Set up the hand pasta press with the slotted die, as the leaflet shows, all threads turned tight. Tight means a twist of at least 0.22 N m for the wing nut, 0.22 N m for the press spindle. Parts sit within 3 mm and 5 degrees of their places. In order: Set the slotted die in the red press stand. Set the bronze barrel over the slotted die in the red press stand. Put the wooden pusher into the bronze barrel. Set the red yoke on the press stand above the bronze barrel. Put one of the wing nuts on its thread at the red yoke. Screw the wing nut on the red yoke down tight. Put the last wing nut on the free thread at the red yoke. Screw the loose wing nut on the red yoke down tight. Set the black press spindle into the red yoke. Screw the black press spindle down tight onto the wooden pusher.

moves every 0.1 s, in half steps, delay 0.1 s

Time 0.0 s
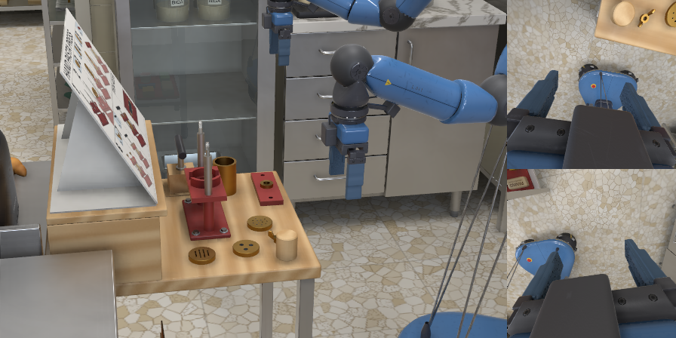C525 R521674795500600500481500598094e592632761 L544674604500600500481500598094e618638623

hold
B502502498
B506505494
B512511489
B519516484
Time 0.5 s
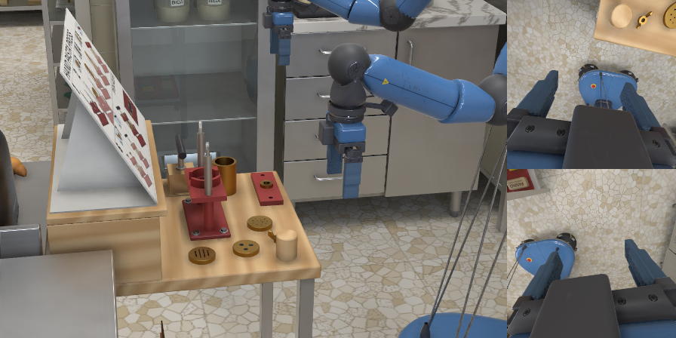C525 R522674796500600500483500598094e591632760 L541673604500600500483500599094e615638621

R496500495 L496504495 B524520479
B528523475
B531526472
B532528471
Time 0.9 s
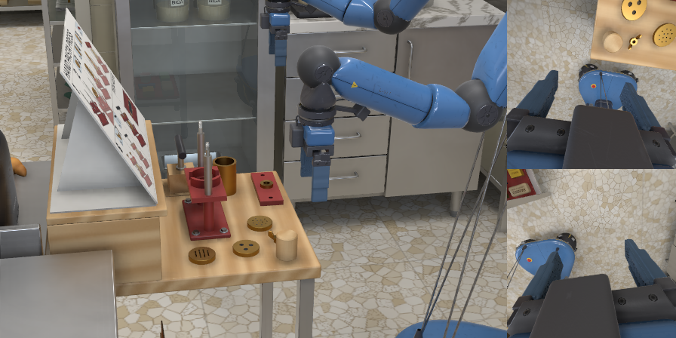C525 R519674794500600500490500600094e586632753 L525674601500600500490500600094e600638613

B532527471
B532526472
B530524473
B526522476
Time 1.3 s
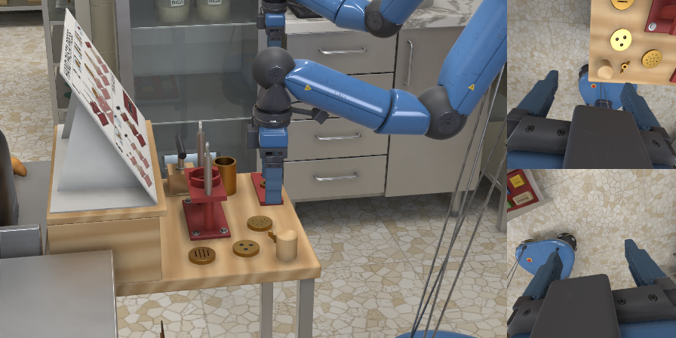C525 R517674792500600500499500600094e580632746 L506674600500600500499500600094e582638605

B522519480
B517515485
B511509490
B504504495
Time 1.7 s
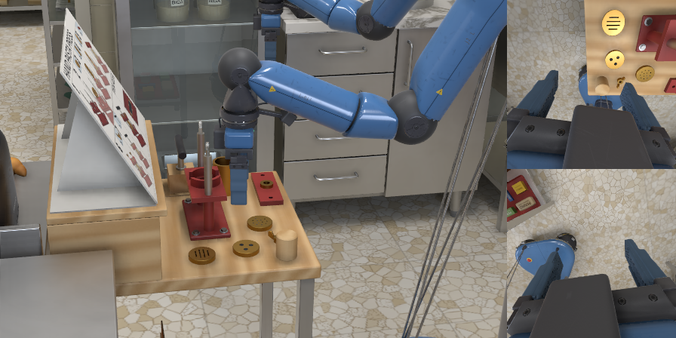C525 R515674791500600500504500600094e576632742 L494674600501600500504500600094e571638602

hold
hold
hold
hold
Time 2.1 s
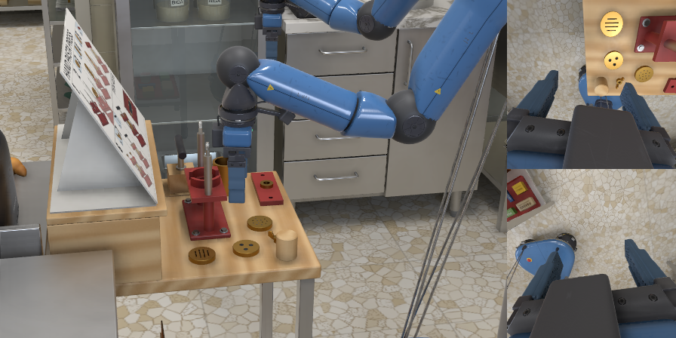C525 R516674792500600500504500600094e577632742 L495673600500600500504500600094e571638602

hold
hold
hold
hold
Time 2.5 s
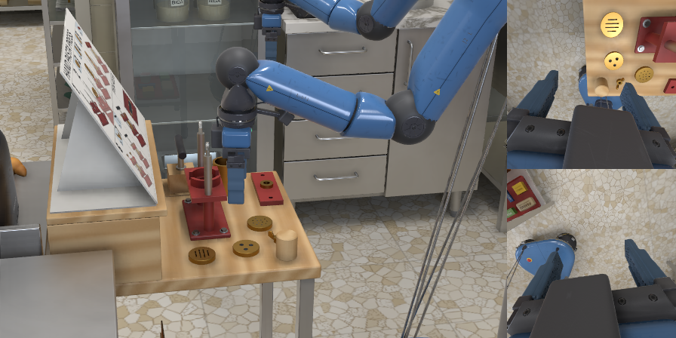C525 R516674791500600500504500600094e576632742 L494674600500600500504500600094e571638602

hold
L486502508500512500500
L469512516500526500470
L460542520500532500500
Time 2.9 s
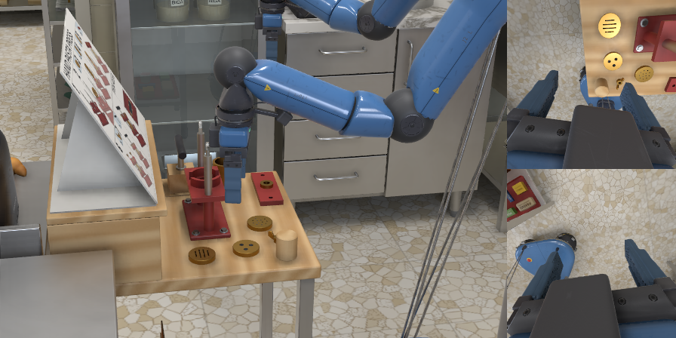C525 R516674791500600500504500600094e576632742 L491675602500600500514500599094e568637602

L459574522500534500500
L459586522500536500500
L462588521501536503500
L464590521501536503500
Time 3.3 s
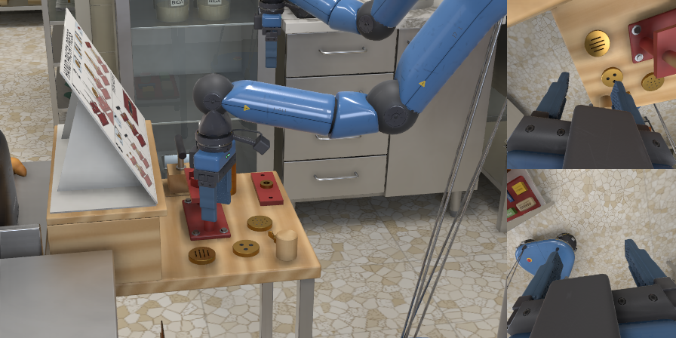C525 R516674791500600500504500600094e576632742 L482693607501600500539500592064e562633604

L468588518499534502500
L477574512499526502500
L487556506501518503500
L496530502
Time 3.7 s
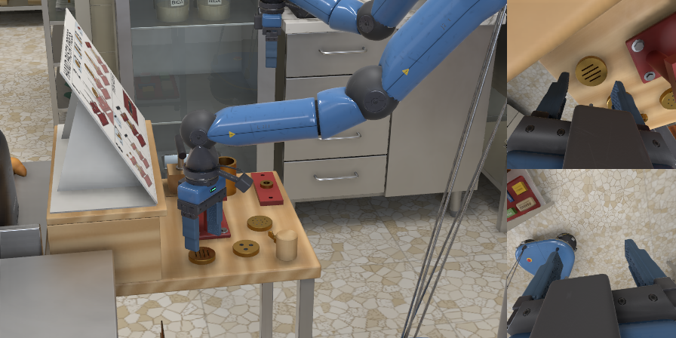C525 R516674791500600500504500600094e576632742 L477709609500600500557500582064e554627605

L500508500
L500498500500500500500
hold
hold
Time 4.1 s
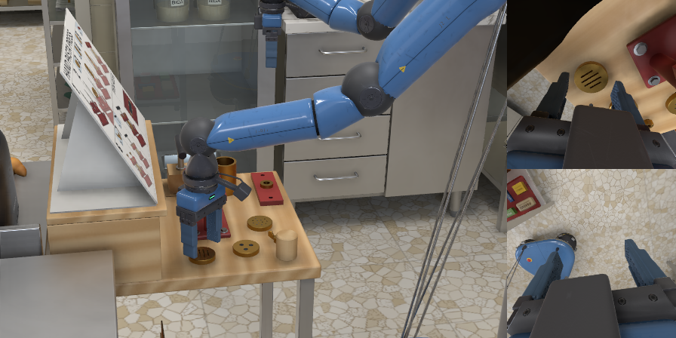C525 R516674791500600500504500600094e576632742 L477710609500600500558500581064e553626606

L500518500
L500530500500500500478
L500520500
hold
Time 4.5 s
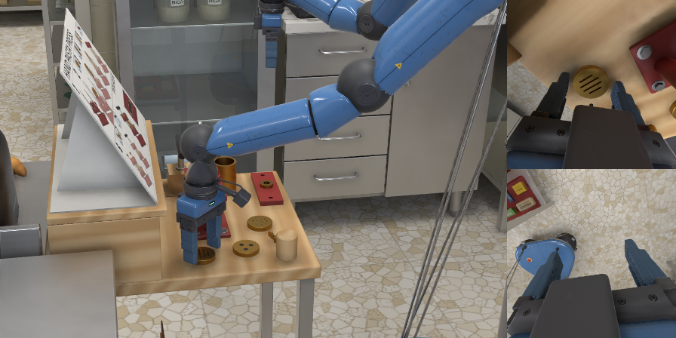C525 R516674791500600500504500600094e576632742 L477715610500600500558500581064e550624606

hold
hold
hold
hold
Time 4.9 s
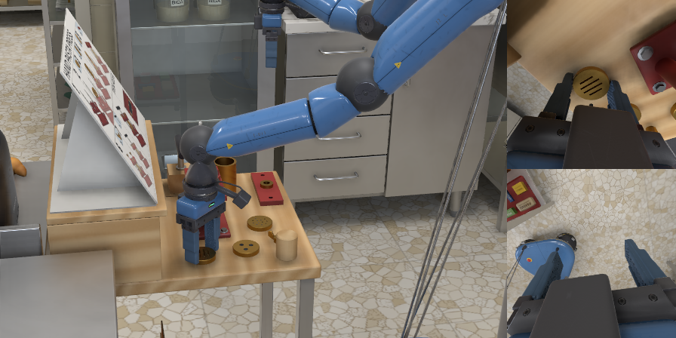C525 R516674791500600500504500600094e576632742 L477715610500600500558500581053e550624606

hold
R492490470500494500500 L500468500
R484484437500488500500 L502434501
R479494415500484500500 L508412507
R478506405500482500500 L517404518
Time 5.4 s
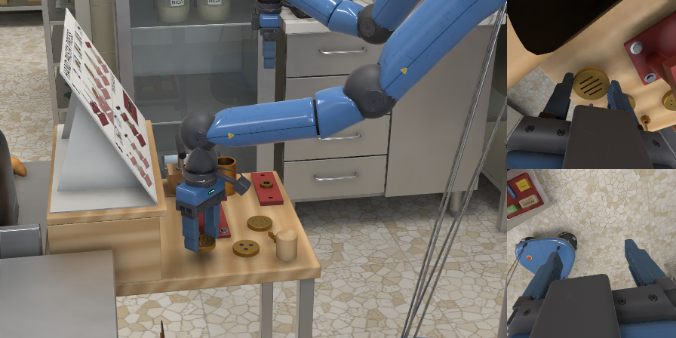C525 R513672780500600500496500600094e577634736 L478703610500600500558500581053e556629606

R475514401500480500500 L530410532
R474516403500480500478 L542422546
R474518403497482501500 L554438561
R474516403497482501500 L561450569
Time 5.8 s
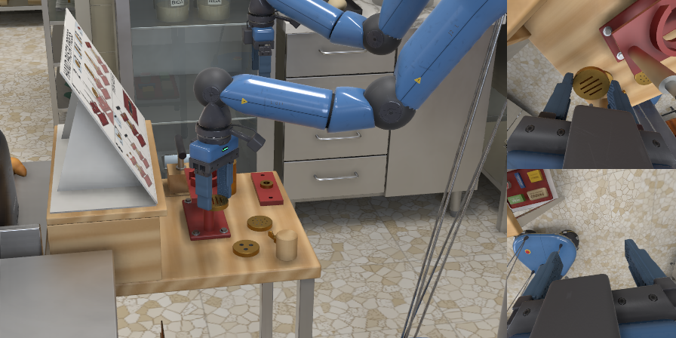C525 R507675758500600500482500598090e578637727 L486685620499600500558501581053e566635609

R475516401500482500500 L563460573
R474516400500482500500 L558464574
R474516400500482500500 L534466579
R474516403499480502500 L500468582
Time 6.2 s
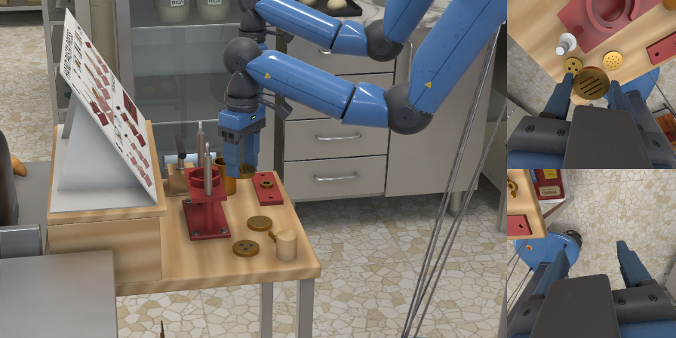C525 R501679736500600501468499595072e577638719 L498677636500600500558501581053e572638614

R474518403497480501500 L454480565
R473518402498482499500 L420498543
R471516401500482500500 L411520528502500501500
R473516402499482502500 L421538518
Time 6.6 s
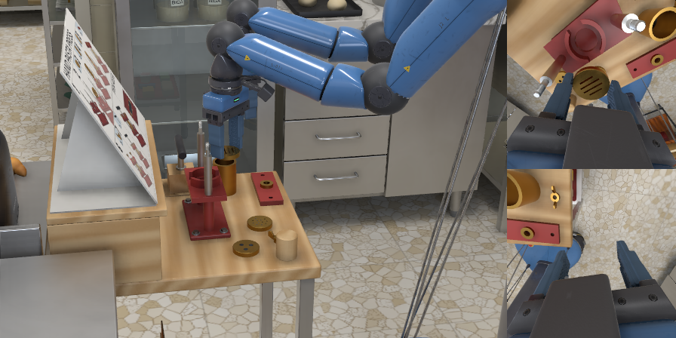C525 R495683714500600501454500589072e574637711 L484677647500600500558500581053e558628621

R475516401499482502500 L454546507
R477516402500482500500 L483542501
R476518404500482500500 L498526499
R477524409499482502500
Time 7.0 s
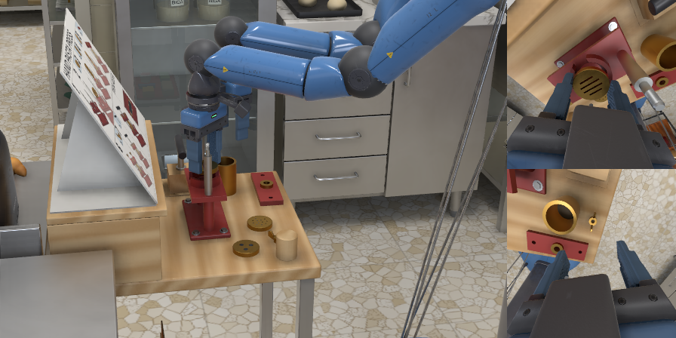C525 R489687692500600501442500582072e568634703 L477686648500600500558500581053e553624622

R485534435497486501500
R491538464497490501500
R497524486
hold
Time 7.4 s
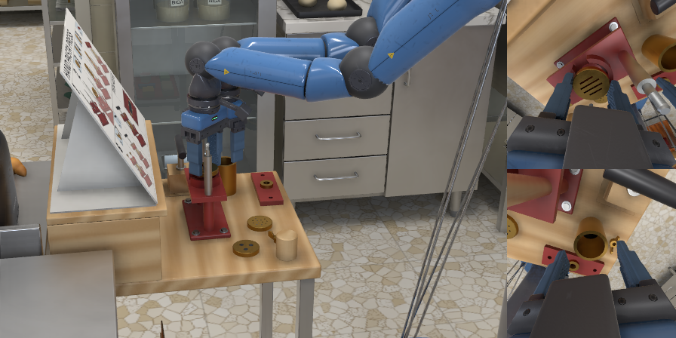C525 R487694682500600500436500577072e565631699 L477686648500600500558500581053e553624622

hold
hold
R500498500 L500498500
hold
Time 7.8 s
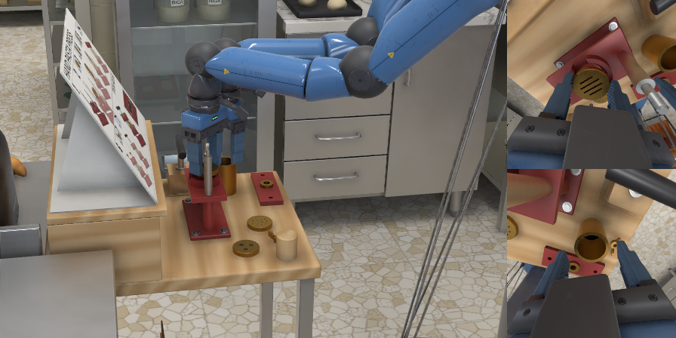C525 R487694683500600500436500577072e565631700 L478686648500600500558500581053e553624622

L499504502
L499512502
L499512502500498500510
L500506500500498500507
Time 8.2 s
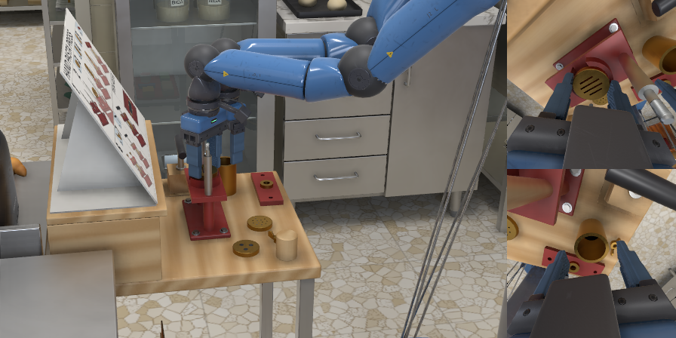C525 R487694683500600500436500577072e565631700 L477688648500600500558500582053e553623622

hold
hold
hold
hold
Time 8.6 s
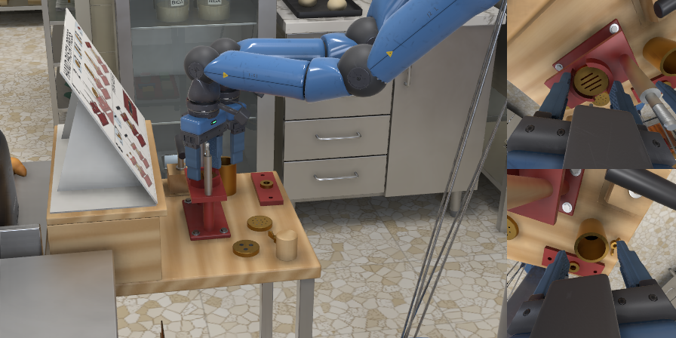C525 R487694683500600500436500577072e565631700 L477688648500600500557500582060e553623622

R500508500 L504484500
R500524500 L509454501
R500534500 L529444501
R501534498 L562460502
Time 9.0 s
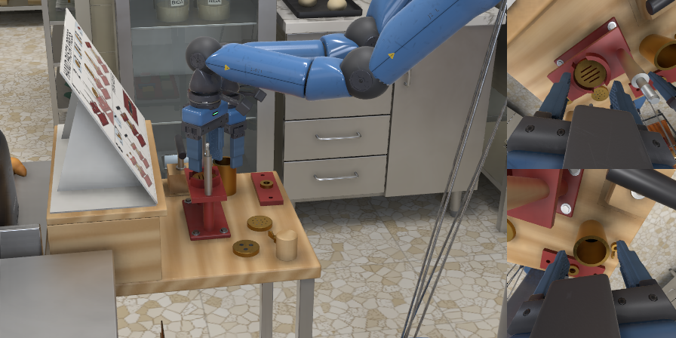C525 R487699683500600500436500577072e565631699 L480680648499600500557500582060e556626622

R501522498502500501470 L583482487500498500500
R501508498 L583498459500492500500
L575508438500484500500
L568514426499478497500
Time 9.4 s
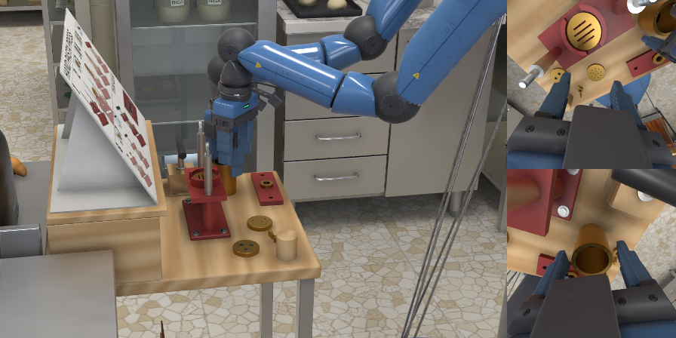C525 R487702682500600500436500577072e564631699 L497679641498600500552501585060e572637616

L562516420499472497500
L557514420501472498500
L556520422500472500500
L554528425498472499500
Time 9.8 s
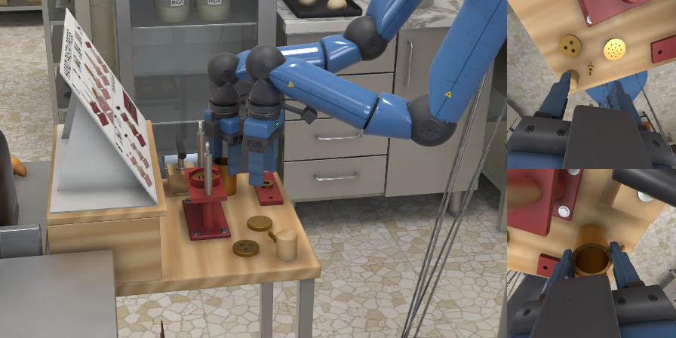C525 R487702682500600500436500577054e564631699 L510682623499600501533500594060e586644607

L547546433499472497500
L536566447498472499500
L525572466498476499500
L511562486500484500500
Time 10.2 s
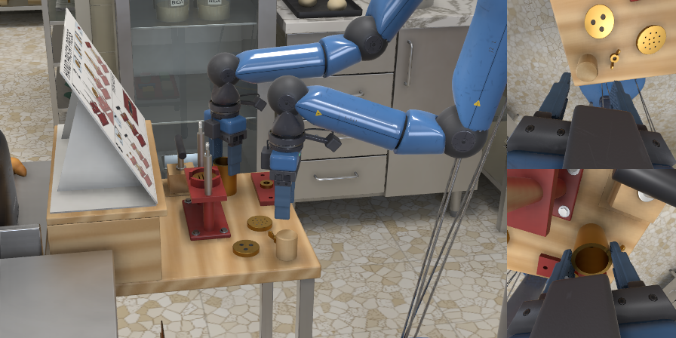C525 R487702682500600500436500577054e564631699 L518695612500600500513500599060e597646604

L504540498500492500500
L502516501
L500504500
hold
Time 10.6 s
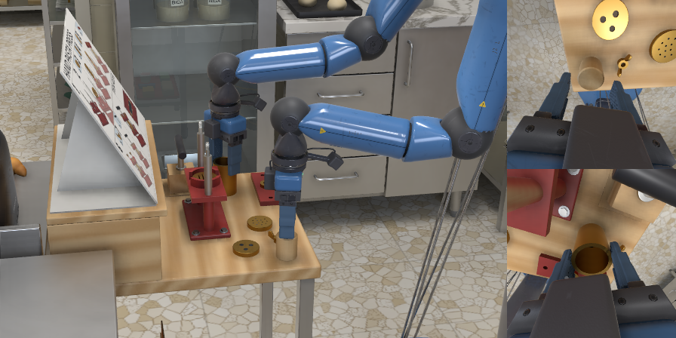C525 R487702682500600500436500577054e564631699 L519701611500600500510500600060e598646604

L500498500
hold
hold
L500498500
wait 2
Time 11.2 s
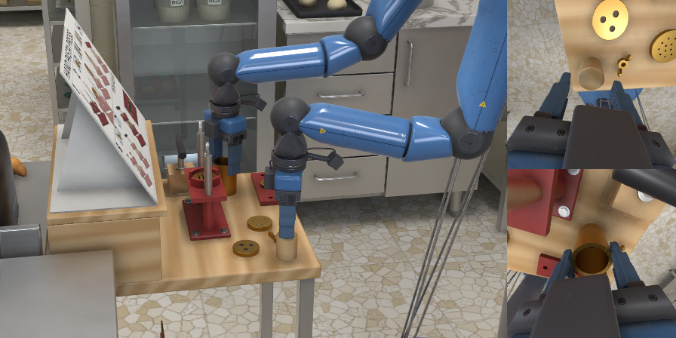C525 R487702682500600500436500577054e564631699 L519700611500600500510500600060e598646604

hold
R500468500 L500520500
R498436499 L500536500500500500470
R499412490 L501526498
R503402479
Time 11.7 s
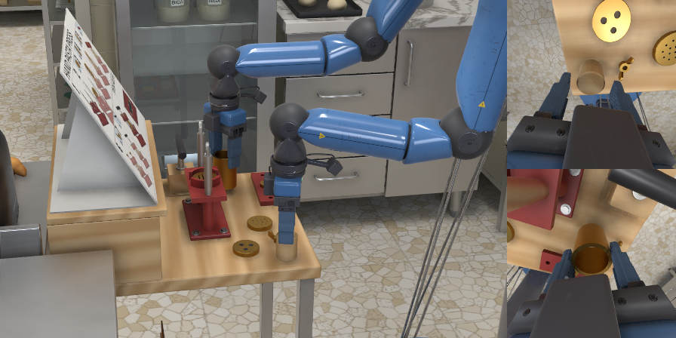C525 R487693682500600500436500577054e565631699 L519705611500600500510500600060e598646604

R506404459
R507418439
R508438421 L502500501
R507452411
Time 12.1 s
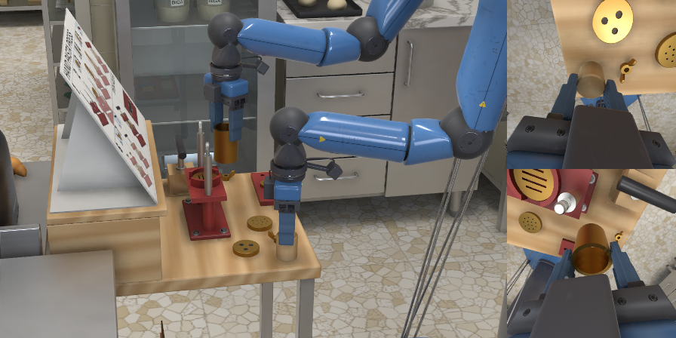C525 R488675672500600500436499577054e563629693 L519706611500600500510500600040e598646604

R500462407
R486470410
R459484433
R436498459
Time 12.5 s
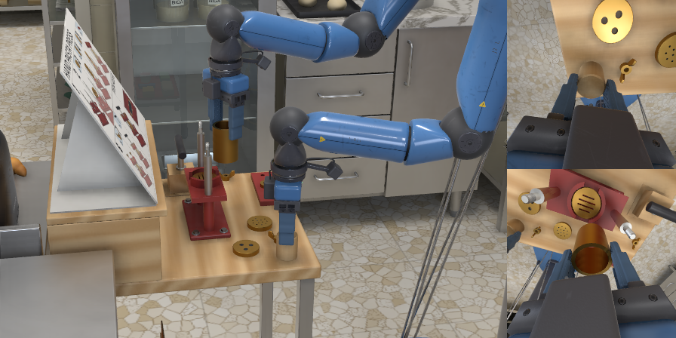C525 R486669652500600501436499577054e557620683 L519706611500600500510500600040e598646604

R449516481 L500500500
R475530494
R495522501499500502500
hold
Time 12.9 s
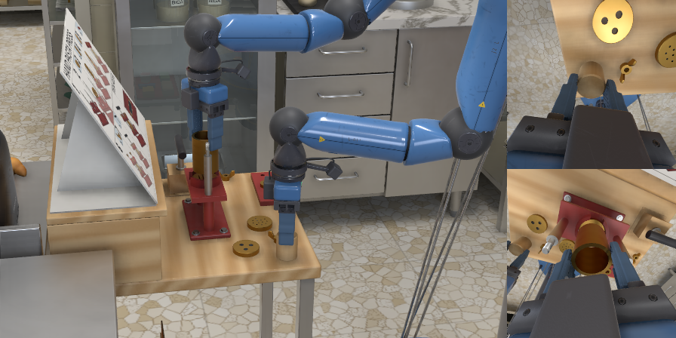C525 R477674648500600501436500577054e551613681 L519706611500600500510500600040e598646604

hold
hold
hold
hold
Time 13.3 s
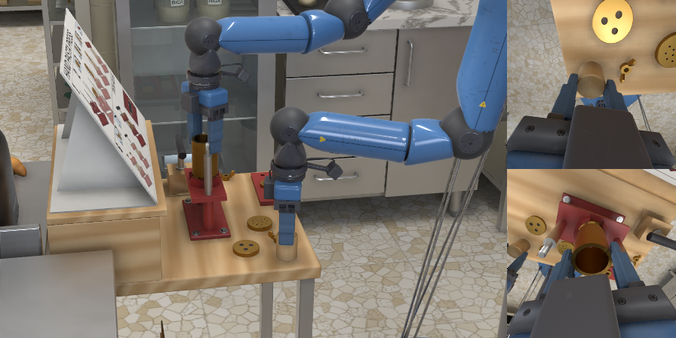C525 R477673648499600500436499577054e551613681 L519706611500600500510500600040e598646604

R500508500
R500520500500500500510
R500514500
hold
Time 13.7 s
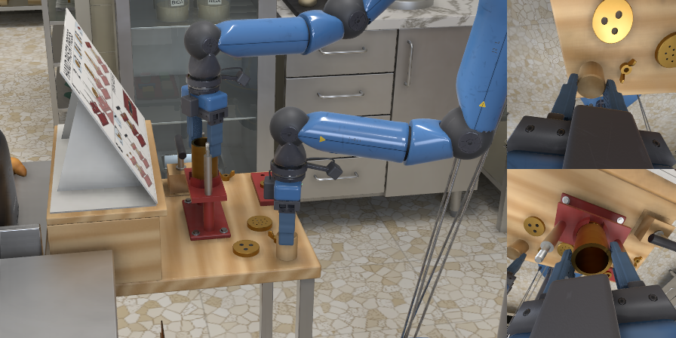C525 R477676648500600500436500577056e550613681 L519706611500600500510500600040e598646604

hold
R502496501
R502474501
R506454501 L499494502
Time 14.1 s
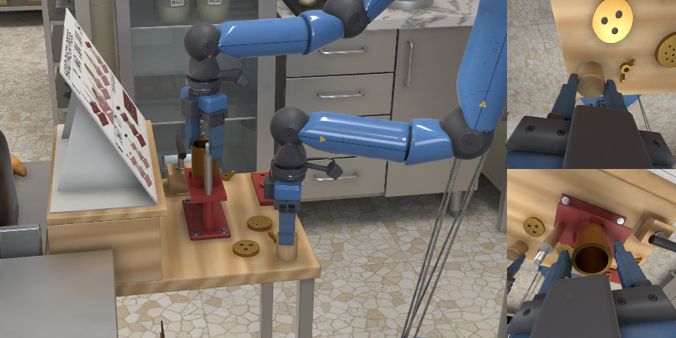C525 R477675648499600500436500577064e551613681 L519706611500600500510500600040e598646604

R532454505 L494468510
R562470514500500500503 L485438521
R573506530500498500500 L474424540
R570540547500494500500 L462420556
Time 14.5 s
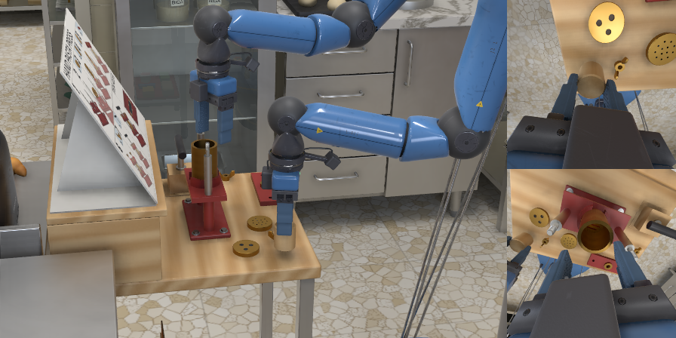C525 R486667650499600500436499577064e560624685 L516697614500600500510500600040e594646605

R558560558501474498500 L455420564
R547568561501450498500 L454424565500500500500
R540572561501442498500 L454426565501500503500
R538572560501440498500 L452426564502500504500
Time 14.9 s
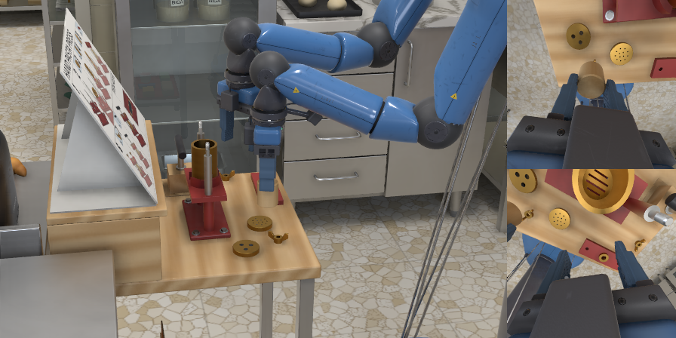C525 R498681663499600500418499558067e573635694 L507680628500600500510500600040e580641611

R538570560500440500500 L452424564504500509500
R538570560500440500500 L449424565507500516500
R538572558500440500500 L444426562505500515500
R534574553500442500500 L436432555504500509500
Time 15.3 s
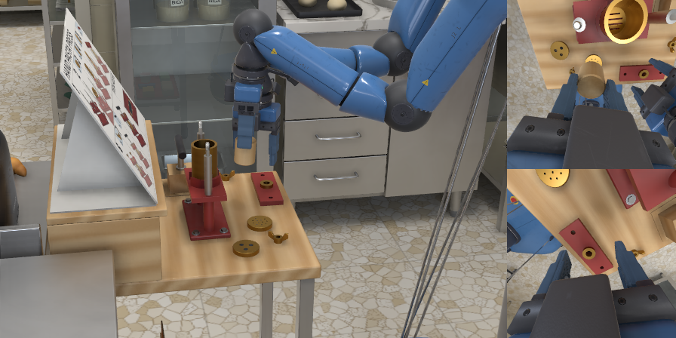C525 R506697676500600500401500516067e584641701 L495663643491600503510498600040e568635618

R522566537502456501500 L426456535499500495500
R510552518502474501500 L419482510494500480500
R503530507500488500500 L439512496494500483500
R502510501500496500500 L471534494
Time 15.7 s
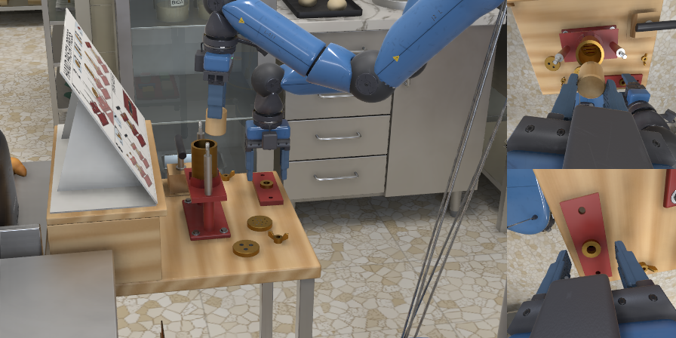C525 R511710683500600500401500487067e588643703 L479655649498600500509500600040e551621624

L493528496500500500500
L502508497
L503498499
hold
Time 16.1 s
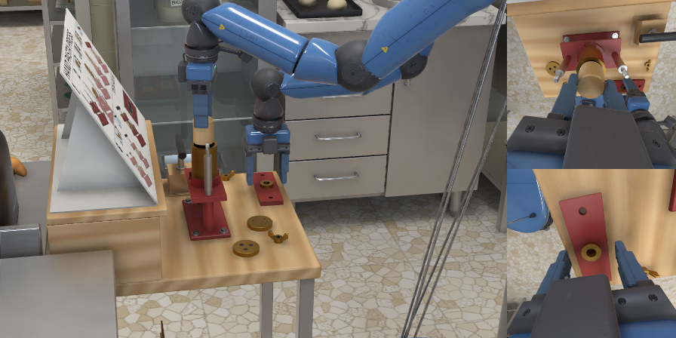C525 R511710683499600500401499486067e588643703 L477660648500600500510500600040e551621623

hold
hold
R498498499 L498500499
R498498499 L499500497
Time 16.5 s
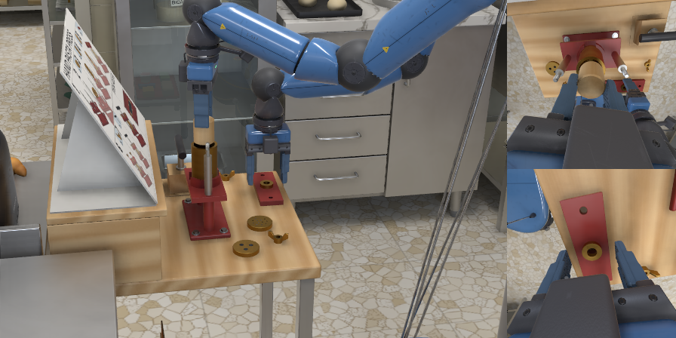C525 R510710683500600500401500486067e588643703 L477660648500600500510500600040e550621623

L501500498
hold
hold
hold
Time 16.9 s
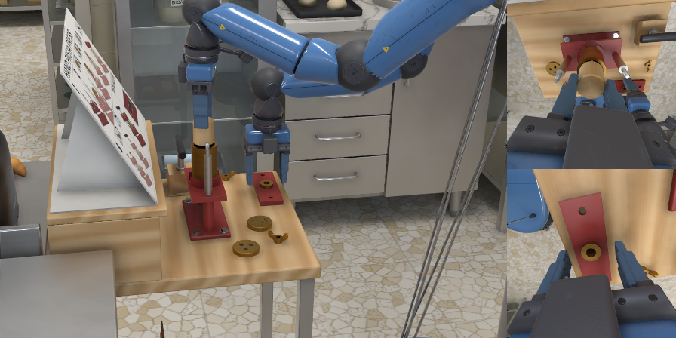C525 R510710683499600500401499486067e588643703 L477660648500600500510500600040e550621623

L500510500
L500522500
L502532501
L502536501
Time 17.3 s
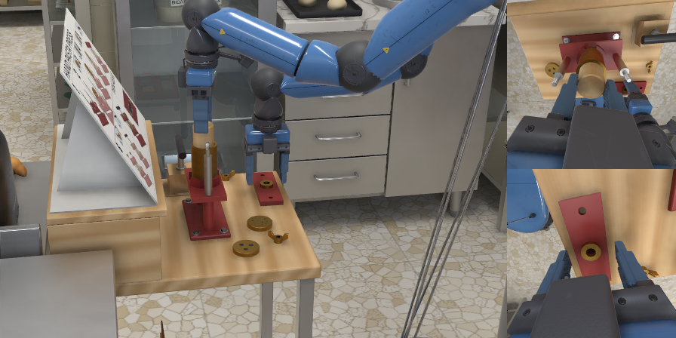C525 R510710683499600500401499487067e588643703 L477665648500600500510500600040e551622623

L500536500
L500532500500500500510
L501520498
hold
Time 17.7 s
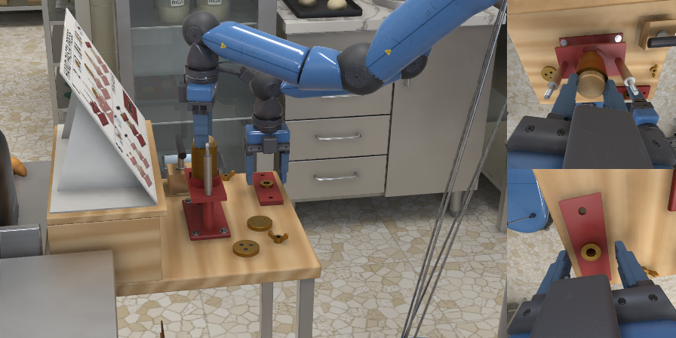C525 R510710683500600500401500487067e588643703 L477672648500600500510500600040e552622623

hold
hold
hold
R500502500 L503496502500498500500
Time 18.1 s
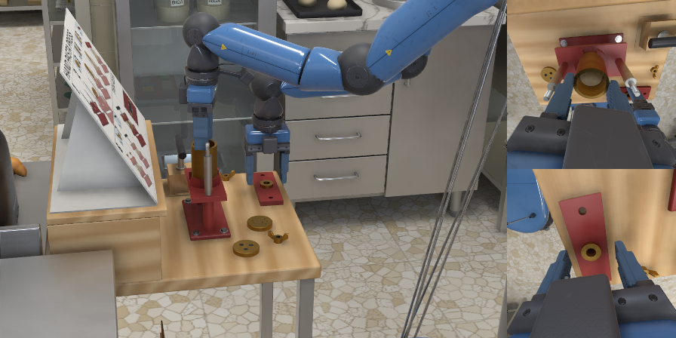C525 R510710683499600500401499487067e588643703 L477672648500600500510500600050e552623623

R500518500 L519478504500486500500
R502532501501500498473 L537464504500470500500
R502524501 L562484498500454500500
L581518490500444500504
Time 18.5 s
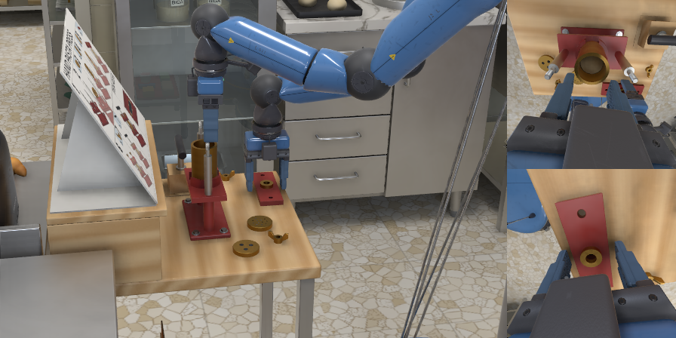C525 R510715683501600500401501486063e586642703 L485667648500600500488500599050e558628622

L578546475500440500500
L566562460500438500500
L557572452501438498500
L552574449501440498500
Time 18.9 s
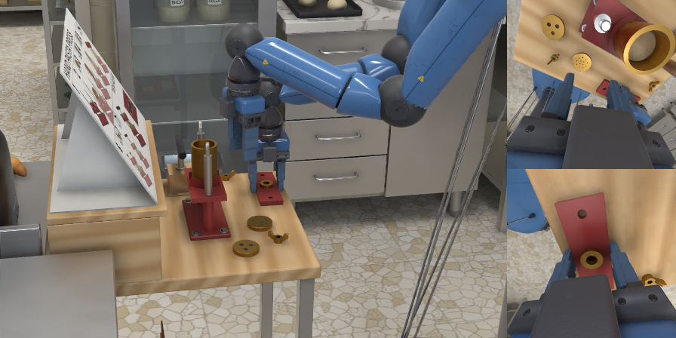C525 R510715683501600500401501486052e586642703 L500680641500600500445500583054e574638615

L550572448500440500500
L550572451500440500500
L548574452500440500500
L543574456500442500500
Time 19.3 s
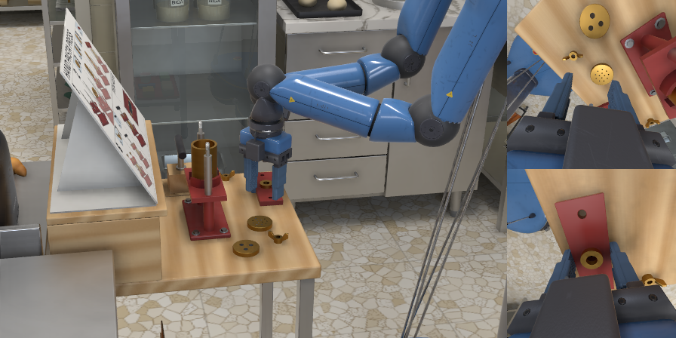C525 R510715683501600500401501486052e586642703 L511696630500600500413500550054e588644609

L530566469500456500500
L516552484500474500500
L506528494500488500500
L501508498500496500500
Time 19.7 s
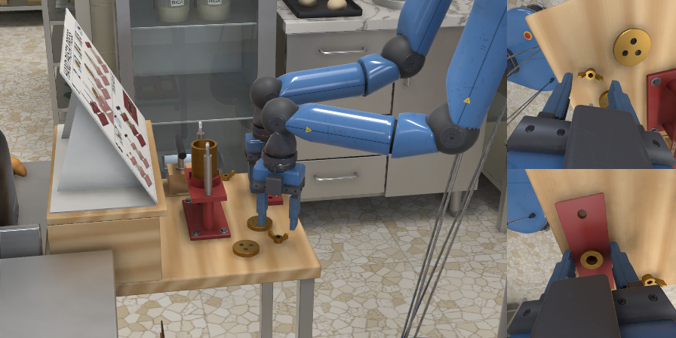C525 R510715683501600500401501486052e586642703 L515708625500600500404500528054e593645607

L500500500
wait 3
R503496499 L502498501
hold
L502498501
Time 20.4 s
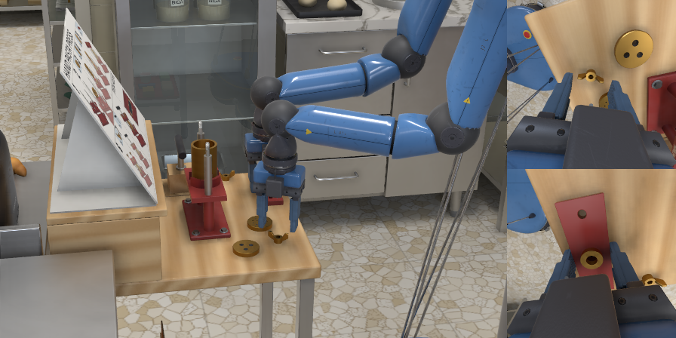C525 R511715683500600500401500486052e587642703 L515708625500600500404500528054e593645607

hold
hold
R500460500 L503512499
R499424497 L503526499
R493402491 L503528499
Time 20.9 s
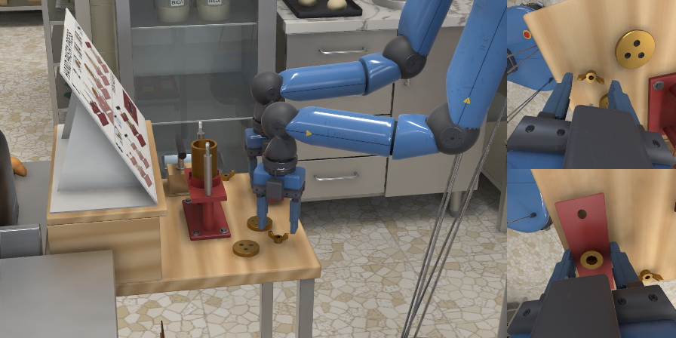C525 R510708683500600500401500487052e588643703 L515711625500600500404500528054e593645607

R488390486500498500500 L501522498500502500476
R474390473 L501512498
R463400461
R453412451500498500500
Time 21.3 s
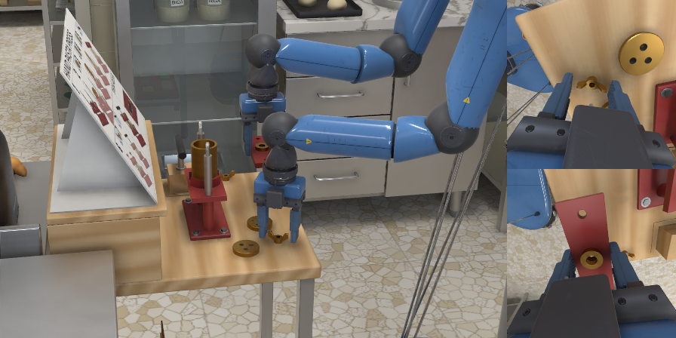C525 R505686678500600500401500486052e581640700 L515714625500600500404500529041e592645607

R445418444
R444424438
R442426437500498500500
R442428437
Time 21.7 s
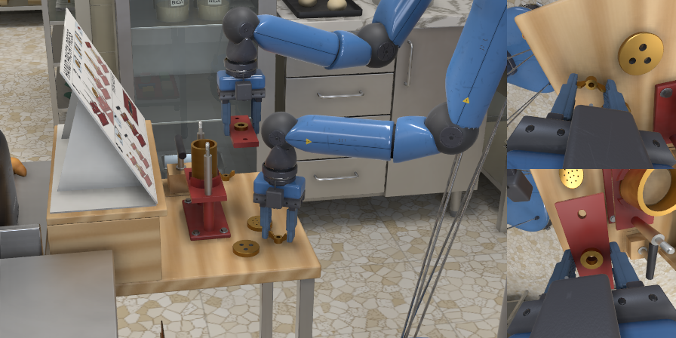C525 R493670664501600501401501484052e565630691 L515714625500600500404500529041e592645607

R439430438
R439442435
R441462439
R462498458499498502500
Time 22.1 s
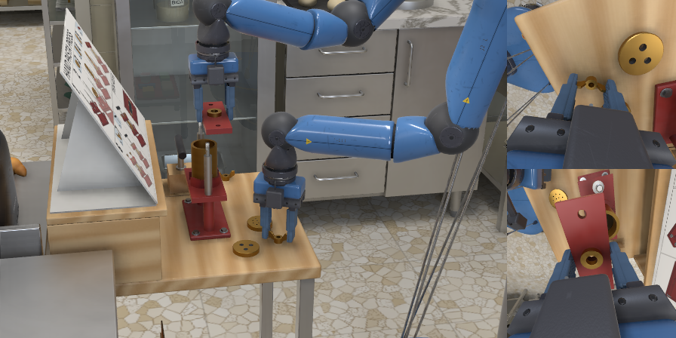C525 R479659651501600501401501484052e551614682 L515714625500600500404500529041e592645607

R484526484
R499524497
R502506501500500500500
hold
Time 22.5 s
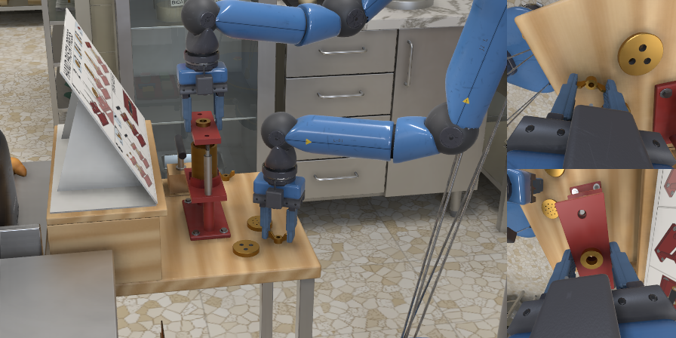C525 R477663648500600500401501483052e549612681 L515714625500600500404500529041e592645607

hold
hold
hold
hold
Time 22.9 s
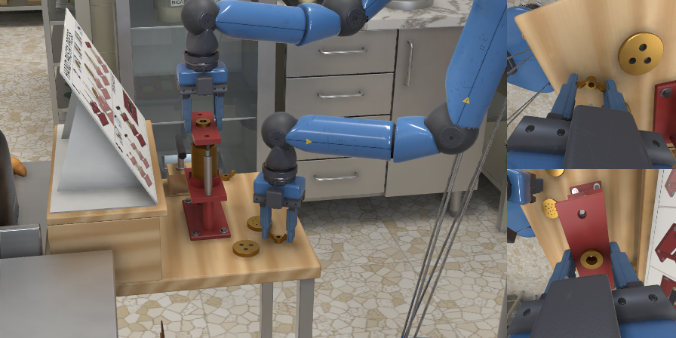C525 R477663648501600501401501483052e549611681 L515714625500600500404500529041e592645607

R504496500
hold
hold
R500494500
hold
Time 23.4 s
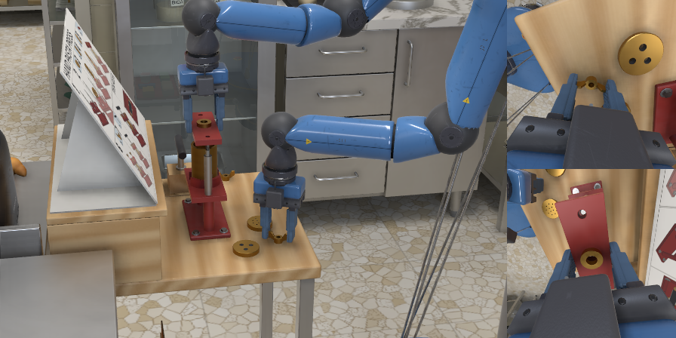C525 R477664648501600501401501483052e550612681 L515714625500600500404500529041e592645607

R502500501
R503510502
R503518502502500501500
R502520501
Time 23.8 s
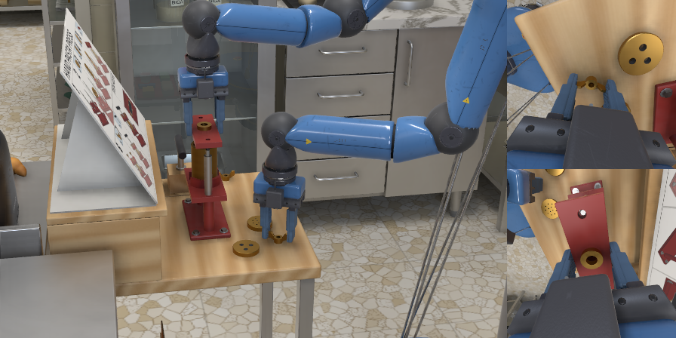C525 R477667649500600501401500483052e550612681 L515714625500600500404500529041e592645607

R501514498
hold
hold
hold
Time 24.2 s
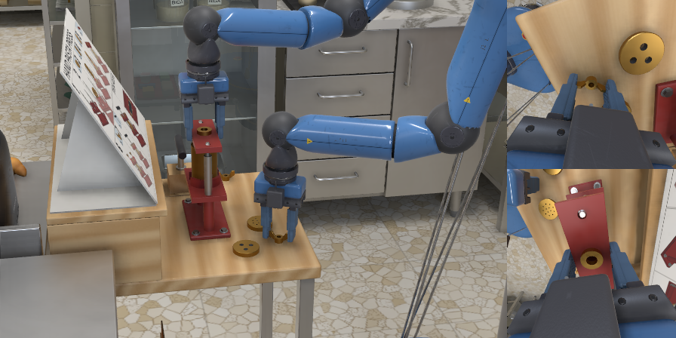C525 R477668648500600501401500483052e550612681 L516714625500600500404500529041e592645607

R502496501
R502486501
R501478498
R501472498
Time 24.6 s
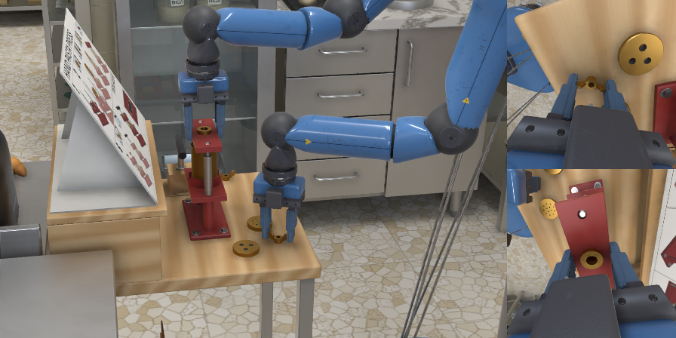C525 R477667648500600501401501483052e550612681 L515714625501600500404500529041e592645607

R503478499
hold
hold
hold
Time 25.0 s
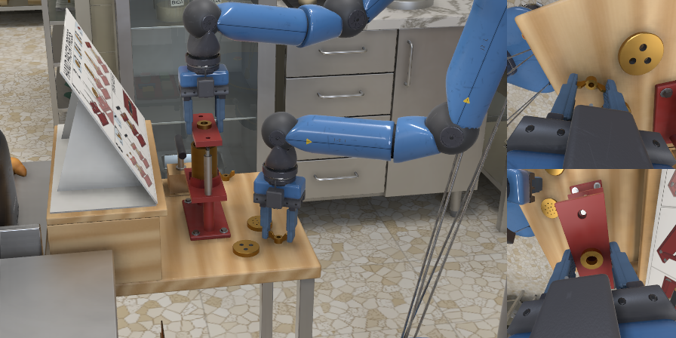C525 R477664648500600501401500483052e550612681 L515714625500600500404500529041e592645607

R502502501
R502508501502500501500
R502516501
R502516501
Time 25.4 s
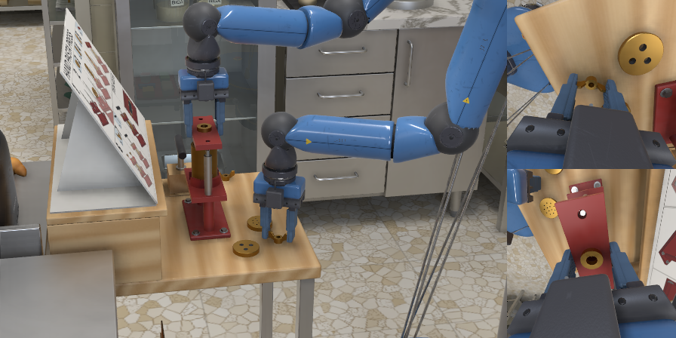C525 R477667648500600502401500483052e550612680 L515714625500600500404500529041e592645607

R502508501
hold
hold
hold
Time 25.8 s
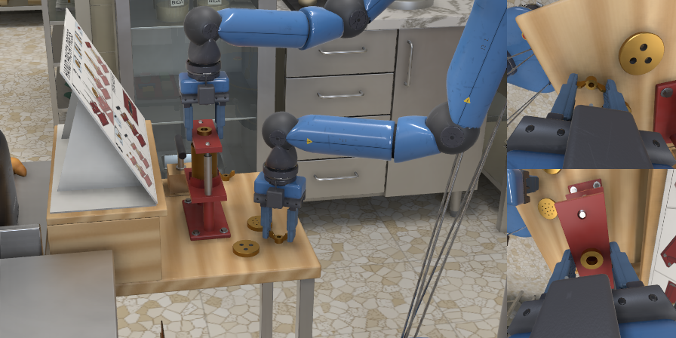C525 R477668648499600502401500483052e550612681 L515714625500600500404500529041e592645607

R502496501
R502486501
R500478500
R501472498
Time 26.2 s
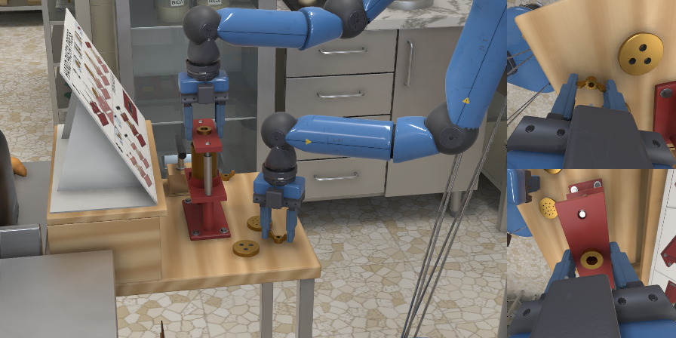C525 R477667649500600502401500483052e550612680 L515714625501600500404500529041e592645607

R503478499
hold
hold
hold
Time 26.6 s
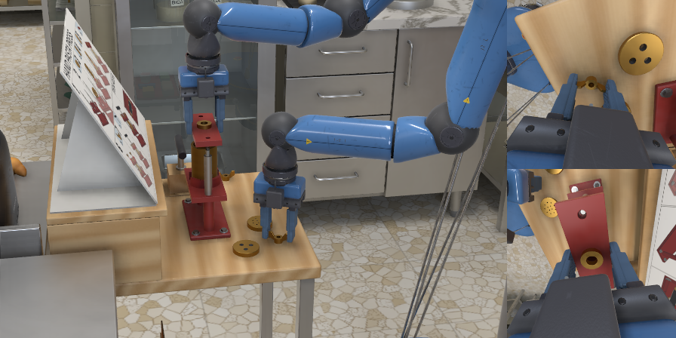C525 R477665649500600502401500483052e550612680 L515714625500600500404500529041e592645607

R502502501502500501500
R502508501
R502516501
R500518500
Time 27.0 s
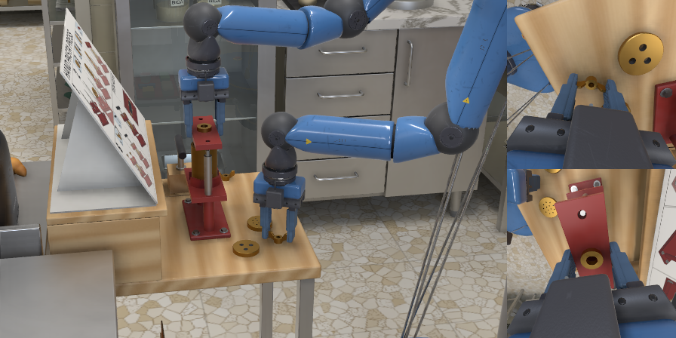C525 R477667649499600503401500483052e550612680 L515714625500600500404500529041e592645607

hold
R503504499
hold
hold
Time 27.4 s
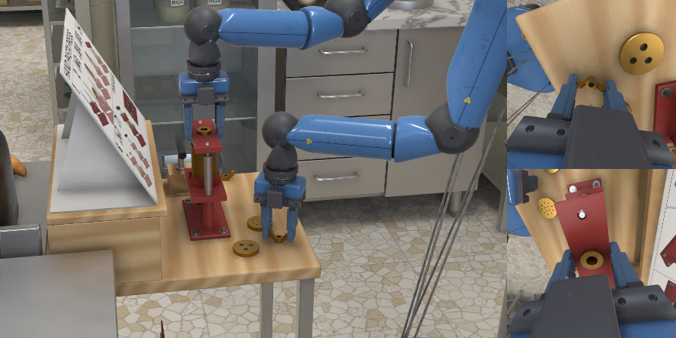C525 R477668649499600503401499483052e550612680 L515714625500600500404500529041e592645607

R502496501
R502488501
R500478500
R501472498
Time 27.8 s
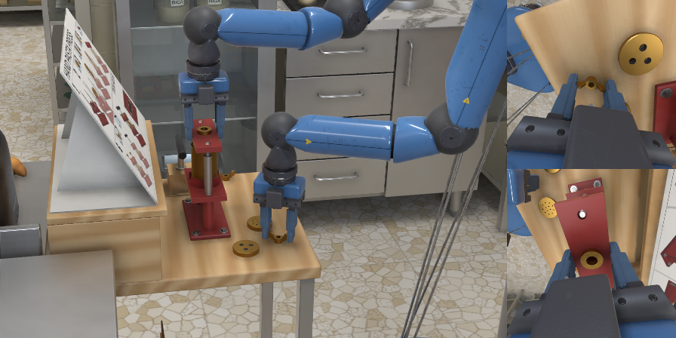C525 R477667649500600503401500483052e550612680 L515714625500600500404500529041e592645607

R503478499
hold
hold
hold
R500502500502500501500
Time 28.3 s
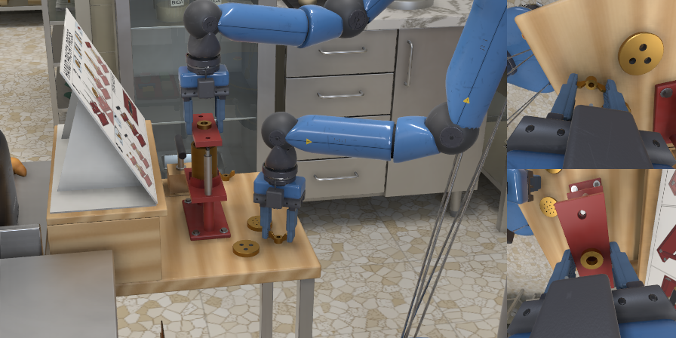C525 R477665649499600503401500483052e550612680 L515714625500600500404500529041e592645607

R500508500
R502514501502500501500
R502516501
R503510499
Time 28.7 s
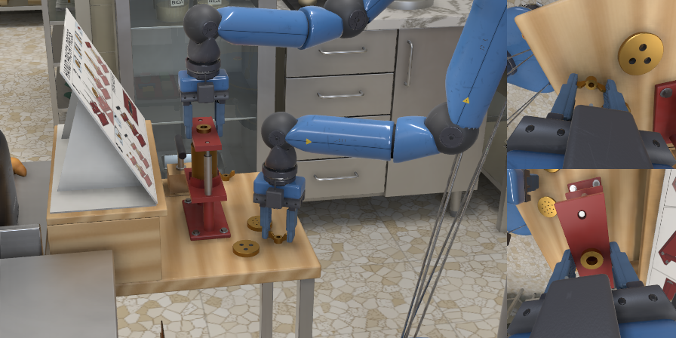C525 R477668649499600504401500483052e550612680 L515714625500600500404500529041e592645607

hold
hold
R502496501
R502488501
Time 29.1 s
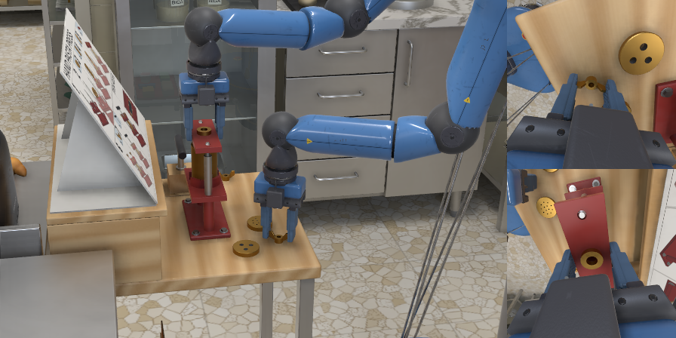C525 R477668649499600504401499483052e550612680 L515714625500600500404500529041e592645607

R502478501
R500472500
hold
hold
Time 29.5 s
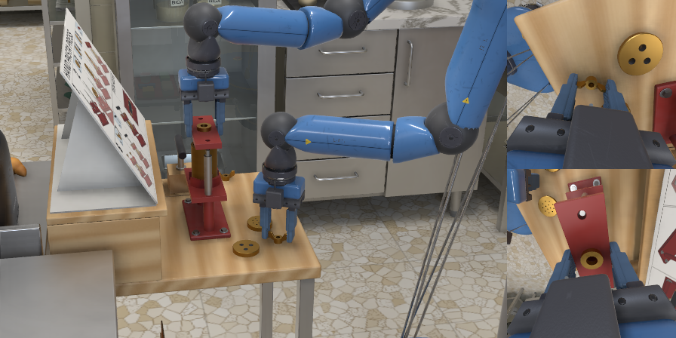C525 R477665649499600504401500483052e550612680 L515714625500600500404500529041e592645607

R503494499
hold
hold
R500500500
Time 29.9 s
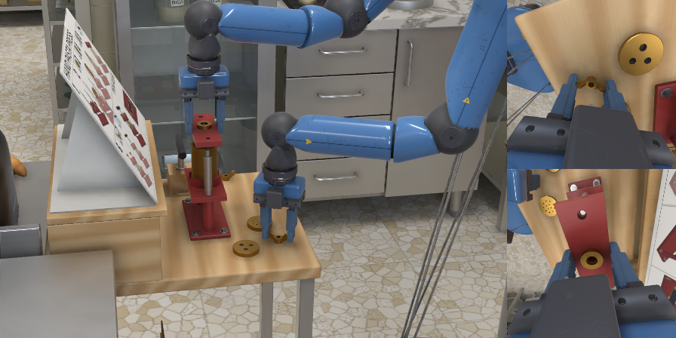C525 R477665649499600504401500483052e550612680 L515714625500600500404500529041e592645607

R500508500502502501500
R502514501
R503518499
R503510499
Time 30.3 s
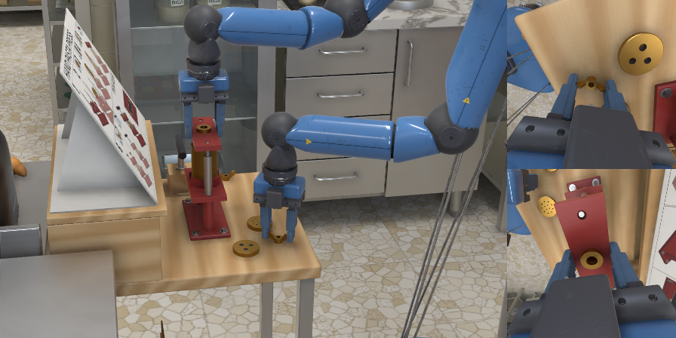C525 R477668649499600505401499484052e550612680 L515714625500600500404500529041e592645607

hold
hold
R502494501500500500500
hold
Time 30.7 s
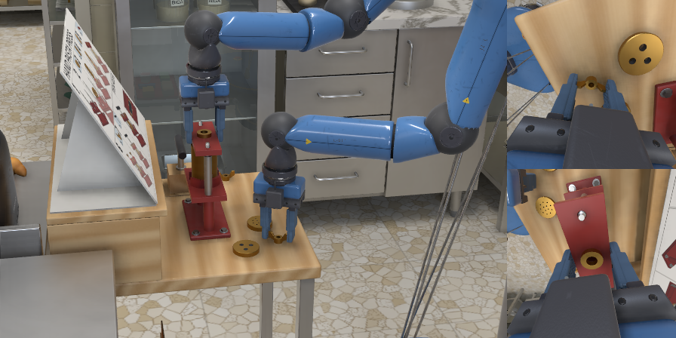C525 R477669649499600505401499484052e551612680 L515714625500600500404500529041e592645607

R502496501
R503502499
R502512501500500500510
R502510501
hold
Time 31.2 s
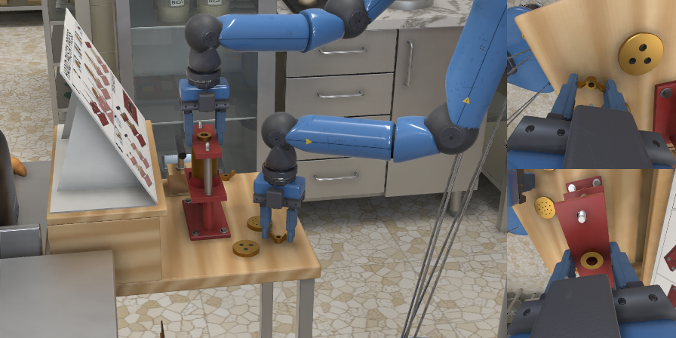C525 R477671649498600505401499483052e551612680 L515714625500600500404500529041e592645607

hold
hold
hold
R501494498 L500494500
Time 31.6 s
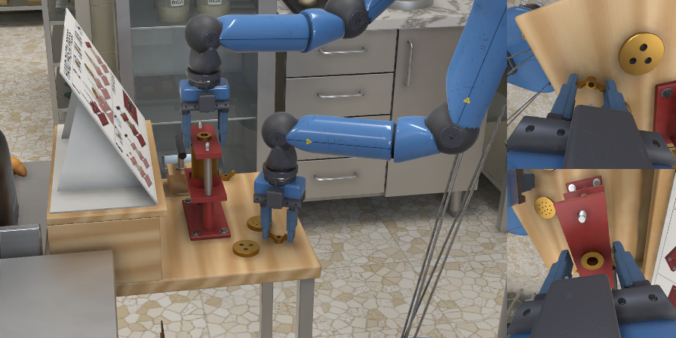C525 R477671649498600505401499484062e551612680 L515714625500600500404500529041e592645607

R500470500 L496468502499506502500
R501446505 L490440505500514500500
R506438532 L479420511500522500500
R513446559498500499492 L470410515500528500500
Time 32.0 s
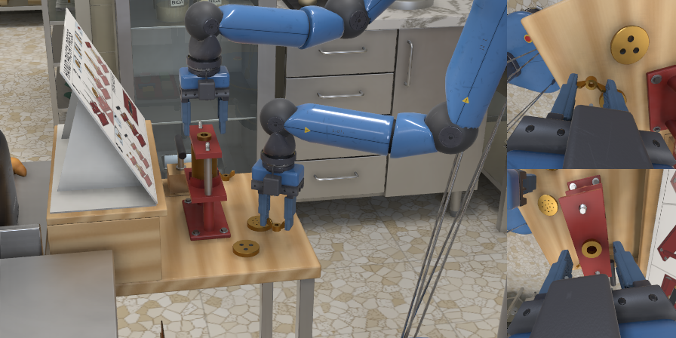C525 R478662651498600505401499484062e551614681 L513702626499600500408499538041e591645607

R517480580 L465408519498530499500
R519514593498500499500 L462408521498530499500
R519534596 L462410521499530497500
R519540593498500499500 L463410520500530500500
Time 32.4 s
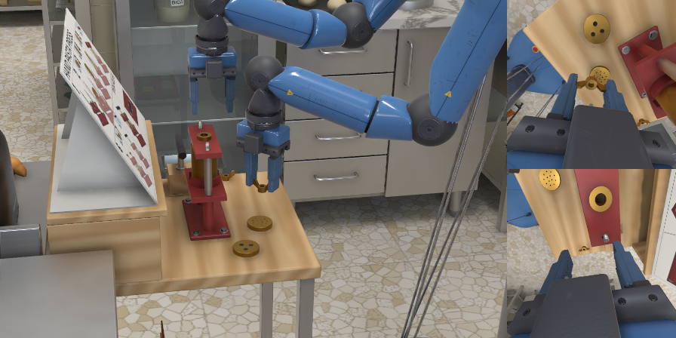C525 R482662670499600503401499484054e557623692 L505682631500600500419500558041e580641611

R520546591 L458410519501530510500
R519550589 L454410519505530519500
R516560578498500499500 L447414515504530521500
R515572565 L439424512501530517500
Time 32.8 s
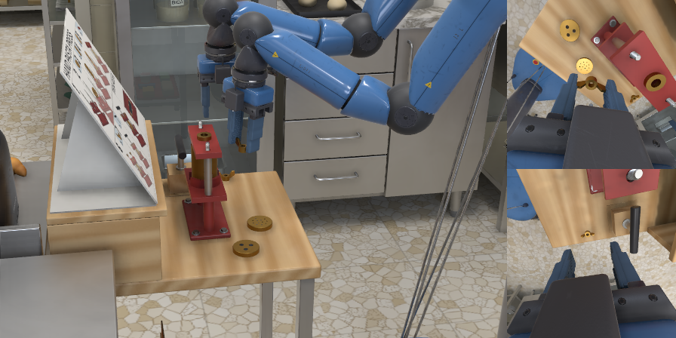C525 R485674689499600502401499484054e563630701 L494662635489599503435491576041e571637614

R511586548 L428454503498530503500
R506594532500500500500 L425488492493526489500
R501598514 L450518491492518481500
R500598504498500499500 L480534495495512481500
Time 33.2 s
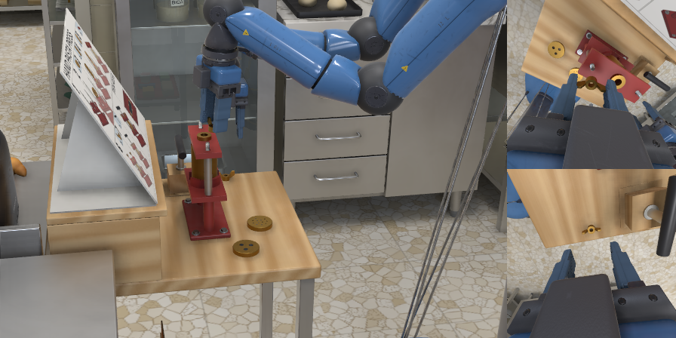C525 R487694697500600501401500484054e567633705 L480658634495600501451497587041e556627616

R502580501 L498524496497506489500
R503556499499500502500
R503526499 L504498500
R503506499
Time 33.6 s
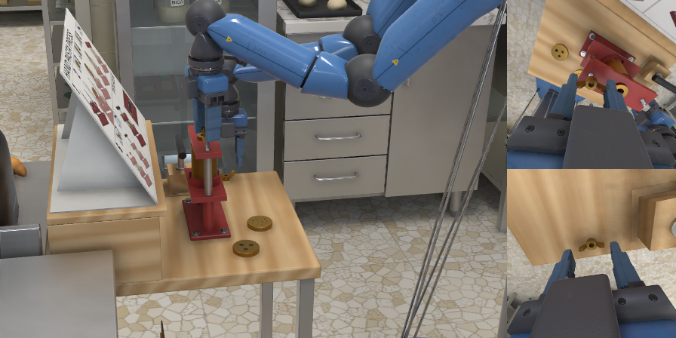C525 R487708697500600500401500484054e565632705 L480661634500600500453500588041e554626616

hold
hold
hold
hold
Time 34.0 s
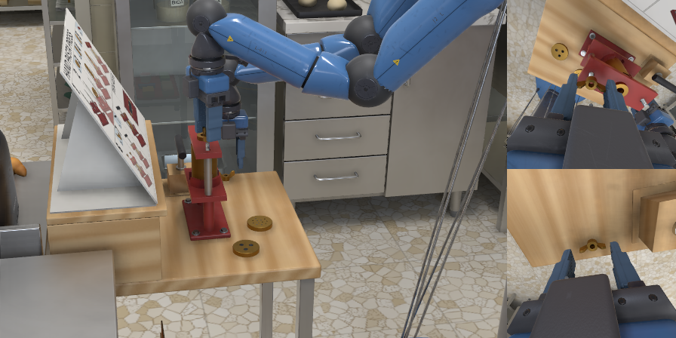C525 R487708697500600500401500484054e565632705 L480661634500600500453500588041e554626616

R498498499
hold
hold
hold
L500502500
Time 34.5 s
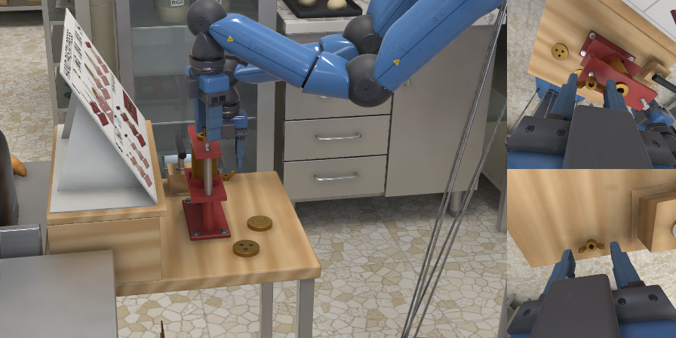C525 R487708697500600500401500484054e565632705 L480661634500600500453500588041e554626616

L500506500499500497500
L501510498
L500510500500502500500
L500512500
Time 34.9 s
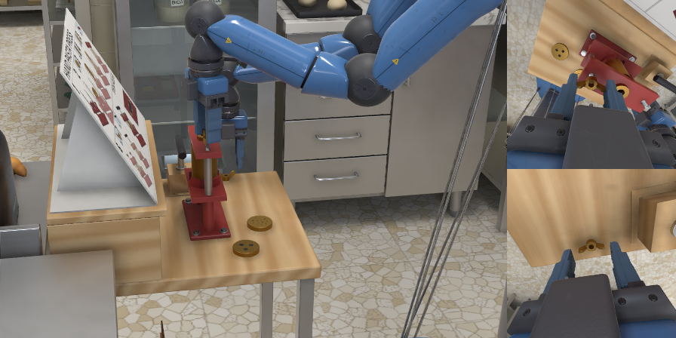C525 R487708697500600500401500484054e565632705 L480663634501600500453501588041e554626616

L502510501
L503508499
L500504500
hold
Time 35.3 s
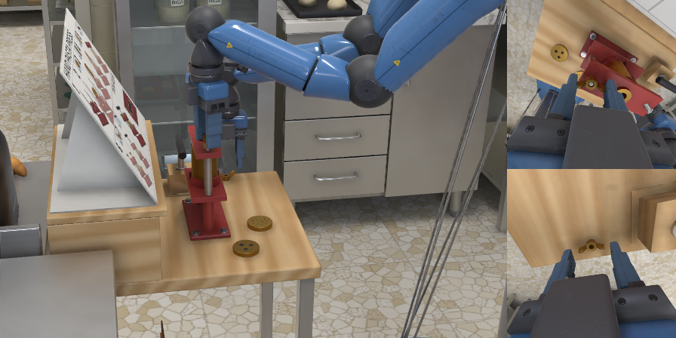C525 R487708697500600500401500484054e565632705 L480665634501600500454501589041e555626616

hold
L502502501500508500500
L502502501500548500500
L502502501500592500500
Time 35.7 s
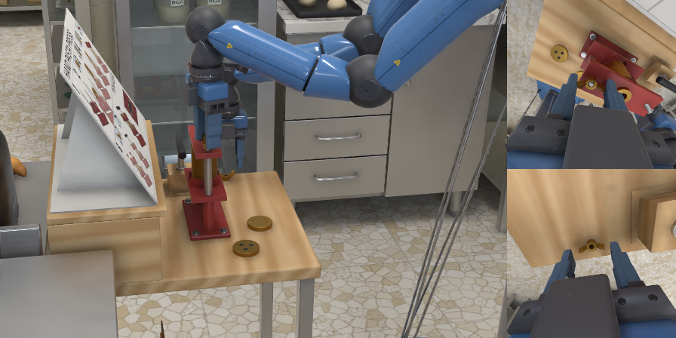C525 R487708697500600500401500484054e565632705 L480665634501600499460501592041e555626616

L502502501500612500500
L502502501500608500511
L502502501500568500500
L502502501500526500500
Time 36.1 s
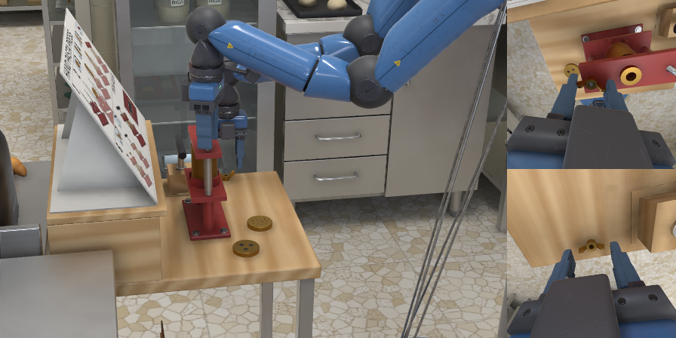C525 R487708697500600500401500484054e565632705 L480665634500600499534501594043e555627616

hold
R500500500 L503498499500500500500
R500512500 L516494489
R500524500 L528492477
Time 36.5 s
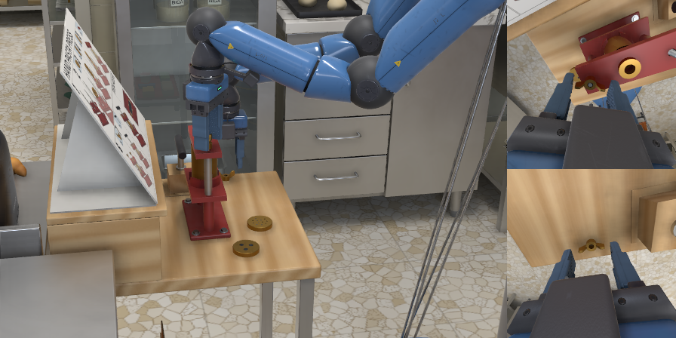C525 R487708697500600500401500484054e564631705 L481665634500600499539501592052e556628616

R502528501 L519494457
R502522501500500500476 L501498444
R500512500 L482500452
L468500471
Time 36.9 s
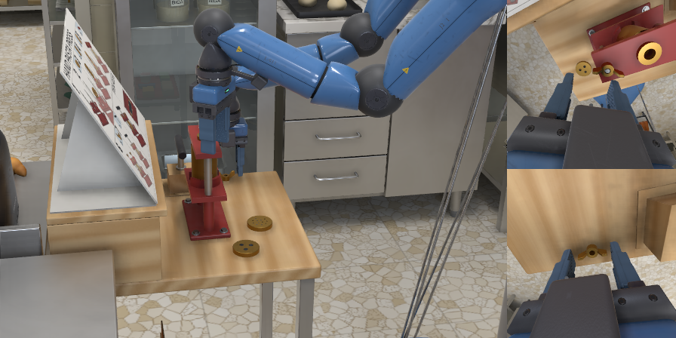C525 R487713697500600500401500484054e563630705 L483664624500600499539500592052e557629611

R500500500 L456500492500500500500
L452500511
L455498524
L467498536
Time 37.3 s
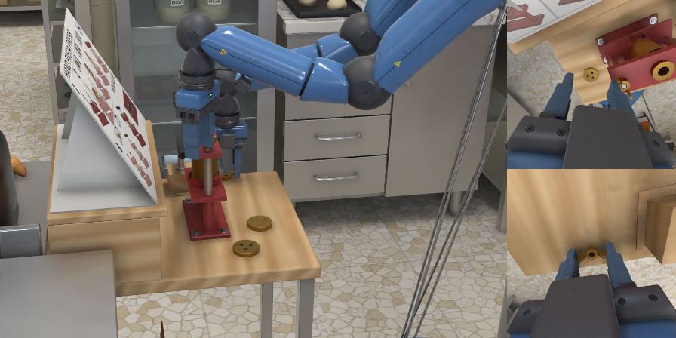C525 R487714697500600500401500484041e563630705 L474665623501600500539500592052e549622612

L488500539
L511500537
L532498524
L547500512
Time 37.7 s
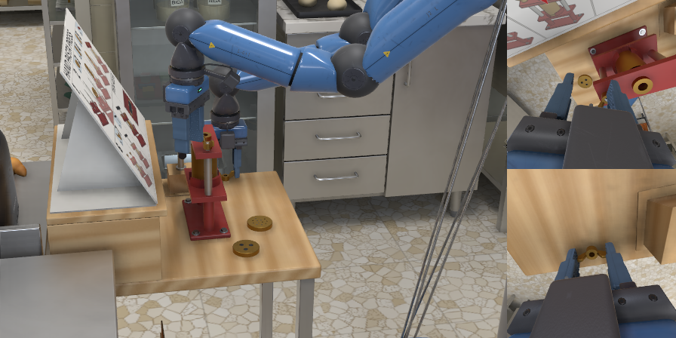C525 R487714697500600500401500484041e563630705 L472665630500600499539501592051e550622615

L552500491
L548500475
L532500463
L513502459
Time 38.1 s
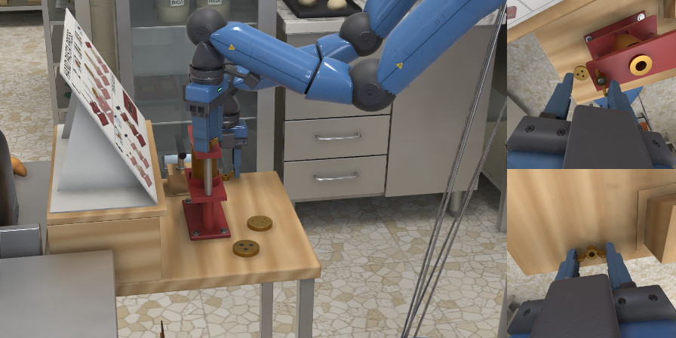C525 R487714697500600500401500484041e563630705 L482665628500600500539500592052e558629613

L488502465
L468500476
L453498493
L450498510
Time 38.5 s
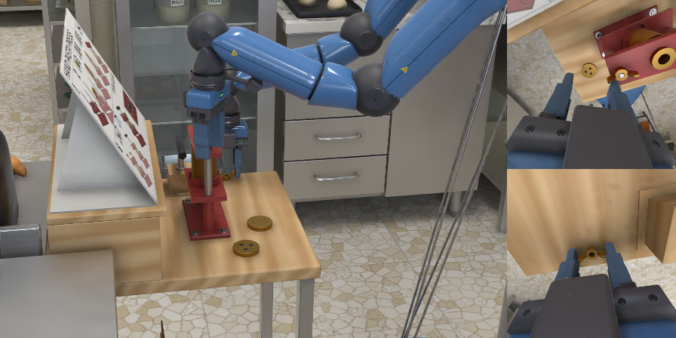C525 R487714697500600500401500484041e563630705 L479665622500600500539500592052e553626611

L454500526
L468500537
L492498540
L513498536
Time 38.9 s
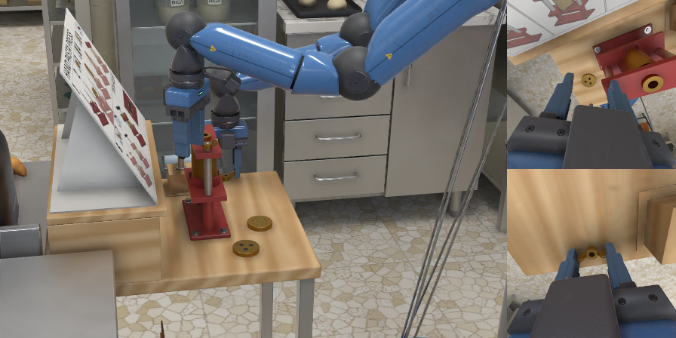C525 R487714697500600500401500484041e563630705 L471665627501600499539500592051e548621614

L533498522
L549500508
L553500490
L547502472
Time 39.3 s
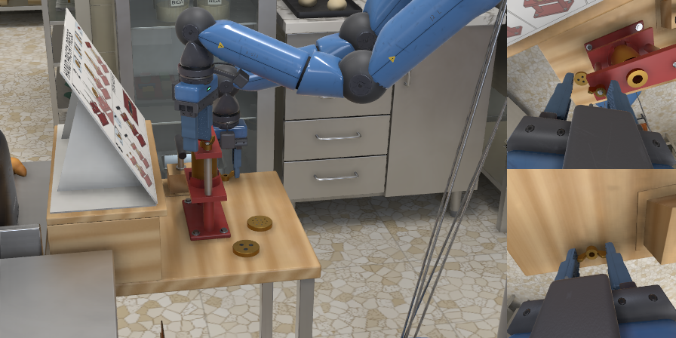C525 R487714697500600500401500484041e563630705 L478665631500600499538501592052e555627615

L529500464
L508500460
L485500467
L465500477
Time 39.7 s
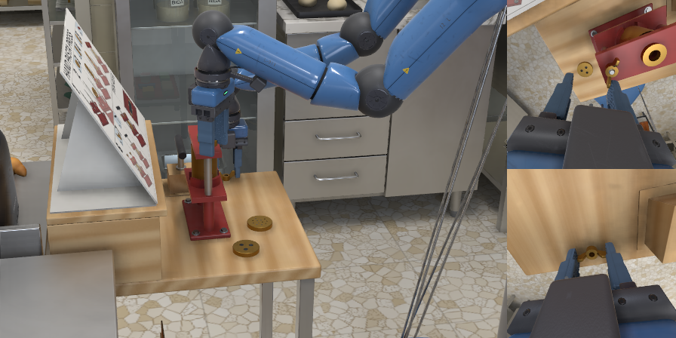C525 R487714697500600500401500484041e563630705 L482665624500600500539500592052e557629611

L452500494
L449500511
L456500527
L470498538
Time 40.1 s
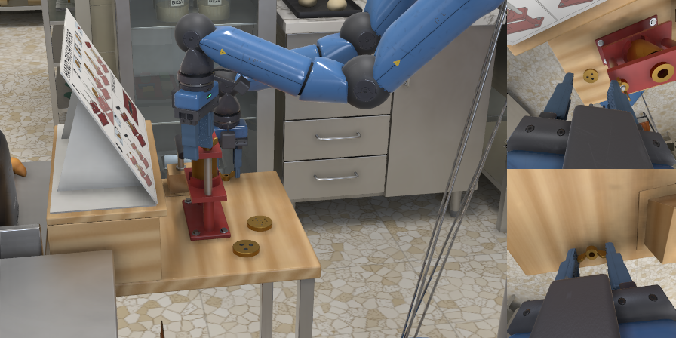C525 R487714697500600500401500484041e563630705 L473665624501600500539500592052e549622612

L495498539
L517498534
L536500522
L550500507
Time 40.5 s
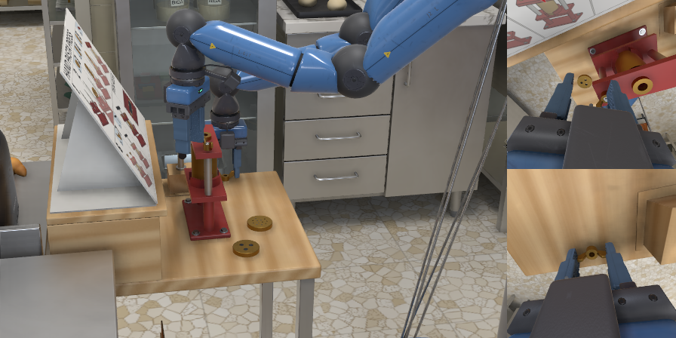C525 R487714697500600500401500484041e563630705 L473665631500600499539501592051e550623615

L552500487
L545502471
L527500463
L506500459
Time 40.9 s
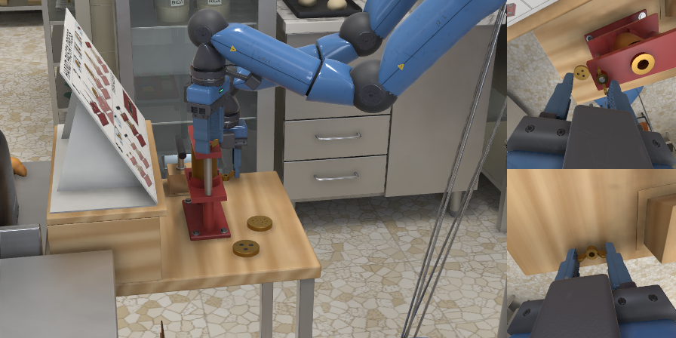C525 R487714697500600500401500484041e563630705 L482665628500600500539500592052e558630612

L482500468
L464500478
L453500497
L450500514
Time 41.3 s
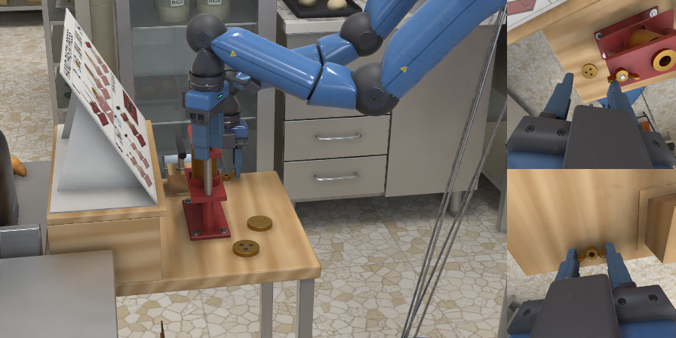C525 R487714697500600500401500484041e563630705 L478665622501600500539500592052e553626611

L456498530
L474498540
L498500538
L520500533
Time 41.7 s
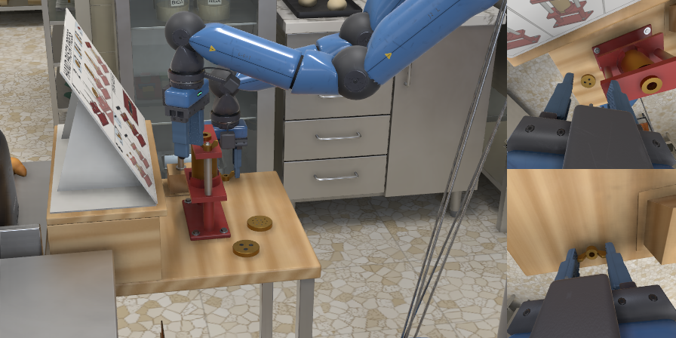C525 R487714697500600500401500484041e563630705 L470665628501600499539500592051e548621614

L540500519
L549500508502492501500
L538502511501450498500
L521506515501408498492
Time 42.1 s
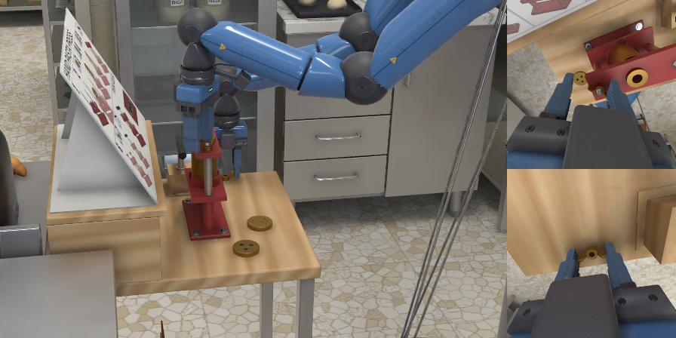C525 R487714697500600500401500484041e563630705 L477665631499600500536501593052e553625615

L509506512500390500500
L501508505500394500500
L500504500500432500500
hold
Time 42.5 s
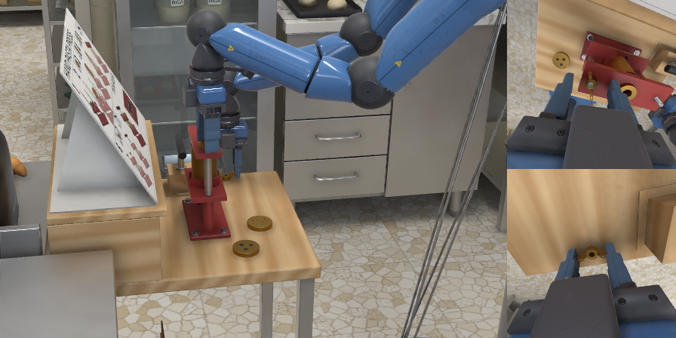C525 R487714697500600500401500484041e563630705 L480667634500600500457501591044e555627616

L501500498
hold
hold
hold
L500502500500496500500
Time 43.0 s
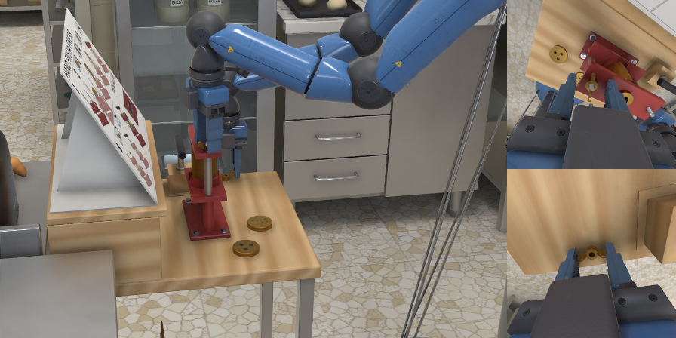C525 R487714697500600500401500484041e563630705 L480667634500600500454500589044e555627616

L500506500500492500464
hold
hold
hold
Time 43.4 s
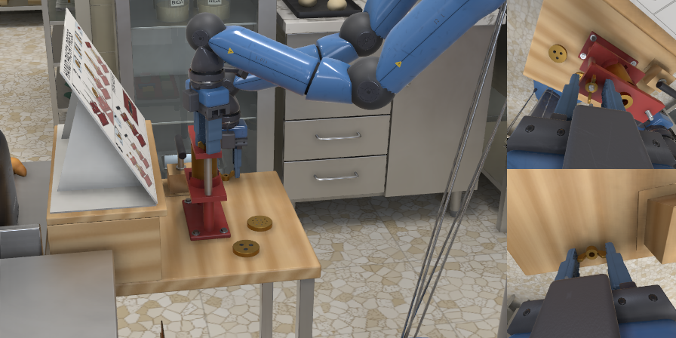C525 R487714697500600500401500484041e563630705 L480668634500600500450501587021e555627616

hold
hold
L500498500500506500500
L500500500500544500500
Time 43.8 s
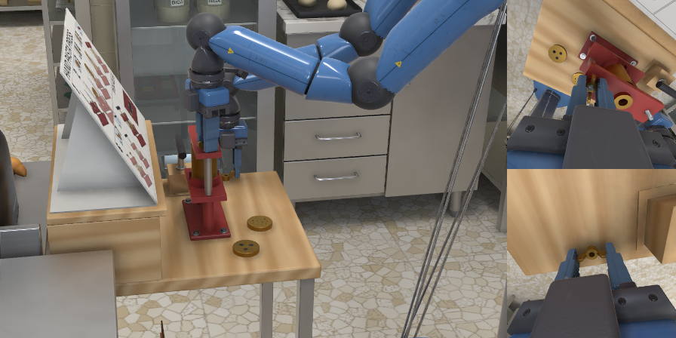C525 R487714697500600500401500484041e563630705 L480668634500600500452500588017e555627616

L500500500500584500500
L500500500500600500500
L500500500500602500500
L500500500500602500500
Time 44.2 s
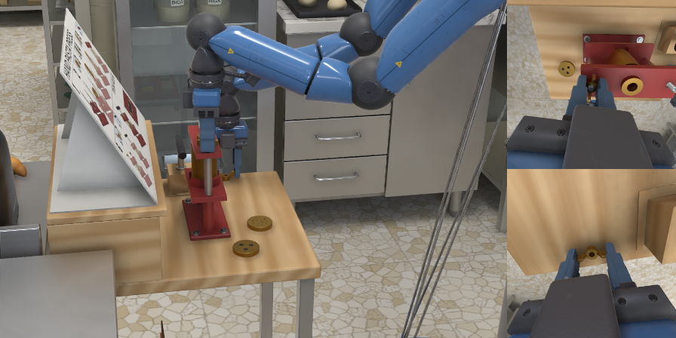C525 R487714697500600500401500484041e563630705 L480668634500600500520500598017e555627616

L500500500500604500500
L500500500500604500500
L500498500500602500500
L500498500500602500500
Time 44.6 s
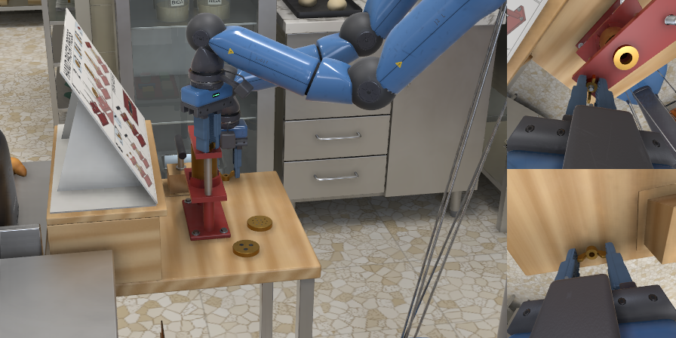C525 R487714697500600500401500484041e563630705 L480668634500600500583500555017e556627616

L500498500500604500500
L500498500500604500500
L500500500500596500500
L502500501500560500500
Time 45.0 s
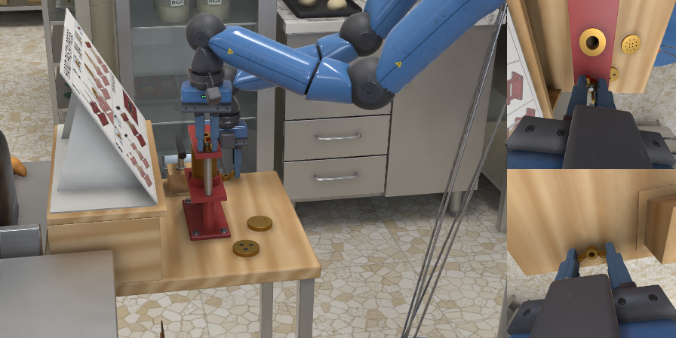C525 R487714697500600500401500484041e563630705 L480668634500600500599500483016e555627616

L502500501500524500500
hold
hold
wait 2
L500500500500502500520
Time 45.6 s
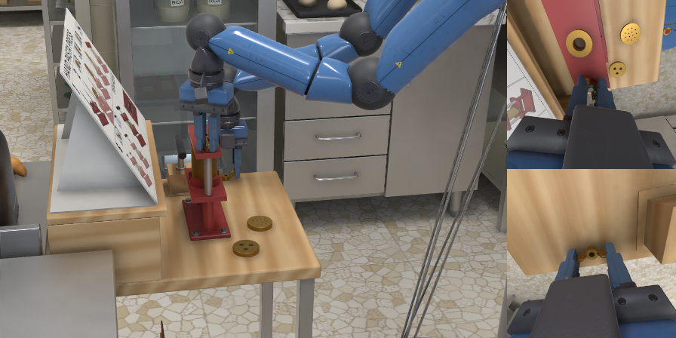C525 R487714697500600500401500484041e563630705 L480668634500600500597500474016e555627616

hold
hold
hold
hold
hold
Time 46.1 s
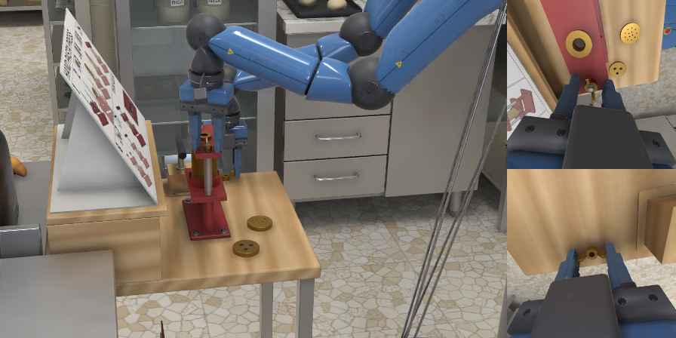C525 R487714697500600500401500484041e563630705 L480668634500600500596500473036e555627616

R500484500500506500500 L502484501
R500454500500516500500 L502458501500496500500
R499428497500528500500 L502436501504478509500
R499412490500538500500 L501422503510454522500
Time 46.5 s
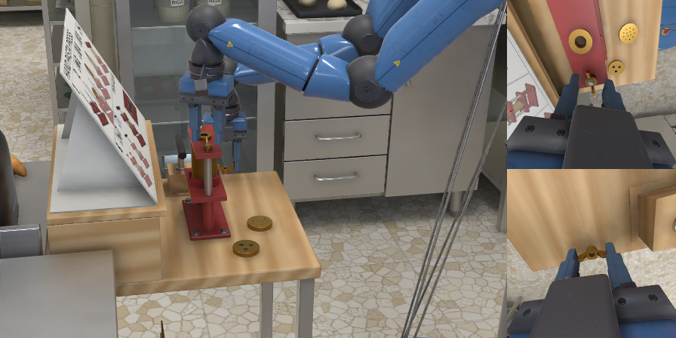C525 R487705697500600500400500496041e565632705 L479660634497600501598503480036e555627616

R495404481500546500500 L516426505515438530464
R491404472500548500500 L537440508520434528500
R489410461501548498500 L546458493523434523500
R483416450499548497500 L544470466523434516500
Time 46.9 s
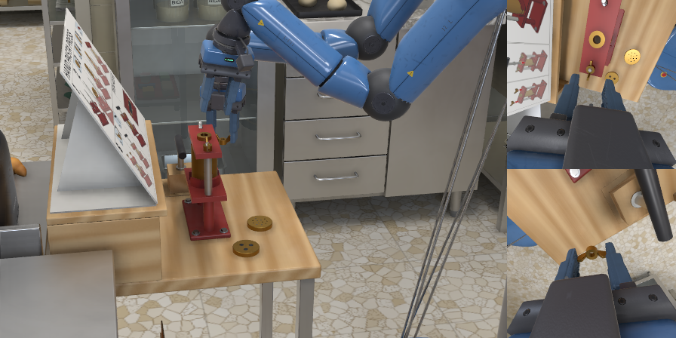C525 R485684691499600500405499531041e564631703 L486646634474596508593523530028e566634614

R478422443498548499500 L528480442523434509500
R476426439500548500500 L507484427523436504500
R476428434500548500500 L496500425524436496500
R476428434500548500500 L496528432521436485500
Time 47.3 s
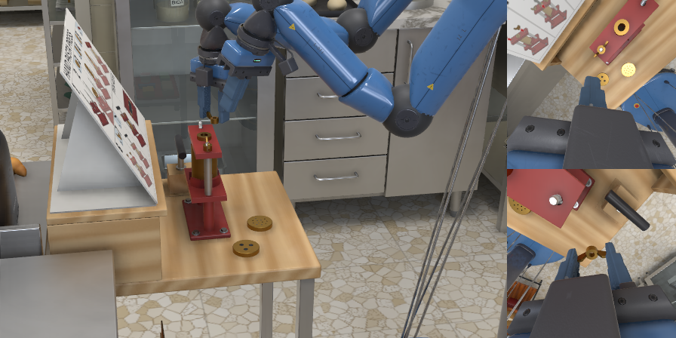C525 R480667678500600500423499564041e557624696 L489643620466594509565516574000e571638607

R475438433498548499500 L498550452520442482500
R475454429498546499500 L500556477518448490500
R483482443500538500500 L500542493512464496500
R491516472499524502500 L501518498505484499500
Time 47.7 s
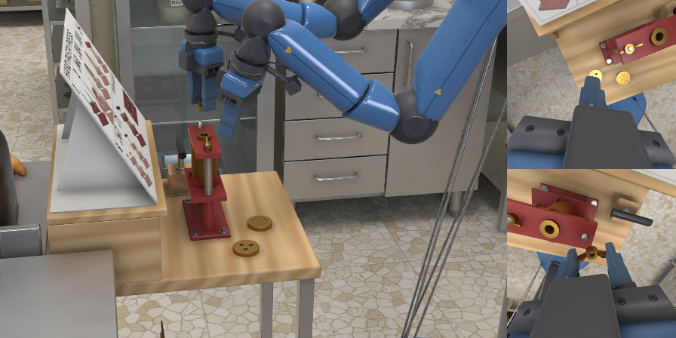C525 R475657663500600501448500585041e549615688 L488654613471595510534500594000e574639604

R497528493499512502500
R500516500
hold
hold
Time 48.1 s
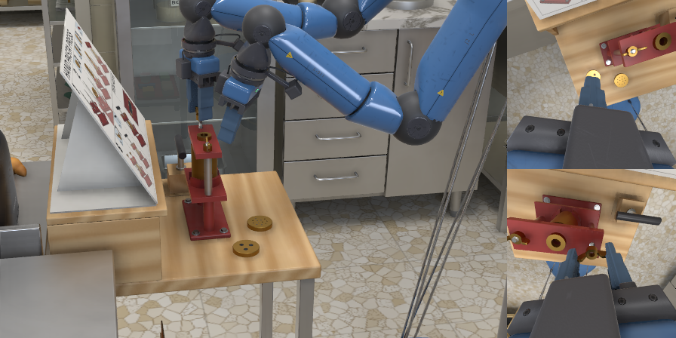C525 R475661662500600500453500588041e550615688 L489654613471595510532500595000e574639604

hold
R500502500
R500506500500502500500
R500508500
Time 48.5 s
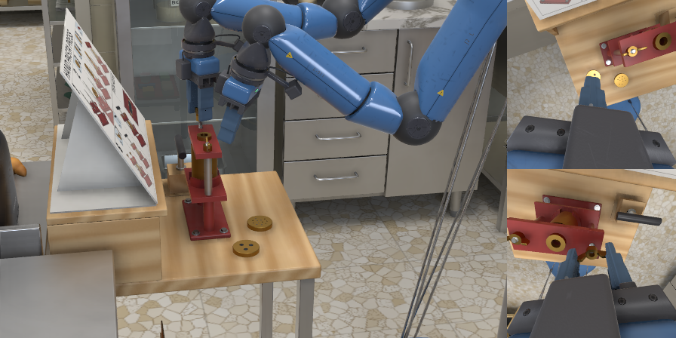C525 R475662662500600500453500588041e550615688 L489654613471595510532500595000e574639604

R500510500
R500512500
R500510500
R500506500
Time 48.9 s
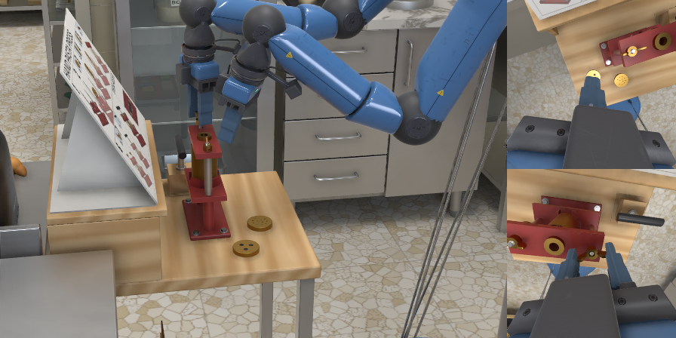C525 R474665662500600500454500589041e550615688 L489654613471595510532500595000e574639604

hold
R500500500
hold
R500500500500502500500
R500500500500532500500
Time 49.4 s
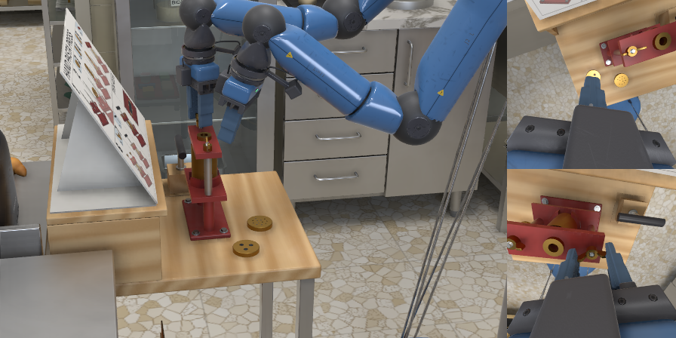C525 R475665662500600500454500589041e550615688 L489654613471595510532500595000e574639604

R500500500500578500500
R500500500500606500500
R500500500500614500511
R500500500500584500500
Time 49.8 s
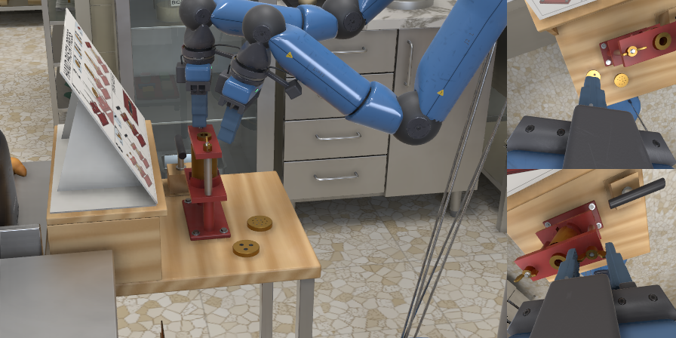C525 R475665662500600500523500597041e550615688 L489654613471595510532500595000e574639604

R501500498500538500500
hold
R500500500
R489496507
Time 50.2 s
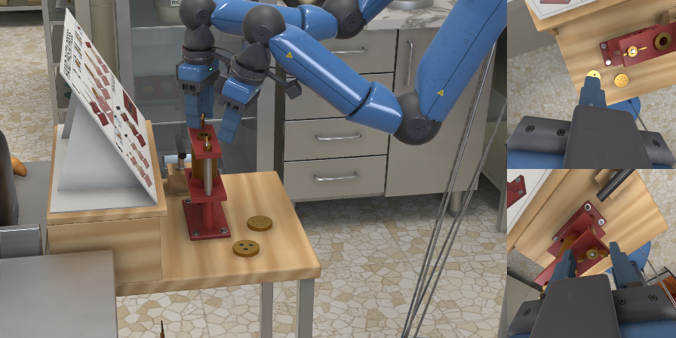C525 R475665662500600500539500592052e550615688 L489654613471595510532500595000e574639604

R474492517
R476492532
R494498552
R515500553
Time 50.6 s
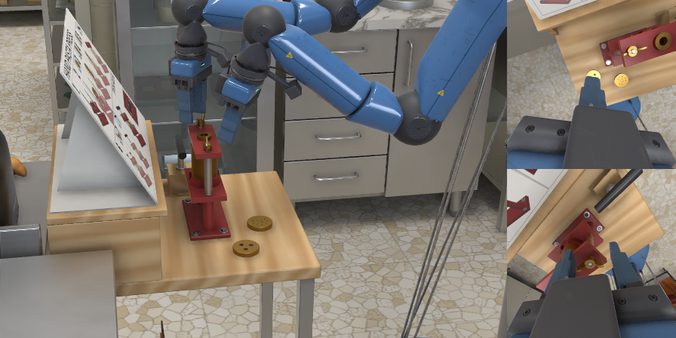C525 R471664669500600500539500592052e547613691 L488655613471595510532500595000e574639604

R528500538
R540500515
R549500497
R547500479
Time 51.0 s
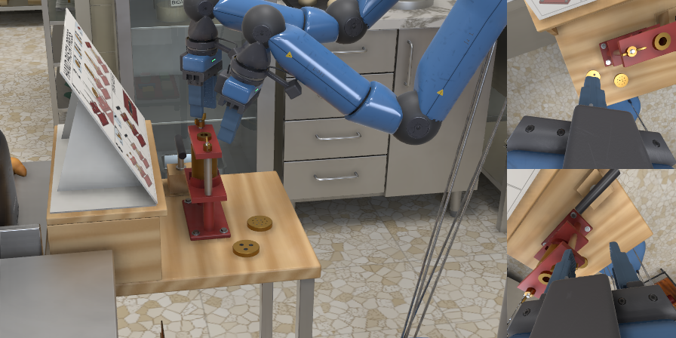C525 R478664674499600500539500592052e554622694 L489654613471595510532500595000e574639604

R541500466
R521498461
R499500462
R478500470
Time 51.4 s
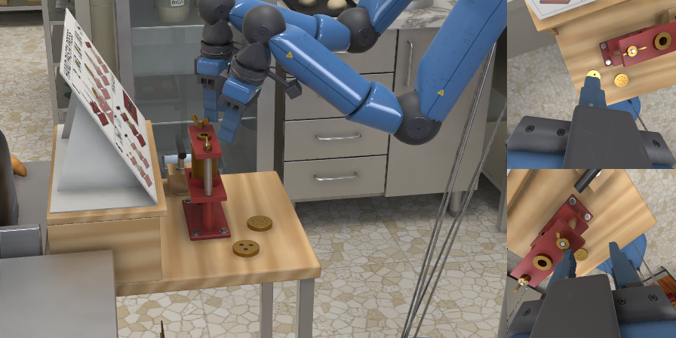C525 R483664667500600501539500592051e557623691 L489654613471595510532500595000e574639604

R459500482
R451498501
R451498519
R461500535
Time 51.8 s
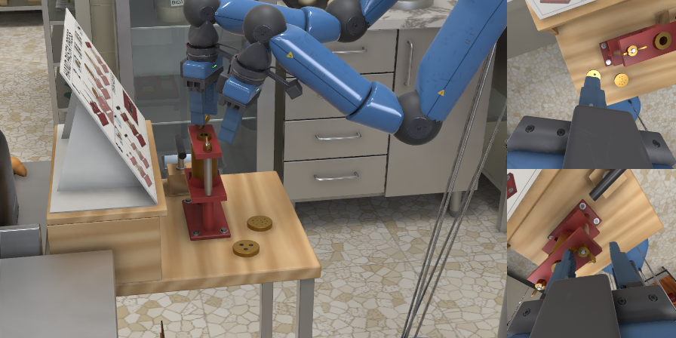C525 R474664666500600500539499592052e549615690 L489654613471595510532500595000e574639604

R480500541
R505500538
R527498528
R543500514
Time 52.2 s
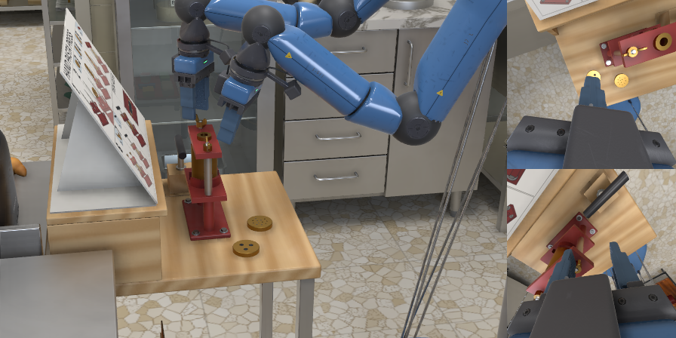C525 R473664673500600500539500592052e550618693 L488655613471595510532500595000e574639604

R550500498
R549500481
R539500465
R519500460
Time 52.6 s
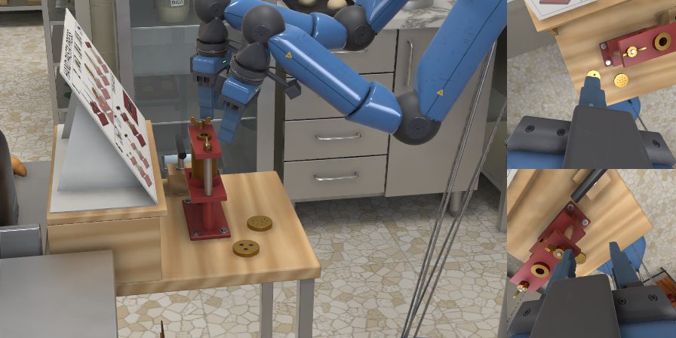C525 R483664670500600500539500592052e558624693 L489654613471595510532500595000e574639604

R495500462
R474500470
R458500484
R451498503
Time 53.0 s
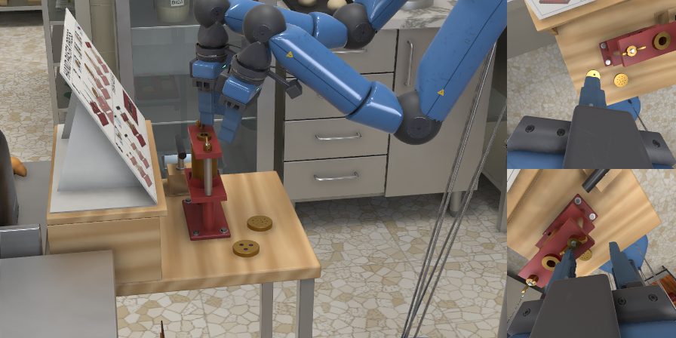C525 R479665664501600500539499592052e553619689 L489654613471595510532500595000e574639604

R449498523
R462498536
R484500542
R508500537
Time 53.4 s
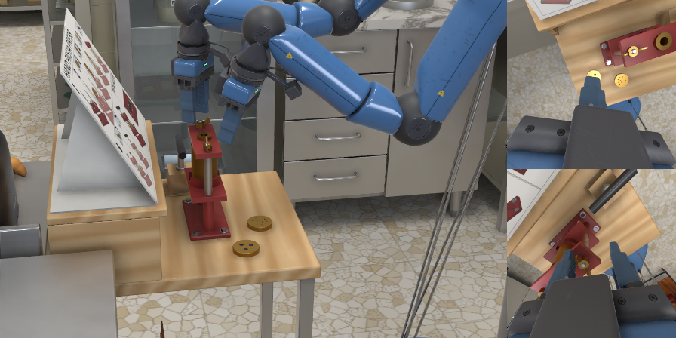C525 R471665671500600500539500592053e548614692 L488655613471595510532500595000e574639604

R528500526
R544500512
R551500496
R548500478
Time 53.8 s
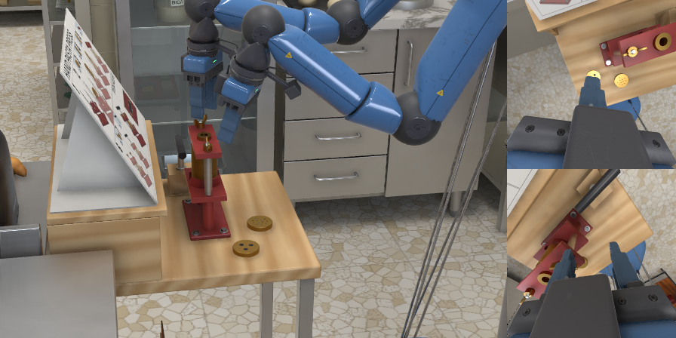C525 R479665674499600500540500592052e555622694 L488655613471595510532500595000e574639604

R538500464
R515498460
R492500463
R473500472
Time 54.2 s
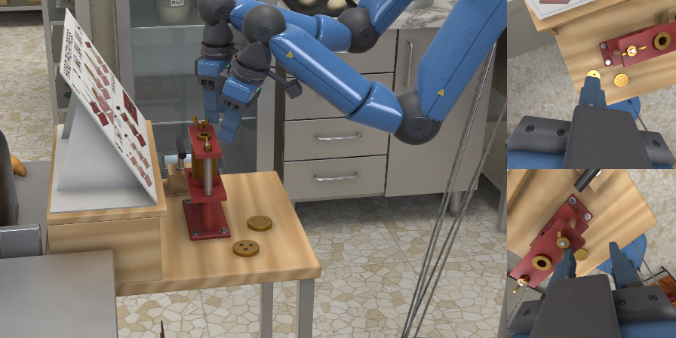C525 R483665666500600501539499592051e557623691 L489654613471595510532500595000e574639604

R456498488
R449498507
R451498524
R465500535
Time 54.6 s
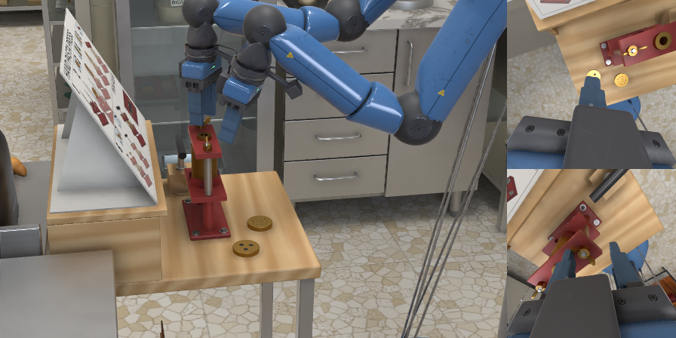C525 R473665667500600500539499592052e549615690 L489654613471595510532500595000e574639604

R487500541
R511500537
R531498526
R546500509
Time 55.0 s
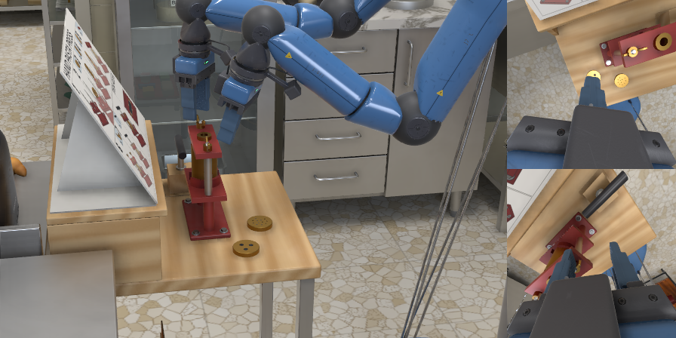C525 R474665674500600500539500592052e551618694 L488655613471595510532500595000e574639604

R552500491
R547500477
R536500463
R513500459
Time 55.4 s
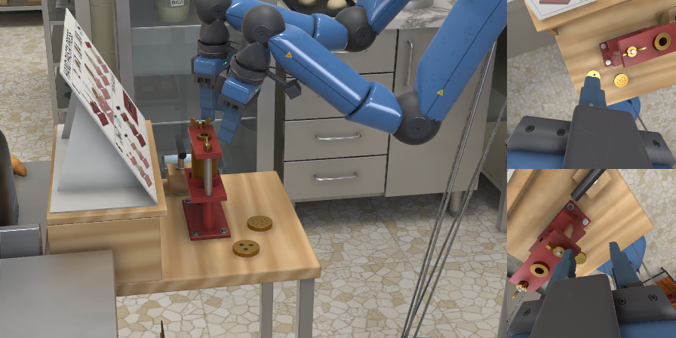C525 R483665670500600500539500592052e558625692 L489654613471595510532500595000e574639604

R489500463
R469500474
R455500489
R457500493499470502500
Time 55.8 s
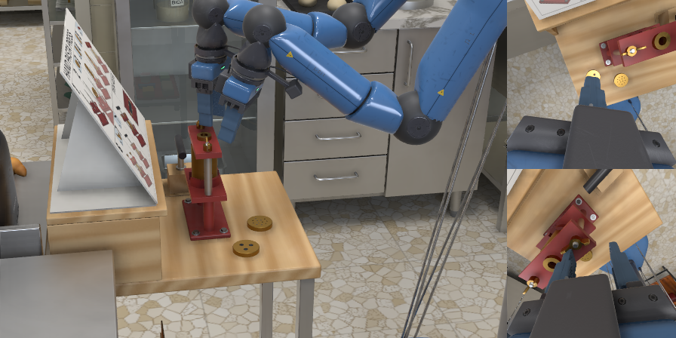C525 R479665665501600501539499592052e553619689 L489654613471595510532500595000e574639604

R471502487499422502492
R488506486500394500500
R498506492500386500500
R501504498500414500500
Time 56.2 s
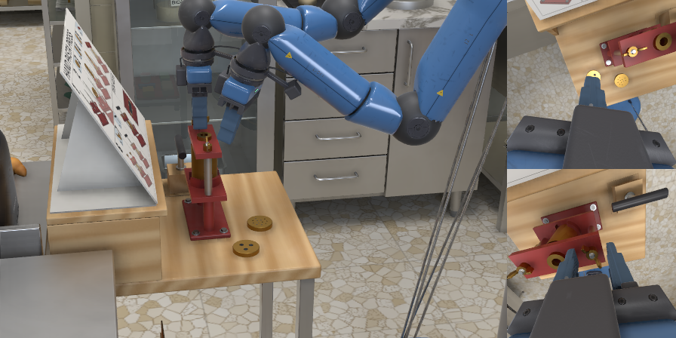C525 R474666662500600500469500595044e550615688 L488655613471595510532500595000e574639604

R502500501499462502500
hold
R500500500500500500500
hold
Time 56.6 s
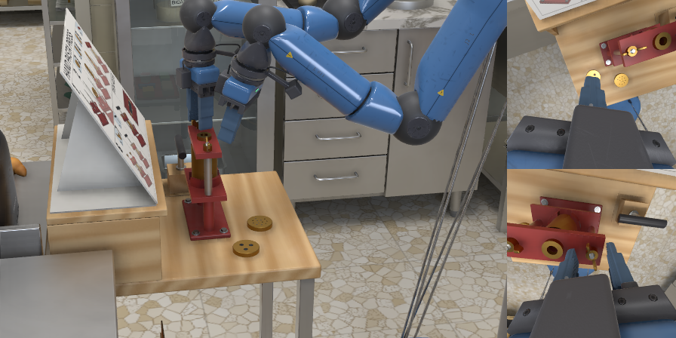C525 R474667662500600500454500589044e550615688 L489654613471595510532500595000e574639604

hold
hold
R502502501500490500500
R504506500500480500464
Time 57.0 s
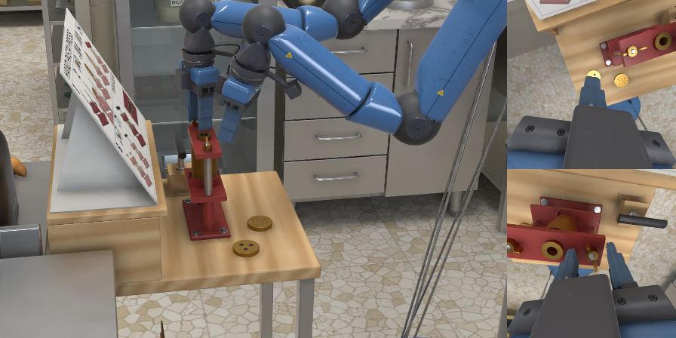C525 R474667662500600500451500587044e550615688 L489654613471595510532500595000e574639604

R504504500500486500500
hold
R500500500
hold
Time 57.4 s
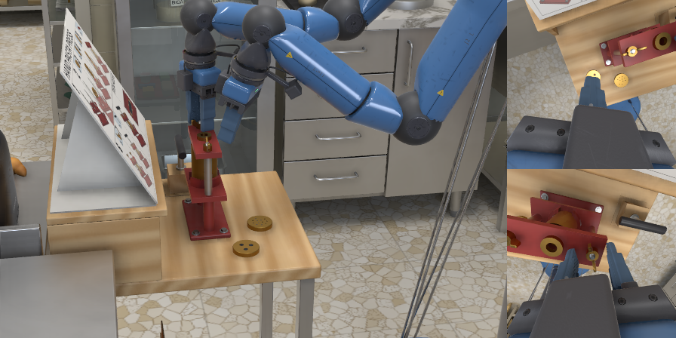C525 R475668662500600500446500584031e550616688 L489654613471595510532500595000e574639604

hold
hold
hold
R500498500500506500500
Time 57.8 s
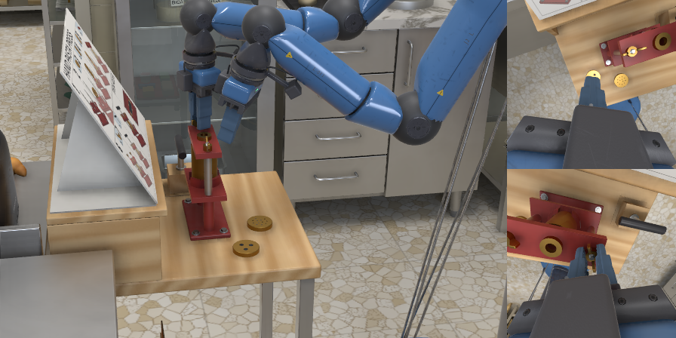C525 R475668662500600500446500584017e550616688 L489654613471595510532500595000e574639604

R500500500500544500500
R500500500500584500500
R500500500500602500500
R500500500500606500500
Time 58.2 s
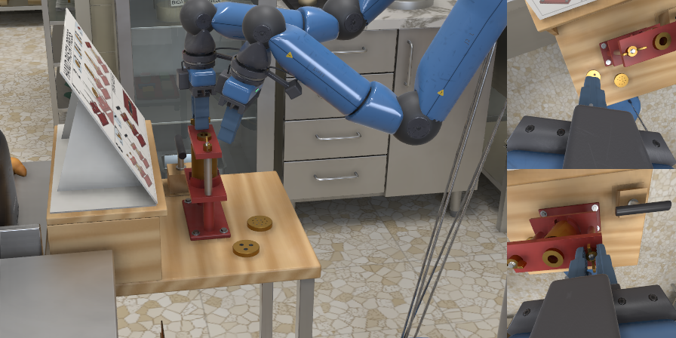C525 R475668662500600500496500600017e550616688 L489654613471595510532500595000e574639604

R500500500500606500500
R501500498500604500500
R501500498500606500500
R500498500500606500500
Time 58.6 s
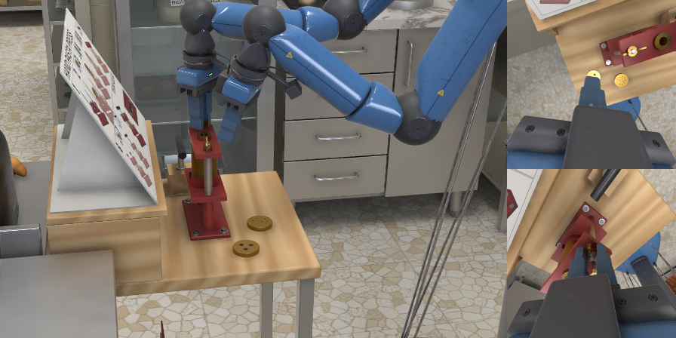C525 R475668662500600500569500572017e550616688 L489654613471595510532500595000e574639604

R500498500500606500500
R500498500500606500500
R500498500499606502500
R500498500499598502500
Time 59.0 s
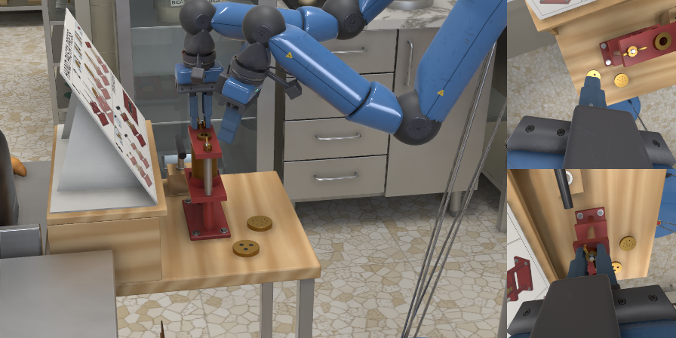C525 R475668662500600500600500500016e550616688 L489654613471595510532500595000e574639604

R500500500500560500500
R500500500500522500500
hold
R500500500500504500500
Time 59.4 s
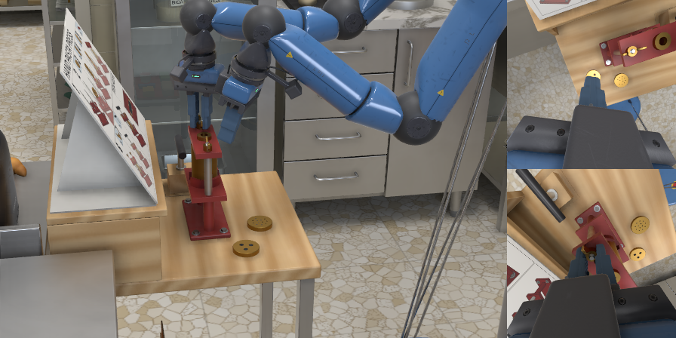C525 R475668662500600500597500475016e550616688 L489654613471595510532500595000e574639604

R500500500500506500500
R500500500500522500500
R500500500500538500500
R502500501500530500500
hold
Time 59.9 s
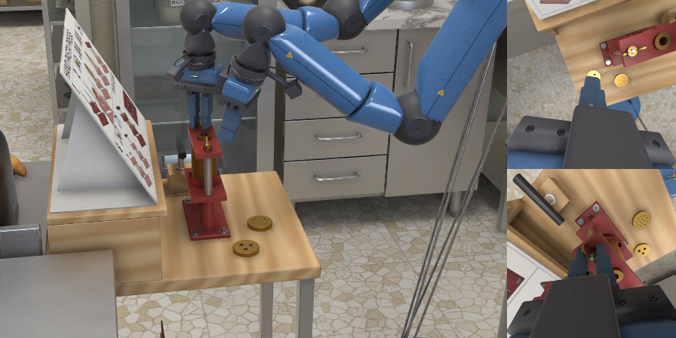C525 R475668662500600500592500460016e550616688 L489654613471595510532500595000e574639604

hold
hold
hold
R500500500500504500520
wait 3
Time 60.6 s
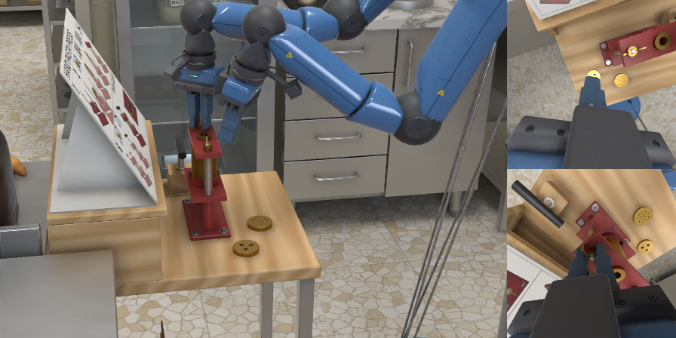C525 R475668662500600500591500459016e550616688 L489654613471595510532500595000e574639604

hold
hold
hold
hold
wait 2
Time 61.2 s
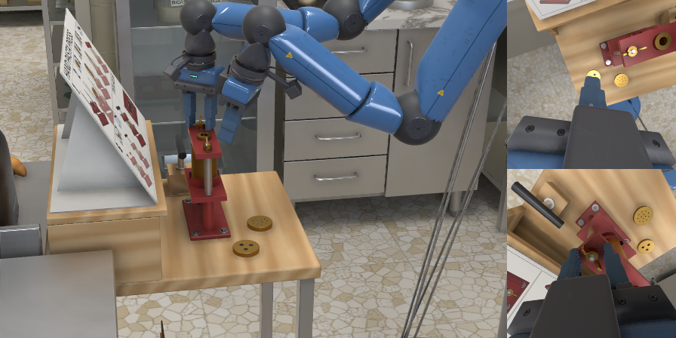C525 R475668662500600500591500458036e550616688 L489654613471595510532500595000e574639604

R501494498
R501470498499498502500
R500442500499490506500
R504422500497468517500
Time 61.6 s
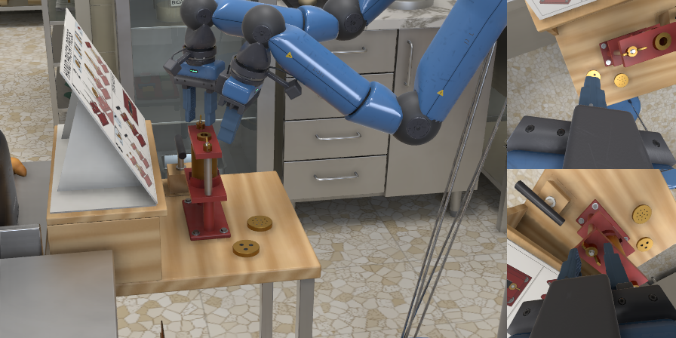C525 R474661662497600499592502461036e551616688 L488654613471595510532500595000e574639604

R513418501495448527500
R535440507497438533500
R555472517500436535489
R552518529506438536500
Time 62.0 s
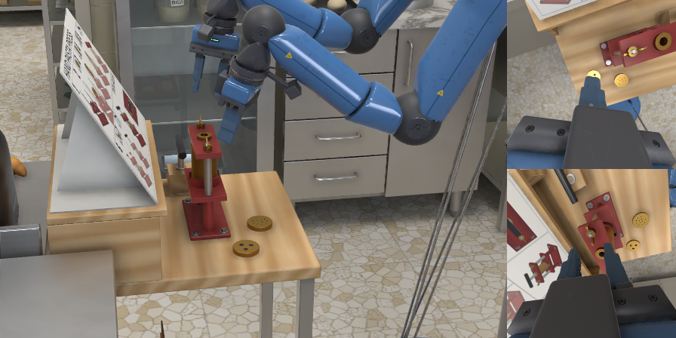C525 R482648664476597491597525502036e563628692 L489654613471595510532500595000e574639604

R536554541510438538500
R521574547513440540500
R511578548516444540500
R505576545519446542500
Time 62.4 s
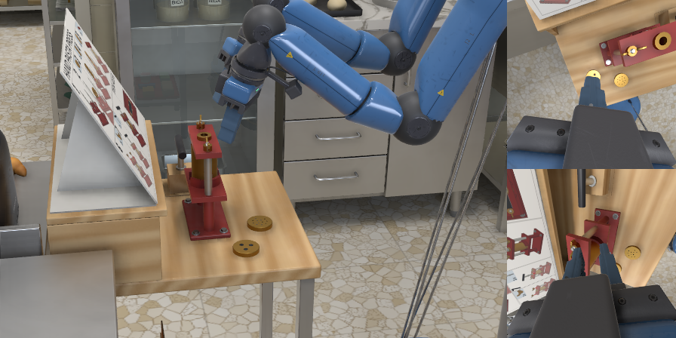C525 R487663674453587484574548546025e586642702 L489654613471595510532500595000e574639604

R504574544523446544500
R505576545526448546500
R506576548529452545500
R504574544530458546500
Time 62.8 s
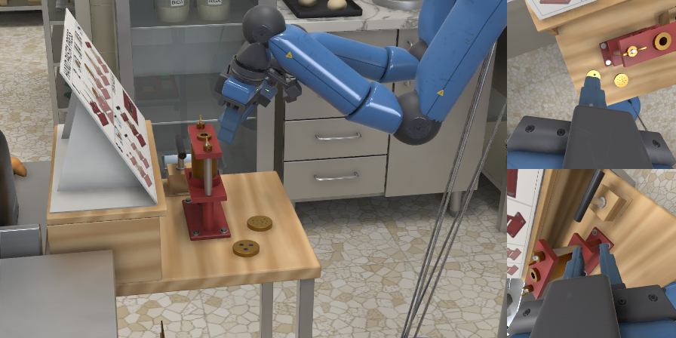C525 R488679683434571476531555578025e605647709 L489654613471595510532500595000e574639604

R501570540532460545500
R490560532530468539500
R477548523528476535500
R471544517524478533500
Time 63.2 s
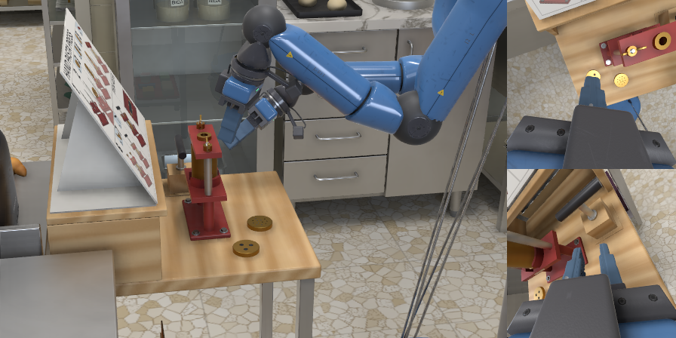C525 R486693690421555472495540592025e611647710 L489654613471595510532500595000e574639604

R469534509524480531500
R463516499522484525500
R460506492522488522500
R460506490521488524500
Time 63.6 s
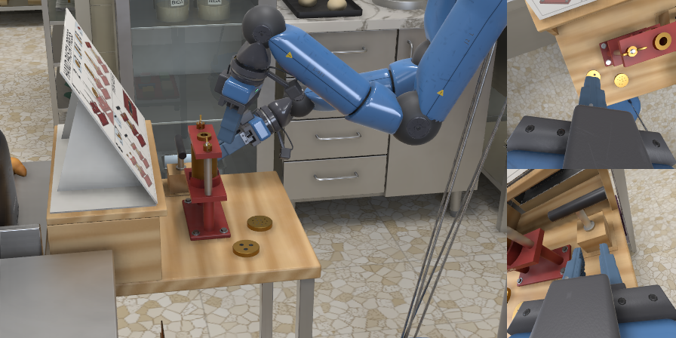C525 R479697691415544470478524595025e605647710 L489654613471595510532500595000e574639604

R460506490519488523500
R456502488518490520500
R454498484519490519500
R465496488515494514500
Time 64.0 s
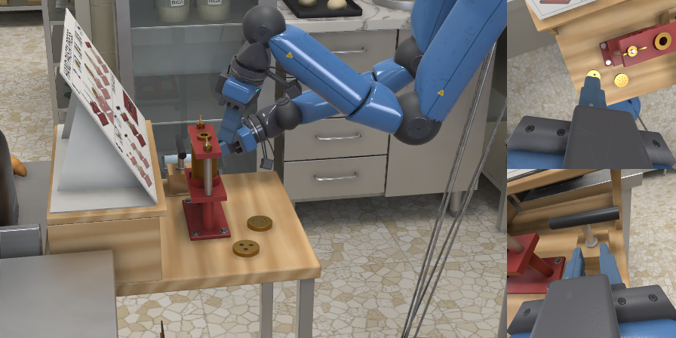C525 R468698688411533468467503594025e592644709 L489654613471595510532500595000e574639604

hold
hold
hold
hold
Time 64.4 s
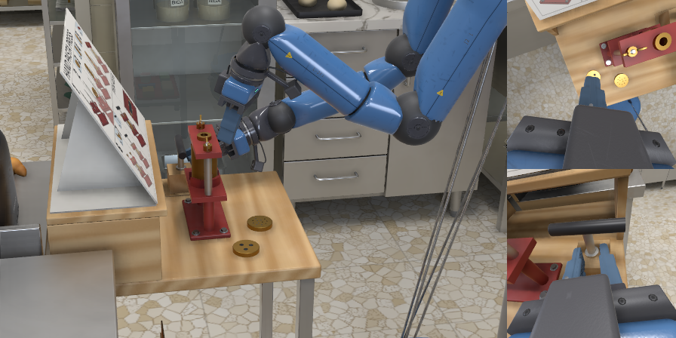C525 R466698688411532468467500594025e590644709 L489654613471595510532500595000e574639604

hold
R487500494499496502500
R475500487499492502500
R472500488500492500500
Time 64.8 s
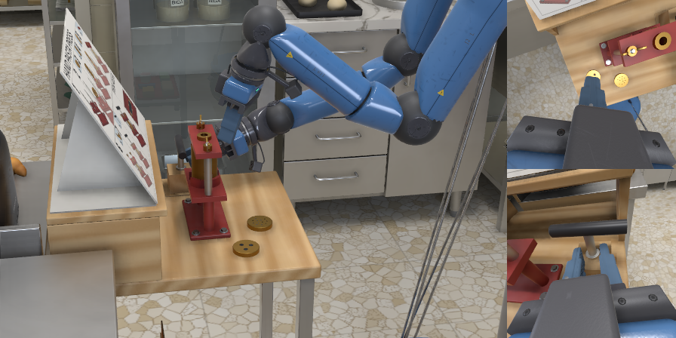C525 R463698686411531466464500593025e586642709 L489654613471595510532500595000e574639604

R477500491501494498500
R487498494
hold
hold
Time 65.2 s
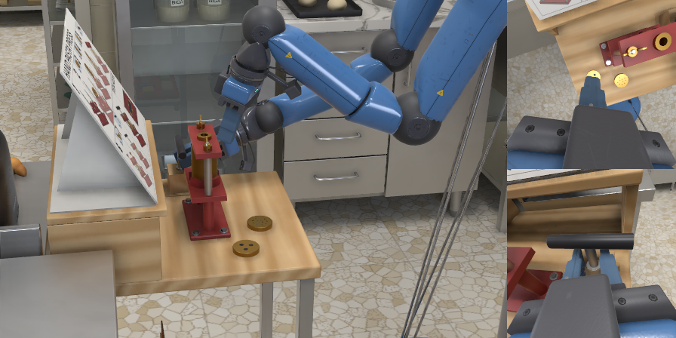C525 R460698685412531463461500592025e581641709 L488654613471595510532500595000e574639604

R502500501500500500475
hold
hold
hold
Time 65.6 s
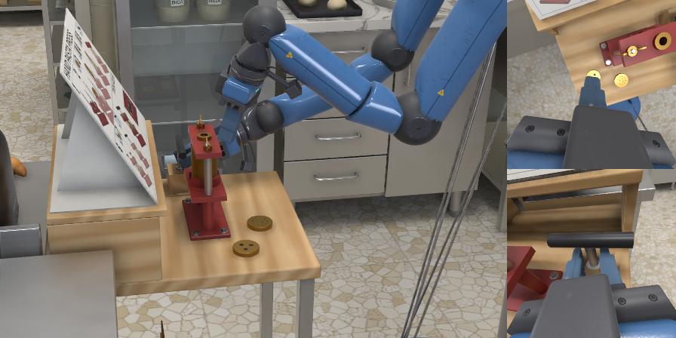C525 R460698685412531463461500592021e581641709 L489654613471595510532500595000e574639604

hold
hold
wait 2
R500474500
R500448500
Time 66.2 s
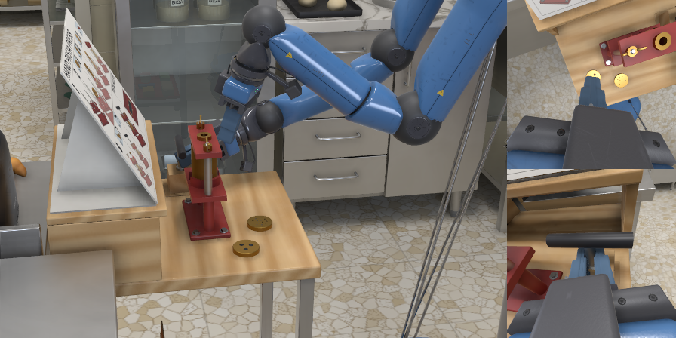C525 R460698685413532463461500592013e583641709 L489654613471595510532500595000e574639604

R500440500499500502500
R503444499
R503444507
R505442515
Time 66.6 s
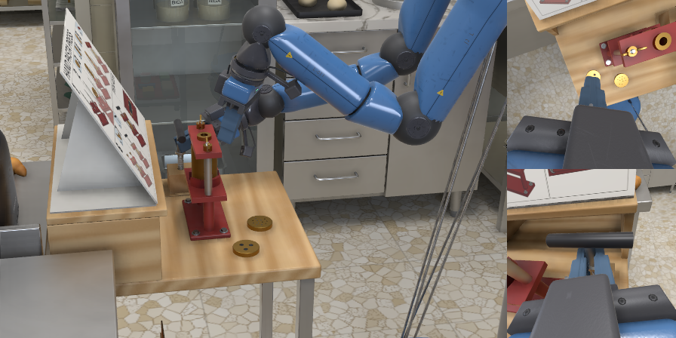C525 R460686685412531463461500592013e589643709 L489654613471595510532500595000e574639604

R503422511500498500500
R501404503
R501394498499498502500
R504394493499498502500
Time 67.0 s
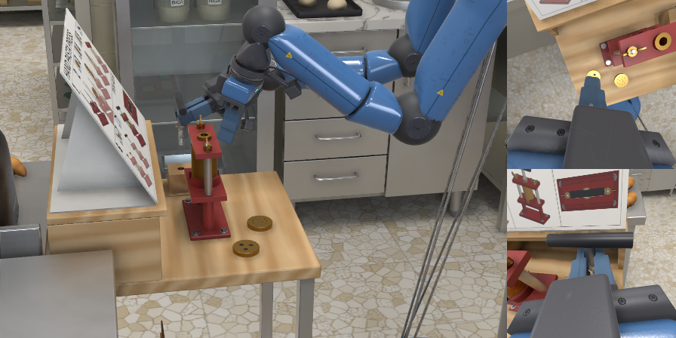C525 R461668687413532463460500592013e592644710 L488654613471595510532500595000e574639604

R508400475
R513410454500498500500
R523434430
R532458412499498502500
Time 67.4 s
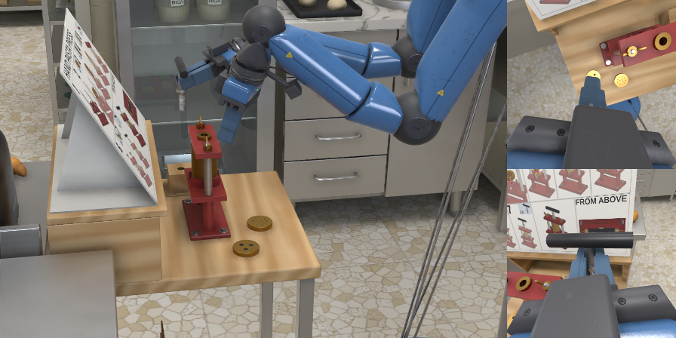C525 R463647680413532462459500591013e593644708 L489654613471595510532500595000e574639604

R535480402499496502500
R535494400
R535504402
R533512410500498500500
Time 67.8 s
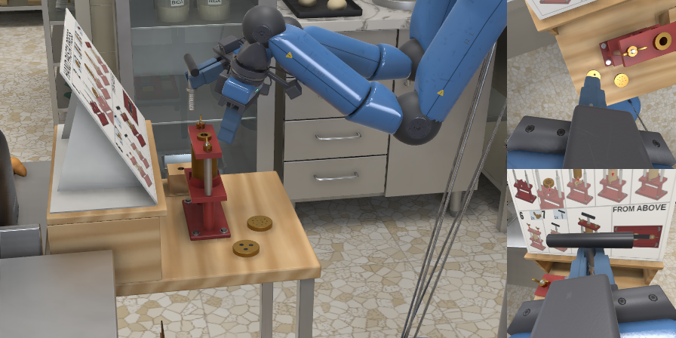C525 R471644659414531460458500591013e596645704 L489654613471595510532500595000e574639604

R523526439
R511532469500498500500
R504522489
R501506498
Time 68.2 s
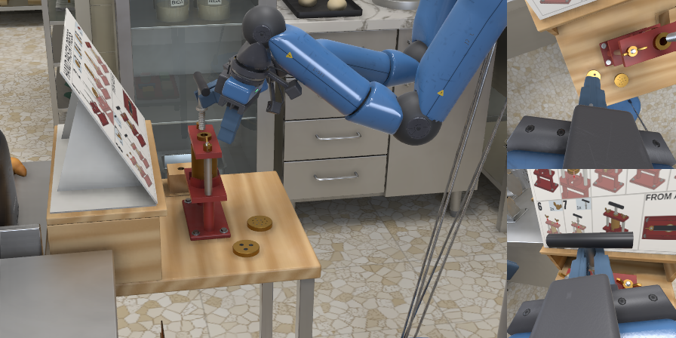C525 R475649647414531459457500590013e598645702 L489654613471595510532500595000e574639604

hold
hold
R502500501
R502504501
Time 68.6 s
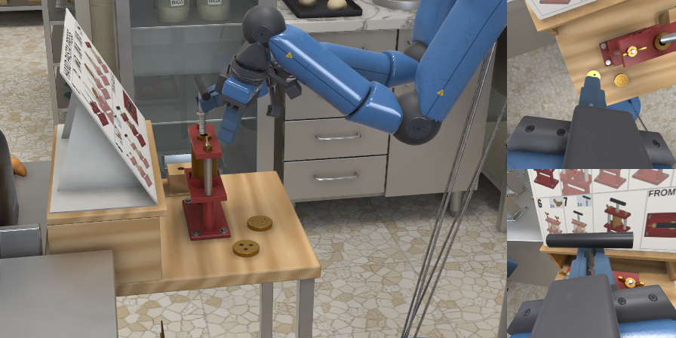C525 R475650647414531459457500590013e598645702 L489654613471595510532500595000e574639604

R503506502500502500500
R505508503
R503508502499502502500
R502510501
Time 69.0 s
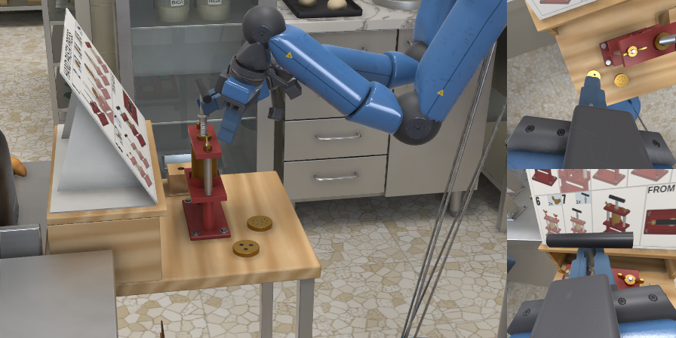C525 R476652648414531460458500591013e599645703 L489654613471595510532500595000e574639604

R501510498
R501510498
hold
hold
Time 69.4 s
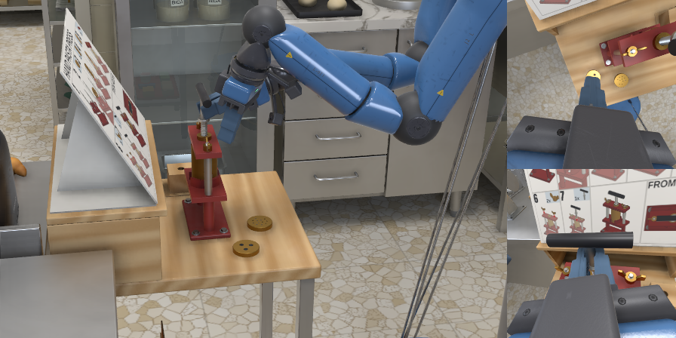C525 R476654647413531461458500591013e599645703 L489654613471595510532500595000e574639604

R500502500500500500512
hold
hold
hold
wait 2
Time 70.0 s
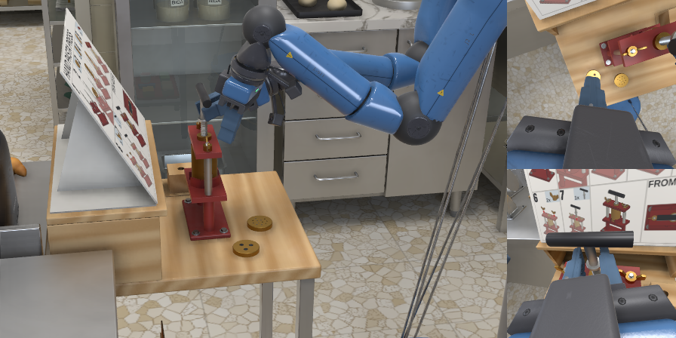C525 R476654647413531461458500591025e599645703 L489654613471595510532500595000e574639604

R505498503 L501496505
R523498512 L503482525
R543498519 L507470551
R556496524 L508470575
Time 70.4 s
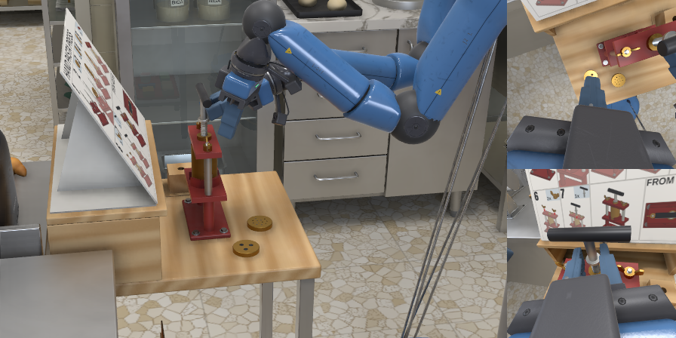C525 R480654649413531461458500591025e604646705 L489651619471595510532500595000e573639606

R566496526500500500535 L510476592
R578494526 L511484598
R586488524 L508488596
R584480523 L500492589
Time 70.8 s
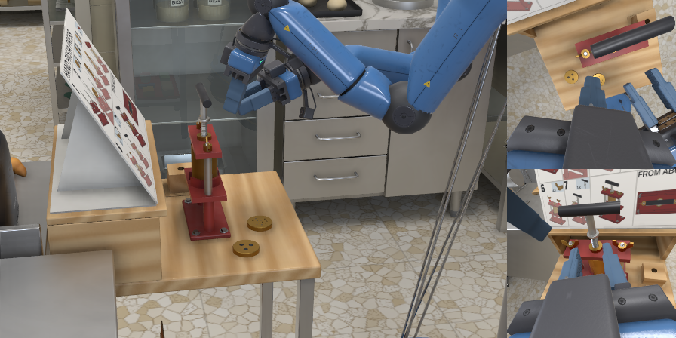C525 R497652655414531461459500591048e619647712 L491647639471595510532500595000e571637615

R578476521 L491498576
R559484519 L479506546
R536494514 L471512513
R512498507 L478510498
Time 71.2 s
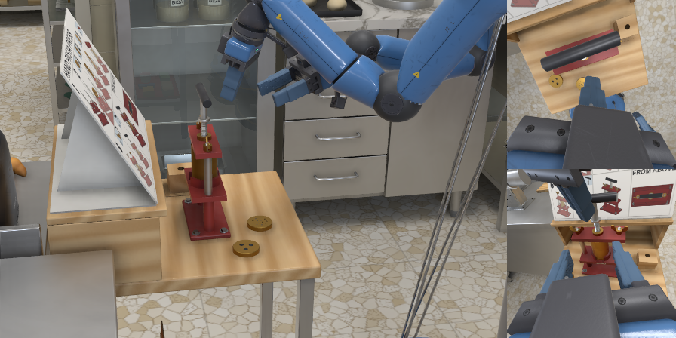C525 R511649660413531461459500591060e631645718 L487648650471595510532500595000e567634620

hold
hold
hold
R502498501
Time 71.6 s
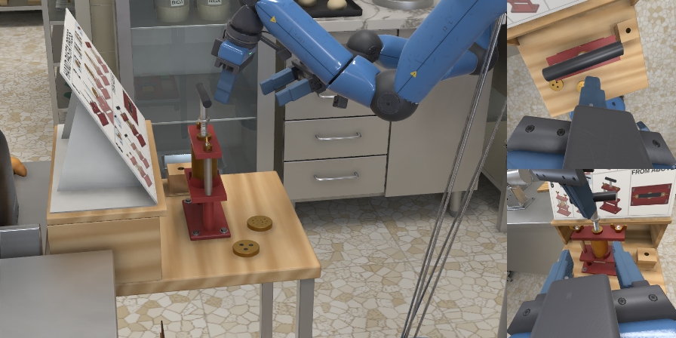C525 R510649660413531461459500591060e632645718 L486649650471595510532500595000e567634619

hold
R502500501
R502500501 L500500500
hold
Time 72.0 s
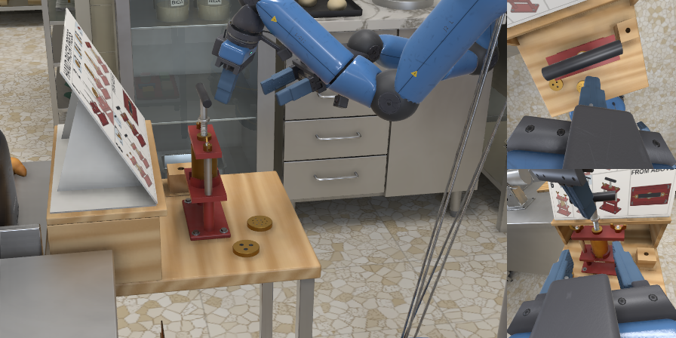C525 R511649660413531461459500591060e632645718 L486649650471595510532500595000e567634619

hold
L491500469
L478500440
R501500498 L454500444
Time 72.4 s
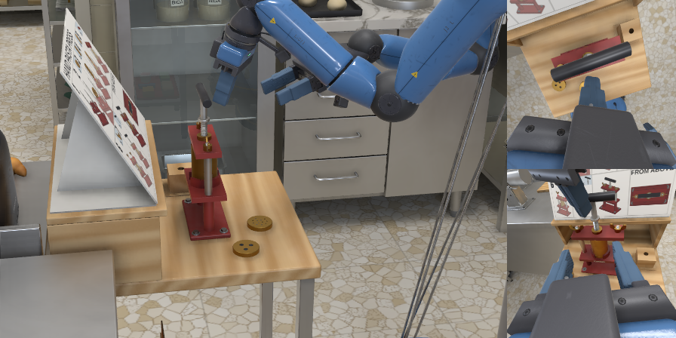C525 R511649660413531461458500591060e632645718 L484649644471595510532500595000e566634617

L431500470
L422500505
L429502537
L456502562
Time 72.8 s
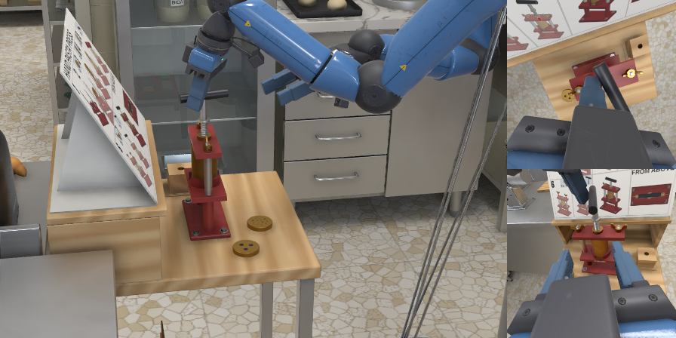C525 R511649660413531461459500591060e632645719 L469650643471595510532500595000e556627618

L489500573
L527500568
L556500550
L575502519
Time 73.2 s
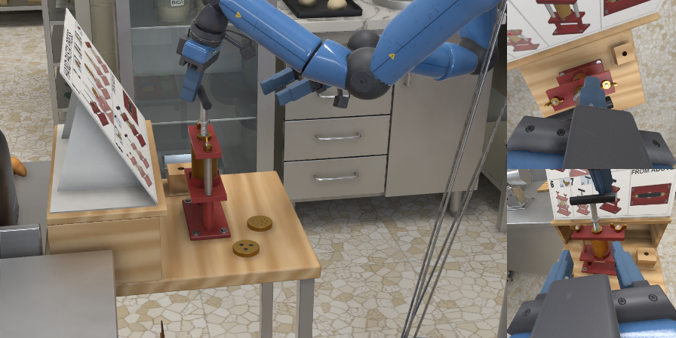C525 R511649660414531461458500591060e632645718 L472650657471595510532500595000e557626624

L577504488
L564504457
L540504433
L504504428
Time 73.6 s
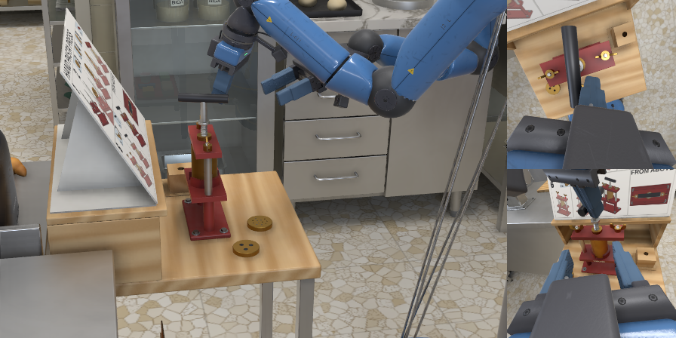C525 R511649660413531461458500591060e632645719 L486650649470595510532500595000e568635619

L469502435
L439502458
L422502486
L427502521
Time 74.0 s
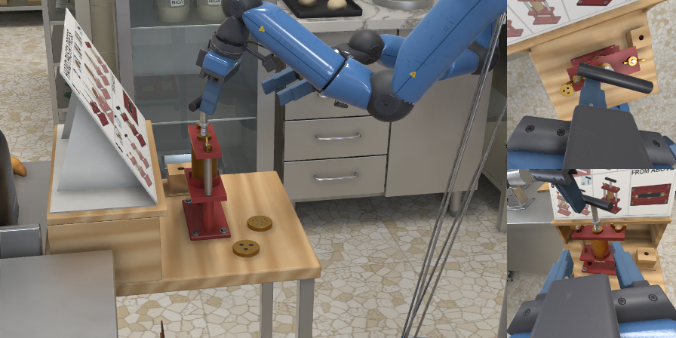C525 R511649660413531461459500591060e632645719 L475651640471595510532500595000e561631616

L441500551
L472500570
L505500573
L541502560
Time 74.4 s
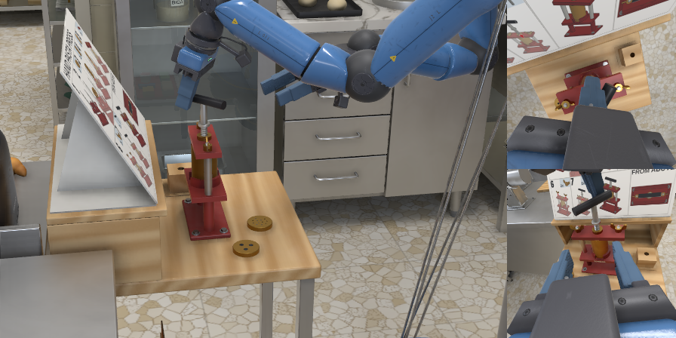C525 R511649660414531461458500591060e632645718 L467652653471595510532500595000e555625622

L566502537
L578502502
L576502471
L553504443
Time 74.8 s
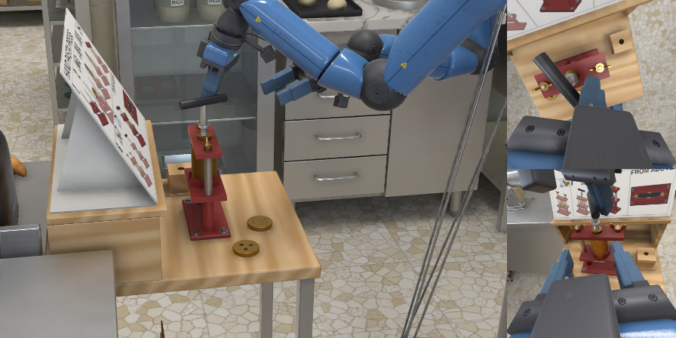C525 R511649660414531461458500591060e632645719 L483652655471595510532500595000e566633621

L522504429
L486504431
L452502443
L430502472
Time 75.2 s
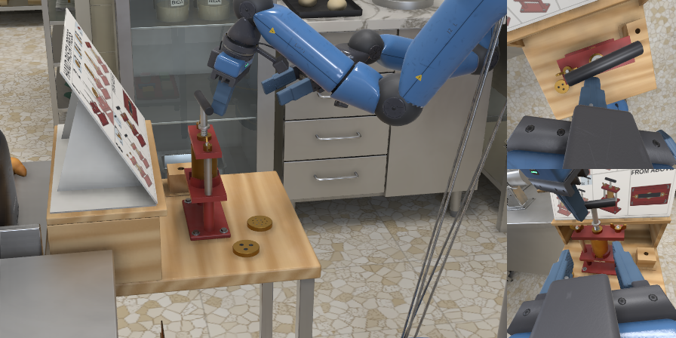C525 R511649660413531461459500591060e632645719 L481653641471595510532500595000e566634615

L421502504
L432500536
L454500561
L489500573
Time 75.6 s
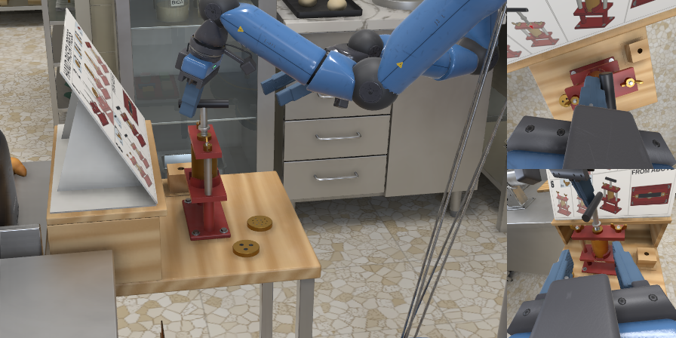C525 R511649660414531461459500591060e632645719 L467654647471595510532500595000e555626619

L526500569
L556502550
L575504522
L577502485
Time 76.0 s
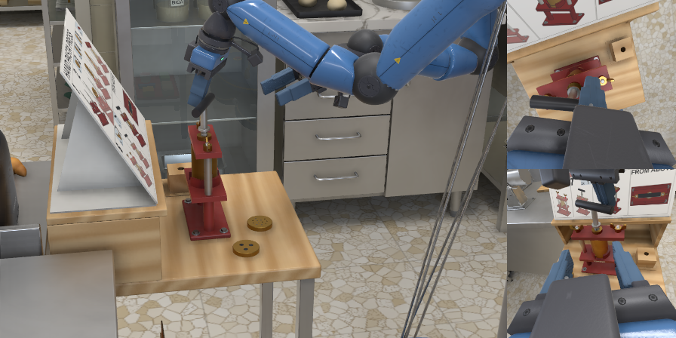C525 R511649660414531461458500591060e632645718 L477654658471595510532500595000e562630623

L566502456
L537504434
L505504426
L466504435
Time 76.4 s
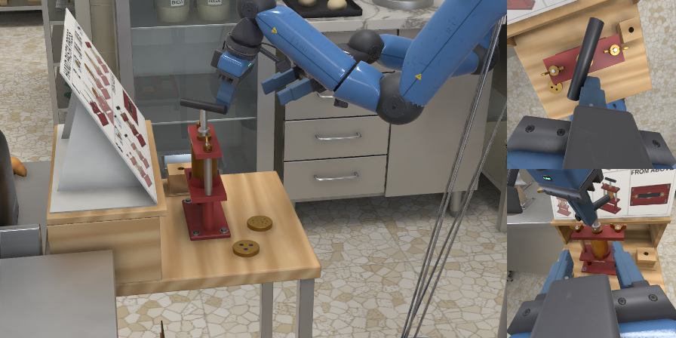C525 R511649660413531461459500591060e632645719 L485655645471595510532500595000e569636617

L440502457
L425500490
L422500521
L442500549
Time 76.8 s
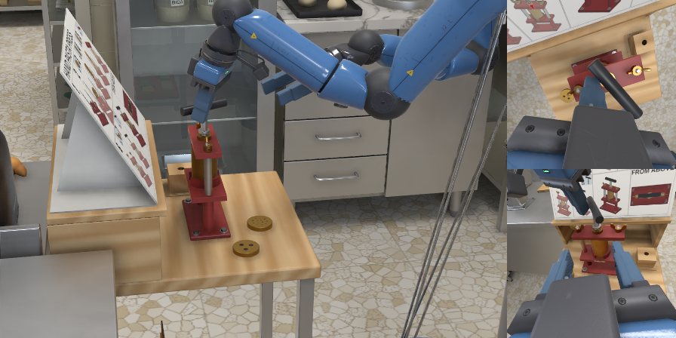C525 R511649660413531461459500591060e632645719 L470655642471595510532500595000e559629617

L470502569
L506502571
L539500563
L567502536
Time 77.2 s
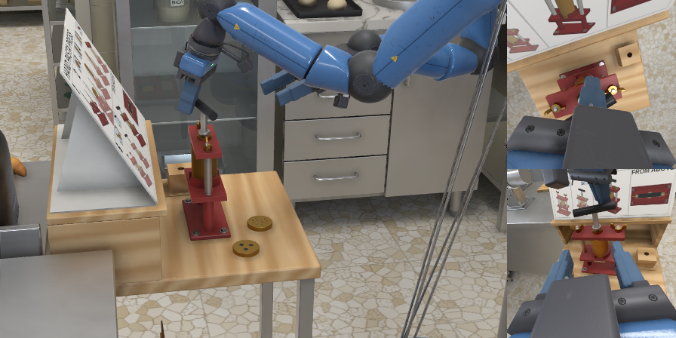C525 R511649660414531461458500591060e632645718 L470656656471595510532500595000e558627623

L580502504
L574504470
L556504442
L525502427
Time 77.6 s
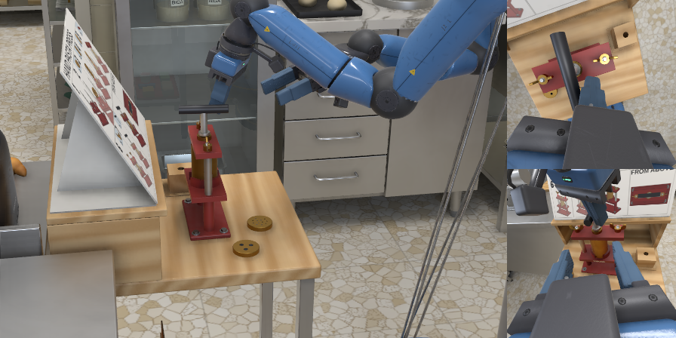C525 R511649660413531461458500591060e632645719 L485656651471595510532500595000e569635619

L499502425
L480502448
L472500476
L478498489
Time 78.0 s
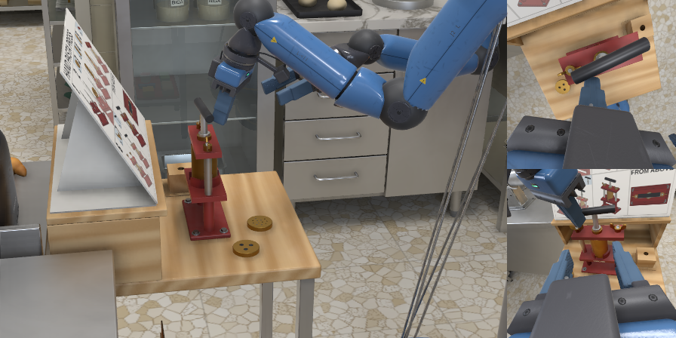C525 R511649661413531461459500591060e632645719 L484657641472595511533499594000e569636615

hold
hold
hold
L505498496
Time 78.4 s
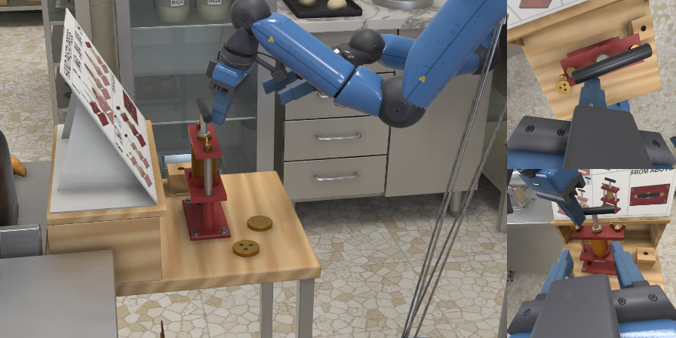C525 R512649660413531461459500591060e632645719 L484657641472595511533499594000e569636615

L526494495
L547486477
L556478454
L555474432
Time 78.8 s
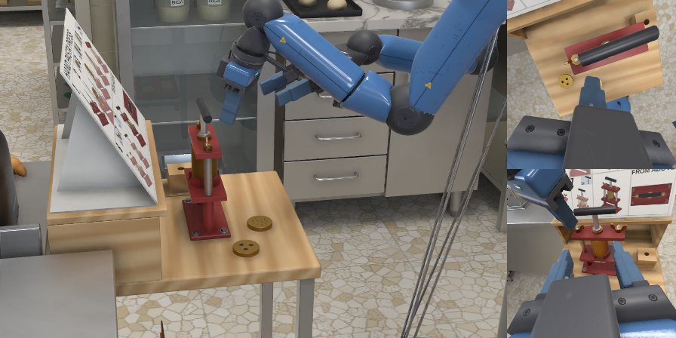C525 R511649660414531461458500591060e632645718 L492654635471595510532500595000e575639612

L548474417499500502540
L539478409500500504540
L533484410500500507540
L525498427500500504540
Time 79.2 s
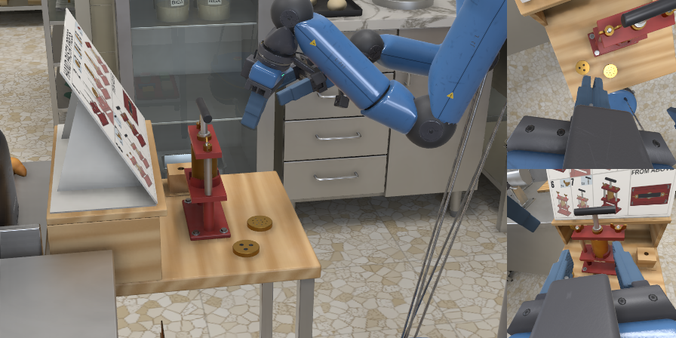C525 R511649660414531461458500591060e632645719 L502649617467594511532501595019e584643605

L519510449500500500540
L511508474498500499527
L504502493
hold
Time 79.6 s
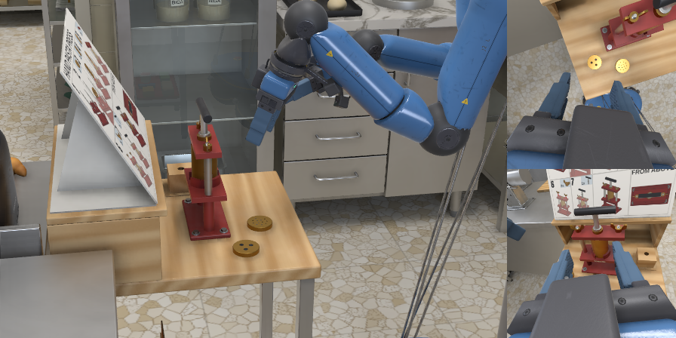C525 R511649660413531461459500591060e632645719 L504651609467594510532501595060e587644603

hold
hold
hold
hold
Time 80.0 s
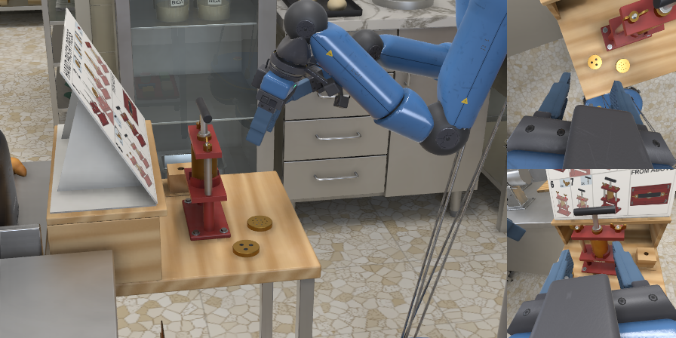C525 R511649660413531461458500591060e632645719 L504651610467594510532501595060e587644603

hold
hold
hold
hold
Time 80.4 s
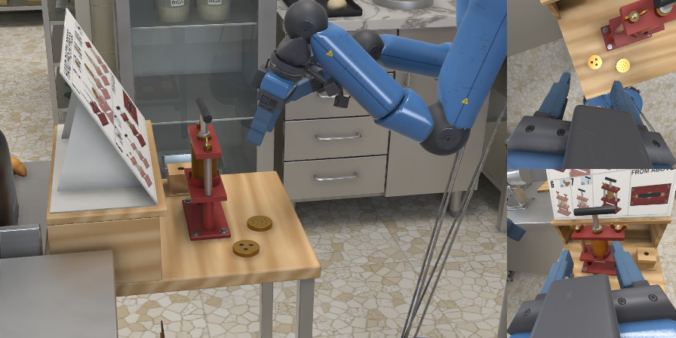C525 R511649660413531461459500591060e632645719 L504651610467594510532501595060e587644603

hold
hold
hold
hold
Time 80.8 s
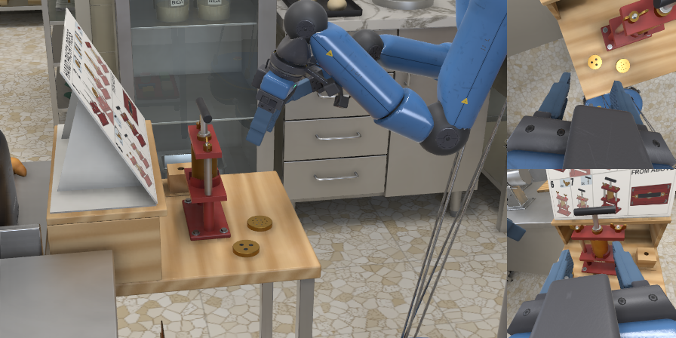C525 R511649660413531461459500591060e632645719 L504651610467594510532501595060e587644603

done
